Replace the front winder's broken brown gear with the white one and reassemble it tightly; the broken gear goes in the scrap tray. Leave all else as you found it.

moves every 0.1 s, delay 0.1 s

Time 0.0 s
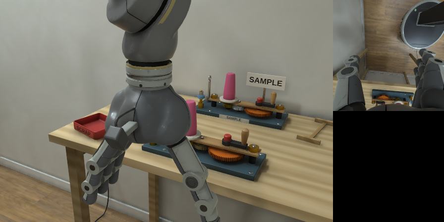C522 R495576351500600500409500541152t500408676i530590678m500590678r470590678e442439400

hold
B504500495
B514500482
B526499465
R501500501 B537498449
B545498440
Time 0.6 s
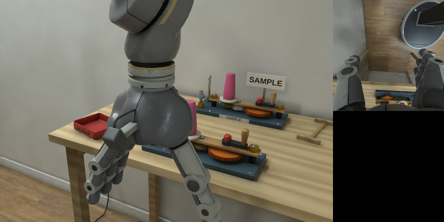C522 R497576350500600500412500548152t500408676i530590678m500590678r470590678e446438402

R500500499 B548497437
B547497436
B543498443
B535498455
B524499468
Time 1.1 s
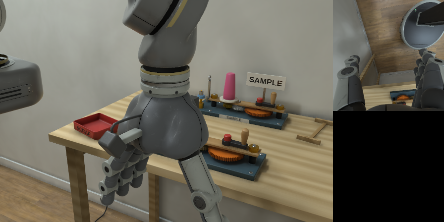C522 R501576343500600500426500568152t500408676i530590678m500590678r470590678e466439406

R499500500 B511500486
R500500501
hold
hold
R500500500
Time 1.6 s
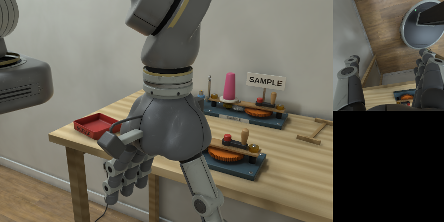C522 R501576343500600500428500570152t500408676i530590678m500590678r470590678e468439407

hold
hold
hold
hold
Ri500502499r500502499
Ri500509496r500509496
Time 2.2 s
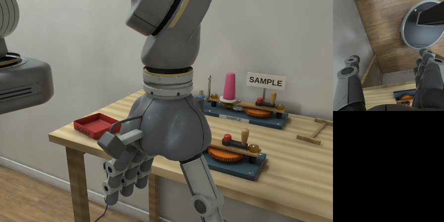C522 R501576343500600500428500570152t500408676i530590678m500590678r470590678e468438407

Ri500517491r500517491
Ri500523488r500523488
Ri500520488r500520488
Ri500516489r500516489
hold
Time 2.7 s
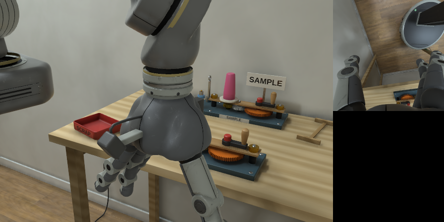C522 R501576343500600500428500570152t500407676i530615665m500590678r470615665e468438407

hold
Ri500505496r500505496
R500499501500498500500t500507500i500507494m500494500r500507494
R501498505500494500500t500512500m500488500
R501496510500489500500t500511500
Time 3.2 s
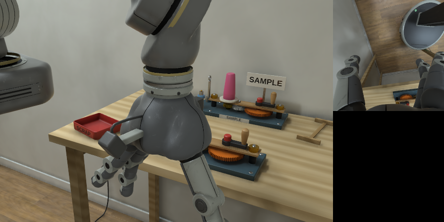C522 R501576343500600500426500568152t500411676i530622660m500587679r470622659e468438407

R502494515500482500500t500510499m500490499
R503492521500475500500t500508499m500490499
R504491527500467500500t500507500m500489500
R505490532500462500500t500506500m500488500
R505489534500459500500t500507500m500487500
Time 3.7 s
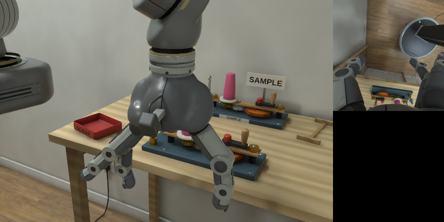C522 R503572355500600500404500526121t500425676i530625657m500569678r470625657e461433409

R505489535500457501500t500507500m500488500
R505490536501456501500t500508499m500488500e479489502
R506491536501457500500t500508499m500488500e480490500
R505492535500457500500t500509500m500488497
R505493536500457500500t500509500m500489493
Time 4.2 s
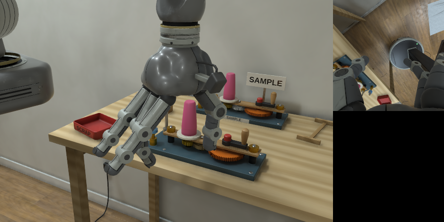C522 R506566374500600500416500446093t500435676i530625657m500551678r470625657e449426412

R506494536501457500500t500510500m500494496
R505494535501457501500t500510500m500497495
R504495535501457501500t500510500
R505496536501457500500t500511496m500499498
R506497536501456500500t500502500m500496499
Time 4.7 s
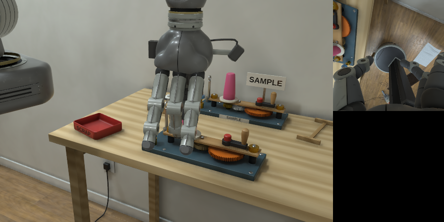C522 R509563396500600500493500400069t500449675i530625657m500542671r470625657e442423415

R506497536500456500500t500513499i500497502m500481495r500497502
R505498535500457500500t500505494i500500499m500501500r500499500
R505499535501457500500t500513498i500499501m500489497r500499501
R505499535501457500500t500497498i500502498m500511502r500502498
R505500536501457500500t500497498i500501499
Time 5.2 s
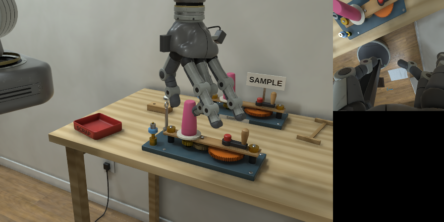C522 R512562416500600500571500429049t500460672i530625657m500532668r470625657e442423418

R505500536501457500500t500496496m500509502
R506500536500456500500
R506500535500456500500t500499498i500503497r500503497e508503501
R505500535501457500500i500503497r500503497
R505500535501457500500i500503497r500503497
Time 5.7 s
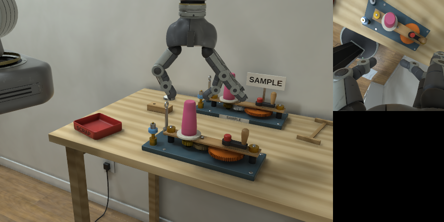C522 R515562434500600499600500498061t500456668i530619662m500541670r470619662e444424420

R505500535500458500500i500503497r500506495
R505500534500460500500i500507494
R504500530501463500500i500507494
R504500525501468500500
R504500521500474500500
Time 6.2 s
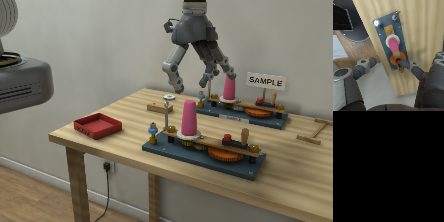C522 R517562452500600500573500568061t500456668i530623659m500541670r470624658e450427422

R502500518500479500500
R502500513501484500500
R501499508501490500500
R500500504500495500500
hold
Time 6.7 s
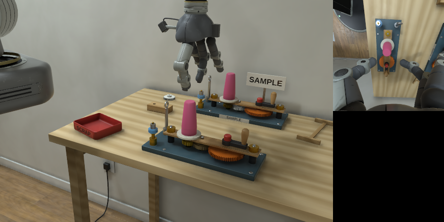C522 R518562460500600500547500588061t500456668i530624657m500541670r470624657e453428423

hold
hold
hold
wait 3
R498505499
R497510498500501500500
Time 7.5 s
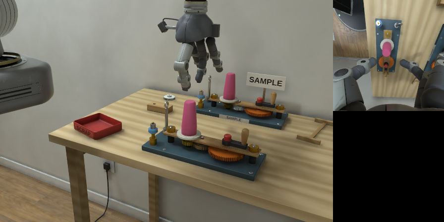C522 R518562460500600500547500588061t500456668i530624657m500541670r470624657e453428423

R497514498
R498515499
R499511500
R500507500
hold
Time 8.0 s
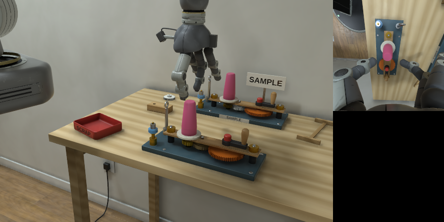C522 R517568459500600500548500588061t500456668i530625657m500541670r470624657e456430424

R500501499
hold
R500500500
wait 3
R500508500t500504495m500495493
R500518500t500505492
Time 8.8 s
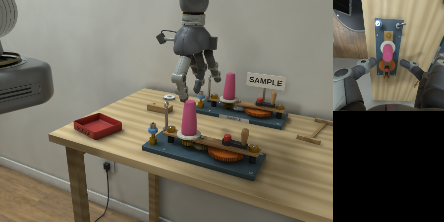C522 R517570459500600500548500588061t500456668i530625657m500541670r470624657e458431424

R500527500m500496493
R499530500t500503495m500496495
R499527500m500496496
R499521500t500501499m500496498
R500514500t500501498m500497499
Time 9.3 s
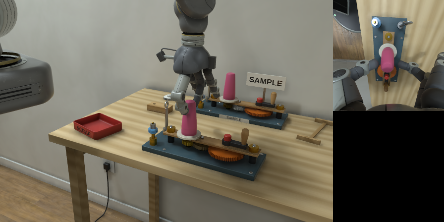C522 R517583459500600500548500588048t500463659i530625657m500534661r470624657e465436427

R500509500t500502499m500495500
R500504500t500503500m500495500
Rt500504501m500495500
Rm500495500
Rt500505500m500495500
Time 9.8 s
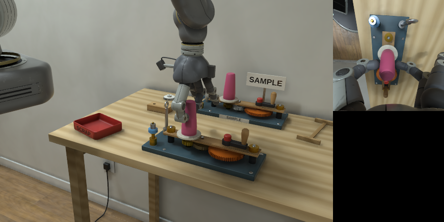C522 R517587459500600500548500588039t500465658i530625657m500527660r470624657e468439428

Rt500506500m500495500
Rt500505498i500499501m500494497r500499501
Rt500508496i500495504m500487493r500495504
Rt500512494i500492507m500480489r500491507
Rt500511495i500492506m500481490r500492507
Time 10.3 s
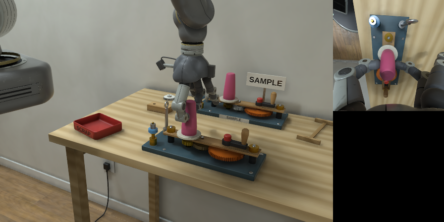C522 R517587459500600500548500588033t500469658i530623658m500525660r470623658e468439428

Rt500512495i500492506m500480490r500492506
Ri500492506r500492506
Ri500492505r500492506
R500499500i500492505r500492505
R500493500i500492505r500494504
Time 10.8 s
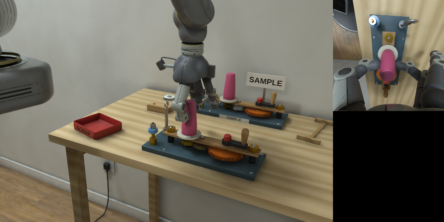C522 R517587459500600500548500588032t500470658i530611668m500525660r470611668e468439428

R500487500i500492505r500498501
R499481500i500492504r500497502
R498476501
R492469503
R483466505i500496502r500499500
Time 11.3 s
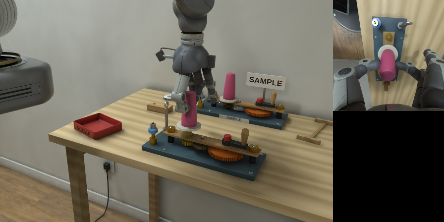C522 R517579459500600500548500588032t500470658i530599675m500525660r470604672e462434426

R471471509
R461480513
R454490515r500497501
R451497516r500496502
R451505516r500495502
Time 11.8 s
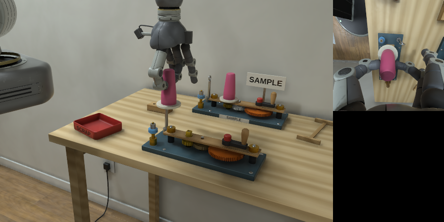C522 R497566466501600500548500588032t500470658i530595676m500525660r470601673e441424426

R453512515r500495502
R459521513
R467529511e512506512
R477538507
R487544504
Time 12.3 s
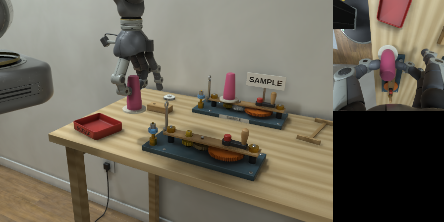C522 R476575473500600500548500588032t500470658i530595676m500525660r470596676e440424431

R494543502
R498537501
R500526500
R500518499
R500512500
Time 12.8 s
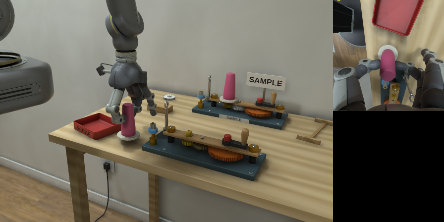C522 R472596474499600500548501588031t500470658i530595677m500525660r470596676e455434445

R500508500
R501504500
hold
hold
hold
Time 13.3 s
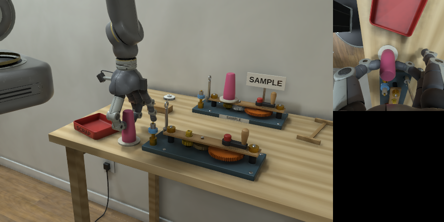C522 R472601474500600500548500588032t500470658i530595677m500525660r470596676e457437449

Rt500509496m500485493r500499501
R500499500t500503499m500494498r500499500
R500498500t500499500m500501500r500500499
R499497500t500498500m500502500r500501500
R499493500t500497500m500503500r500501500
R500487500t500495500m500503499
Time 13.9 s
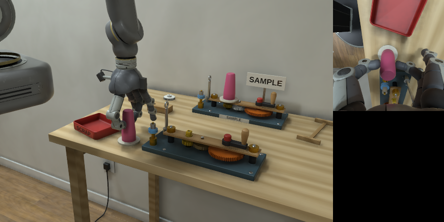C522 R472599474500600500548500588036t500468658i530595677m500527660r470597676e456436447

R501481500i500514492m500506500r500513493
R501477499t500498500i500522487m500505500r500518489
R503468498i500523486m500503500r500519488
R507462497t500501500i500516489r500516489
R516465493i500510492r500511492
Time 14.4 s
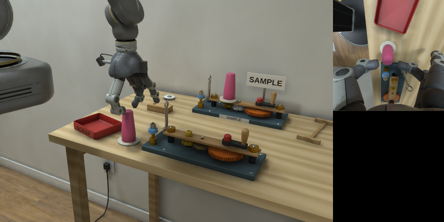C522 R474583473500600500548500588044t500464658i530619662m500532660r470616664e446427435

R526474489i500505495r500508493
R538486486i500505496r500504496
R545496482i500505496
R549503480
R549508480i500503497r500501499
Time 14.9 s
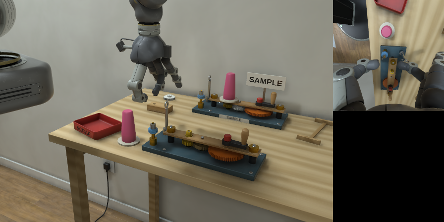C522 R491576466500600500548500588044t500465658i530623659m500532660r470624657e447426428

R548510481
R548510481
R549510480
R548509480
R547509481e527519487
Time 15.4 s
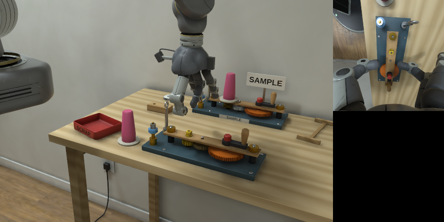C522 R519582455499600500548500588044t500465658i530625657m500532660r470624657e464435424

R545509482
R539508484
R531506488
R521504492
R513502495
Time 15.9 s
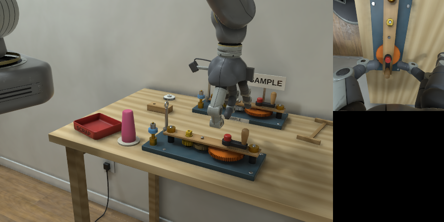C522 R540586446499600500548500588044t500465658i530625657m500532660r470624657e478447418

R506501498
hold
hold
R500499500
hold
hold
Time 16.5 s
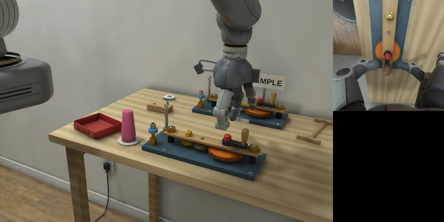C522 R542586446500600500548500588044t500465658i530625657m500532660r470624657e478447418

hold
R500507500t500507500m500495500
R501514500
R501517500
R500515500t500504500m500495500
R500511500m500495500
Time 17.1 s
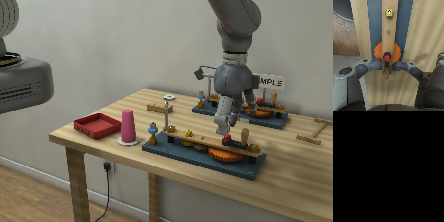C522 R542591446500600500548500588034t500471658i530625657m500528660r470624657e481450418

R500508500t500502500m500495500
Rt500503500m500495500
Rt500503500m500495500
Rt500504500m500495500
Rt500504500m500495500
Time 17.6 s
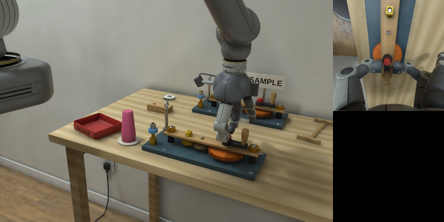C522 R542595445500600500548500588023t500474658i530625657m500520660r470624657e483452419

Rt500504500m500495500
Rt500504499m500495500
Rt500504499m500495500
Rt500499499m500495500
R500500500t500500499m500499500
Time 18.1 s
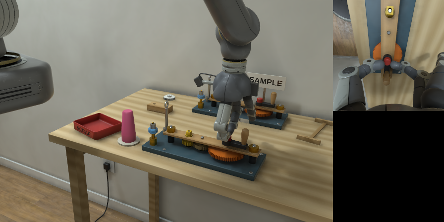C522 R542595445500600500548500588012t500478658i530625657m500514660r470624657e483452419

Rt500507496i500497503m500489494r500498502
Rt500515492i500493506m500479486r500496504
Rt500520488m500471478r500493506
Ri500492506r500492506
Rt500521488i500492506m500469478r500492506
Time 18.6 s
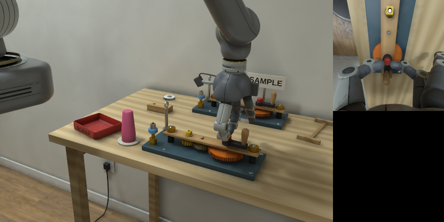C522 R542595445500600500548500588012t500478658i530618663m500514660r470618662e483452419

R500500500i500492506r500492506
R500496500i500492505r500492505
R500492500i500492505m500469477r500492505
Ri500492505m500469476r500492505
Ri500492505m500469475r500492505
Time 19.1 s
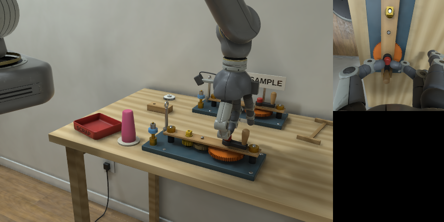C522 R542593445500600500548500588011t500479659i530607670m500514662r470608669e482451418

R500502500i500492504r500492504
R500504500r500491504
Rt500521486m500469476r500492504
Ri500496502
hold
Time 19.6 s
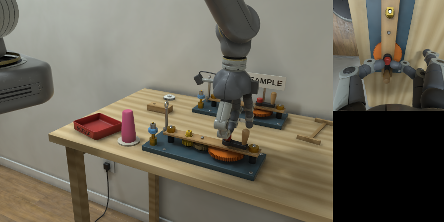C522 R542594445500600500548500588011t500479660i530598675m500513661r470596675e482451418

hold
R500500500t500518488i500498501m500473480
Rt500515490m500477484
Rt500513492m500480486
Rt500512493m500482488
Rt500511493m500483489
Rt500510493m500484489
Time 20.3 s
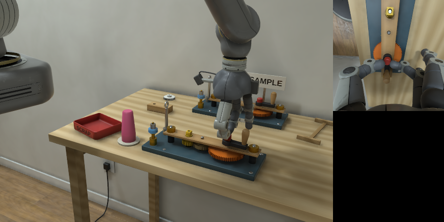C522 R542594445500600500548500588011t500479660i530594677m500513661r470594676e482451418

Rm500485490
Rt500510494m500486491
R500499500t500510494
R500494500m500487492
R501487500t500509495
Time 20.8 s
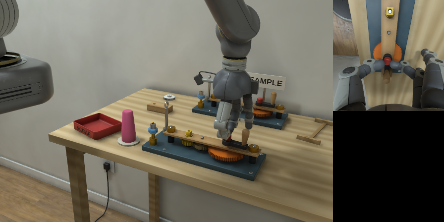C522 R542594445500600500548500588011t500478659i530594677m500513661r470594676e482451418

R503477499
R508471497501500500500
R518474493502500500500
R530481489502500499500
R540494486502500499500
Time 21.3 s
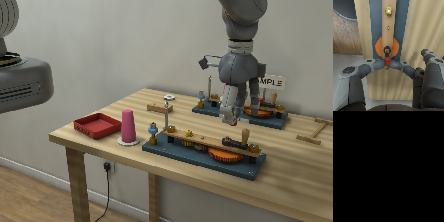C522 R548581443501600502548498588011t500478659i530594677m500513661r470594676e479448415

R545506485502500499500
R542519485502500499500
R536528487502500498500
R526537491502500498500
R518543494
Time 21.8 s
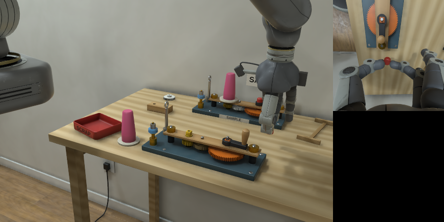C522 R569587436502600505548495588011t500478659i530594677m500513661r470594676e489461411

R509542497
R503536500
R500526501
R499518501
R500512500
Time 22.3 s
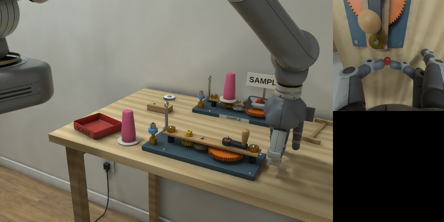C522 R574607435502600506548494588011t500478659i530594677m500513661r470594676e497476411

R499509500
R500505500
hold
hold
R500501500t500504498m500493496
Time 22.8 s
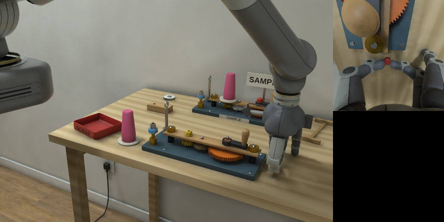C522 R574611435503600506548493588012t500479659i530594677m500514661r470594676e498479411

Rt500500501m500499500
R500500500t500498500m500501500
R500498500t500496500m500503500
R500493500t500495500m500505500
R499486500t500490500i500514493m500513500r500514493
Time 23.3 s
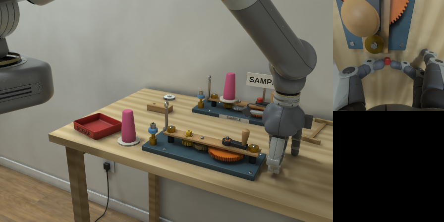C522 R574610435503600506548493588015t500477659i530594677m500515661r470594676e498478411

R497477501t500486501i500519490m500518499r500517491
R494469502t500489500i500519489m500515499r500517490
R487462503t500494500i500513491r500516489e483469494
R479460505501500500500r500514489e479464494
R471464506t500500499i500506495r500511491e476462498
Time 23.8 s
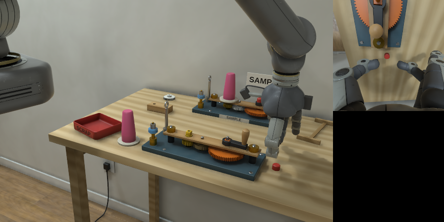C522 R571597435504600506548493587045t500465659i530614666m500533660r470613666e493467410

R467471508r500507494e475464499
R469479508e478472500
R474486506501500500500i500505496
R482495504i500505496
R490501502i500505496
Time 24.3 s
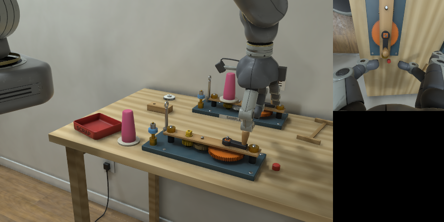C522 R555582439505600508548491587046t500464658i530616664m500534660r470624657e480450409

R496503502i500505496
Ri500505496
hold
hold
hold
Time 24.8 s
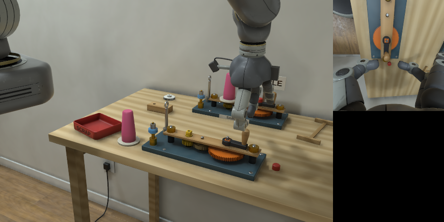C522 R552583440505600508548491587046t500464658i530623658m500534660r470624657e479448409

hold
hold
R500506500t500503500m500495500
R500513499
R500519499m500495500
R499522500t500506500m500495500
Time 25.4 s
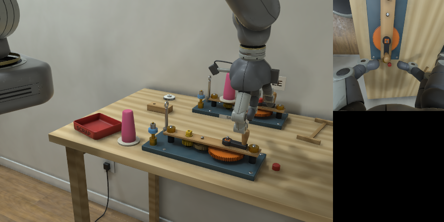C522 R552585440504600508548491587041t500466658i530625657m500531660r470624657e481450409

R499519500m500495500
R500514500t500505500m500495500
R500510500t500504500m500495500
R500507500m500495500
R500503500t500503500m500495500
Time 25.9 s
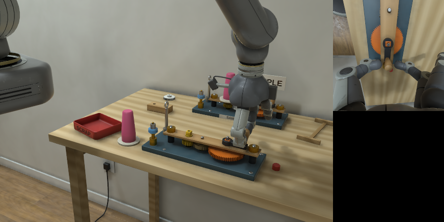C522 R552595440504600508548491587028t500472658i530625657m500523660r470624657e485455410

Rt500503500m500495500
Rt500504500m500495500
Rt500504500m500495500
Rt500504500m500495500
Rt500505500m500495500
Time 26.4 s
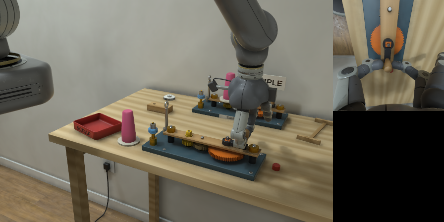C522 R552595440504600508548491587017t500476658i530625657m500516660r470624657e485455410

Rt500501498m500497498
Rt500505496i500496504m500491494r500496504
Rt500508494i500493506m500485490r500493506
Rt500510495i500493506m500484491r500493506
Rt500510496i500492506m500484492r500492506
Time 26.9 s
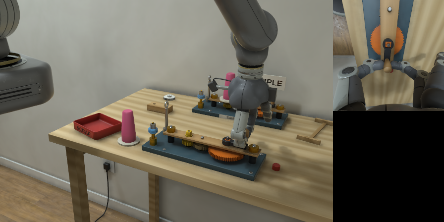C522 R552595440504600508548491587012t500478657i530620661m500514659r470620661e485455410

Rt500510496i500492506r500492506
R500499500i500492506r500492506
R500494500i500492505r500492505
R500488500i500492505r500492505
R500483500i500493504r500492505
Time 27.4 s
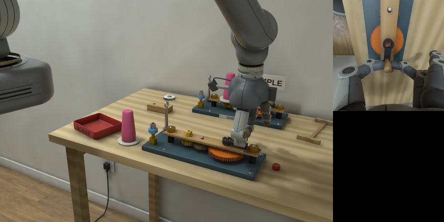C522 R552594440504600508548491587011t500479657i530609669m500514659r470609669e484454410

R500481499i500492504r500492505
R506482495r500492504
R514486488i500494503
R525494479i500494503
R533502472r500496501
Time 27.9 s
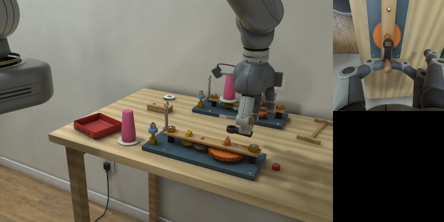C522 R556585436505600508548491587011t500479657i530599674m500514659r470598675e483453407

R537509470
R535515471
R529525476
R523532481
R514534488
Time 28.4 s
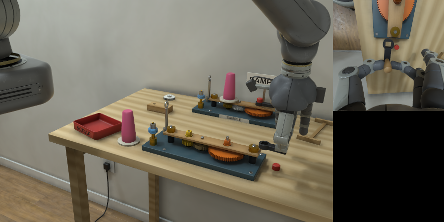C522 R573592422504600508548491587011t500479657i530595676m500514659r470594676e491466402

R507531494
R502524499
R500516501
R500511500
R500508500
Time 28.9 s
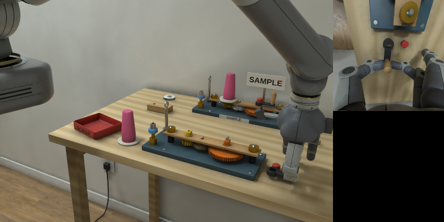C522 R577607419504600508548491587011t500479657i530595676m500514659r470594676e497478401

R500504500
hold
hold
hold
Rt500505498m500491496
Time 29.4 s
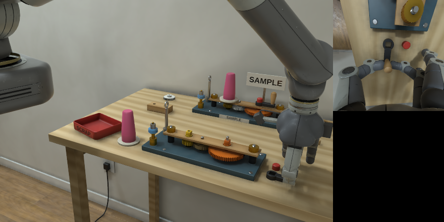C522 R577609419505600508548491587011t500479657i530595676m500514659r470594676e497479401

R500500500t500500501m500499500
Rt500498500m500501500
R500499500t500497500m500502500
R500495500t500496499m500503499
R500490500t500495500i500508496m500507500r500509496
R499485500i500517491m500507500r500519490
R499483501t500498501i500517490r500518490
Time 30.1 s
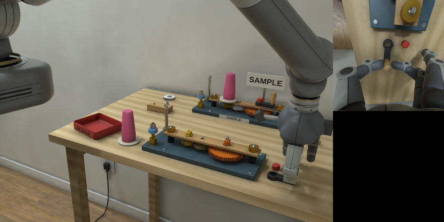C522 R578606418505600508548491587020t500475657i530596676m500518659r470595675e497478401

R500486501t500501501i500516489r500516490
R500491500i500512491r500513491
Ri500512491r500511492
R500499500r500507494
Ri500505496r500503497
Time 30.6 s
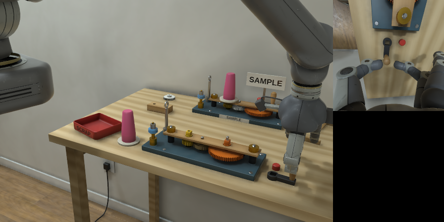C522 R577600419505600508548491587026t500474658i530620661m500523660r470621660e495474401

hold
Rm500500501r500505496
Rt500493508m500508508r500505496
Rt500475518m500528518
Rt500449520m500552519r500501499
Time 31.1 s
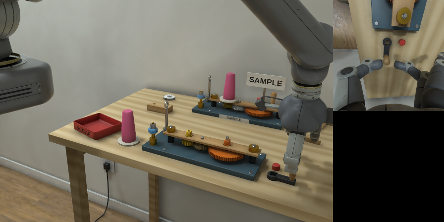C522 R577600419504600508548491587032t500472662i530624657m500527664r470625657e495474401

Rt500446513m500557510
Rt500455502m500541501
Rt500473496m500521497
hold
hold
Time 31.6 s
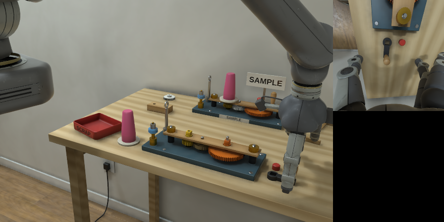C522 R577600419504600508548491587152t500413678i530624657m500588679r470623658e495474401

R500499500t500502499m500496500
R500498500t500511500m500488500
R499497500t500511500m500488500
R499496500t500511499m500489499
R499496501t500508499m500489499
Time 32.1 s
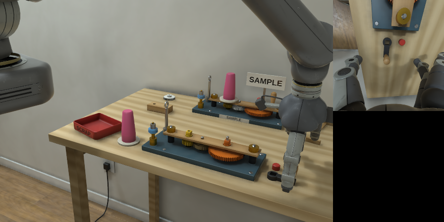C522 R577599419504600508548491587137t500418676i530624657m500579678r470623658e495473401

R499495502t500507500m500489500
R498495502t500506500m500488500
R496495503t500506500m500487500
R495495504t500507500m500488500
R495494504499500501500t500508499m500488500
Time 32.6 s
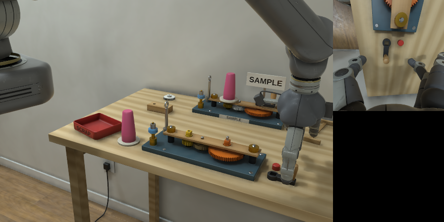C522 R576597420504600508548491587110t500428676i530624657m500561678r470623658e493470401

R495494505t500508499m500487500
R494495506t500509500m500488500
R492495507t500509500m500488500
R492495507t500510500m500488500
R492495507t500510500m500488500
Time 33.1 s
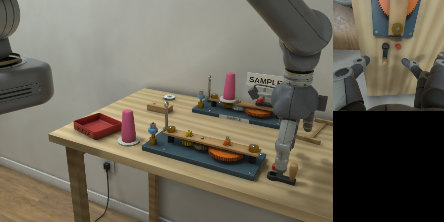C522 R573594422504600507548492587085t500438676i530624657m500546678r470623658e492467403

R492496507499500500500t500510500m500488500
R492496508t500510500m500488500
R491496508499500501500t500512500m500495500
R492497507t500512500m500495500
R493497507t500512500m500496500
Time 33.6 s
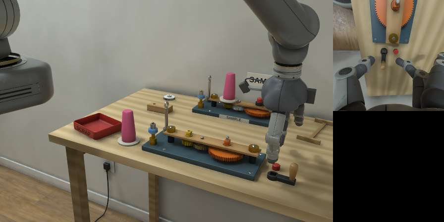C522 R568592427503600506548493587054t500452676i530624657m500529678r470623658e490462406

R492497507t500512500
R492497507t500512500m500498500
R493497507t500501500m500497500
R493497506499500501500t500506498i500498501m500489497r500499501e497496500
R494498505t500505500i500500499m500501500r500501499e498497500
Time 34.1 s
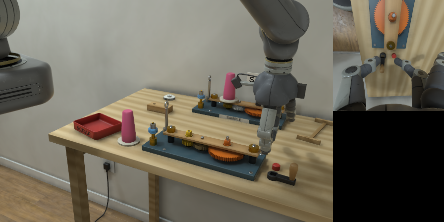C522 R564590430503600506548493587035t500467676i530624657m500526678r470623658e488459408

R494498505t500508499i500499500m500493498r500500499
R494498505t500501501i500504496m500506502r500502498
R495498505t500502500i500503497m500504501r500503497
R496498504i500503497
R496498504t500501500
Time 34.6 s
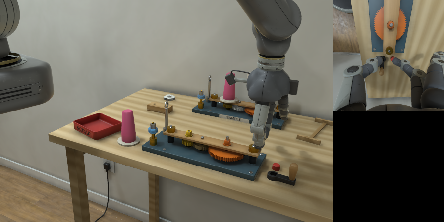C522 R561589433503600505548495588029t500471676i530619662m500523678r470621660e486457408

R496498504i500503497r500505496
R496498503
R496499503i500505496r500503497
R497499503
R498499502499500500500
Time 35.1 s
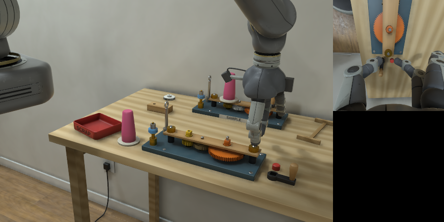C522 R559588435502600505548495588030t500472676i530616664m500526678r470625656e485455409

R498499502i500505496
R498499502i500505496
hold
R499500500
hold
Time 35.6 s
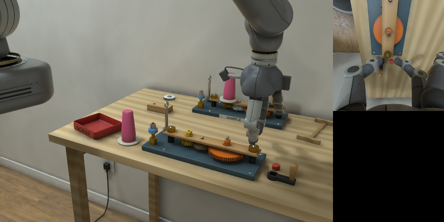C522 R558588436503600504548495588030t500472676i530624658m500526678r470625656e485455410

hold
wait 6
R495503503
R489506506500500501500
R485509509499500501500
R484512509
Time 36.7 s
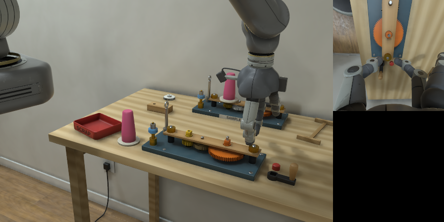C522 R555590438502600504548496588030t500472676i530625657m500526678r470625656e484454412

R489514507
R496514504
R507509507
R519502510
R530499499
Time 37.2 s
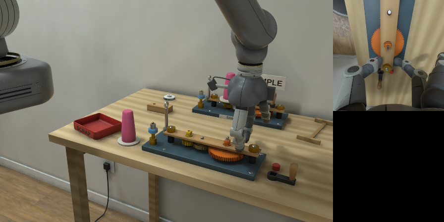C522 R552596441502600503548497588030t500472676i530625657m500526678r470625656e486456414

R536500484499500500500
R533500472
R516504474t500511499
R492502478t500505499
R478497485t500502500
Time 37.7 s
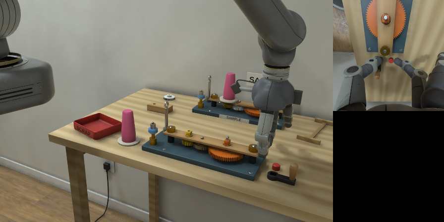C522 R565596434500600502548498587032t500471676i530625657m500526678r470625656e491464411

R469499501
R465501516
R469502527m500494499
R488501525m500489498
R510500522m500497499
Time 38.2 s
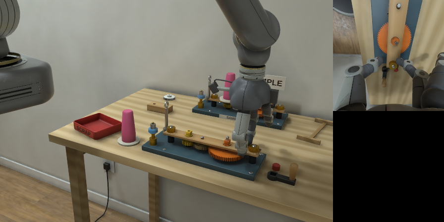C522 R550595438502600502548497588031t500472676i530625657m500527678r470625656e485455414

R520501515m500499500
R530500499
R536499483
R534499472
R516503475t500511498
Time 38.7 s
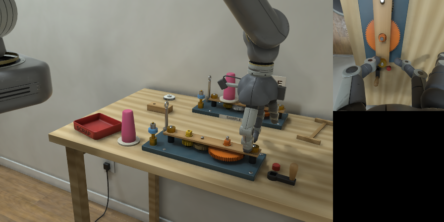C522 R560595439501600501549499587039t500463678i530625657m500525678r470625656e490462415

R491502479t500505499
R479497486t500501499
R469499501
R464501516
R469502527
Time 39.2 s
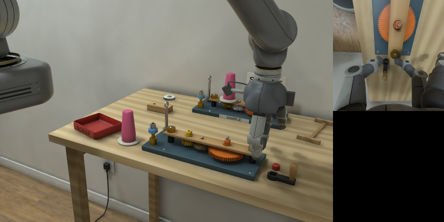C522 R558595430503600502548497588035t500472676i530625657m500531679r470625656e487458410

R489500525m500489498
R510500521m500497499e506508508
R520501514e510514503
R530500499m500501500e513519498
R536499484e514521492
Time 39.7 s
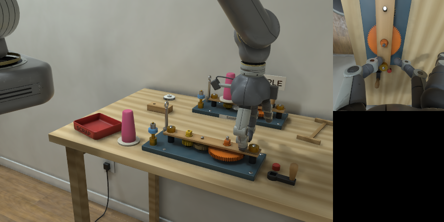C522 R555596442501600502548498588029t500472675i530625657m500525678r470625656e487458415

R533499473t500505500e508513487
R514503476t500511498
R491501479t500505499
R479498485t500502500
R469500500
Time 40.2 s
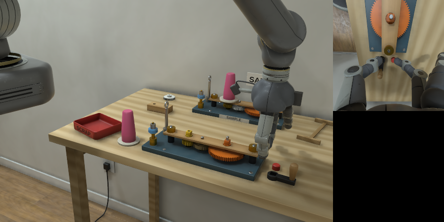C522 R562596431501600502548497588030t500472675i530625657m500526678r470625656e489461409

R464501517
R469502528m500494499
R489500525m500488498
R509499521m500496499
R520500514m500499500
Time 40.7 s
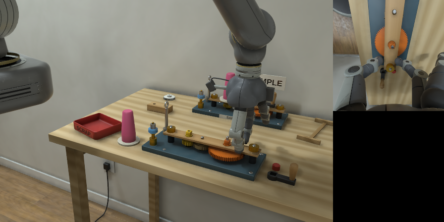C522 R550595439502600502548497588031t500473676i530625657m500527678r470625656e485455414

R530499500t500499500
R536500484
R533500472t500504499
R516502475t500512498
R492501479t500506499
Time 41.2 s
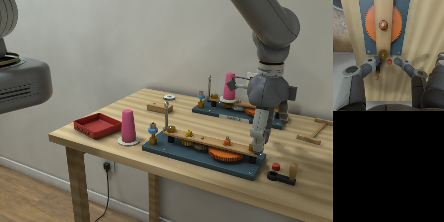C522 R564595436501600502549498587035t500467677i530625657m500525678r470625656e491463413

R479498485t500502500
R469500500
R464501516
R469501528
R489499525m500488497
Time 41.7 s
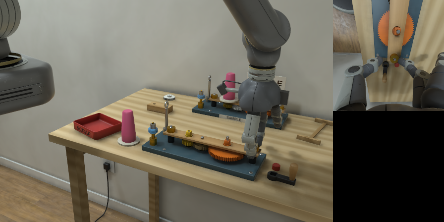C522 R551596435502600502548497587035t500472676i530625657m500531679r470625656e485455413

R509500521m500496499
R520501515m500499500
R531499500
R536499484
R533499472t500504499
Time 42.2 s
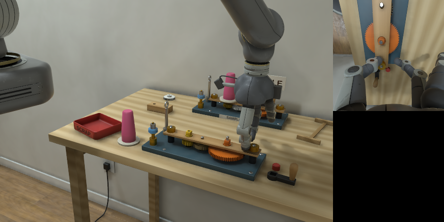C522 R557596441499600502549499587038t500464678i530625657m500525678r470625656e490462415

R515502476t500511497
R491501479
R479498486t500502500
R470499501
R464501516
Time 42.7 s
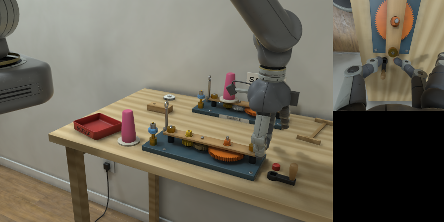C522 R560596430502600502548497588030t500473675i530625657m500525678r470625656e489460410

R469502527
R488499524m500489497e499498509
R500499515m500497499e502502504
Re501502501
hold
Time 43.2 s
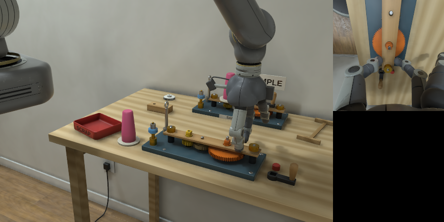C522 R551596440502600502548497588029t500472676i530625657m500525678r470625656e485455414

hold
R510500507
R520500511
R531500499
R537500483
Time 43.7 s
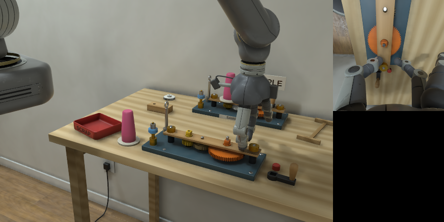C522 R556596443501600502548498588030t500471677i530625657m500525678r470625656e489460415

R534499471t500503499
R518501474t500512497
R491502479t500506498
R478498486t500502499
R469499500
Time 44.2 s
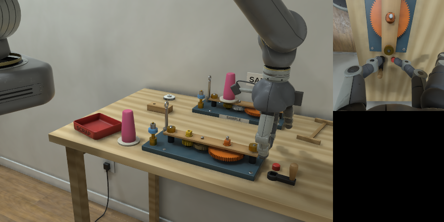C522 R563596432501600502548498588030t500472676i530625657m500525678r470625656e490462410

R464501516
R469502527
R489499525m500488498
R509499521m500497499
R520501514
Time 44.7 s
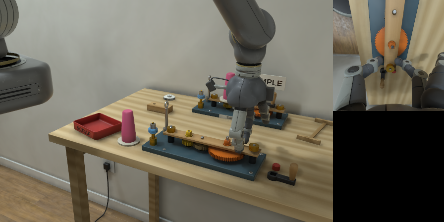C522 R550595439502600502548497588030t500473675i530625657m500526678r470625656e485455414

R531500499m500501500
R536499483
R533499473
R515501476t500511498
R491501479
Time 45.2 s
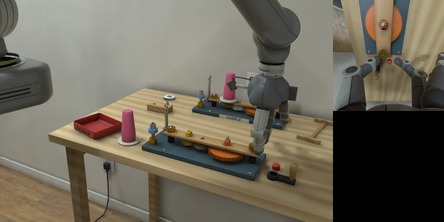C522 R564595436501600502549498587034t500468676i530625657m500525678r470625656e490463413

R479498485t500502500
R470500500
R464501516t500499500
R469501528
R489499525m500488498
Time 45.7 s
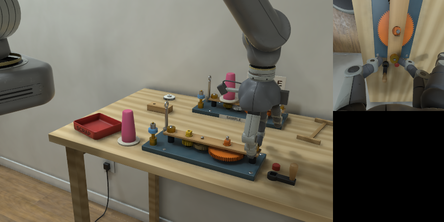C522 R554596434502600503548497587039t500473676i530625657m500535680r470625656e486456411

R509500521m500496499
R520501515m500499500
R531499500
R536499484
R533499473t500505499
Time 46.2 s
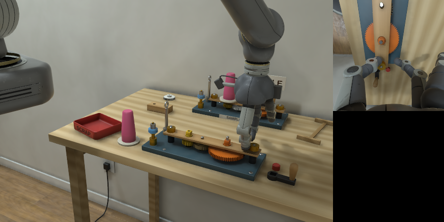C522 R556596442500600502549499587034t500467676i530625657m500525678r470625656e488460416

R514502476t500512498
R490501479t500506499
R479498485t500502500
R470500501
R464501517
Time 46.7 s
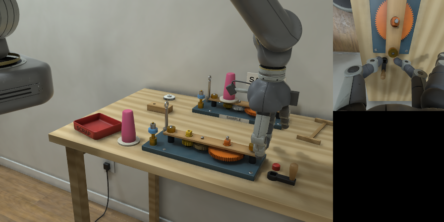C522 R560595430502600502548497588029t500473676i530625657m500525678r470625656e488460410

R468501527
R489499525m500489497e500499510
R510500521m500497499e506507507
R521501514e510513507
R530499500
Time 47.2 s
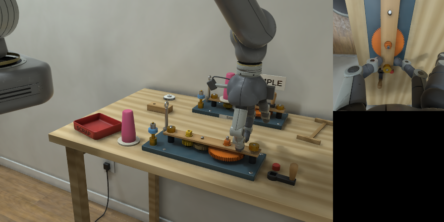C522 R552596441502600502548497588029t500472676i530625657m500525678r470625656e486456415

R535499483
R533499472
R515502476t500511498
R490501480t500505499
R478498485t500502500
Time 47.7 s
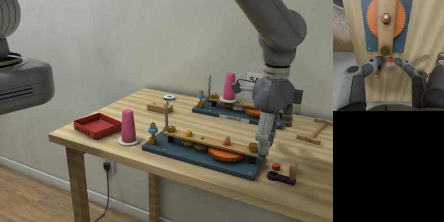C522 R564596433501600502548498588030t500471676i530625657m500525678r470625656e490462410

R470500500
R465501516
R470502526
R490499524m500490498
R509499521m500497500
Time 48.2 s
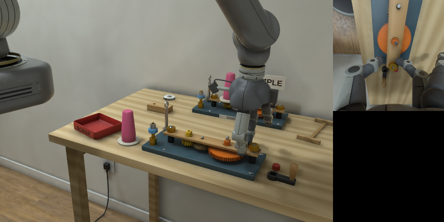C522 R550595438502600502548497588031t500473676i530625657m500527678r470625656e485455414

R520500515m500499500
R530500500
R536500484t500499500m500501500
R533499472t500503499
R516501475t500511497
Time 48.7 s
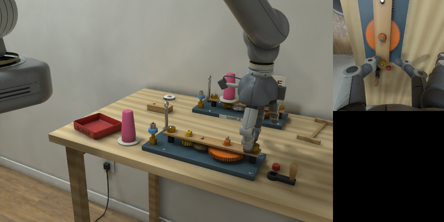C522 R563595437501600502549498587037t500465677i530625657m500525678r470625656e490463413

R491501479t500505499
R479498485
R470500501
R464501516t500499500
R470501526m500493499
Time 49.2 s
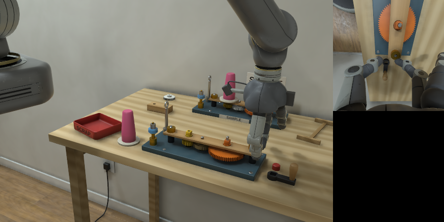C522 R558595431503600502548497588036t500473676i530625657m500532679r470625656e487458410

R491499522500501500500t500499500m500489498
R514500508501508500500m500497499
R525500492501513500500m500499500
R517499491501510500500m500501500
R505499496
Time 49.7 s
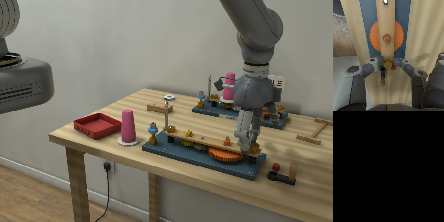C522 R557595437503600503559496581030t500472676i530625657m500525678r470625656e487458414

hold
hold
Rt500504500m500496500
Rt500505500
Rm500496500
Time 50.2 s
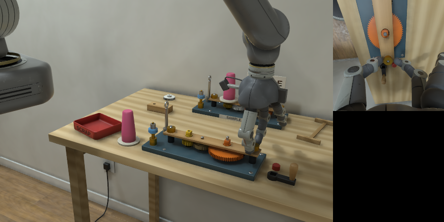C522 R557595436503600503560496580028t500473676i530625657m500524678r470625656e487458414

Rt500505500m500496500
Rt500501500m500496500
Rm500499500
Rt500505498i500498502m500493497r500497502
Rt500510497i500493506m500487495r500493506
Rt500513495m500482493r500493506
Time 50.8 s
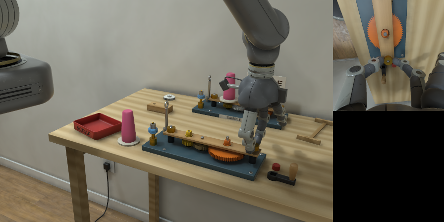C522 R557595436503600503560496580022t500476676i530625657m500521678r470625657e487458414

Ri500492506r500492506
Rt500513495i500492506m500482493r500492506
Rt500512496i500492506r500492506
Ri500492505r500492505
Ri500492505r500492505
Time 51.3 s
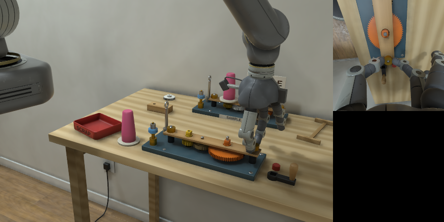C522 R557595436503600503560496580019t500478675i530613666m500520677r470613666e487458414

R501499500501499500500i500492505r500492505
R501499500501492500500i500492505r500492505
R500500500500485500500i500492505r500492505
R500500500500482500500i500494503r500492504
R500500500500483500500
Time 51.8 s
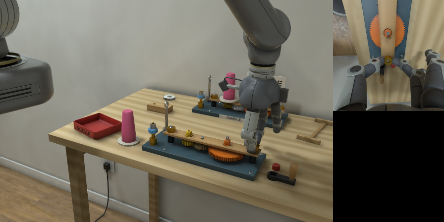C522 R557595436502600504547495588019t500477675i530600674m500520677r470600674e487459411

R500500500500490500500
R500500500500497500500i500498501r500497501
hold
hold
R500494500
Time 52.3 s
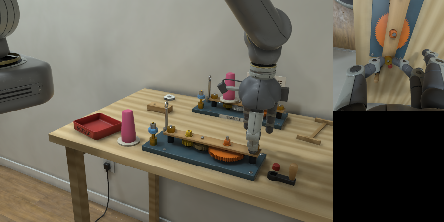C522 R557595436501600504535495593019t500477675i530597676m500520677r470595676e488459410

R500487501
R499484502
R498484505
R493489516500501500500
R487495529499502500500e496494514
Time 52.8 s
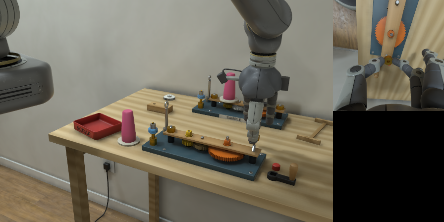C522 R557588438502600504536495593019t500478675i530596676m500520677r470594676e485455410

R483501539499503501500
R481507544499504501500
R480510545499504501500
R479511546499503500500
R479512545499503500500
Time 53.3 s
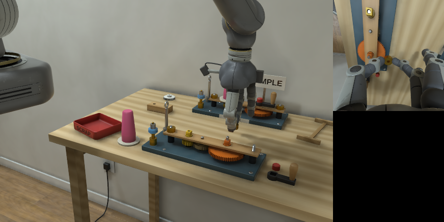C522 R546592463501600502542498591019t500478675i530596676m500520677r470594676e483454426

R480513544499503501500
R482514544499503500500
R483517541499503500500
R485520532
R489520523500502500500
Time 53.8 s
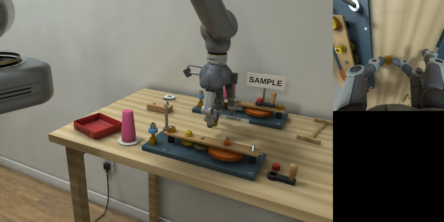C522 R536600484500600500547500588019t500478675i530596676m500520677r470594676e483458440

R495518512
R498514505
R499511500
R500508500
hold
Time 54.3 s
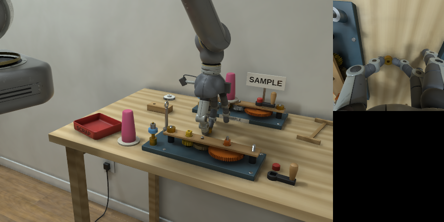C522 R534608489500600500548500588019t500478675i530596676m500520677r470594676e485465446

R500501500
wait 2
R500499500t500509497i500499500m500487495
Rt500503499i500499500m500495499
R500498500t500499500i500501500m500501500
R500497500t500498500i500501500m500502500
R500492500t500497500m500503500
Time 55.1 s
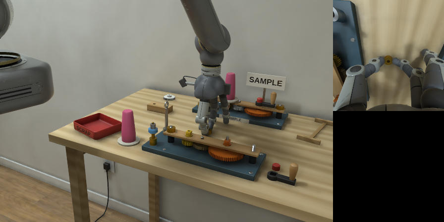C522 R534608489500600500548500588022t500477676i530596676m500522678r470594676e485464446

R498486499t500497500
R489479492i500506497m500502500r500507497
R479474484501500500500t500498500i500515491m500502500r500516491
R470473477i500516490r500517491
R464475472501500500500t500499500i500515490r500516490
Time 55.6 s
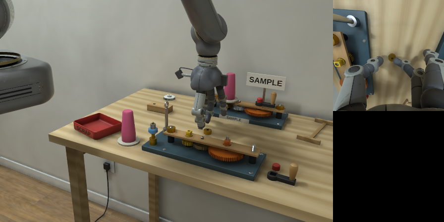C522 R530599486501600501548499588027t500474676i530602674m500524678r470600674e480455442

R461479470501500500500t500499500i500515489m500501500r500514490
R462481470501500500500i500512491r500513490
R467486474501500500500i500508493
R472491479
R481497486500500500500i500501499r500502498
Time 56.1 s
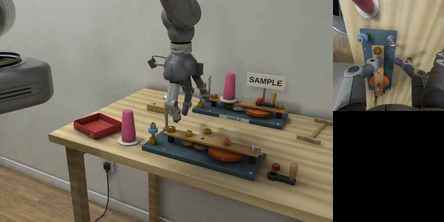C522 R510588470502600504548496588030t500472676i530624658m500525678r470622659e465438432

R490501492i500505496
R496502497i500505496
R499501499
hold
hold
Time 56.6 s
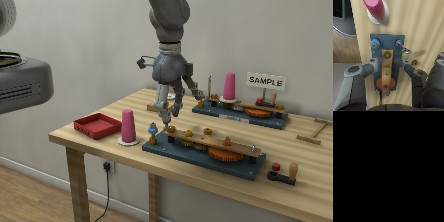C522 R504588466503600504548495588030t500472676i530624658m500526678r470624657e462435430

hold
hold
hold
R497508502
R494515504499500501500
R495519504
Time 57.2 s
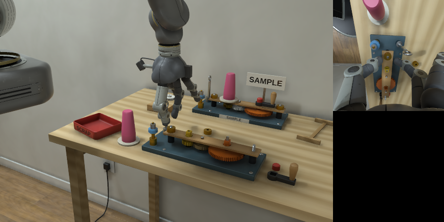C522 R503590466502600504548496588030t500472676i530623658m500526678r470624657e463435430

R498518503
R503510508
R510502511
R521499502
R529500490
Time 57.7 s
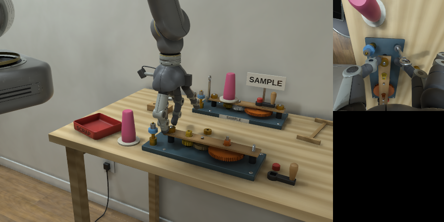C522 R505596469501600502548498587038t500465677i530623658m500526678r470624657e469441435

R517501477t500509498
R493501472500500500500t500509498
R474499487t500503499
R472499509
R487501526t500499501i500502498
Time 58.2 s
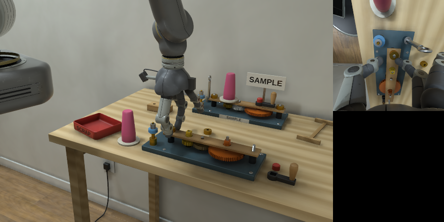C522 R505596461502600503549496587035t500473675i530623658m500531679r470624657e468439430

R505501529m500493499e506508512
R524499512
R530499491m500499500
R517501478t500508498
R491502473t500508498
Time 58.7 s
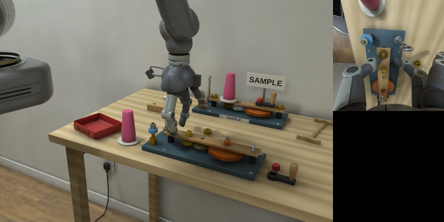C522 R511596466501600502548498587034t500469677i530623659m500526678r470624657e470442433

R474499487t500503499
R472499509t500501500
R487501526t500499500
R506500528m500492498
R524499511
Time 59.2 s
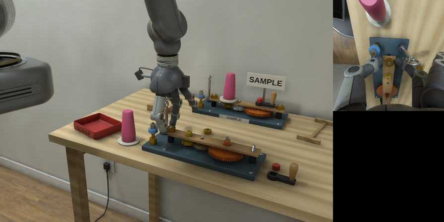C522 R502596468502600502548497587032t500473676i530623659m500527679r470624657e467439433

R530499492m500499500
R517500478t500508499
R492502472t500508498
R474500487t500503500
R472499509t500501500
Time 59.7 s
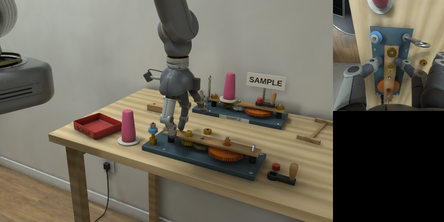C522 R506596460502600503548497587033t500473676i530623659m500529679r470624657e468439430

R487500526m500497499
R506500529m500492498
R524499512
R530500491m500499500
R517501478t500508498
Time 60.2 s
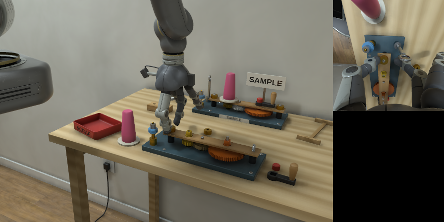C522 R509595467501600502549498587035t500466677i530623659m500525678r470624657e470442433

R492502473t500508498
R474500487t500502499
R472499509
R487500526
R506500528m500492498
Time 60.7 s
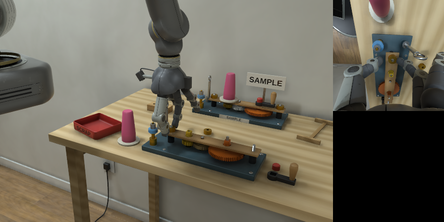C522 R502596464502600503548497587035t500472675i530623659m500531679r470624657e467439432

R524499512
R530500492t500502500m500499500
R516501478t500508499
R492502472t500508499
R475500487t500503500
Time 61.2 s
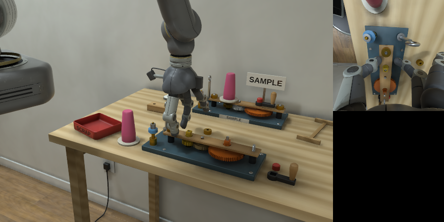C522 R509596463501600502548498588032t500471676i530623659m500526678r470624657e470441432

R472499509t500501500
R487500526
R505500529m500492498
R524499512m500496499
R530500492m500499499
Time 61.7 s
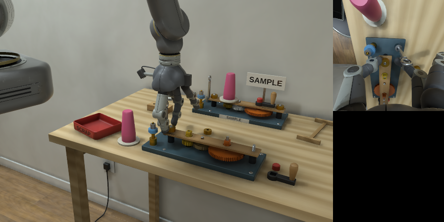C522 R506596468501600501549498587037t500465677i530623659m500525678r470624657e468441435

R516501478t500508498
R491501473t500508498m500501500
R475499487t500502499
R472499509
R487501526
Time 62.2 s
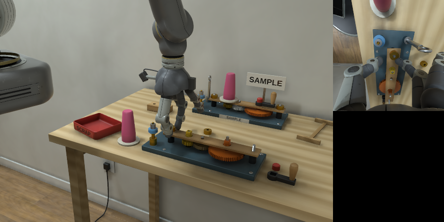C522 R503596463502600503549496587036t500473675i530623659m500532679r470624657e467439432

R505500529m500492498
R524499512m500496499
R530500492t500502500m500499500
R517501478t500508499
R492501472t500508499
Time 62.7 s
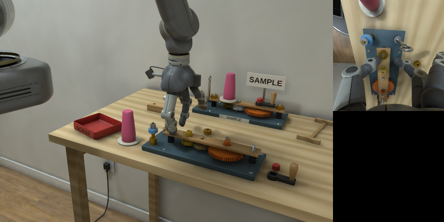C522 R511596466501600502548498587034t500468676i530623659m500526678r470624657e470442434

R474499487t500503499
R472499509t500501500
R487501526
R506500529m500492498
R524499512m500496499e512510499
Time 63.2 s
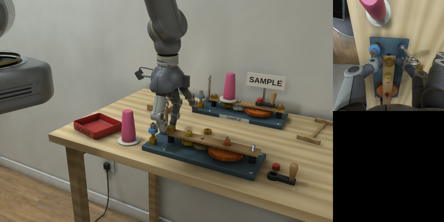C522 R502596468502600502548497587032t500472676i530623659m500528678r470624657e466439434

R530500492m500499500
R517501478t500508498
R492501472t500508498
R474499487t500503499
R471499508t500501500
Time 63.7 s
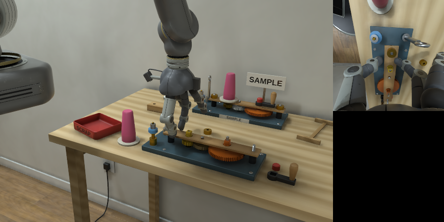C522 R507596460501600502548497587030t500472676i530623659m500526678r470624657e469440430

R483501519t500499500
R495501517m500491498
R503499509
R502500503m500498499
Rm500501500
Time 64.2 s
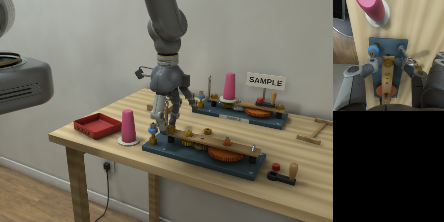C522 R502596467501600502548497588029t500472676i530623659m500525678r470624657e467439434

Rm500501500
R501500501
R505500507
R511499512
R521499502
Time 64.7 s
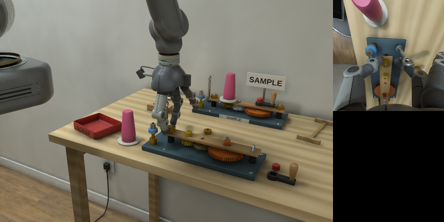C522 R504596469501600502549498587034t500468676i530623659m500525678r470624657e468440435

R529500490t500505499
R516501477t500510498
R492501472t500510498
R474499487t500503500
R472499509
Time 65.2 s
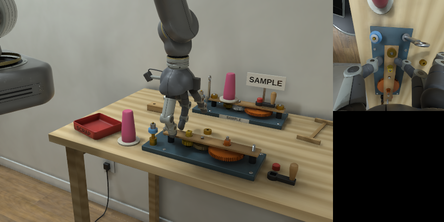C522 R506595460502600503548497587031t500474675i530623659m500528679r470624657e468439430

R487501526t500499501
R505501529t500499500m500492498
R524499512m500496499
R530499492m500499500
R517501478t500508498
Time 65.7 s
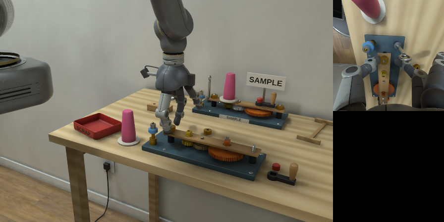C522 R507595468501600502549498587037t500464677i530623659m500525678r470624657e468441435

R492502472t500508498
R474500487t500503499
R472499509t500501500
R487500526
R505500529m500492498
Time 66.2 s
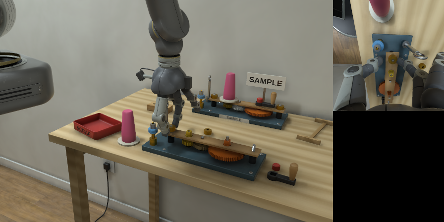C522 R502596464502600503549497587035t500473675i530623659m500531679r470624657e467439432

R524499512m500496499
R530500492t500502500m500499500
R517501478t500508499
R492501473t500508498
R474499487t500503499
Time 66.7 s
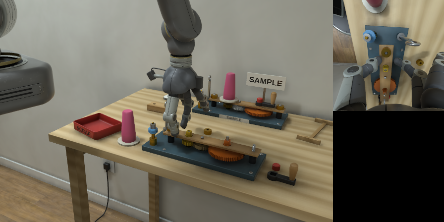C522 R510596462501600502548498588031t500471676i530623659m500526678r470624657e470441432

R472499509t500501500
R487501526t500499500
R505500529m500492498
R524499512
R530500492m500499500
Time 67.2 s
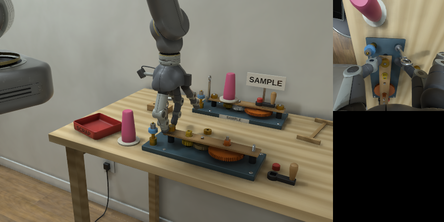C522 R505595469501600501549498587037t500465677i530623659m500525678r470624657e468441435

R517501478t500508499
R492501472t500508499
R474499487t500503500
R472499509t500501500
R487501526
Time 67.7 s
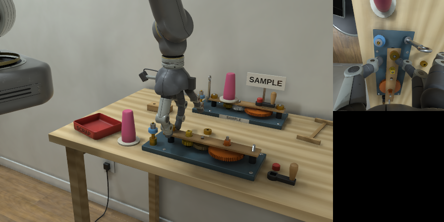C522 R505595461502600503549496587036t500473676i530623659m500532680r470624657e468439430

R505500529m500492498
R524499512
R530500492m500499499
R517501478t500508498
R491501472t500507498m500501500
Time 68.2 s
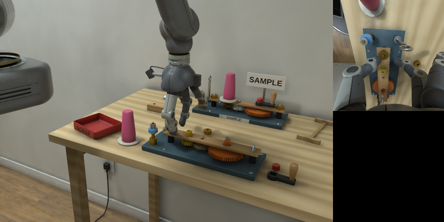C522 R510596464501600502548498587031t500470676i530623659m500525678r470624657e470441432

R474499487t500502499
R472499509
R487501526m500497500
R507501528m500491499e506508512
R525499512m500496499
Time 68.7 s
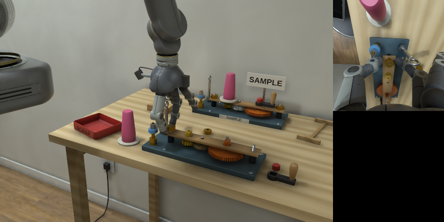C522 R502596468502600502548497588032t500472675i530623659m500527678r470624657e466439434

R530499492m500499500
R516500478t500508499
R491502472t500507499
R474500487t500502500
R472499509
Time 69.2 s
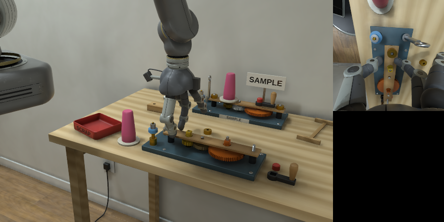C522 R507596460501600502548497587030t500472676i530623658m500525678r470624657e469440430

R488500526
R507500528m500492498
R524499512
R530500493m500499500
R521500486t500508498
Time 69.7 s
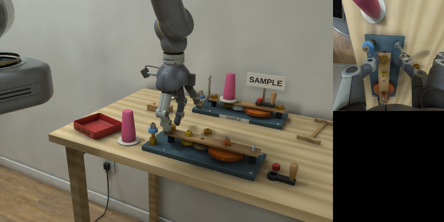C522 R508595468501600502549498587037t500465677i530623658m500525678r470624657e468441435

R499501486501501500500t500507498
R484499495501508499500t500503500
R479498506501514498500t500501500
R485499508501510499500
Rt500499500
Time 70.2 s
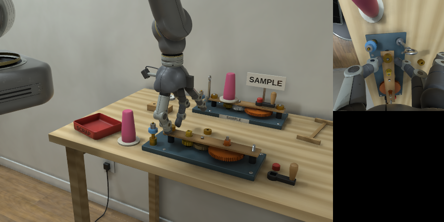C522 R505595466503600504559495581030t500473676i530623658m500526678r470624657e467439434

hold
hold
Rt500504500i500502498m500495500
Rt500505500m500494500
hold
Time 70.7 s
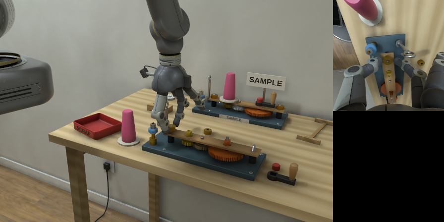C522 R504595466503600504560495580027t500473676i530623659m500524678r470624657e466439434

Rt500501500i500502498m500494500
Rt500499500m500498500
Rt500505498i500501499m500492497r500498502
Rt500510497i500498502m500486494r500494505
Rt500514495i500494505m500481492r500493506
Ri500491507r500492506
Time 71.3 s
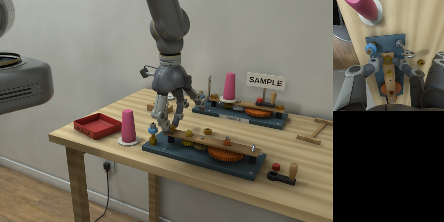C522 R504595466503600504560495580020t500475676i530621660m500519678r470623658e466439434

Ri500491507r500492506
Ri500494505r500492506
R500500500i500497502r500492505
Ri500498501r500492505
Ri500497502r500492505
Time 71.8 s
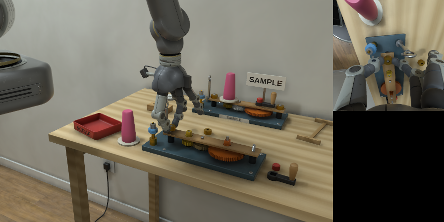C522 R504595466503600504560495580019t500476675i530609670m500519678r470610668e466439434

R500500500500499500500i500497502r500492505
R500500500500492500500i500496502r500492505
R500500500500485500500i500498501r500492504
R500500500500482500500
R500500500500483500500i500497502r500496502
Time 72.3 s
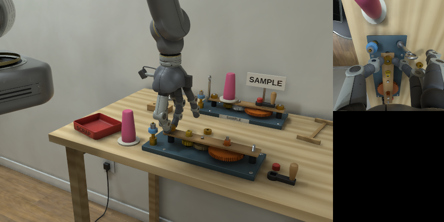C522 R504595466502600504550495586019t500477675i530604672m500519678r470599674e467439433

R500499500500490500500
hold
Ri500499500r500498500
R500500500
R500499500
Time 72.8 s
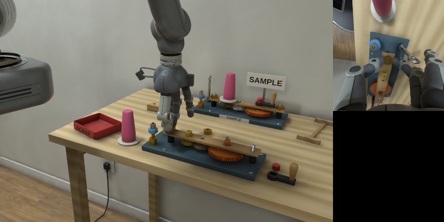C522 R504595466501600504536495593019t500477675i530601674m500519678r470594676e468440431

R500494500i500498501
R500487500i500496502
R501483501
R503482504
R509489513499502500500
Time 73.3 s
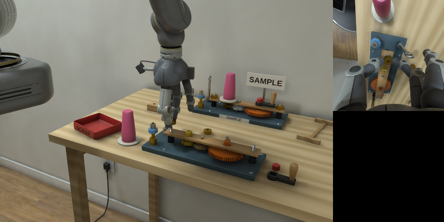C522 R505588467502600504536495593019t500477675i530598675m500519678r470594676e464436429

R515498524499504501500
R521509533499504501500i500498500
R526518538498505501500
R526524539498505500500
R524526537499505500500i500499501
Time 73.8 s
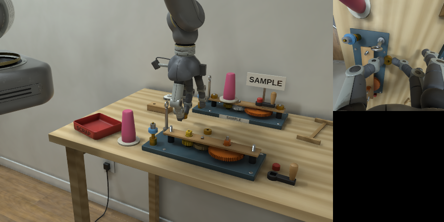C522 R515593482500600501543499590019t500477675i530596676m500519678r470594676e470443438

R520525530500504500500
R515524522500503500500
R509520513500502499500
R504516506
R501511502
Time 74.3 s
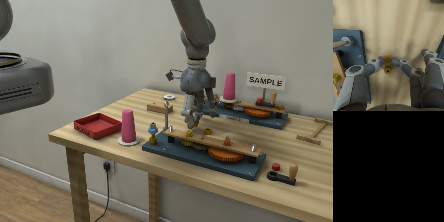C522 R524606495500600500548500588019t500477675i530595677m500519678r470594676e480459450

R500508500
R500505500
hold
hold
R500500499t500506498m500491497
R500499499t500499500m500499500
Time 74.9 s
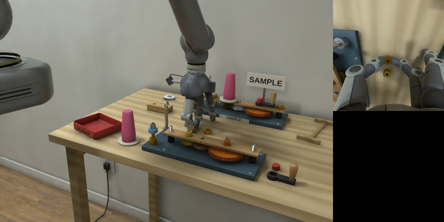C522 R524609495500600500548500588019t500477675i530595677m500519678r470594676e481462452

R500499500t500498500m500501500
R500497500t500497500m500502500
R500492500t500497500m500503500
R500486500i500502499m500504500r500502499
R500480500t500499500i500513493m500504500r500513494
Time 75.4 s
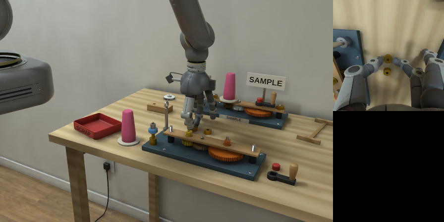C522 R524606495500600500548500588025t500473675i530595677m500522678r470594676e480460451

R500476500i500520488r500520489
R500479500i500522486
R500486500i500516489m500501500r500518488
R500494500i500511491
Ri500507494r500509493e502500497
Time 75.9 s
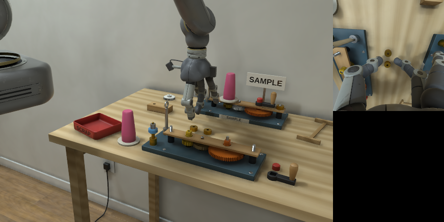C522 R524596495500600500548499588029t500472675i530619662m500525678r470618663e476454448

Rr500504496
R500500500
Rt500499501m500501500r500504496
Rt500490504m500510503
Rt500469507m500530505r500505496
Rt500449504m500551503r500503497
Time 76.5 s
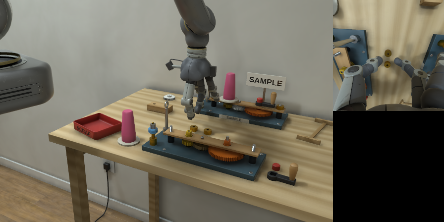C522 R524596495500600500548500588033t500471676i530624657m500527679r470621660e477454448

Rt500445497m500554497r500504496
Rt500459494m500539494r500502498
Rt500476494
Rt500489496
Rt500495498
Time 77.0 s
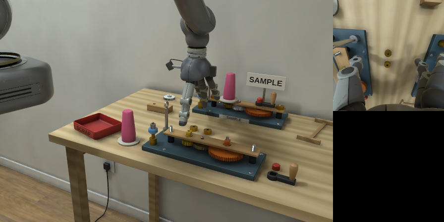C522 R524596495500600500548500588152t500410677i530624657m500589678r470625656e477454448

Rt500502499m500496500
R500498500t500511499m500488500
R500495499m500488500
R500493497t500510499m500489499
R501491495t500508499m500489499
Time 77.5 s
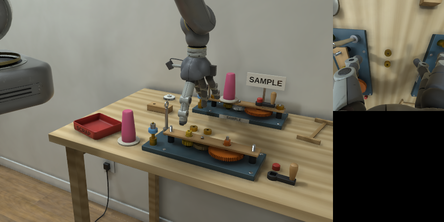C522 R524595495500600500548500588139t500417676i530624657m500579679r470625656e476453447

R502491491t500508500m500489500
R502491487t500507500m500488500
R502493483t500507500m500487500
R504494480t500507500m500488500
R504496479t500508500m500488500
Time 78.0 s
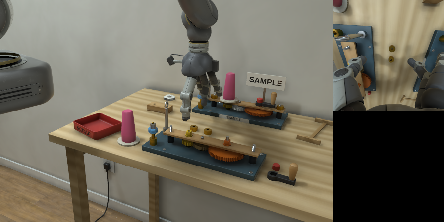C522 R525591488500600500548499588109t500428676i530624657m500561678r470625656e475449441

R504498478t500508500m500488500
R504498478t500509500m500488496
R504499478t500509499
R503500478t500510500m500494495
R504500478t500510500
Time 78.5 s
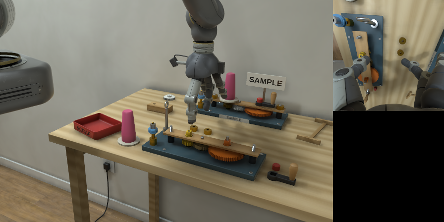C522 R527589477500600501548499588083t500438676i530624657m500545675r470625656e475447436

R504500478t500510500
R504501478t500510496
R504501479t500501500m500497499r500499501
R504501480t500504500i500496503m500492498r500495504
R503502480t500503500i500501500m500499500r500499500
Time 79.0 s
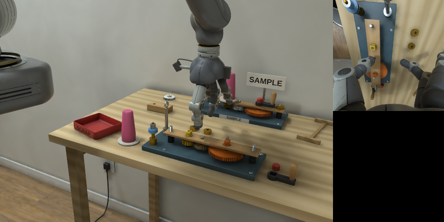C522 R529590465500600501548499588067t500451674i530624657m500542672r470625656e475445429

R503502482t500509499i500498502m500494499r500497503
R503502485t500512498i500494505m500490498r500494505
R502503487t500513497m500486496r500492506
R501503488t500499495i500503497m500508501r500503497
R502503490t500495496r500507494
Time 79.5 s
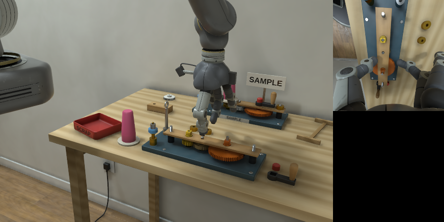C522 R531591455500600500548500588046t500461673i530618662m500530670r470618663e476445425

R502503493i500507494m500514503
R501503495
R500503497t500498500
R500502498
hold
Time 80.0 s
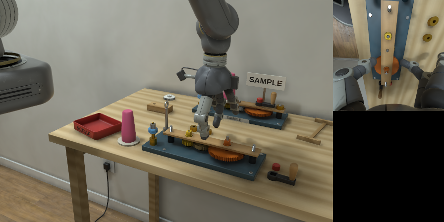C522 R531593452500600500548500588062t500456669i530625657m500542672r470624657e477446423

hold
hold
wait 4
R500507501t500504495m500495493
R500514501t500506491
R500517500t500505492m500495493
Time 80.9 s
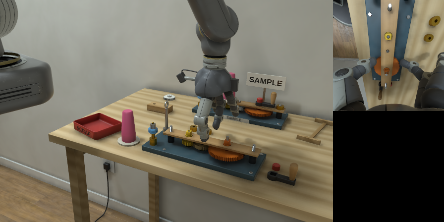C522 R531596452500600500548500588056t500459666i530625657m500538667r470624657e479448424

R500515500m500496493
R499512500m500496495
R500508500t500500498m500496496
R500504500t500501498m500496499
Rt500502498m500495500
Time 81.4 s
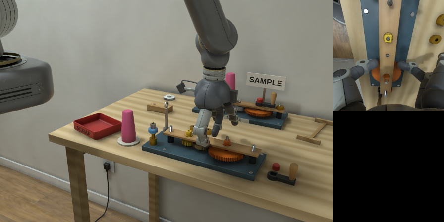C522 R531602452500600500548500588047t500462660i530625657m500533660r470624657e481451425

Rt500503499m500495500
Rt500504500m500495500
Rt500504500m500495500
Rm500495500
Rt500507500m500495500
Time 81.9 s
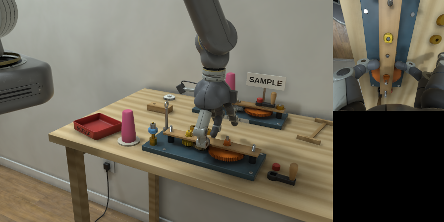C522 R531602452500600500548500588035t500467658i530625657m500525660r470624657e481451425

Rm500495500
Rt500502500m500495500
Rt500503498i500498502m500493497r500498502
Rt500507496i500493506m500487493r500493506
Rt500511494m500482490
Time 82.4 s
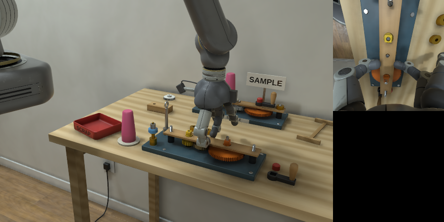C522 R531602452500600500548500588031t500468659i530624657m500523661r470624658e481451425

Ri500492506r500492506
Rt500513494i500492506m500481490r500492506
Ri500492506r500492506
Ri500492505r500492505
R500499500i500492505r500492505
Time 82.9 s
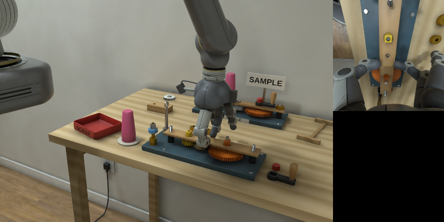C522 R531602452500600500548500588031t500468659i530612667m500523660r470612667e481451425

R500494500i500492505r500492505
R500487500i500492505m500481491r500492505
R500481500i500492505r500492505
R501476500i500493504r500494503
R503471501
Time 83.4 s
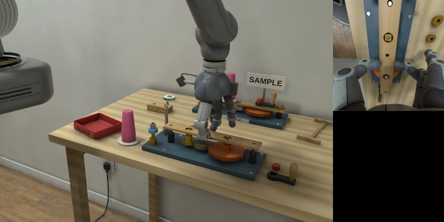C522 R531596452500600500548499588031t500468659i530601674m500523661r470600674e479448424

R507470502
R515483505501500500500r500497501
R525499509502500500500
R535513513502500499500
R541521515503500498500
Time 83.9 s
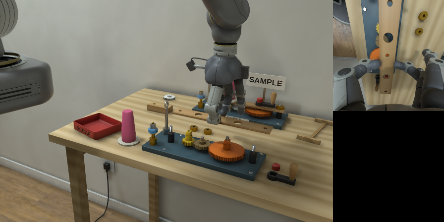C522 R540587455501600502548498588031t500468659i530597676m500523661r470596676e476446422

R543524516503500498500
R545525516503500498500
R545525516503500497500
R542524515503500497500
R535523512503500498500
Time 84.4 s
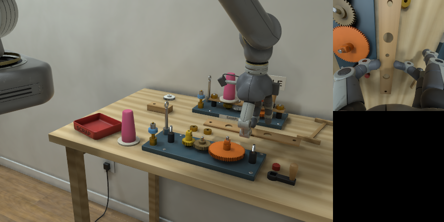C522 R566602464504600508548492587031t500468659i530597676m500523661r470595676e494471427

R527521510503500498500
R516518506
R506514502
R501511500
R500509500
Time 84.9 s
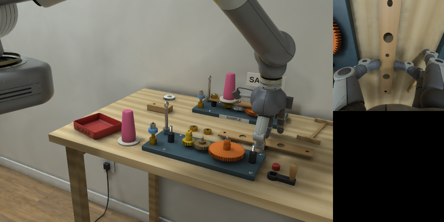C522 R574611467505599510548489587031t500468659i530597676m500523661r470595676e499483428

R500505500500500499500
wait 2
Rt500510496i500499500m500485493
R500500500t500503499m500495498
R500499500t500499500i500501500m500501500
R500498500t500498500i500501500m500502500
R500493500t500496500m500504500e499496496
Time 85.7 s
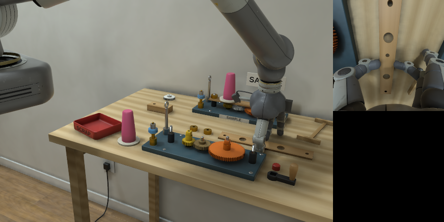C522 R574612467506599510548489587031t500468659i530598675m500523661r470595676e499483428

R499487500t500494500i500506497m500509500r500507497e498492495
R494479499t500498500i500514491m500507500r500516491
R488473497499500501500t500501499i500520487m500505499r500520489
R476471493498500501500i500518487r500516490
R465475490498500501500i500514489m500500499r500514489
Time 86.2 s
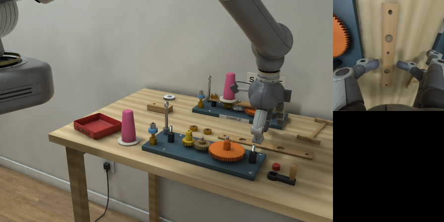C522 R571603467505599510548489587043t500465658i530609669m500531661r470609669e496475426

R458479488498500502500t500501500i500508493r500506495
R455484488497500502500i500505496r500506495
R454488488497500502500i500503498r500504497
R453490488497500503500r500505496
R455492488497500503500r500505496
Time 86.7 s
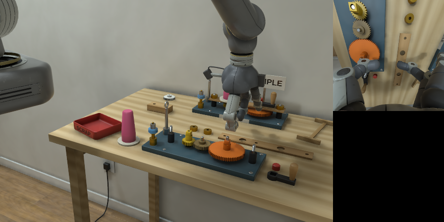C522 R546592460504600505548494588041t500467658i530625657m500531660r470619662e481451423

R458496489497500503500r500505496
R465502491497500502500
R473508493498500502500
R485510496
R494509498499500501500r500502498
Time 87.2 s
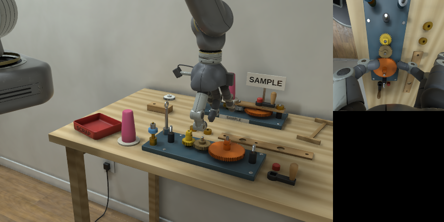C522 R528592455501600501548499588041t500467658i530625657m500531660r470623658e475444424

R498506499
hold
hold
hold
hold
Rr500503497
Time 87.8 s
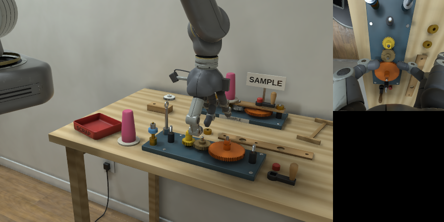C522 R526595454500600500548500588041t500467658i530625657m500531660r470623659e476445425

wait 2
R500507501t500506500m500495500r500502498
R501514501
R501516500m500495500
R500515500t500503500m500495500
R499511500t500502500m500495500
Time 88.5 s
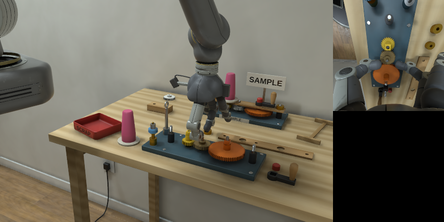C522 R526599454500600500548500588032t500471658i530625657m500527660r470622660e479449426

R500508500t500502500m500495500
R500504500t500503500m500495500
Rt500504500m500495500
Rt500504500m500495500
Rt500504500m500495500
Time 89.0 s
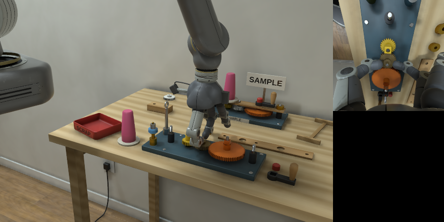C522 R526603454500600500548500588021t500475658i530625657m500519660r470622660e481451427

Rt500504500m500495500
Rt500504500m500495500
Rt500504500m500495500
Rt500500499m500499500
Rt500502498i500499501m500496497r500502498
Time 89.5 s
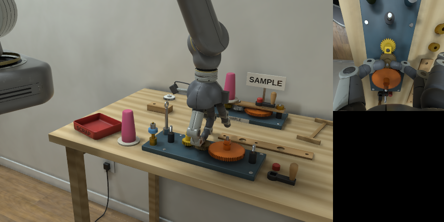C522 R526603454500600500548500588012t500479659i530625657m500514661r470622660e480451427

Rt500504497i500495504m500493495r500498501
Rt500506496i500491507m500490494r500494505
Ri500492507m500491495r500492506
Rt500507496i500492506m500490495r500494504
Ri500492506r500495503
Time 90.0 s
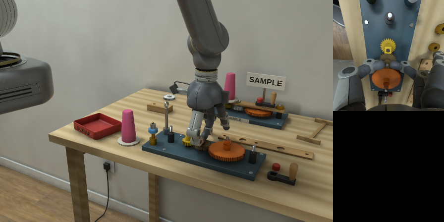C522 R526603454500600500548500588012t500478658i530617664m500514660r470612667e481451427

R500499500i500492506r500499501
R500494500i500492505r500502499
R500487500
R500482500i500497501
R500477500i500496502
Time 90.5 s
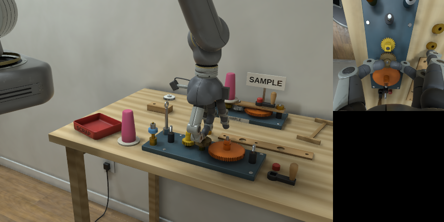C522 R526598454500600500548500588012t500478658i530605672m500514660r470608670e478448426

R499467500i500494503
R498458500i500493504r500499500
R493457503500498500500
R486461507500496500500i500496502
R477471511500494501500r500496502
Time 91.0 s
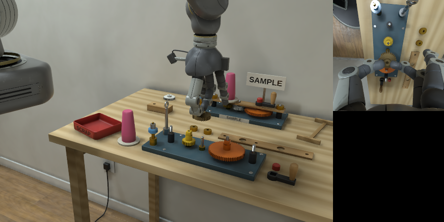C522 R524579455501600500546499589012t500478658i530598675m500514660r470607671e468438423

R469481516500492501500r500494504
R461493519499491501500
R456501522500489500500i500498500r500495502
R454506523500488500500r500499500
R454508523500488501500
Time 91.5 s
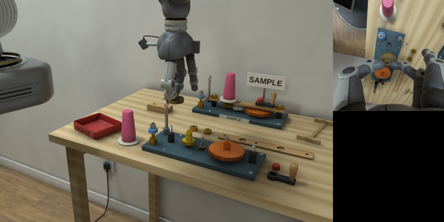C522 R504573465501600500530499595012t500478658i530595676m500514660r470600675e454429425

R455510522500489501500r500497501e492497508
R454510522500489500500
R454509522500488500500
R454509523500488501500r500496501
R455510523500489501500
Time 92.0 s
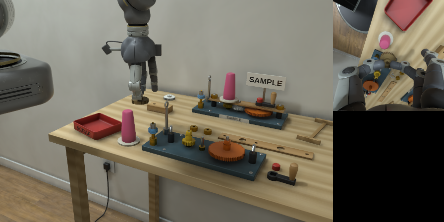C522 R478579477501600500508500600012t500478658i530595676m500514660r470597675e448427432

R455510522501489500500
R454511522501488500500
R456513522500488501500
R460520520500490501500
R465526517500491501500
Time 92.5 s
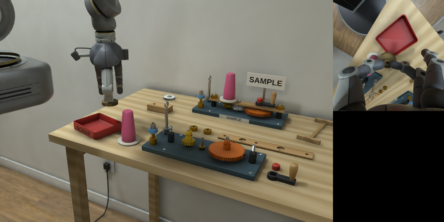C522 R454585490500600500486500599012t500478658i530595676m500514660r470594676e444428443

R474528512501494500500
R485526508501497500500
R494520503
R499513500500499500500
R500505500
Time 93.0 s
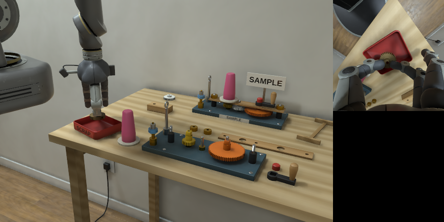C522 R444599495500600500478500598012t500478658i530595676m500514660r470594676e443436461

R500501500
hold
hold
hold
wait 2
R499507500
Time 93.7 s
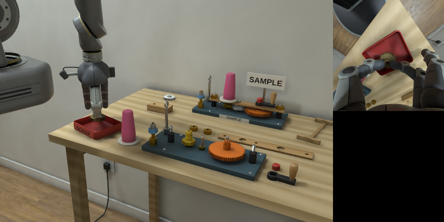C522 R444600495500600500477500597012t500478658i530595676m500514660r470594676e443437462

R498514499
R499517500
R500516499
R500512499
R499508500
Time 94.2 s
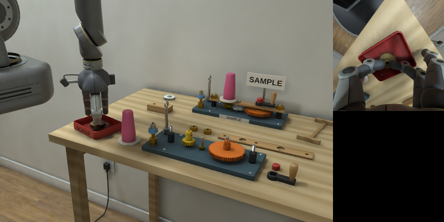C522 R443607494500600500477500597012t500478658i530595676m500514660r470594676e443442470

hold
hold
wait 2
Rt500503498m500494497
R500499500t500501500m500499500
Rt500498500m500502500
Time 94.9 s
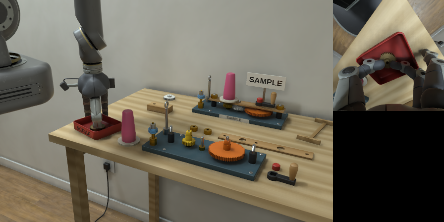C522 R443609494500600500477500597012t500478658i530595676m500514660r470594676e442443472

R500498500t500497500m500503500
R500493500t500495500m500505500
R501487500t500490500i500513493m500513500r500513494
R505482506500498500500t500484503i500517491m500520502r500520489
R511480514500495500500t500482512i500522487m500526515
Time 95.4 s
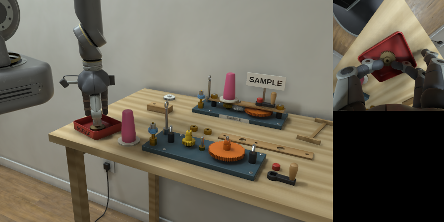C522 R444604495500600500477500597026t500472658i530600673m500522660r470600674e443440466

R520484526500492500500t500482516i500518488m500516514r500518487
R527489536500490501500t500488513i500513490m500512512r500513490
R530494540500489501500i500508494r500510492
R530498540500488500500i500505496r500505497
R530500540500488500500r500503498
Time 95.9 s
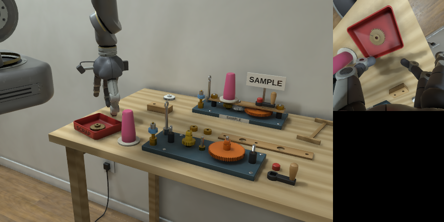C522 R455598510500600500462500593069t500452674i530622659m500545676r470622659e453442462

R530500541501488500500
R531500540501488500500i500501499
R530500540501488499500e519525510
R530500540501488499500
R530500540501488500500
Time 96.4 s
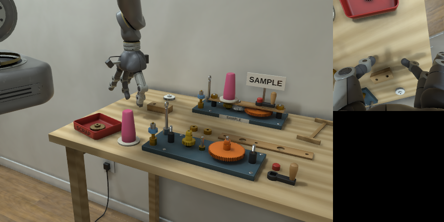C522 R471598532500600500442500581070t500452675i530623658m500546676r470625657e465455467

R530500541501488500500
R530500541500488499500
R530500540500488499500
R530501540501488499500
R529502539501489499500
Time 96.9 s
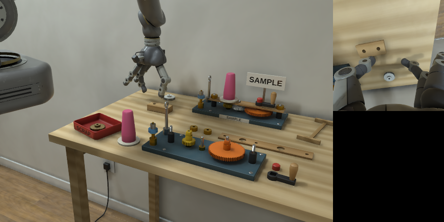C522 R488598555499600499424500565070t500452675i530623658m500546676r470625657e471472476

R528504537501489499500
R524506532501490499500
R518508524501493499500
R511509514501496499500
R506508507
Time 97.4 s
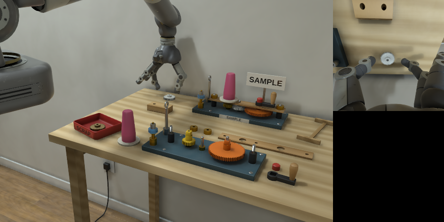C522 R502601573500600499413500549070t500452675i530623658m500546676r470625657e469496489

R503504503
hold
hold
hold
hold
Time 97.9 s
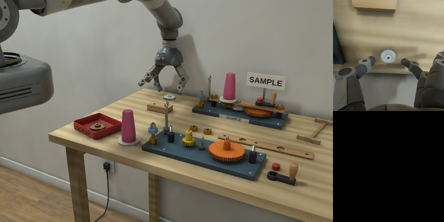C522 R503603575500600500413500549070t500452675i530623658m500546676r470625657e469498489

hold
hold
R500507501t500505493m500495493
R500515501
R499518501t500504493m500495493
R500515501t500504493m500496493
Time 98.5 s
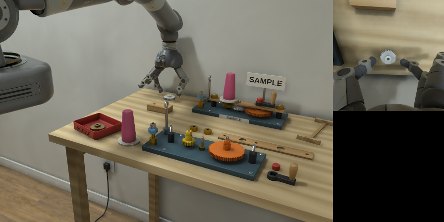C522 R503606575500600500413500549062t500456671i530623658m500541671r470625657e469500490

R500512500t500503494m500496493
R500509500m500496492
Rt500501496m500496495
Rt500501496m500496497
Rt500502496m500496499
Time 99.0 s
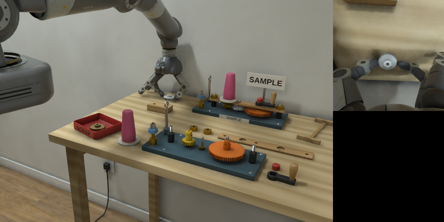C522 R503612575500600500413500549050t500461662i530623658m500535661r470625657e468505491

Rt500502497m500495499
Rt500503499m500495500
Rt500504500m500495500
Rm500495500
Rm500495500
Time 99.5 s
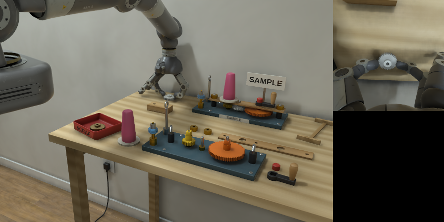C522 R503612575500600500413500549040t500465657i530623658m500528660r470625657e468504491

Rm500499500
Rt500504499i500500499m500496498r500498501
Rt500507498i500497503m500493496r500493506
Rt500508497i500493506m500490495r500493506
Ri500492506r500492506
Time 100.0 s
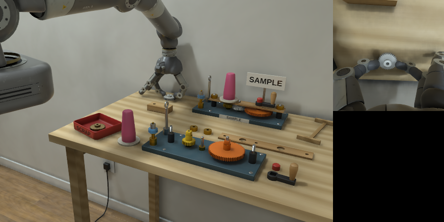C522 R503612575500600500413500549037t500466658i530620661m500527660r470621660e468504491

Ri500491507m500489495r500492506
Ri500493505r500492506
Ri500493505r500492505
R500499500i500496503r500492505
R500494500i500496502r500492505
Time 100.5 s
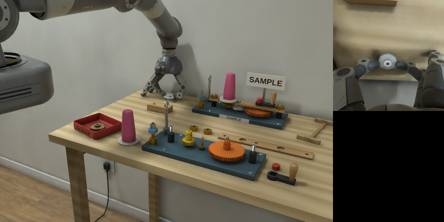C522 R503612575500600500413500549037t500466658i530609669m500527660r470608669e468504491

R501486499i500498501r500492505
R501475496500501500500r500492505
R502467490500503500500
R504465480500507500500
R505470470500511501500e513459474
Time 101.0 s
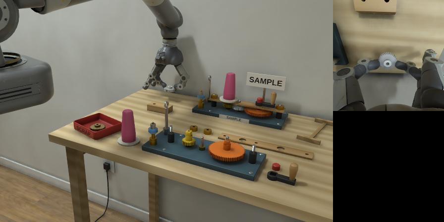C522 R504600572501600501414500552037t500466658i530603674m500527660r470599675e469495488

R508478461500515501500e515461468
R509486455499517501500
R509493452499517501500
R509497452500517500500
R509499452500518500500
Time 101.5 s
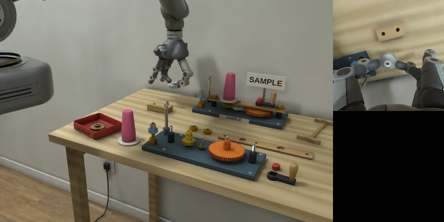C522 R508591549500600501433500574037t500466658i530602674m500527660r470598675e476473471

R509499453499518501500
R509499453499518501500
R509499452499518501500
R509498452500517500500
R509498453500517500500
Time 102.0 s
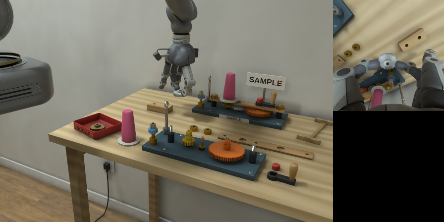C522 R514590520501600501466499594037t500466658i530602674m500527660r470598675e477458453

R509499453499517501500
R509499453499517501500
R509499453499518500500
R509498452499518500500e499488475
R509498453500517501500e499489474
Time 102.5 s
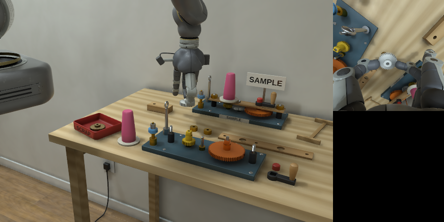C522 R519590494500600500500500600037t500466658i530602674m500527660r470598675e476449440

R510499453500517501500e498490477
R509500453499517500500
R509500453499518500500
R509502453500518500500
R509504455500516500500
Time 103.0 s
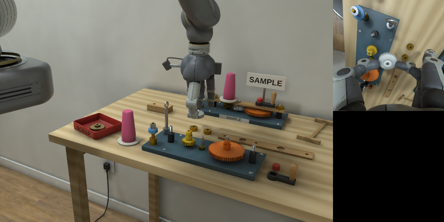C522 R524590467500600500533500594037t500466658i530602674m500527660r470598675e475445428

R507509463499513500500
R505513473499510500500
R502514485500506500500
R501511493
R500505498
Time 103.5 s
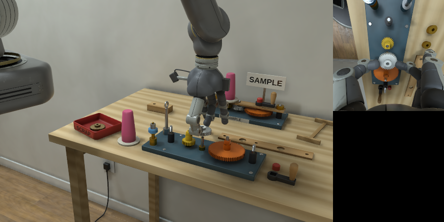C522 R526596454500600500548500588037t500466658i530602674m500527660r470598675e477447423

R500501500499500500500
hold
hold
R500500500
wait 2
R500501499
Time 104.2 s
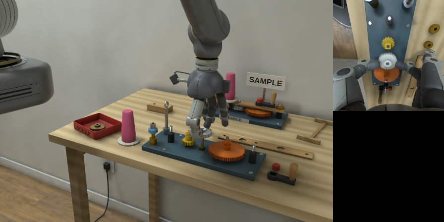C522 R526596454500600500548500588037t500466658i530602674m500527660r470598675e477447424

R500502498
R500503498
R500504500
R500504500
R500504500
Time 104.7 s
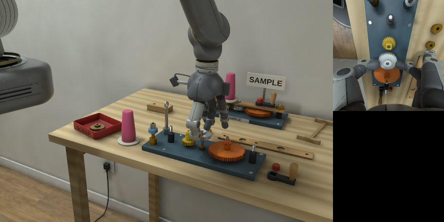C522 R526598454500600500548500588037t500466658i530602674m500527660r470598675e478448424

R500505500
R500505500
R500505500501500500500
R500504500
R500504500
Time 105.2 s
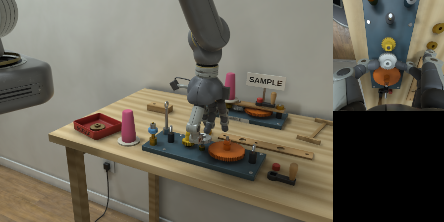C522 R527600454500600500548500588037t500466658i530602674m500527660r470598675e480449424

R500505500
R500505500
R500504500
R500504500
R500505500
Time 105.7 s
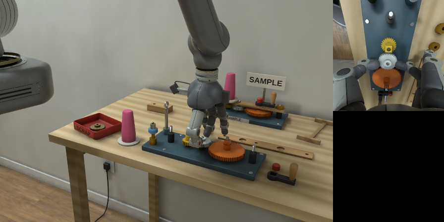C522 R527603454500600500548500588037t500466658i530602674m500527660r470598675e481451425

R500505500
R500505500
R500503500
R500501500
hold
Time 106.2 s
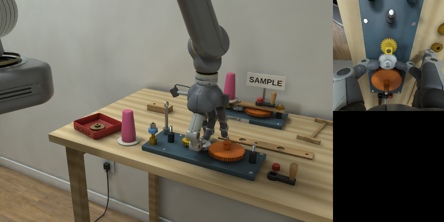C522 R527605454500600500548500588037t500466658i530602674m500527660r470598675e482452425

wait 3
Rt500504498i500503498m500495498
R500500500t500499500i500501500m500499500
R500499500t500498500m500501500
R500498500t500497500m500503500
R500492500t500495500m500505500
R501485501t500494505i500510493m500513508r500512493
R505477502t500491512i500513491m500513512r500515491
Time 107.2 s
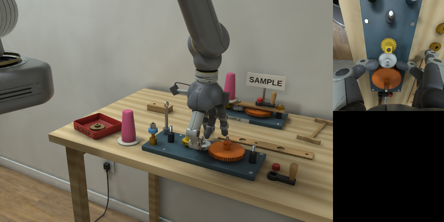C522 R527602454500600501548500588047t500462658i530604673m500532662r470600675e480450424

R512471503i500513491r500515490
R525473506i500513490r500513491
R537479510i500510492r500512490
R545489514t500498502i500508493r500510492
R550496515t500500499r500505495
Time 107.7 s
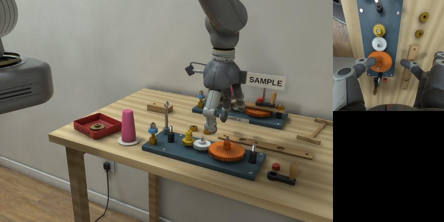C522 R540590457500600501548500588065t500455671i530622660m500543672r470620661e479449423

R551502514t500501499r500505496
R550506514i500503497r500505496
R547513514
R542519513
R531525508
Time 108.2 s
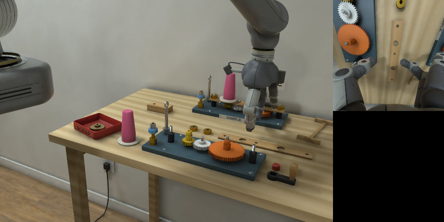C522 R569594466499600500548500588064t500455670i530622659m500543672r470624657e494472430

R519526505
R509521502
R503514501
R500507500
hold
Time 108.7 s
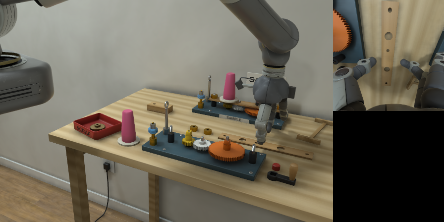C522 R574604467499600500548500588064t500455670i530622659m500543672r470625657e498483433

hold
hold
hold
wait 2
R500507500t500504494i500503498m500495492
R501513500t500505492
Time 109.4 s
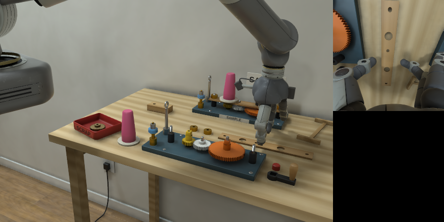C522 R574604467500600501548500588064t500455670i530622659m500542672r470625657e498482432

R501516500m500496493
R500515500t500502495m500496493e504511498
R499512500t500501497m500495495
R500508500t500501498
R501504500t500501497m500496499
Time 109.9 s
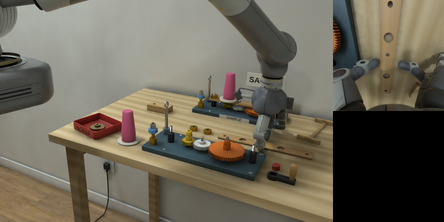C522 R574612467500600500548500588049t500462660i530624657m500534660r470625657e500488432

Rt500502498m500495500
Rt500503499m500495500
Rt500504500m500495500
Rt500504500m500495500
Rt500503500m500495500
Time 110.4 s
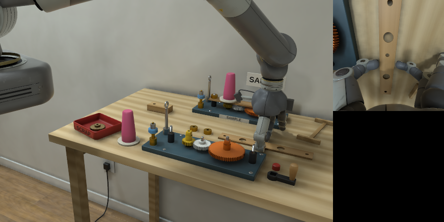C522 R574613467500600500548500588038t500466658i530625657m500527660r470625657e500489432

Rt500506500m500495500
Rt500506500m500495500
Rm500495500
Rt500502499i500499501m500496498r500499501
Rt500505497i500494505m500489494r500495504
Rt500509495i500493506m500483491r500493506
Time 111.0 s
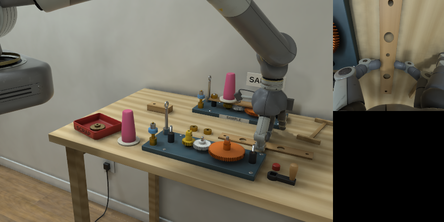C522 R574613467500600501548500588031t500469659i530624657m500524661r470625657e500488432

Rt500511495i500492506m500482490r500493506
Rt500512495i500492506m500481491r500492506
Ri500492506r500492506
Ri500492505r500492506
R500499500i500492505r500492505
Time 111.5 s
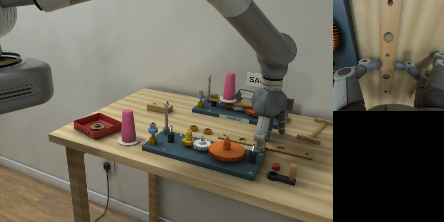C522 R574613467500600500548500588031t500469658i530613666m500523661r470614666e500488432

R499494499i500492505m500481490r500492505
R498487499t500513494i500492505r500492505
R491480497i500492505r500492505
R482475494i500492504r500492504
R470472489i500492504
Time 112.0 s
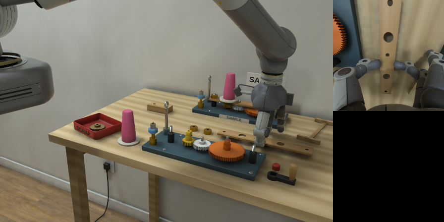C522 R572606466500600501548499588031t500469659i530602673m500523661r470603672e497479430

R460473485
R454475483i500496502r500496502
R453478483
R453481483
R454484483
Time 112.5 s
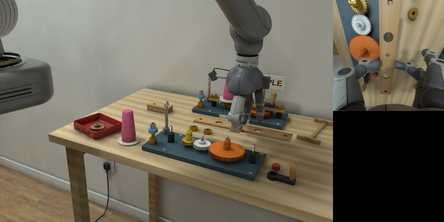C522 R549593458501600501548499588031t500469659i530595676m500523661r470596676e483453423

R459491486
R468500488
R481507493
R492509497
R498506500
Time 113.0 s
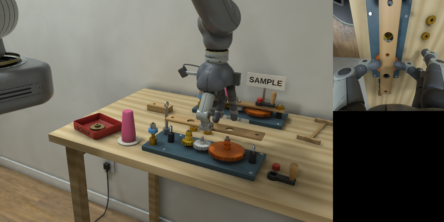C522 R532591452501600501548499588031t500469659i530595676m500523661r470595676e476446421

hold
hold
hold
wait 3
R499501500
R499502500499500501500
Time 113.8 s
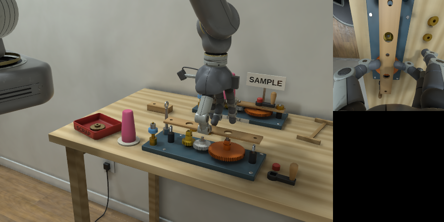C522 R531592451500600500548500588031t500469659i530595676m500523661r470595676e477446421

R500503500
R500504501
R500505500
R500505499
R500504500
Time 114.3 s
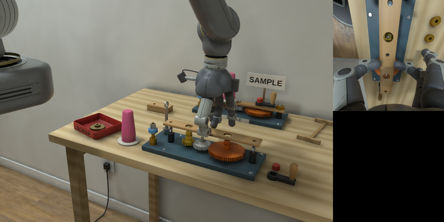C522 R531595452499600500548501588031t500469659i530595676m500523661r470595676e478448422

R500504500
R500505500
R500505500
R500505500
R499505499
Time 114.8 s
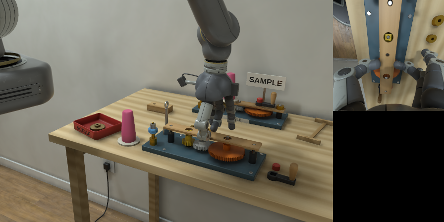C522 R531597452499600500548501588031t500469659i530595676m500523661r470595676e480449422

R499504500
R500504500
R500504500
R500505500
R500505500
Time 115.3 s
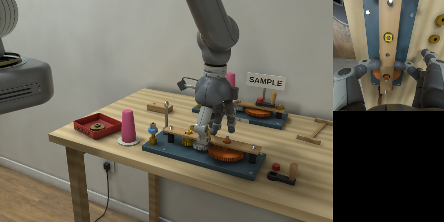C522 R531600451499600500548501588031t500469659i530595676m500523661r470595676e481451423

R500505500
hold
R500501501
hold
hold
hold
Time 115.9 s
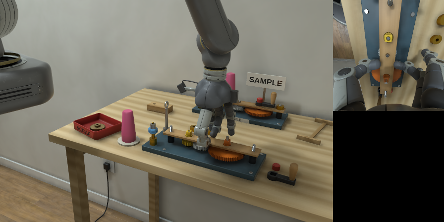C522 R531602452499600500548501588031t500469659i530595676m500523660r470595676e482452423

hold
Rt500507497m500490496
R500500500t500500499m500499500
R500499500t500498500m500501500
R500498500t500497500m500503500
R500493500t500495500m500505500e497496496
R499488501t500497500i500512494m500508500r500512494e495493496
R498486509t500499500i500517491r500517491e493492502
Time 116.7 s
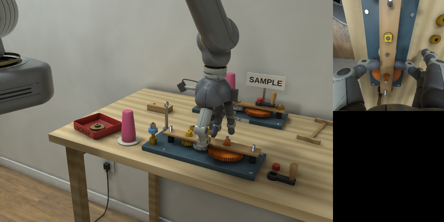C522 R531599452499600500548501588037t500466658i530595676m500526661r470596676e481450422

R497487519t500501500i500517490r500518489e493494508
R494492533t500502500i500516489r500514491e495498517
R492497544i500514489r500510492e498501524
R491501549i500511491r500510491e500505527
R492504549500500499500r500508493
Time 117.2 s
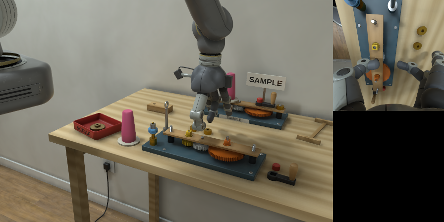C522 R529595465499600500548501588042t500466658i530618663m500531661r470617664e479449429

R492506547i500503497
R492507545
R493509537501500500500
R495511528i500501500
R497511516
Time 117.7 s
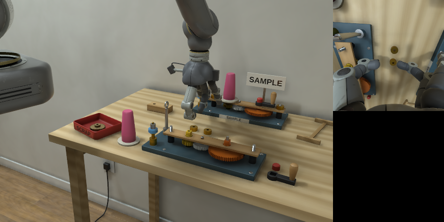C522 R524598490500600499548501588042t500467658i530624657m500532661r470625657e479455444

R499509507
R500505502
hold
hold
hold
hold
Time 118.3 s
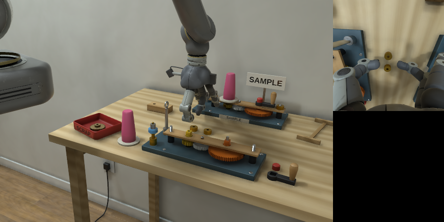C522 R524602495500600500548500588042t500467658i530625657m500532661r470625657e480458448

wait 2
R500507501t500506500m500494500
R500514502
R500517501
R501515501t500504500m500494500
R500511500m500494500
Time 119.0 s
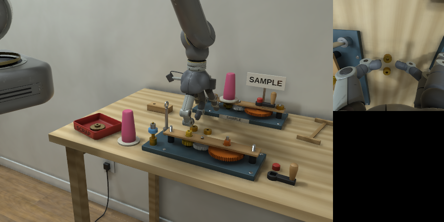C522 R524607495500600500548500588032t500471658i530625657m500526661r470625657e482461450

R500508500m500494499
Rt500503499m500494499
Rt500504499m500494499
Rm500495500
Rt500504500m500495500
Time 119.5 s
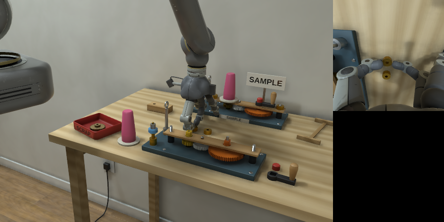C522 R524611495500600500548500588020t500475658i530625657m500518660r470625657e483464451

Rt500501500m500499500
Rt500502499i500499501m500496498r500498502
Rt500504497i500496504m500492495r500494505
Rt500506496i500491507m500488493r500493506
Ri500491508r500492506
Rt500508497i500492506m500487494r500492506
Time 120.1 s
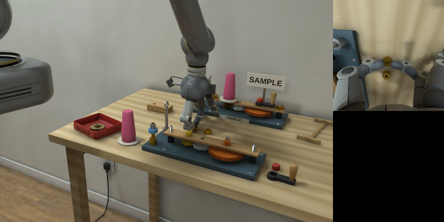C522 R524611495500600500548500588017t500476658i530619662m500516660r470619661e483464451

Ri500492506r500492506
Ri500492505r500492505
Rt500508496i500492505r500492505
R500494499i500492505r500492505
R498487498i500492505r500492505
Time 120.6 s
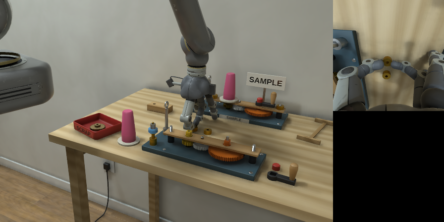C522 R524611495500600500548500588016t500476658i530608670m500516661r470608669e483464451

R493478490i500493504r500492505
R487473480i500496502r500492504
R480472470
R476474464i500498501
R475478462i500498501m500487493r500497501
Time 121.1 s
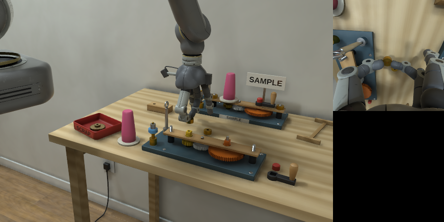C522 R518599487500600500548499588016t500476658i530600675m500516661r470597675e477452444

R475481463
R478487467
R483493473
R489501484
R495506492
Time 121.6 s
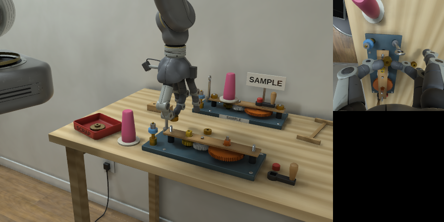C522 R506590468500600501548499588016t500476658i530598675m500516661r470595676e466438432

R498505497
hold
hold
hold
hold
hold
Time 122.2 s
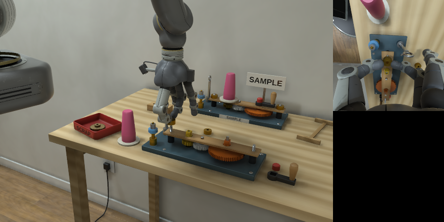C522 R504592466500600500548500588016t500476658i530598675m500516661r470594676e466438432

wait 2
R500502500
R500503500
R500504500
R500505500
R500505500
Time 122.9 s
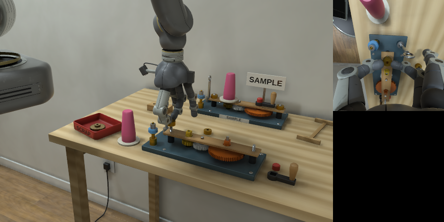C522 R504594466500600500548500588016t500476658i530598675m500516661r470594676e468440433

R500505500
R500505500
R500505500
R500505500
R500504500
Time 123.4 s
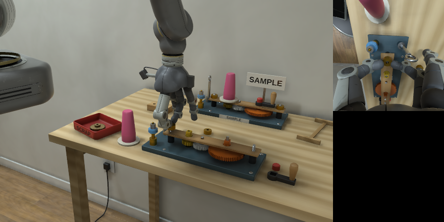C522 R504597466500600500548500588016t500476658i530598675m500516661r470594676e469441434

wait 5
Rt500504498m500493496
Rt500501500m500499500
R500500500t500498500m500501500
R499498500t500497500m500503500
R499493500t500495500m500505500
R502488501t500491500i500510494m500512500r500511494
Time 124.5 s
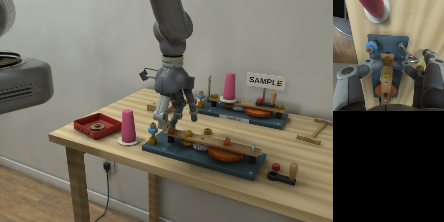C522 R504597466500600500548500588018t500475658i530598675m500517661r470594676e469441434

R509488507t500493500i500516490m500512500r500520489
R518493514t500496500i500516490r500520489
R529502522i500516489r500515490e516515506
R538510528i500513490r500512491e524525511
R541515530r500509492e526530515
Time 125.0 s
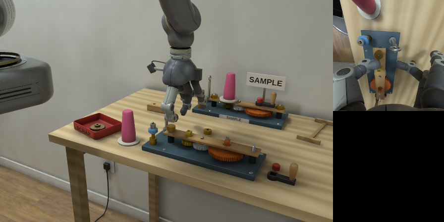C522 R514594474500600500548500588039t500468658i530617663m500530661r470616664e474446436

R539517529i500505495r500507494e524531516
R533515525e519528514
R527512520e514523511
R519508514i500501499
R511505509
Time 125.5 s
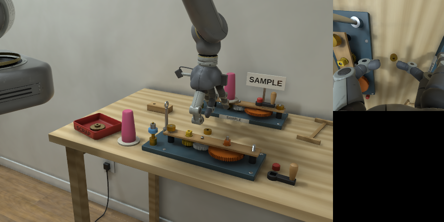C522 R532601487499600500548501588039t500468658i530624657m500530661r470624657e483459442

R505502504i500501500
hold
hold
hold
hold
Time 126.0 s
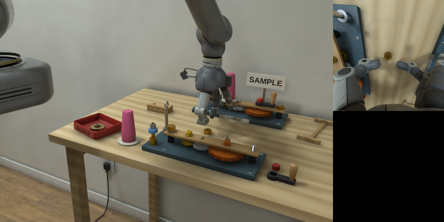C522 R535602489500600500548500588039t500468658i530625657m500530661r470624657e484461443

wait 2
R500507500t500506500m500494500
R500514501
R500516501
R500514501t500503500m500494500
R499512500t500502500m500494500
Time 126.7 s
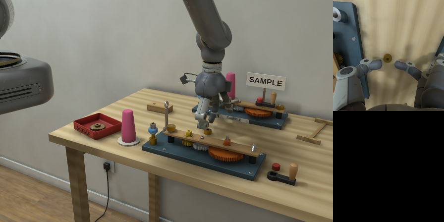C522 R535607489500600500548500588029t500473658i530625657m500525661r470624657e486465445

R500508500t500502500
R500504500t500503499m500494499
Rt500504499m500494499
Rt500504500
Rt500504500m500495500
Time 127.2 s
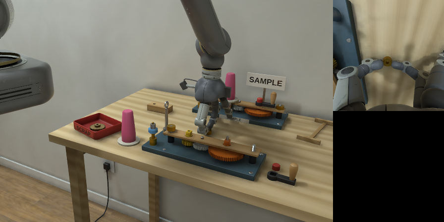C522 R535611489500600500548500588017t500476658i530625657m500516660r470624657e487467445

Rt500501499m500497499
Rt500503497i500497503m500493496r500496504
Rt500506496i500492506m500489493r500493506
Ri500491508m500489493
Rt500508496i500492506m500487493r500492506
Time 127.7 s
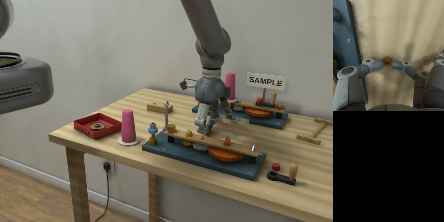C522 R535611489500600500548500588016t500476658i530620661m500516660r470620661e487467445

Ri500492506m500487494r500492506
Ri500492506r500492506
Ri500492505r500492505
R500499500i500492505r500492505
R500494500r500492505
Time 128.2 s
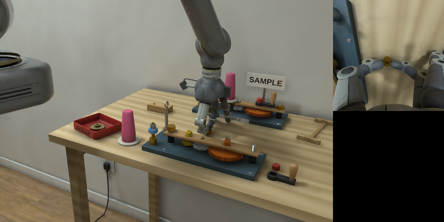C522 R535611489500600500548500588016t500476658i530610669m500516661r470610668e487467445

R501487498i500493504r500492505
R505479489r500492504
R510474479
R514475467
R518479459i500498501r500497501
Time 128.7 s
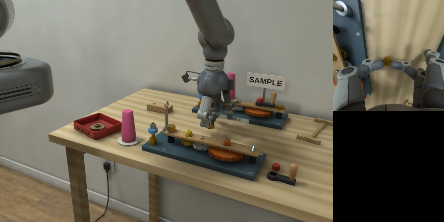C522 R538601483500600500548500588016t500476658i530600674m500516661r470597675e485459438

R520484455
R520487455
R520488455
R520488455
R520489455
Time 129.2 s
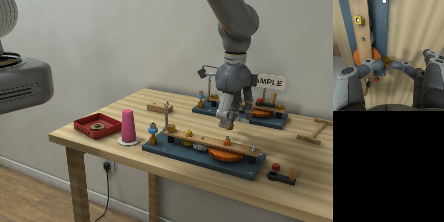C522 R548593458500600500548500588016t500476658i530599675m500516661r470595676e485456423

R519492457
R516496463
R512501471e504505483
R508505483e504506489
R504507492e504505496
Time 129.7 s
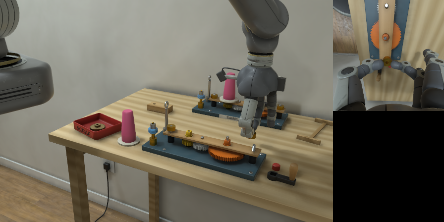C522 R557590439500600501548500588016t500476658i530599675m500516661r470595676e486457413

R501504497
R500501499
hold
hold
hold
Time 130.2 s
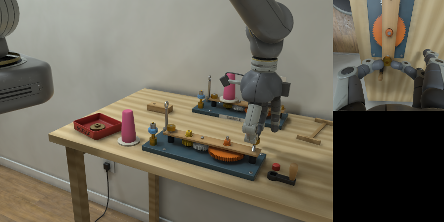C522 R558592437500600500548500588016t500476658i530599675m500516661r470595676e487458412

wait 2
R500500500
R501502501
R501503501
R500504501
R500505500
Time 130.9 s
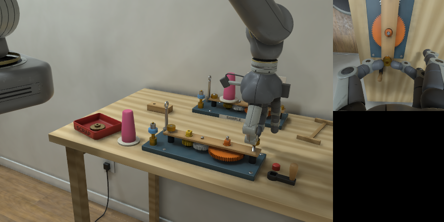C522 R558593437500600500548500588016t500476658i530599675m500516661r470595676e488459412

R500505500
R500505500
R500505500
R500505500
R500505500
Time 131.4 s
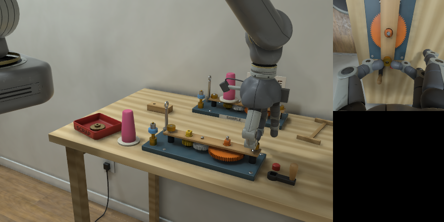C522 R558596437500600500548500588016t500476658i530599675m500516661r470595676e489461413

R500504500
R500500500
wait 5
R500499500t500508496i500499500m500488493
Rt500503498m500495497
Rt500499500i500501500m500501500
R500497500t500498500i500501500m500502500
R500493500t500496500m500503500
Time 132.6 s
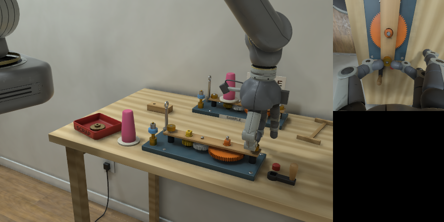C522 R558597437500600500548500588017t500476658i530599675m500516661r470595676e489461413

R500489500t500495500i500503498m500507500r500504498
R500486500t500498500i500513492m500507500r500515492
R499484500i500519487r500517491
R499487500t500502500i500519487r500516490
R500491500i500514490r500516489
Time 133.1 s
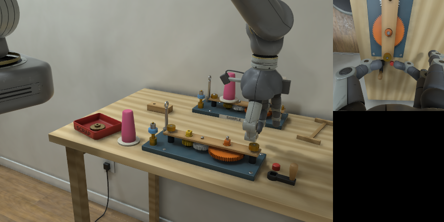C522 R558590437500600500548500588027t500472658i530612667m500523661r470609669e487457412

Ri500508493r500513490
R500499500i500504496m500500499
Ri500503497
Rr500503497
Rm500501500
Rt500492507i500504496m500508507
Rt500475518i500504496m500528518
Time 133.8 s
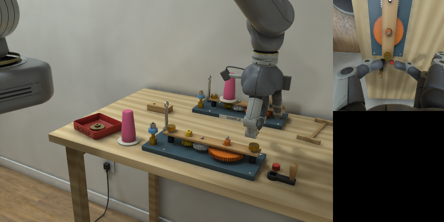C522 R558588437500600500548500588029t500473659i530621660m500525661r470622659e486456412

Rt500449520i500505496m500551519r500504496
Rt500446513m500557511
Rt500455502
Rt500474496i500501499m500521497
hold
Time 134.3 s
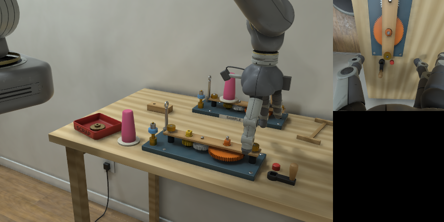C522 R558588437500600500548500588152t500412678i530625656m500588679r470622659e486456412

hold
Rt500502500m500496500r500503498
R500499500t500511500m500488500
Rt500511500m500488500
Rt500511499m500489499
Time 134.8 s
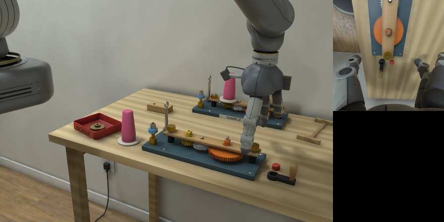C522 R558588437500600500548500588144t500415677i530625657m500582679r470624658e486456412

Rt500508499m500489499
Rt500507500m500489500
Rt500506500m500488500
R499499500501500500500t500506500m500487501
Rt500507499m500488500
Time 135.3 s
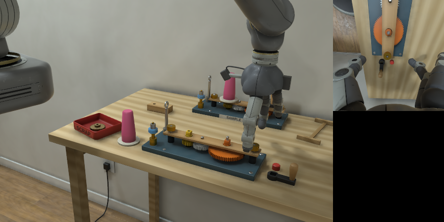C522 R558588437500600500548500588115t500426676i530625657m500565678r470625657e486456412

R500499499t500508499m500488500
Rt500509500m500489500
R500499500500500499500t500509500m500488500
Rt500509500m500488500
Rt500510500m500488500
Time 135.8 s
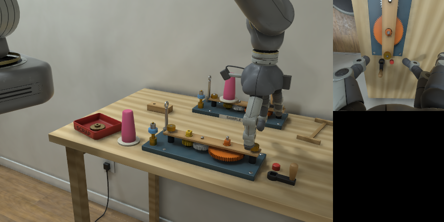C522 R558588437501600501548499588087t500437676i530625657m500548678r470625657e485456412

R500500500501500500500t500510500m500488500
R500499500t500510500m500488500
Rt500510500m500488500
R499499500t500512500m500495500
Rt500512500m500495500
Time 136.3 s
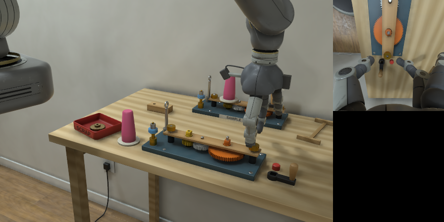C522 R558587437501600502548498588054t500452676i530625657m500529678r470625657e485455411

R500499499t500512500m500496500
R500499499501500499500t500512500
R500499500t500512500
Rt500502499m500496499
Rt500504499i500497503m500491498r500496503
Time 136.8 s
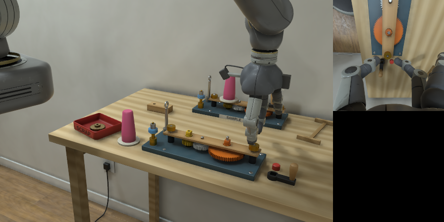C522 R558587436502600503548497588036t500467676i530625657m500526678r470625657e485455410

Rt500502500i500499500m500499500r500501500
R500499500t500506499i500498501m500495498r500499501
Rt500502500i500501499m500505501r500502498
Rt500503500i500503497
Ri500503497r500501499
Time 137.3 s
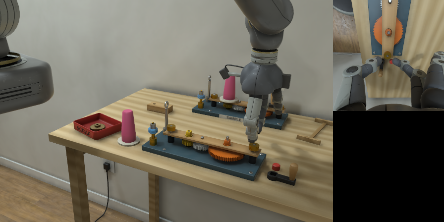C522 R558587437501600503548497588028t500470675i530620661m500522677r470623658e485455410

Ri500505496
R499499500501500500500i500503497
Ri500503497
R500500499i500505496
R500500500i500503497
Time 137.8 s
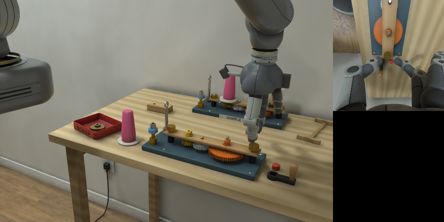C522 R558587436502600504548496588030t500472675i530619662m500525678r470625657e484454410

Ri500503497
Ri500505496
Ri500505496
Ri500505496
Ri500503497
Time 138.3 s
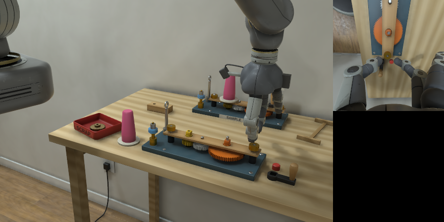C522 R558587437501600504548496588030t500472675i530623659m500525678r470625657e484454410

hold
Ri500502498
hold
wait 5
R495503502
R490508505
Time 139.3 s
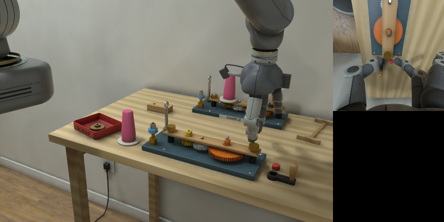C522 R558587437501600504548496588030t500472675i530623659m500525678r470625657e484454410

R486512508499500500500
R485514509
R488515506499500500500
R494514500
R498509489
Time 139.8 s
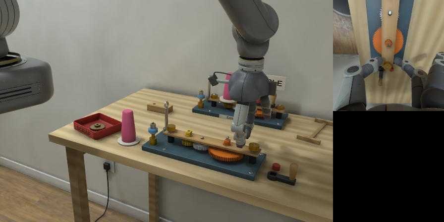C522 R551593440501600503548497588030t500472675i530623659m500525678r470625657e485454413

R502504479
R517500475
R533500478
R538500487
R527501503m500490498
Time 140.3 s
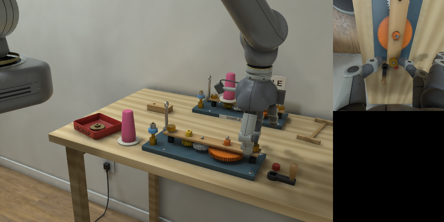C522 R557595432502600503547497588039t500472675i530623659m500534680r470625657e488459408

R513498520m500497499
R501498527
R483500525
R467500521
R460501515t500505499
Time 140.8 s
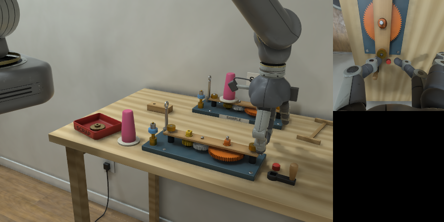C522 R563595438502600502548498588034t500468676i530623659m500525678r470625657e490462413

R472500502t500509499
R486501482t500504499
R499500472t500501500
R517500473
R533500479
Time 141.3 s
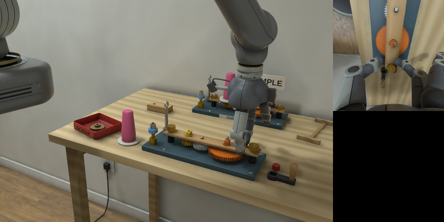C522 R551596434501600503548497588031t500473676i530623659m500527678r470625657e486457410

R538500488e514521494
R527501502m500490498
R513499519m500497500
R501498527
R482500526m500501500
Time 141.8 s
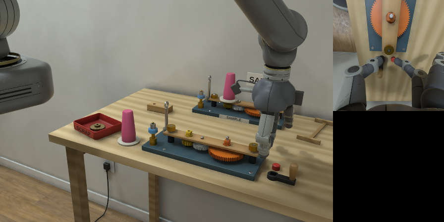C522 R565595436501600503548497588029t500472676i530623659m500525678r470625657e491464412

R467500521
R460501515
R472500502t500509498
R487501482t500504499
R499501472
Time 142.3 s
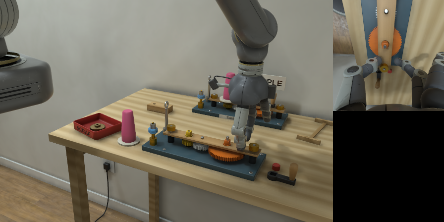C522 R551596442502600502548497588032t500471676i530623659m500526678r470625657e486456414

R517500473
R533500479
R538500488m500495499
R526501502m500490498
R513499519m500497500
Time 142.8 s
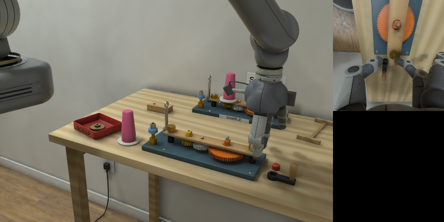C522 R561596430501600503548497588033t500472676i530623659m500529678r470625657e489461408

R502498527
R483500527
R466500522t500499500
R459501515t500503500
R472499502t500508499
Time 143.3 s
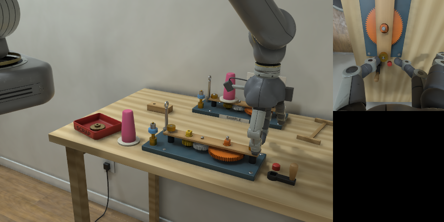C522 R558596439501600502548498588037t500465677i530623659m500526678r470625657e488460414

R487501482
R499501472t500502500
R517500474e506510481
R533500479
R537500487
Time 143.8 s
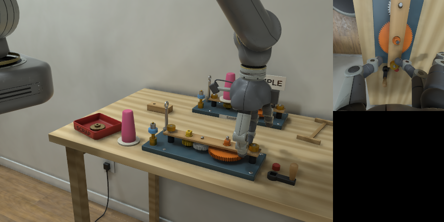C522 R553596434501600503547497588034t500472676i530623659m500530679r470625657e486457409

R526501502m500490498
R513499520m500497499
R502499527
R483500526m500501500
R466499521
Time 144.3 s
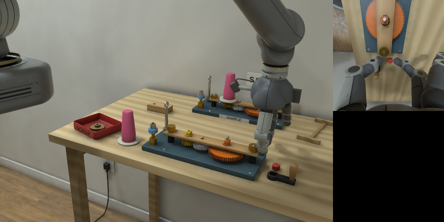C522 R564596438502600502548498588031t500471677i530623659m500525678r470625657e490462413

R459500515
R472500502t500508497
R487502482t500504499
R499501472t500501499
R517500473
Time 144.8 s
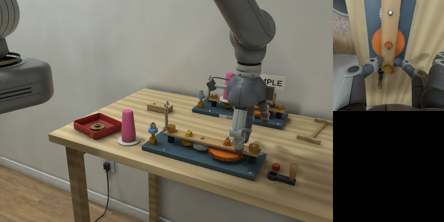C522 R551596439502600502548497588030t500472676i530623659m500526678r470625657e485456412

R533500479
R538500488m500495499
R526501502m500490498
R513498519m500497499
R502498527m500499500
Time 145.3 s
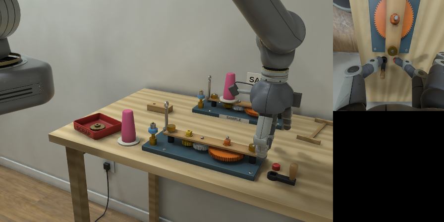C522 R564596431501600503548497588031t500472675i530623659m500526678r470625657e490463409

R483500526
R466500522
R459501515
R472500504t500508499
R487501493
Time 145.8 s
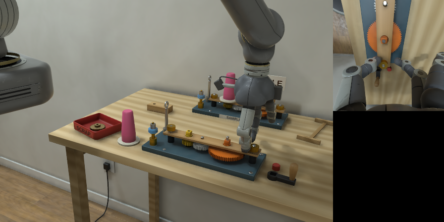C522 R554595442502600502548497588033t500469676i530623659m500526678r470625657e487458414

R497501494t500501500
hold
hold
R499500488
R502500477e500500484
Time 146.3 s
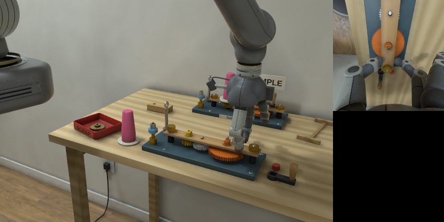C522 R551596440501600502548497588030t500472676i530623659m500526678r470625657e485456413

R518500474
R533501478
R537500487
R526501503m500490498
R513499520m500497499
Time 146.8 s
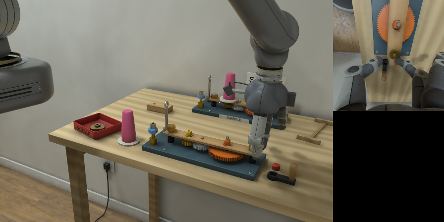C522 R563596431501600503548497588032t500472676i530623659m500527678r470625657e490463408

R501499527
R483499526
R467499521m500501500
R460501514t500505499
R472500501t500509498
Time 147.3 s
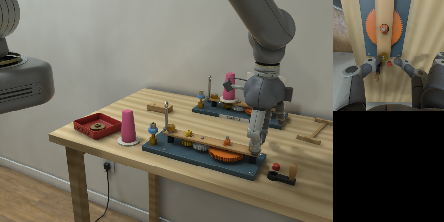C522 R556596441501600502548497588035t500466677i530623659m500525678r470625657e487458414

R486501482
R498501473t500501500
R517500473
R533500479
R538500488m500495499
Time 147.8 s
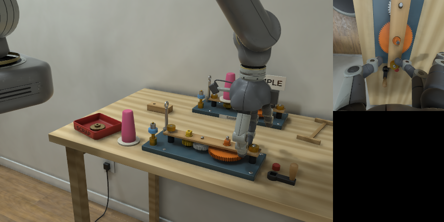C522 R555596433501600503547497588039t500472676i530623659m500534679r470625657e488459408

R527501502m500490498
R514499519m500497500
R501498527
R482500526
R467500521
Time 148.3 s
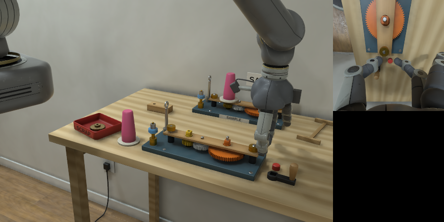C522 R564596438502600502548498588032t500470676i530623658m500526678r470625657e490462413

R460501515t500504499e488482501
R472501502t500508499
R487501482t500504499
R498500472t500501500
R517500473
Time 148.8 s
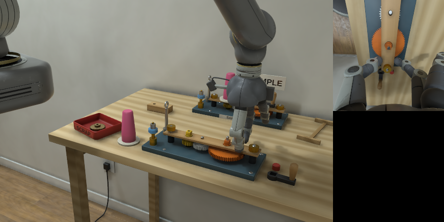C522 R551596439502600502548497588030t500472676i530623658m500526678r470625657e486456412

R533501479
R538501488
R527501502m500490498
R513498519m500497499
R501498527
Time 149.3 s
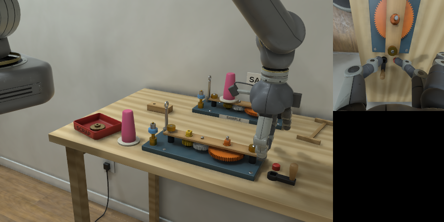C522 R564596431501600503548497588031t500472676i530623658m500526678r470625657e490463408

R483500527
R467500522m500501500
R459502514t500504499
R471501502t500509498
R487501482t500504499
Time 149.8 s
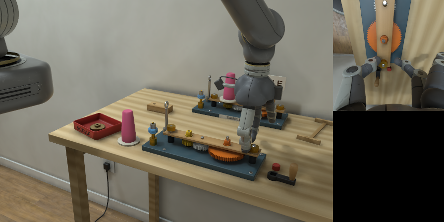C522 R554596442502600502548497588033t500469677i530623658m500525678r470625657e487458414

R499501473
R517500473
R533500479
R537500488m500495499
R526502502m500491498
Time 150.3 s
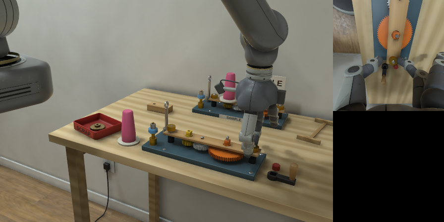C522 R558595432502600503547497588037t500472676i530623658m500533679r470625657e488459408

R514499519m500497499
R501498527m500499500
R482500526
R467500521e488482508
R459502514e488483500
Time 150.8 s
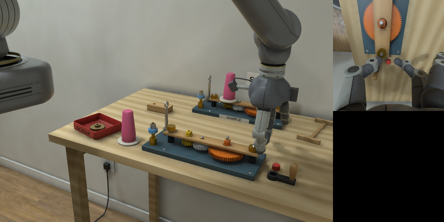C522 R563595438502600501548498588032t500470676i530623658m500525678r470625657e490462413

R468505504
R487502483
R499500473t500501500
R517500473
R533501478
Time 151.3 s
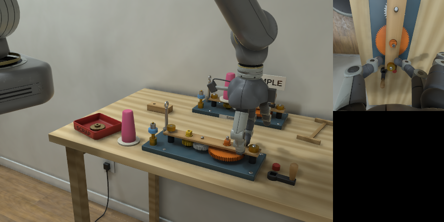C522 R551596434501600502548497588031t500472676i530623658m500526678r470625657e486457409

R540500487
R527503499
R500500515501493499500
R479498519501486499500
R481499511501490499500
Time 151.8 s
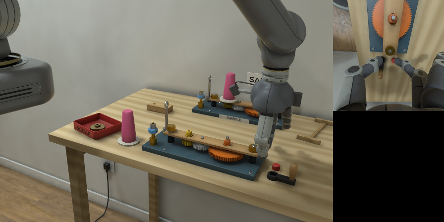C522 R562596433501600503544497590030t500472676i530623658m500526678r470625657e490463408

hold
hold
hold
R500500500500494500500t500504500i500501498m500496500
R500500500500489500500t500505500m500495500
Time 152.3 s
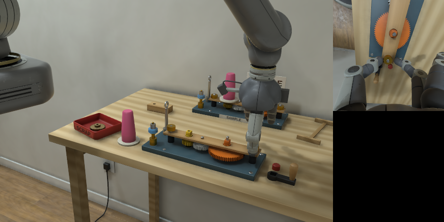C522 R558596436502600504536495593030t500472676i530623658m500526678r470625657e488460408

R500500500500492500500t500505500m500495500
Rt500505500m500495500
Rt500499500m500495500
Rt500507498i500505496m500490497r500499501
Rt500521491i500502498m500470485r500495504
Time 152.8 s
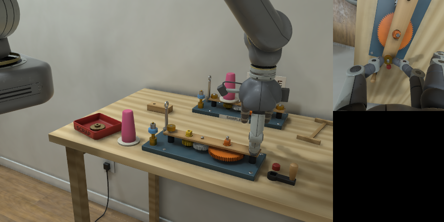C522 R558596436501600504526495597021t500475676i530619662m500520679r470625657e488460407

Rt500535482i500498502m500453470r500493506
Rt500538479i500493505m500449465r500492506
R500500500500501500500i500493506r500492506
R500503500500508500500t500535481i500493505m500454470r500492506
R499506499500515501500t500527485i500492505r500492505
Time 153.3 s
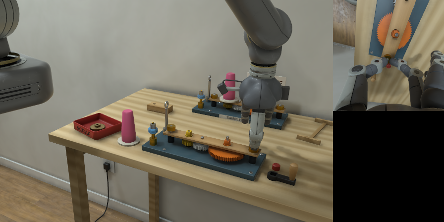C522 R558595437502600504528495596003t500486672i530613666m500512675r470615664e488460407

R499507499500518501500i500492505m500455469r500492505
R499507499500519500500t500528485i500493504r500492505
R499507499500520500500i500493504r500492504
R499507499500520501500i500494503m500455468r500492504
R499507499500520501500i500495503r500493504
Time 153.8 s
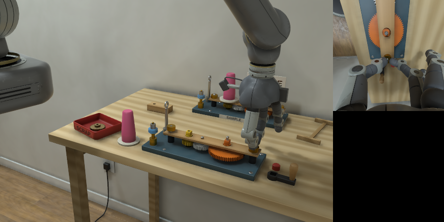C522 R558595436503600503561496579003t500486672i530602673m500512675r470602672e488458412

R499507499500519500500
R498507499500512500500i500496501r500496503
Ri500498500r500496502
hold
Ri500498501
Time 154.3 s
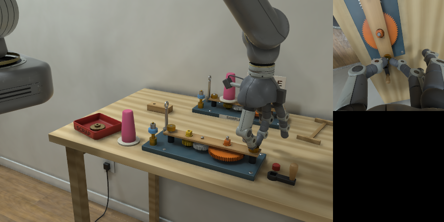C522 R558595436504600503573495568003t500486672i530596675m500512675r470595676e487458414

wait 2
Rt500524487i500502499m500459473r500503499
R498506500t500510495i500514493m500478488r500514493
Rt500493502i500521487m500503500r500522487
R498504500t500486504i500525483m500513503r500521487
R498498500t500484504i500516489m500516503r500516489
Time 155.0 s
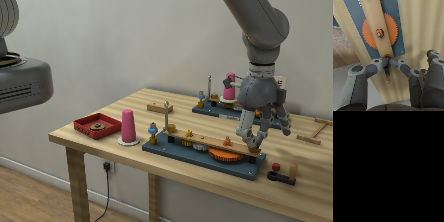C522 R558595436504600503573495568004t500485672i530610668m500513675r470610668e487458414

R496492500t500482505i500510492m500516503r500511491
R489487504500499500500t500486504i500505496m500506501
R480484511500497500500t500497501m500501500
R468488519500495500500t500502500m500498500r500504496
R459493523500493500500e482479505
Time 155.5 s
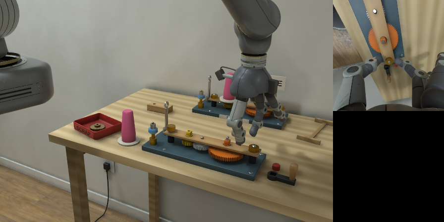C522 R551589440503600503571495570036t500468677i530625657m500527678r470622660e483452415

R455497525500492500500t500503499
R454499525500492501500
R453500526500492501500
R454500525500492501500
R455500524500492501500
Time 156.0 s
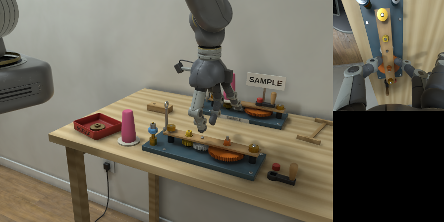C522 R524588455503600504559495581031t500472676i530625657m500526678r470622660e471440421

R458500523500492501500
R464500520500493500500
R471500516500495500500
R480500511500497501500
R488500507500498501500
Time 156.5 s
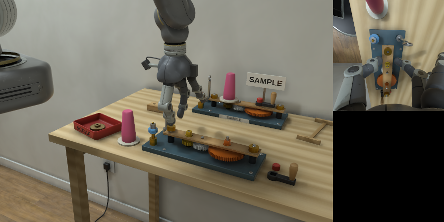C522 R506588465503600504549495587031t500472676i530625657m500526678r470622660e464436427

R494500504
hold
hold
R501500499
hold
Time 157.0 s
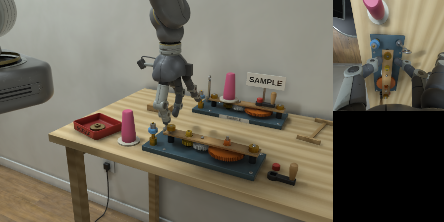C522 R504588466502600504548496587031t500472676i530625657m500526678r470622660e463435428

hold
hold
R497507502
R494514503499500500500
R495518503499500501500
R496517501499500501500
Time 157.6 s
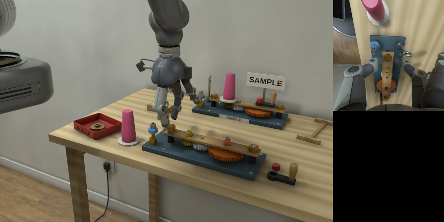C522 R503591466502600503549496587031t500472676i530625657m500526678r470622660e465437430

R495510493
R495503485
R509500481
R525500483
R529501501m500490498
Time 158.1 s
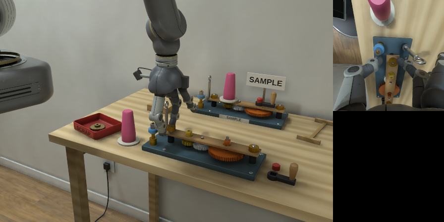C522 R502595463501600503548497588039t500472676i530625657m500534680r470622660e468439430

R520499523
R496499529m500498500
R477499519
R469500498m500501500
R478501483t500507499
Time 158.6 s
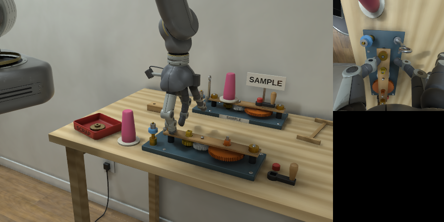C522 R507595468501600502548498587036t500466677i530625657m500525678r470622660e469441433

R502501475
R523500479t500502500
R528501500m500492499
R519500523m500494499
R497499529m500498500
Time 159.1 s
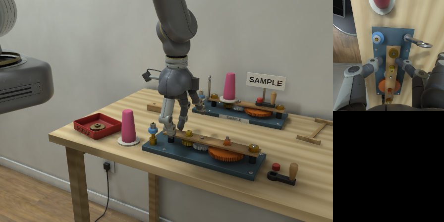C522 R510596463501600503549497587030t500472676i530625657m500526678r470622660e471442430

R477499519
R469500499
R478500483t500507498
R502501474e502498481
R523500479
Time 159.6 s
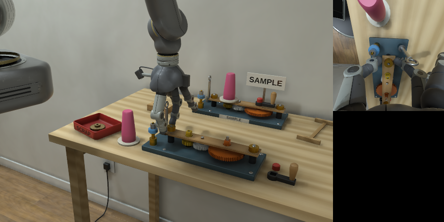C522 R501596465501600502548498588031t500471676i530625657m500526678r470622660e467439432

R528501499t500501500
R519500523t500499500m500494498
R497499529m500499499
R477499519
R470500498t500503499
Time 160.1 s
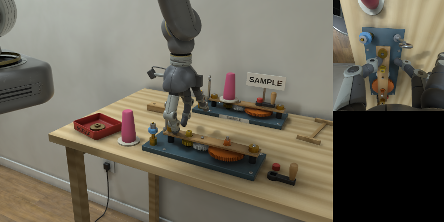C522 R510596467501600502549498587032t500469676i530625657m500525678r470622660e471442431

R478501482t500508499
R502501474
R523500479t500502500m500499500
R528501500m500492499
R519500524m500494499
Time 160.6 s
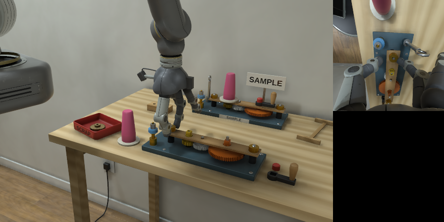C522 R506596460501600502548497588034t500473676i530625657m500530679r470622660e469440428

R497499529m500498500
R477499519
R469500498
R478500483t500507498
R502501474
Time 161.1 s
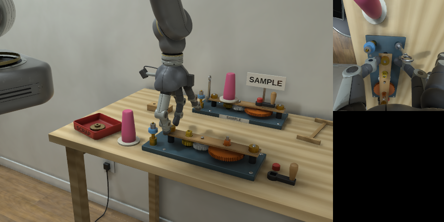C522 R502596466501600502548498588032t500470676i530625657m500525678r470622660e467439432

R523500479t500501500
R528501500
R520500523m500494498
R497499529m500499499
R477499519
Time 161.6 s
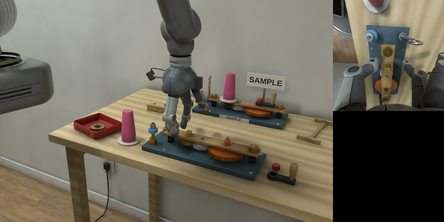C522 R511596467501600502548497587030t500472676i530625657m500525678r470622660e471442432

R469500498
R478501482t500508498
R502501473m500500501
R523500479t500502499
R528501500m500492499e514510492
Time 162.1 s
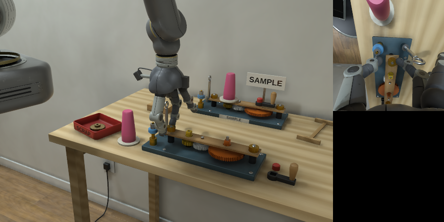C522 R504596461502600503548497588038t500472676i530625657m500533679r470622660e469440429

R519500524m500494498
R497499529m500498499
R477499519
R469500498t500503500
R478501483t500508499m500501500
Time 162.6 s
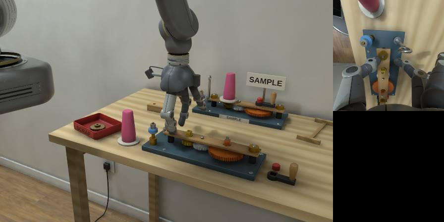C522 R505596468501600502548498588035t500467677i530625657m500525678r470622660e468440433

R502501474
R523500479t500501500
R528501500m500492499
R519500523
R497499529m500498500
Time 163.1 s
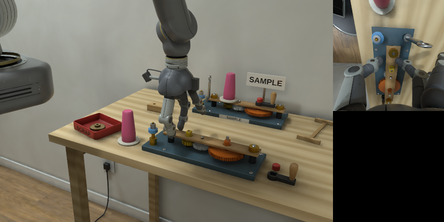C522 R510596463501600503549497587031t500472676i530625657m500526678r470622660e472442430

R477499519
R469500498t500503499
R478500482t500508498
R503501474
R523501479t500502500
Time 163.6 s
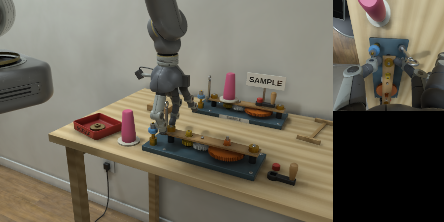C522 R501596464502600502548497588036t500471676i530625657m500530679r470622660e468439430

R527501500
R519499523t500499500m500494498
R497499529m500498500
R478500520m500499500
R473500506m500501500
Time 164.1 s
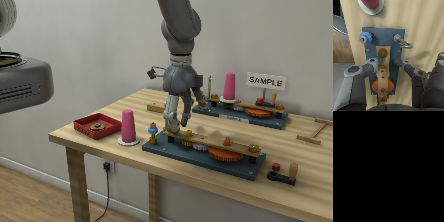C522 R510596467501600502549498587032t500469676i530625657m500525678r470622660e471442432

R483500498t500508499
R493500493t500508499
Rt500503499
R500500499t500501500
Rt500499500
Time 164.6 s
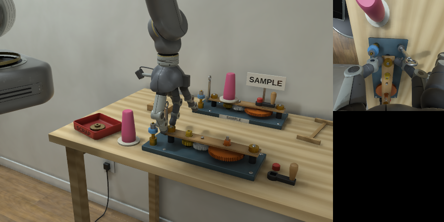C522 R502596467501600502548497587030t500473676i530625657m500526678r470622660e468439433

R500500499
R497500491
R496500485
R509500481
R524501483m500496499
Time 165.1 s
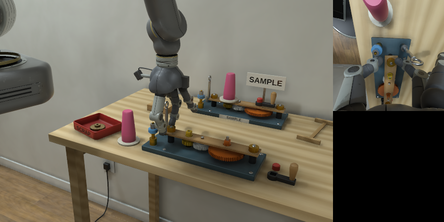C522 R501596463501600503548497588036t500472676i530625657m500532679r470622660e468439430

R527501501m500490499e513510494
R519499523e510510507
R497499529m500498500
R477500519
R469501498m500501500
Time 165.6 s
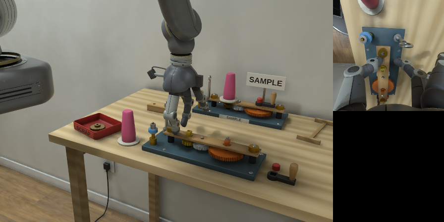C522 R510596467501600502549498587032t500470676i530625657m500525678r470622660e471442431

R478501483t500507499
R502501475
R523500479t500502500
R528501500m500492498
R519500524
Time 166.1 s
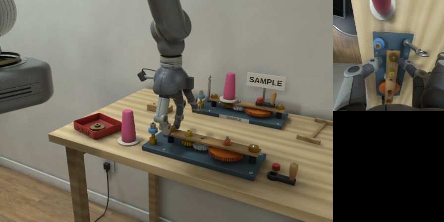C522 R506596460501600502548497588035t500472676i530625657m500530679r470622660e469440428

R496499529m500498500
R477499518
R470500498
R478501483t500507498m500501500
R502501475
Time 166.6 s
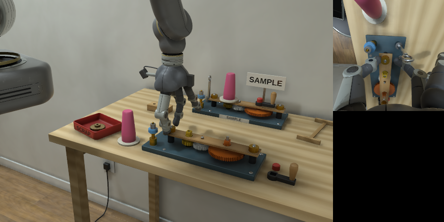C522 R503596467501600502548498588033t500469677i530625657m500525678r470622660e468440432

R523500479t500501500
R528501500m500492498
R519500523
R497499529m500498500
R477499519
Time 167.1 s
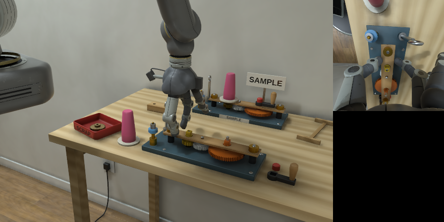C522 R511596465501600502549497587030t500472676i530625657m500526678r470622660e472442430

R469500498t500503499
R478501482t500508498
R502501474
R523500479t500501500
R528501500m500492498
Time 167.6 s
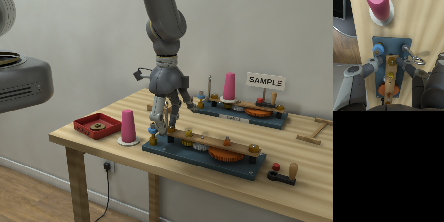C522 R503596463502600503548497588037t500472676i530625657m500533680r470622660e468439430

R519500523m500494498e511510507
R497499529m500499500e501504514
R477500519
R470501498t500503499
R478501482t500507498
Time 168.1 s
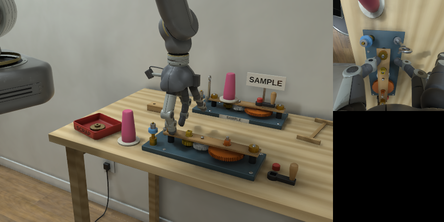C522 R507596468501600502548498587037t500466677i530625657m500526678r470622660e470441432

R502501474
R523500479
R528500500m500491498
R519499524
R497499529t500500501m500498499
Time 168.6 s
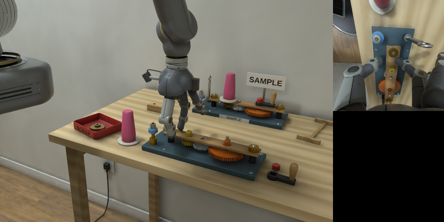C522 R509596461501600503548497587032t500472676i530625657m500527679r470622660e471441427

R478500520
R472501505t500501500m500501500
R477503498501499500500t500505499
R495502494501493499500t500506498
R506501491502487500500t500502499
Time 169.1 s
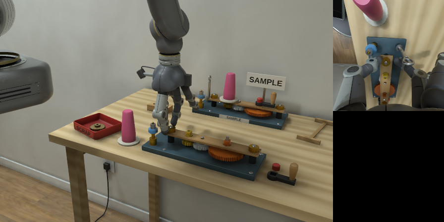C522 R502596468502600502547498588032t500470676i530625657m500525678r470622660e468440433

R506500494502491500500
hold
R500500501500500500500
hold
R500500500500499500500t500503500m500496500r500503497
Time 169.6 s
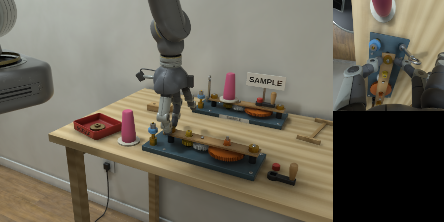C522 R504596466502600504536496593030t500472675i530625657m500526678r470622660e470440429

R499500500500498500500t500504500m500495500
R500500500500497500500
Rt500504500m500495500
R500500500500499500500t500499500m500495500
Rm500495500
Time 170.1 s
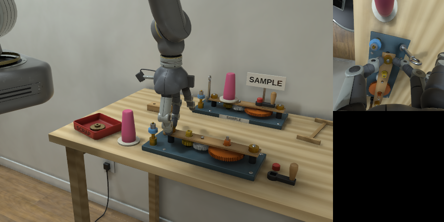C522 R504596466501600504533496594022t500475676i530625657m500521678r470621660e470441428

Rt500513496i500497502m500480492r500502498
Rt500528488i500494505m500462479r500499501
R500500499t500539480i500493506m500449464r500495504
Rt500537480i500492506m500450465r500493506
R500500500500502500500t500537480i500492506m500449465r500492506
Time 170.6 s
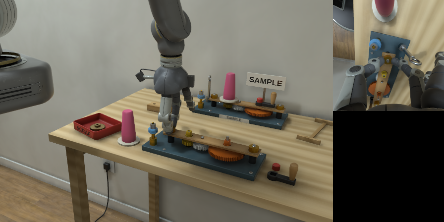C522 R504596466501600504532496594016t500478675i530620661m500517677r470619662e470441428

R500503500500508500500t500534482i500492506m500454470r500493505
R499506499500515500500t500526486i500492505
R499507499500519500500i500492505m500455469r500499501
R499507499500520501500t500527485i500492505m500454468
R499507499500520501500i500492505r500501499
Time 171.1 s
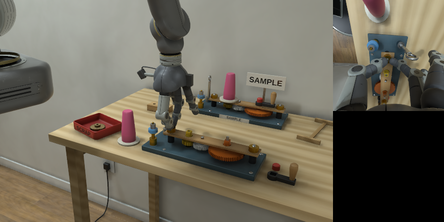C522 R505595466503600504549495587003t500486672i530608669m500512675r470607671e468439431

R499507499500519500500i500492505
R499507499500512500500
Ri500496502r500497502
hold
hold
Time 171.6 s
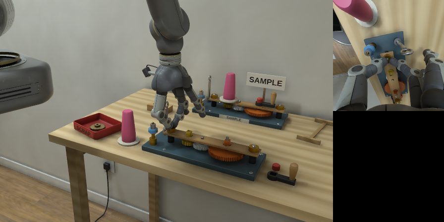C522 R505595466503600503568495573003t500486672i530598675m500512675r470607671e467439434

hold
R499506499t500524488i500502499m500459473r500502499
Rt500510496i500513492m500478488r500509494
R499505499t500493502i500521487m500503500r500517487
R499504499t500486504i500520487m500513503
R499500499t500484504i500516489m500516503r500511491
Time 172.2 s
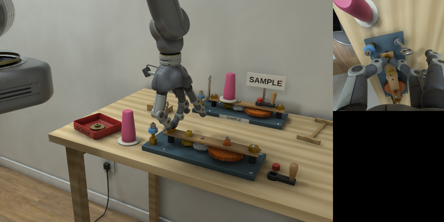C522 R505595466503600503569496573004t500486672i530612667m500513675r470614666e467439434

R499494500t500481506i500510492m500517504r500509492
R499487500t500484504m500507501r500509492
R500481500t500496501m500501500r500505496
R500479500t500502500m500497500r500505496
R500481500t500505499r500502498
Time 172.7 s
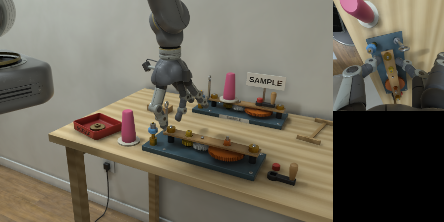C522 R504589466503600503569495572037t500468677i530624657m500528678r470623658e461434431

R500486500m500498500
R500491500r500501499
R500496500r500503497
Rr500503497
hold
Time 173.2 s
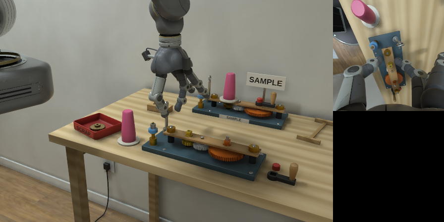C522 R504583466503600503569495572031t500472676i530625657m500526678r470623659e458432429

Rr500503497
hold
Rt500491504m500509503
Rt500470507m500530506
Rt500449504m500551503
Rt500444497m500555497
Rm500539494
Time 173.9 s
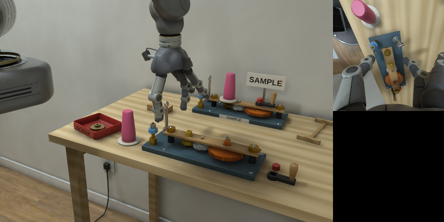C522 R504583466503600503569496572098t500440683i530625657m500562684r470622659e458432429

Rt500476493
hold
Rt500495498m500502499
Rt500502499m500497499r500502498
R501497500t500511500m500488500
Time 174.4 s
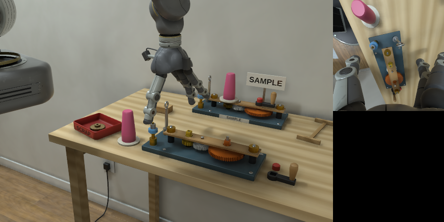C522 R504583466503600503569496572152t500409676i530625657m500589678r470622659e458432429

R503494498
R507494495t500511499m500489499r500503497
R511495493500499500500t500508499m500490499
R517496490500498500500t500507499m500489499
R521498487500498500500t500506500m500488500e510504487
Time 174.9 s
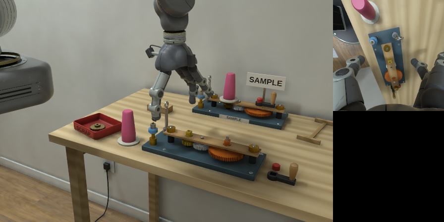C522 R509580463503600503568496573123t500424676i530625657m500571678r470621660e459432426

R522500485501498500500t500506500m500487500
R523502484501498500500t500507500m500487500
R524503485500497499500t500508500m500487500
R524503485500497499500t500509500m500487500
R523504485500498500500t500509500m500488496
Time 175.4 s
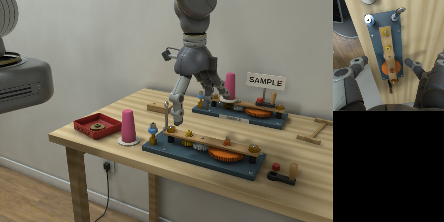C522 R521581455503600504565495576099t500432676i530625657m500554678r470621661e464435421

R524504484500498500500t500509500m500488491
R524504485500498499500t500510500m500487484
R523504485501498499500t500510500m500490486
R523504485501498499500t500510500m500496493
R524504485500498499500t500510497m500498497
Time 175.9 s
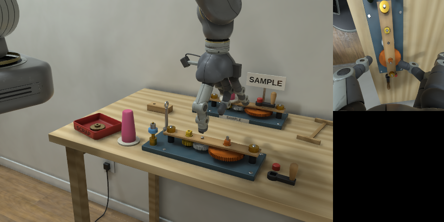C522 R535583446503600505561494579065t500446676i530625657m500534661r470621661e472441414

R523504485500497500500t500512490
R523504485500497500500t500512486
R524504484500498499500t500511484
R523504485500498499500t500512495i500498501m500490496r500502498
R523504486501498499500t500498502i500500499m500500499r500504496
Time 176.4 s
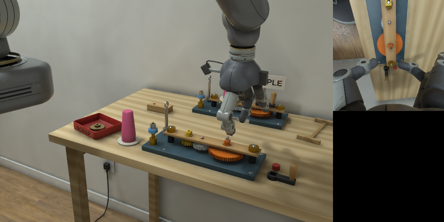C522 R547585438503600505558494582048t500462662i530625657m500533661r470621661e478447410

R524504485501498499500t500499499i500501499
R523504484500498500500t500499496
R523504485500497499500
R523504485500497499500
R523505485500498499500
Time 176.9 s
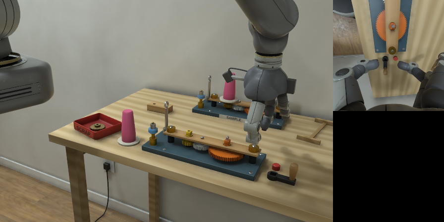C522 R560588430504600507553492584045t500464658i530625656m500533660r470620661e484454405

R523506485500498499500
R522506486500498500500
R520506487501498500500
R518507489501498499500
R514507491
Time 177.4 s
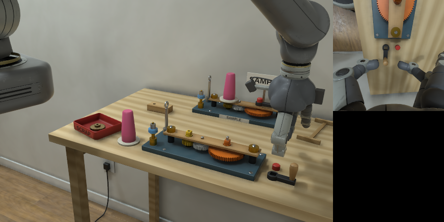C522 R572591422503600508550492586045t500464658i530625656m500533660r470620661e490464401

R511507493500499499500
R508507495
R506507496
R503505498
R501503499
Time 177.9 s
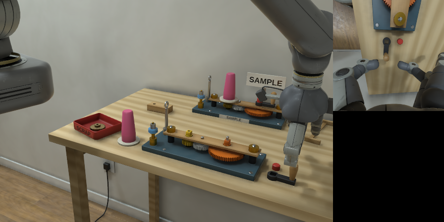C522 R577595419504600508549491587045t500464658i530625656m500533660r470620661e493471400

R500502500500499500500
hold
hold
hold
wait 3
R500506499500501500500t500503500m500496501
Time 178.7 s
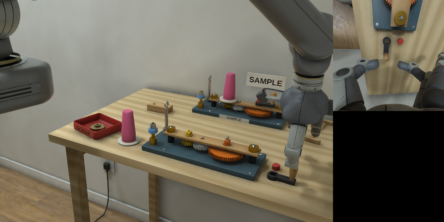C522 R577596419504600508548491587045t500464658i530625656m500533660r470620661e494472399

R500513499500502500500
R500519499500502500500m500495500
R501521499500503500500t500506500m500495500
R500519499m500495500
R500514500500501499500t500505500m500495500
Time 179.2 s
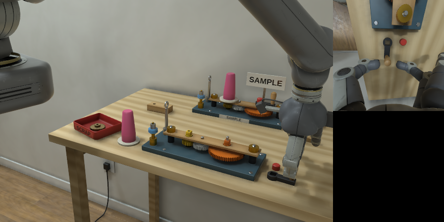C522 R577604418504600508552492585036t500469658i530625656m500528660r470620661e497477400

R500510500t500504500m500495500
R500507500m500495500e502505498
Rt500503500m500495500e501503498
Rt500503500m500495500
Rt500504500m500495500
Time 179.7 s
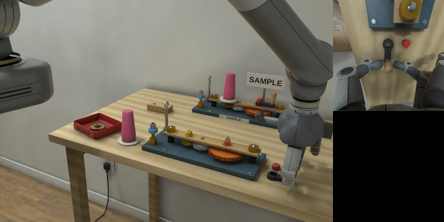C522 R578609418504600508552491585024t500474658i530625656m500521660r470620661e497479399

Rt500504500m500495500
Rt500504500m500495500
Rt500504500m500495500
Rt500500499m500499499
Rt500503497i500496503m500493496r500503497
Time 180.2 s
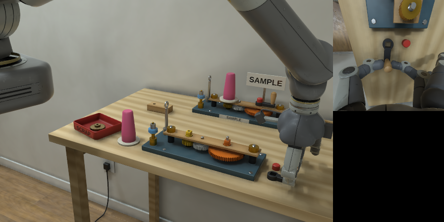C522 R578608418505600508552491585014t500478659i530625656m500515661r470620661e497479399

Rt500507495i500493506m500487492r500499501
Rt500510494i500493506m500484490r500495504
Ri500492506m500485492r500493505
Rt500511495i500492506m500485492r500493505
Rt500510496i500492506r500493505
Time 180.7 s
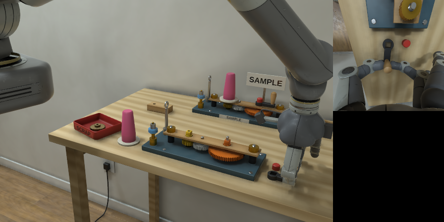C522 R578608418505600508552491585011t500479657i530615665m500513659r470613667e497479399

Ri500492505r500492505
R500499500i500492505m500484492r500493505
R500494501i500492505
R499487501i500492505r500496502
R498477502i500492505r500502499
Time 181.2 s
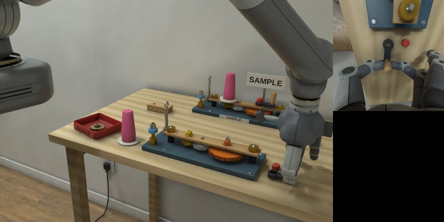C522 R578607418505600508552491585011t500479657i530605671m500513659r470605672e497479399

R496469503
R489465508r500500499
R482467514r500501499
R475474521500499501500
R469482526500498501500
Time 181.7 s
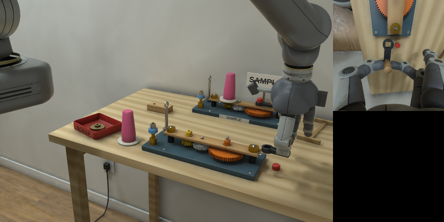C522 R572590423505600508552491585011t500479657i530598675m500513659r470602674e491465401

R467490528
R467495528500498500500e487481509
R472500523e490487507
R479502517500499501500e494492507
R487504511e498497505
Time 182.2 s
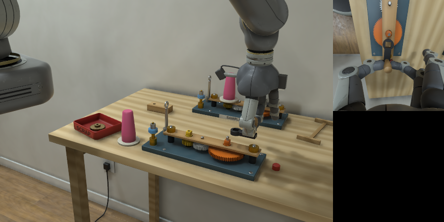C522 R554587438505600508549491587011t500479657i530598676m500513659r470603673e482452407

R493505506e501500503
R496504502e501501501
Re501500500
hold
hold
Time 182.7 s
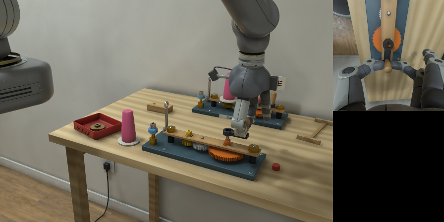C522 R552588439504600508549491587011t500479657i530598676m500513659r470603673e482452408

hold
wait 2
R500500501500499500500
R500502503500496500500
R500504503500496500500
R500505501
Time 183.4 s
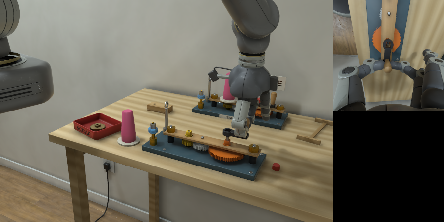C522 R552589440504600508546491588011t500479657i530598676m500513659r470603673e483452408

R500505500
R500505500
R500505500
R499505500
R499505500
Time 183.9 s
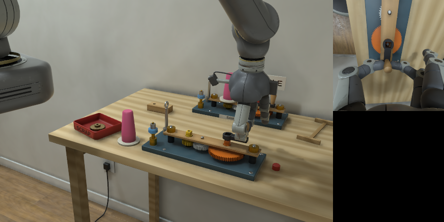C522 R552592440504600508545491589011t500479657i530598676m500513659r470603673e484454408

R500505500
R500504500
R500504500
R500505500
R500505500
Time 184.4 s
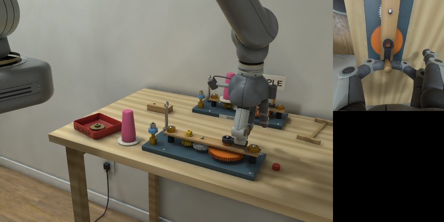C522 R552594440504600508545491589011t500479657i530598676m500513659r470603673e485455408

R500504500
hold
hold
hold
hold
hold
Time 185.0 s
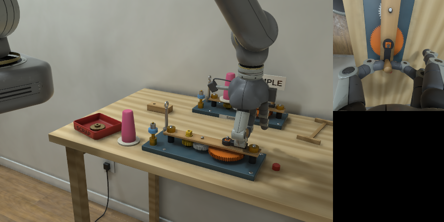C522 R552596440504600508545491589011t500479657i530598676m500513659r470603673e486456408

Rt500505498m500491496r500503498
R499499500t500500499m500499500r500501500
Rt500498500m500501500
R500497500t500497500m500502500
R500493500t500497499m500503499
R500487500t500492501i500508496m500510500r500506496
R500482500t500491501i500515491m500512500r500513491
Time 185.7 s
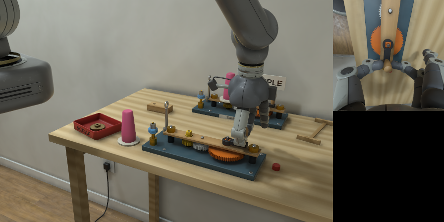C522 R552593440504600508545491589018t500475657i530598675m500516660r470603673e484454408

R501479500t500494501i500514491r500513491
R505481499499500500500t500499500i500511492r500512491
R513484497498500501500i500511491r500510492
R526495494497501502500i500512491r500508493
R538508491496502502500
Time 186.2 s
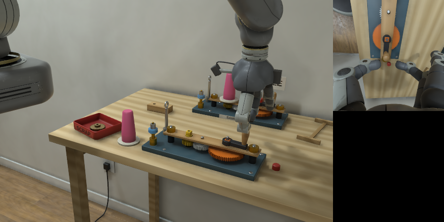C522 R556584439503600506546493589034t500470657i530617663m500528660r470620661e484453409

R540521491496502502500i500506495
R534529493497502502500i500502498r500504497
R521532495498501501500
R511530498r500503497
R504523499499500499500
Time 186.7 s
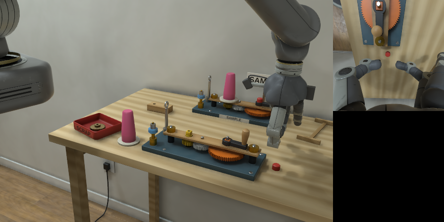C522 R573597435499600501548500588034t500470658i530624657m500528660r470624657e496473413

R501514500
R500506500
hold
R500500500
hold
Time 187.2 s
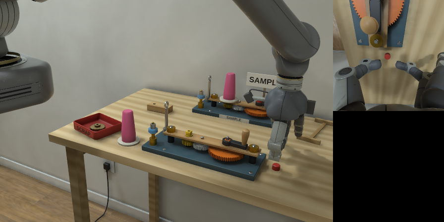C522 R573602435500600500548500588034t500470658i530624657m500528660r470625657e497475413

hold
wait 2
R500506500t500505500m500495500
R500513500
R499517500
R499516500t500503500m500495500
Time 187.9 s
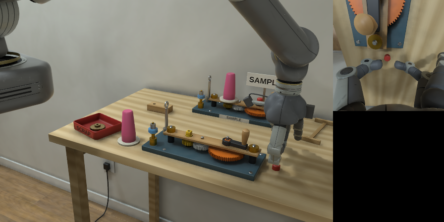C522 R573607435500600500548500588026t500474658i530624657m500524660r470625657e498478414

R499512500t500502500m500495500
R500507500t500502500m500495500
R500504500t500503500m500495500
Rt500504500m500495500
Rt500504500m500495500
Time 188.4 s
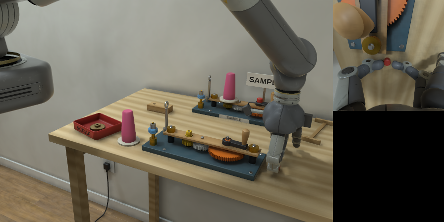C522 R573611435500600500548500588016t500477658i530624657m500517660r470625657e499481414

Rt500504500m500495500
Rt500504500m500495500
Rt500501499m500498499
Rt500503497i500495504m500494496r500495504
Rt500506495i500493506m500489493r500493506
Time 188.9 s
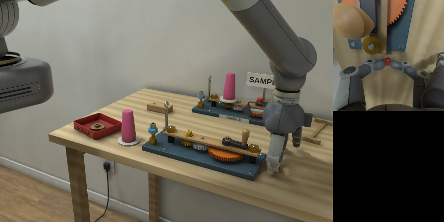C522 R573611435500600500548500588012t500479659i530624657m500514661r470625657e499480414

Ri500493506r500493506
Rt500508496i500492506m500488494r500492506
Ri500492506r500492506
Ri500492506r500492506
R500499500i500492505r500492505
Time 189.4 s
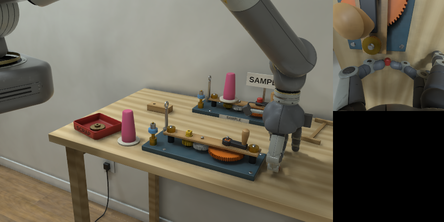C522 R573611435500600500548500588012t500479658i530613666m500514660r470613666e499480414

R500493500i500492505r500492505e498496495
R500485500i500492505r500492505
R498474500i500492505r500492505
R496464502i500492504r500492504
R489457504
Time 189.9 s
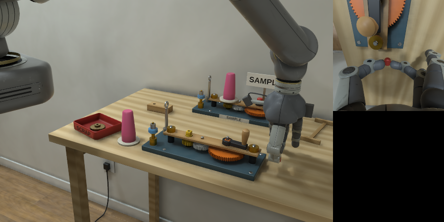C522 R573603435500600500548500588012t500479658i530602673m500514660r470602673e497476412

R482455505
R473459508i500497501r500496501
R465467512
R460476515
R458485515
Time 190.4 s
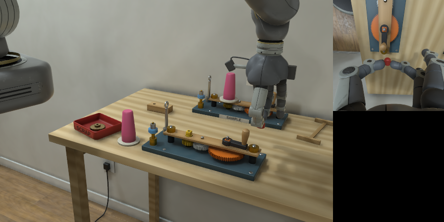C522 R557580441501600500548500588012t500479658i530595676m500514660r470594676e482451413

R462499512
R470512510
R481522507
R490526504
R495522501
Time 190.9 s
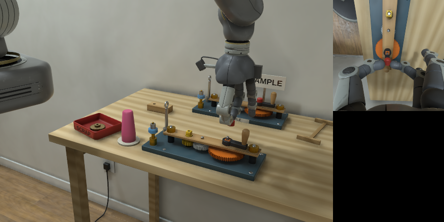C522 R543586445500600500548500587012t500479658i530595676m500514660r470594676e478447416

R498513500
R499506500
hold
hold
hold
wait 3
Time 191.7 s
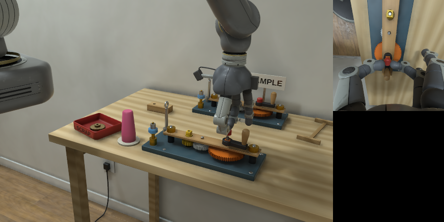C522 R542591445500600500548500588012t500479658i530595676m500514660r470594676e481450417

R500501500
R501502500
R501504500
R501505500
R500505500
R500505500
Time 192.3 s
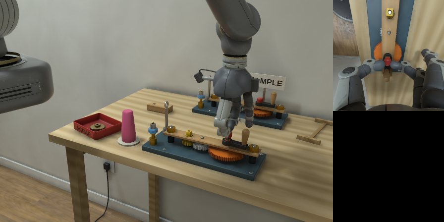C522 R542593445500600500548500588012t500479658i530595676m500514660r470594676e482451417

R499505500
R500505500
R500504500
hold
hold
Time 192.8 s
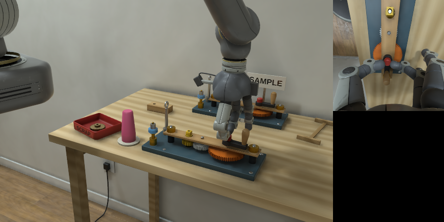C522 R542595445500600500548500588012t500479658i530595676m500514660r470594676e483452417

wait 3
R500502500t500511494m500482489r500502500
R500503500t500512493m500481488r500501500
R500504500t500513493m500480488
R500506500
R500507500
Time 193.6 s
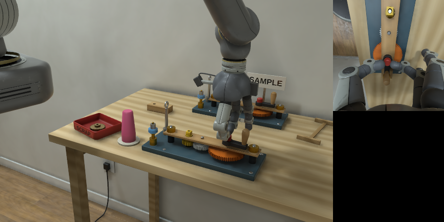C522 R542595445500600500548500587012t500479658i530595676m500514660r470595676e483452417

R500508500
R501508500
R501509500
hold
hold
hold
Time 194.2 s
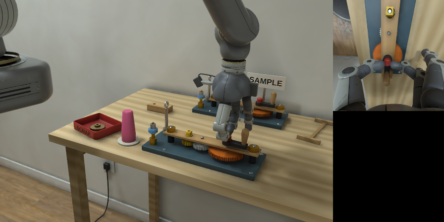C522 R542595446500600500548500587012t500479657i530595676m500514659r470595676e483452418

R500508500t500512495m500483491
R500506500t500511495m500484492
R500505500t500510496m500485493
R500503500m500486493
R500502500
R500501500t500509496m500487494
R501499500
R501498500m500488494
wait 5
R500498500t500504498m500494497
Rt500499500m500499500
R500497500t500498500m500502500
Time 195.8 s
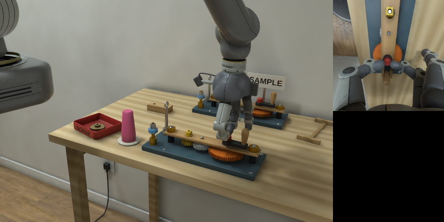C522 R542595446500600500548500588012t500479659i530595676m500514661r470595676e483452417

R500496500t500497500m500503500
R500493500t500495500i500504498m500507500r500504498
R498489501t500488501i500515492m500515500r500515492
R490484504t500484503i500520488m500521503r500517491
R480481507t500483510i500520488m500522510r500516490
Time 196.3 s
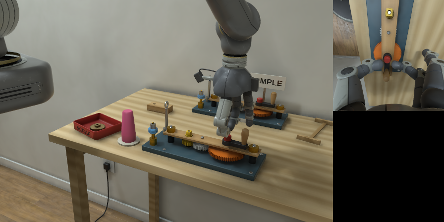C522 R541591446500600500548500587028t500472659i530603672m500523661r470603672e479448417

R468482513t500487509i500516489m500515509r500516489e479479502
R459485517i500510492r500513490
R455488518i500505495
R454490519i500503497r500504497
R454491519r500504496
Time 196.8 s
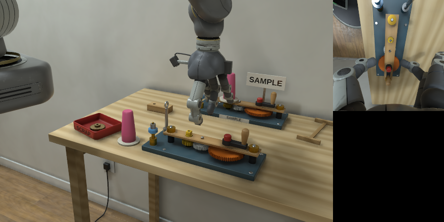C522 R524582453500600500548500587062t500456668i530620661m500542670r470622660e469438419

R455491518r500503497
R455491519
R454491519i500505496
R454491519
R454493518
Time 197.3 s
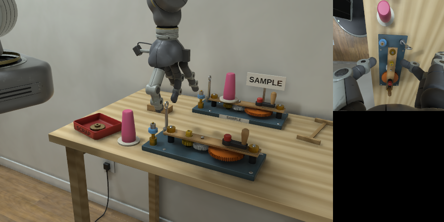C522 R499577463501600500548500588063t500456669i530622660m500542670r470624657e454429425

R455497518i500501499
R458502517
R467509513
R478515509
R489515505
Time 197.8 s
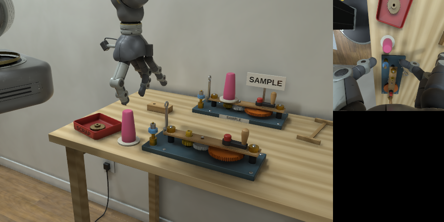C522 R474578473500600500548500588062t500456668i530625657m500542670r470624657e444425432

R496511502
R498506500
hold
hold
hold
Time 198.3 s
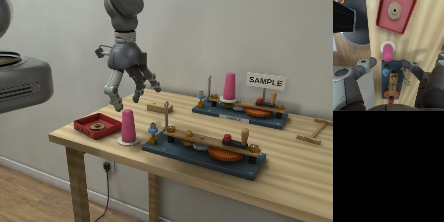C522 R472582474500600500548500588062t500456668i530625657m500542670r470624657e446427434

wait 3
R500509500t500504494m500495492
R500518500t500505492
R500526501m500495493
R500530500m500495495
R500527500t500501497m500495497
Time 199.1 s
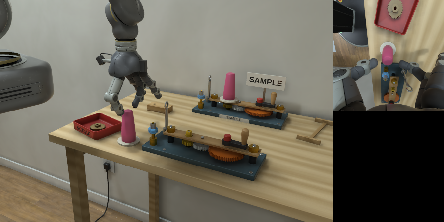C522 R472589474499600500548500588052t500461662i530625657m500536663r470624657e451430439

R500521500t500501498m500495498
R500514500t500501498m500495499
R500509500t500502499m500495500
Rt500503500m500495500
Rt500504500m500495500
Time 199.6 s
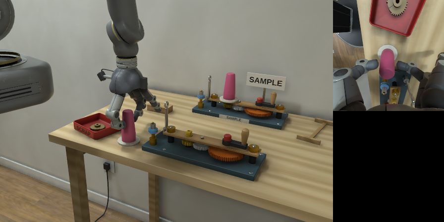C522 R472600474500600500548500587043t500463657i530625657m500529660r470624657e458437448

Rt500504501m500495500
Rt500505500m500495500
Rt500501500m500499500
Rt500505499i500497503m500493497r500497502
Rt500509496i500493506m500486493r500493506
Rt500513495i500493506m500481490r500493506
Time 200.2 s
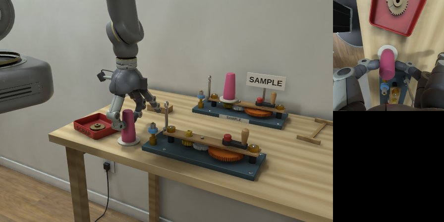C522 R472600474500600500548500588033t500468658i530624658m500524660r470623658e457437448

Rt500512495i500492506r500492506
R500500500t500513495i500492506m500481491r500492506
Ri500492506r500492506
Ri500492505r500492505
R500499500i500492505r500492505
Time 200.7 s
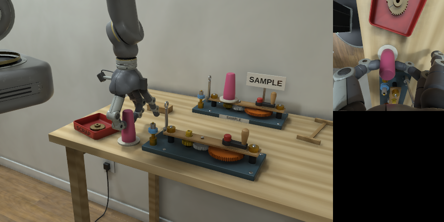C522 R472600474500600500548500588031t500469657i530612667m500524660r470612667e457437448

R500494500i500492505r500492505
R500486500i500492505r500492505
R500474500i500492504r500492504e488484476
R500463499e481479468
R501456499e472477466
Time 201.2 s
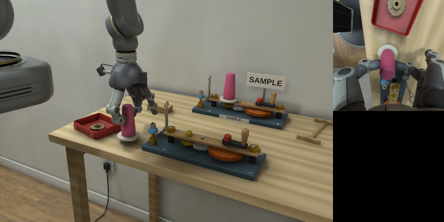C522 R472592474500600500548500588031t500469657i530600674m500524660r470599674e451430438

R503453499i500496502r500496502e467478468
R509457497
R517463494
R528473491
R537482489
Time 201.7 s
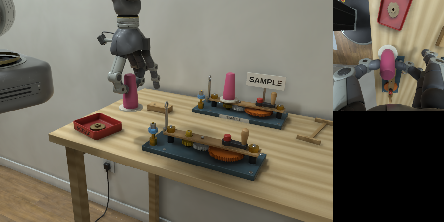C522 R478569472500600500548500588031t500469657i530595676m500524660r470595677e437422425

R544492486500501500500
R547500485
R547506484
R546511484
R543517486
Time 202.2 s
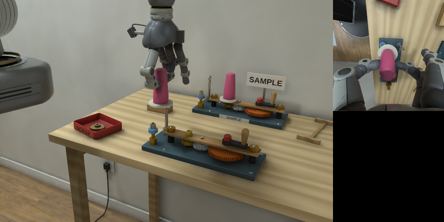C522 R500567465500600500549500587031t500469657i530595677m500524660r470594677e447425423

R537523488
R526526492
R515526495
R506519498
R501512500
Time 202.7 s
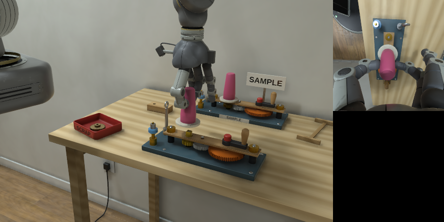C522 R517579459499600500549500587031t500469657i530595677m500524660r470594677e464435423

R500505501
R499501500
hold
hold
R500500500
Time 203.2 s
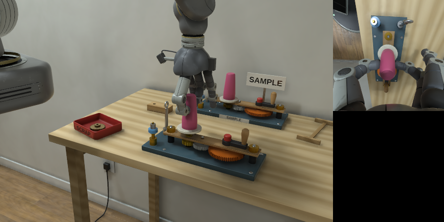C522 R517583459500600500549500587031t500469657i530595677m500524660r470594677e466437423

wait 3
R500500500
R500501500
R500503500
R500504500
R500504500
R500504500
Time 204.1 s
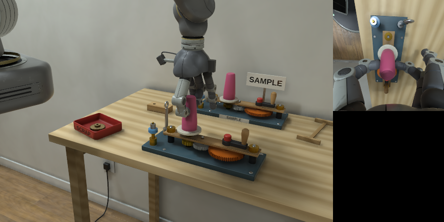C522 R517584459500600500549500587031t500469657i530595677m500524660r470594677e467437424

R500505500
R500505500
R499504500
R499504500
R500503500
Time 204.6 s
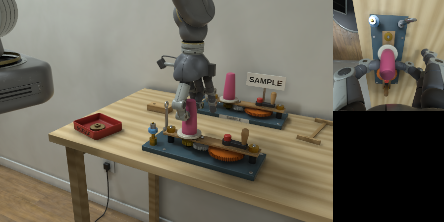C522 R517587459500600500549500587031t500469657i530595677m500524660r470594677e469439425

hold
R500501500
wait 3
Rt500506498m500489496
R500500501t500500501m500499500
Rt500498500m500501500
R500498500t500497500m500503500
R500493500t500496499m500503499
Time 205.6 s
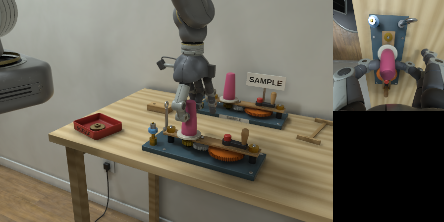C522 R517587459500600500549500587035t500468658i530595677m500526660r470594677e469439425

R500486500t500494502i500509496m500509500r500509496
R499476500t500491509i500517491m500517513r500517491e487489491
R500466500t500480518i500517490m500522518r500519489
R500458499t500476516i500514491m500526516r500516490
R500455500t500474510i500511492m500523507r500513490
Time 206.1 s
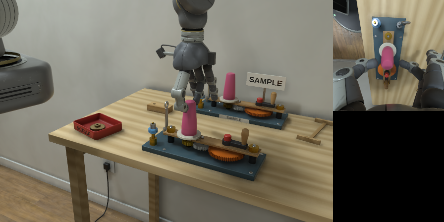C522 R517577459501600500549500587061t500458666i530608670m500542671r470608670e463434422

R500460500t500484504i500511491r500511491
R500467500r500508493
R501477500t500498499
R501485500i500505496
R500494500
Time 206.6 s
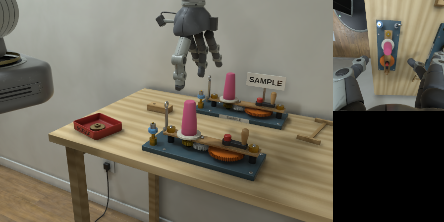C522 R517556459501600500549499587109t500433676i530619662m500565678r470624658e449426419

hold
R500500500i500504496
hold
Ri500503497
Ri500505496
hold
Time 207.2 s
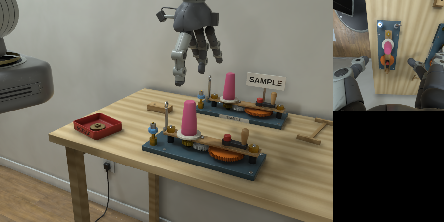C522 R517555459500600500549500587109t500433676i530621660m500565678r470624657e449426419

Ri500503497
hold
hold
hold
hold
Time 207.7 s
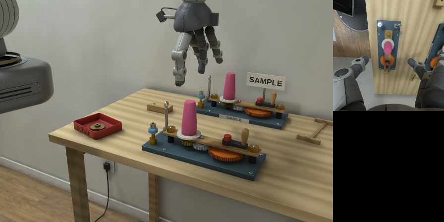C522 R517555459500600500549500587109t500433676i530625657m500565678r470624657e449426419

hold
hold
hold
hold
hold
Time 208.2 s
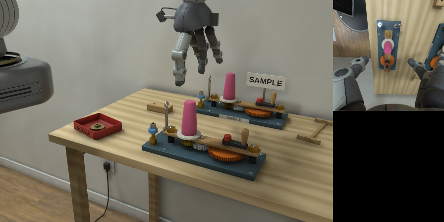C522 R517555459500600500549500587109t500433676i530625657m500565678r470624657e449426419

done
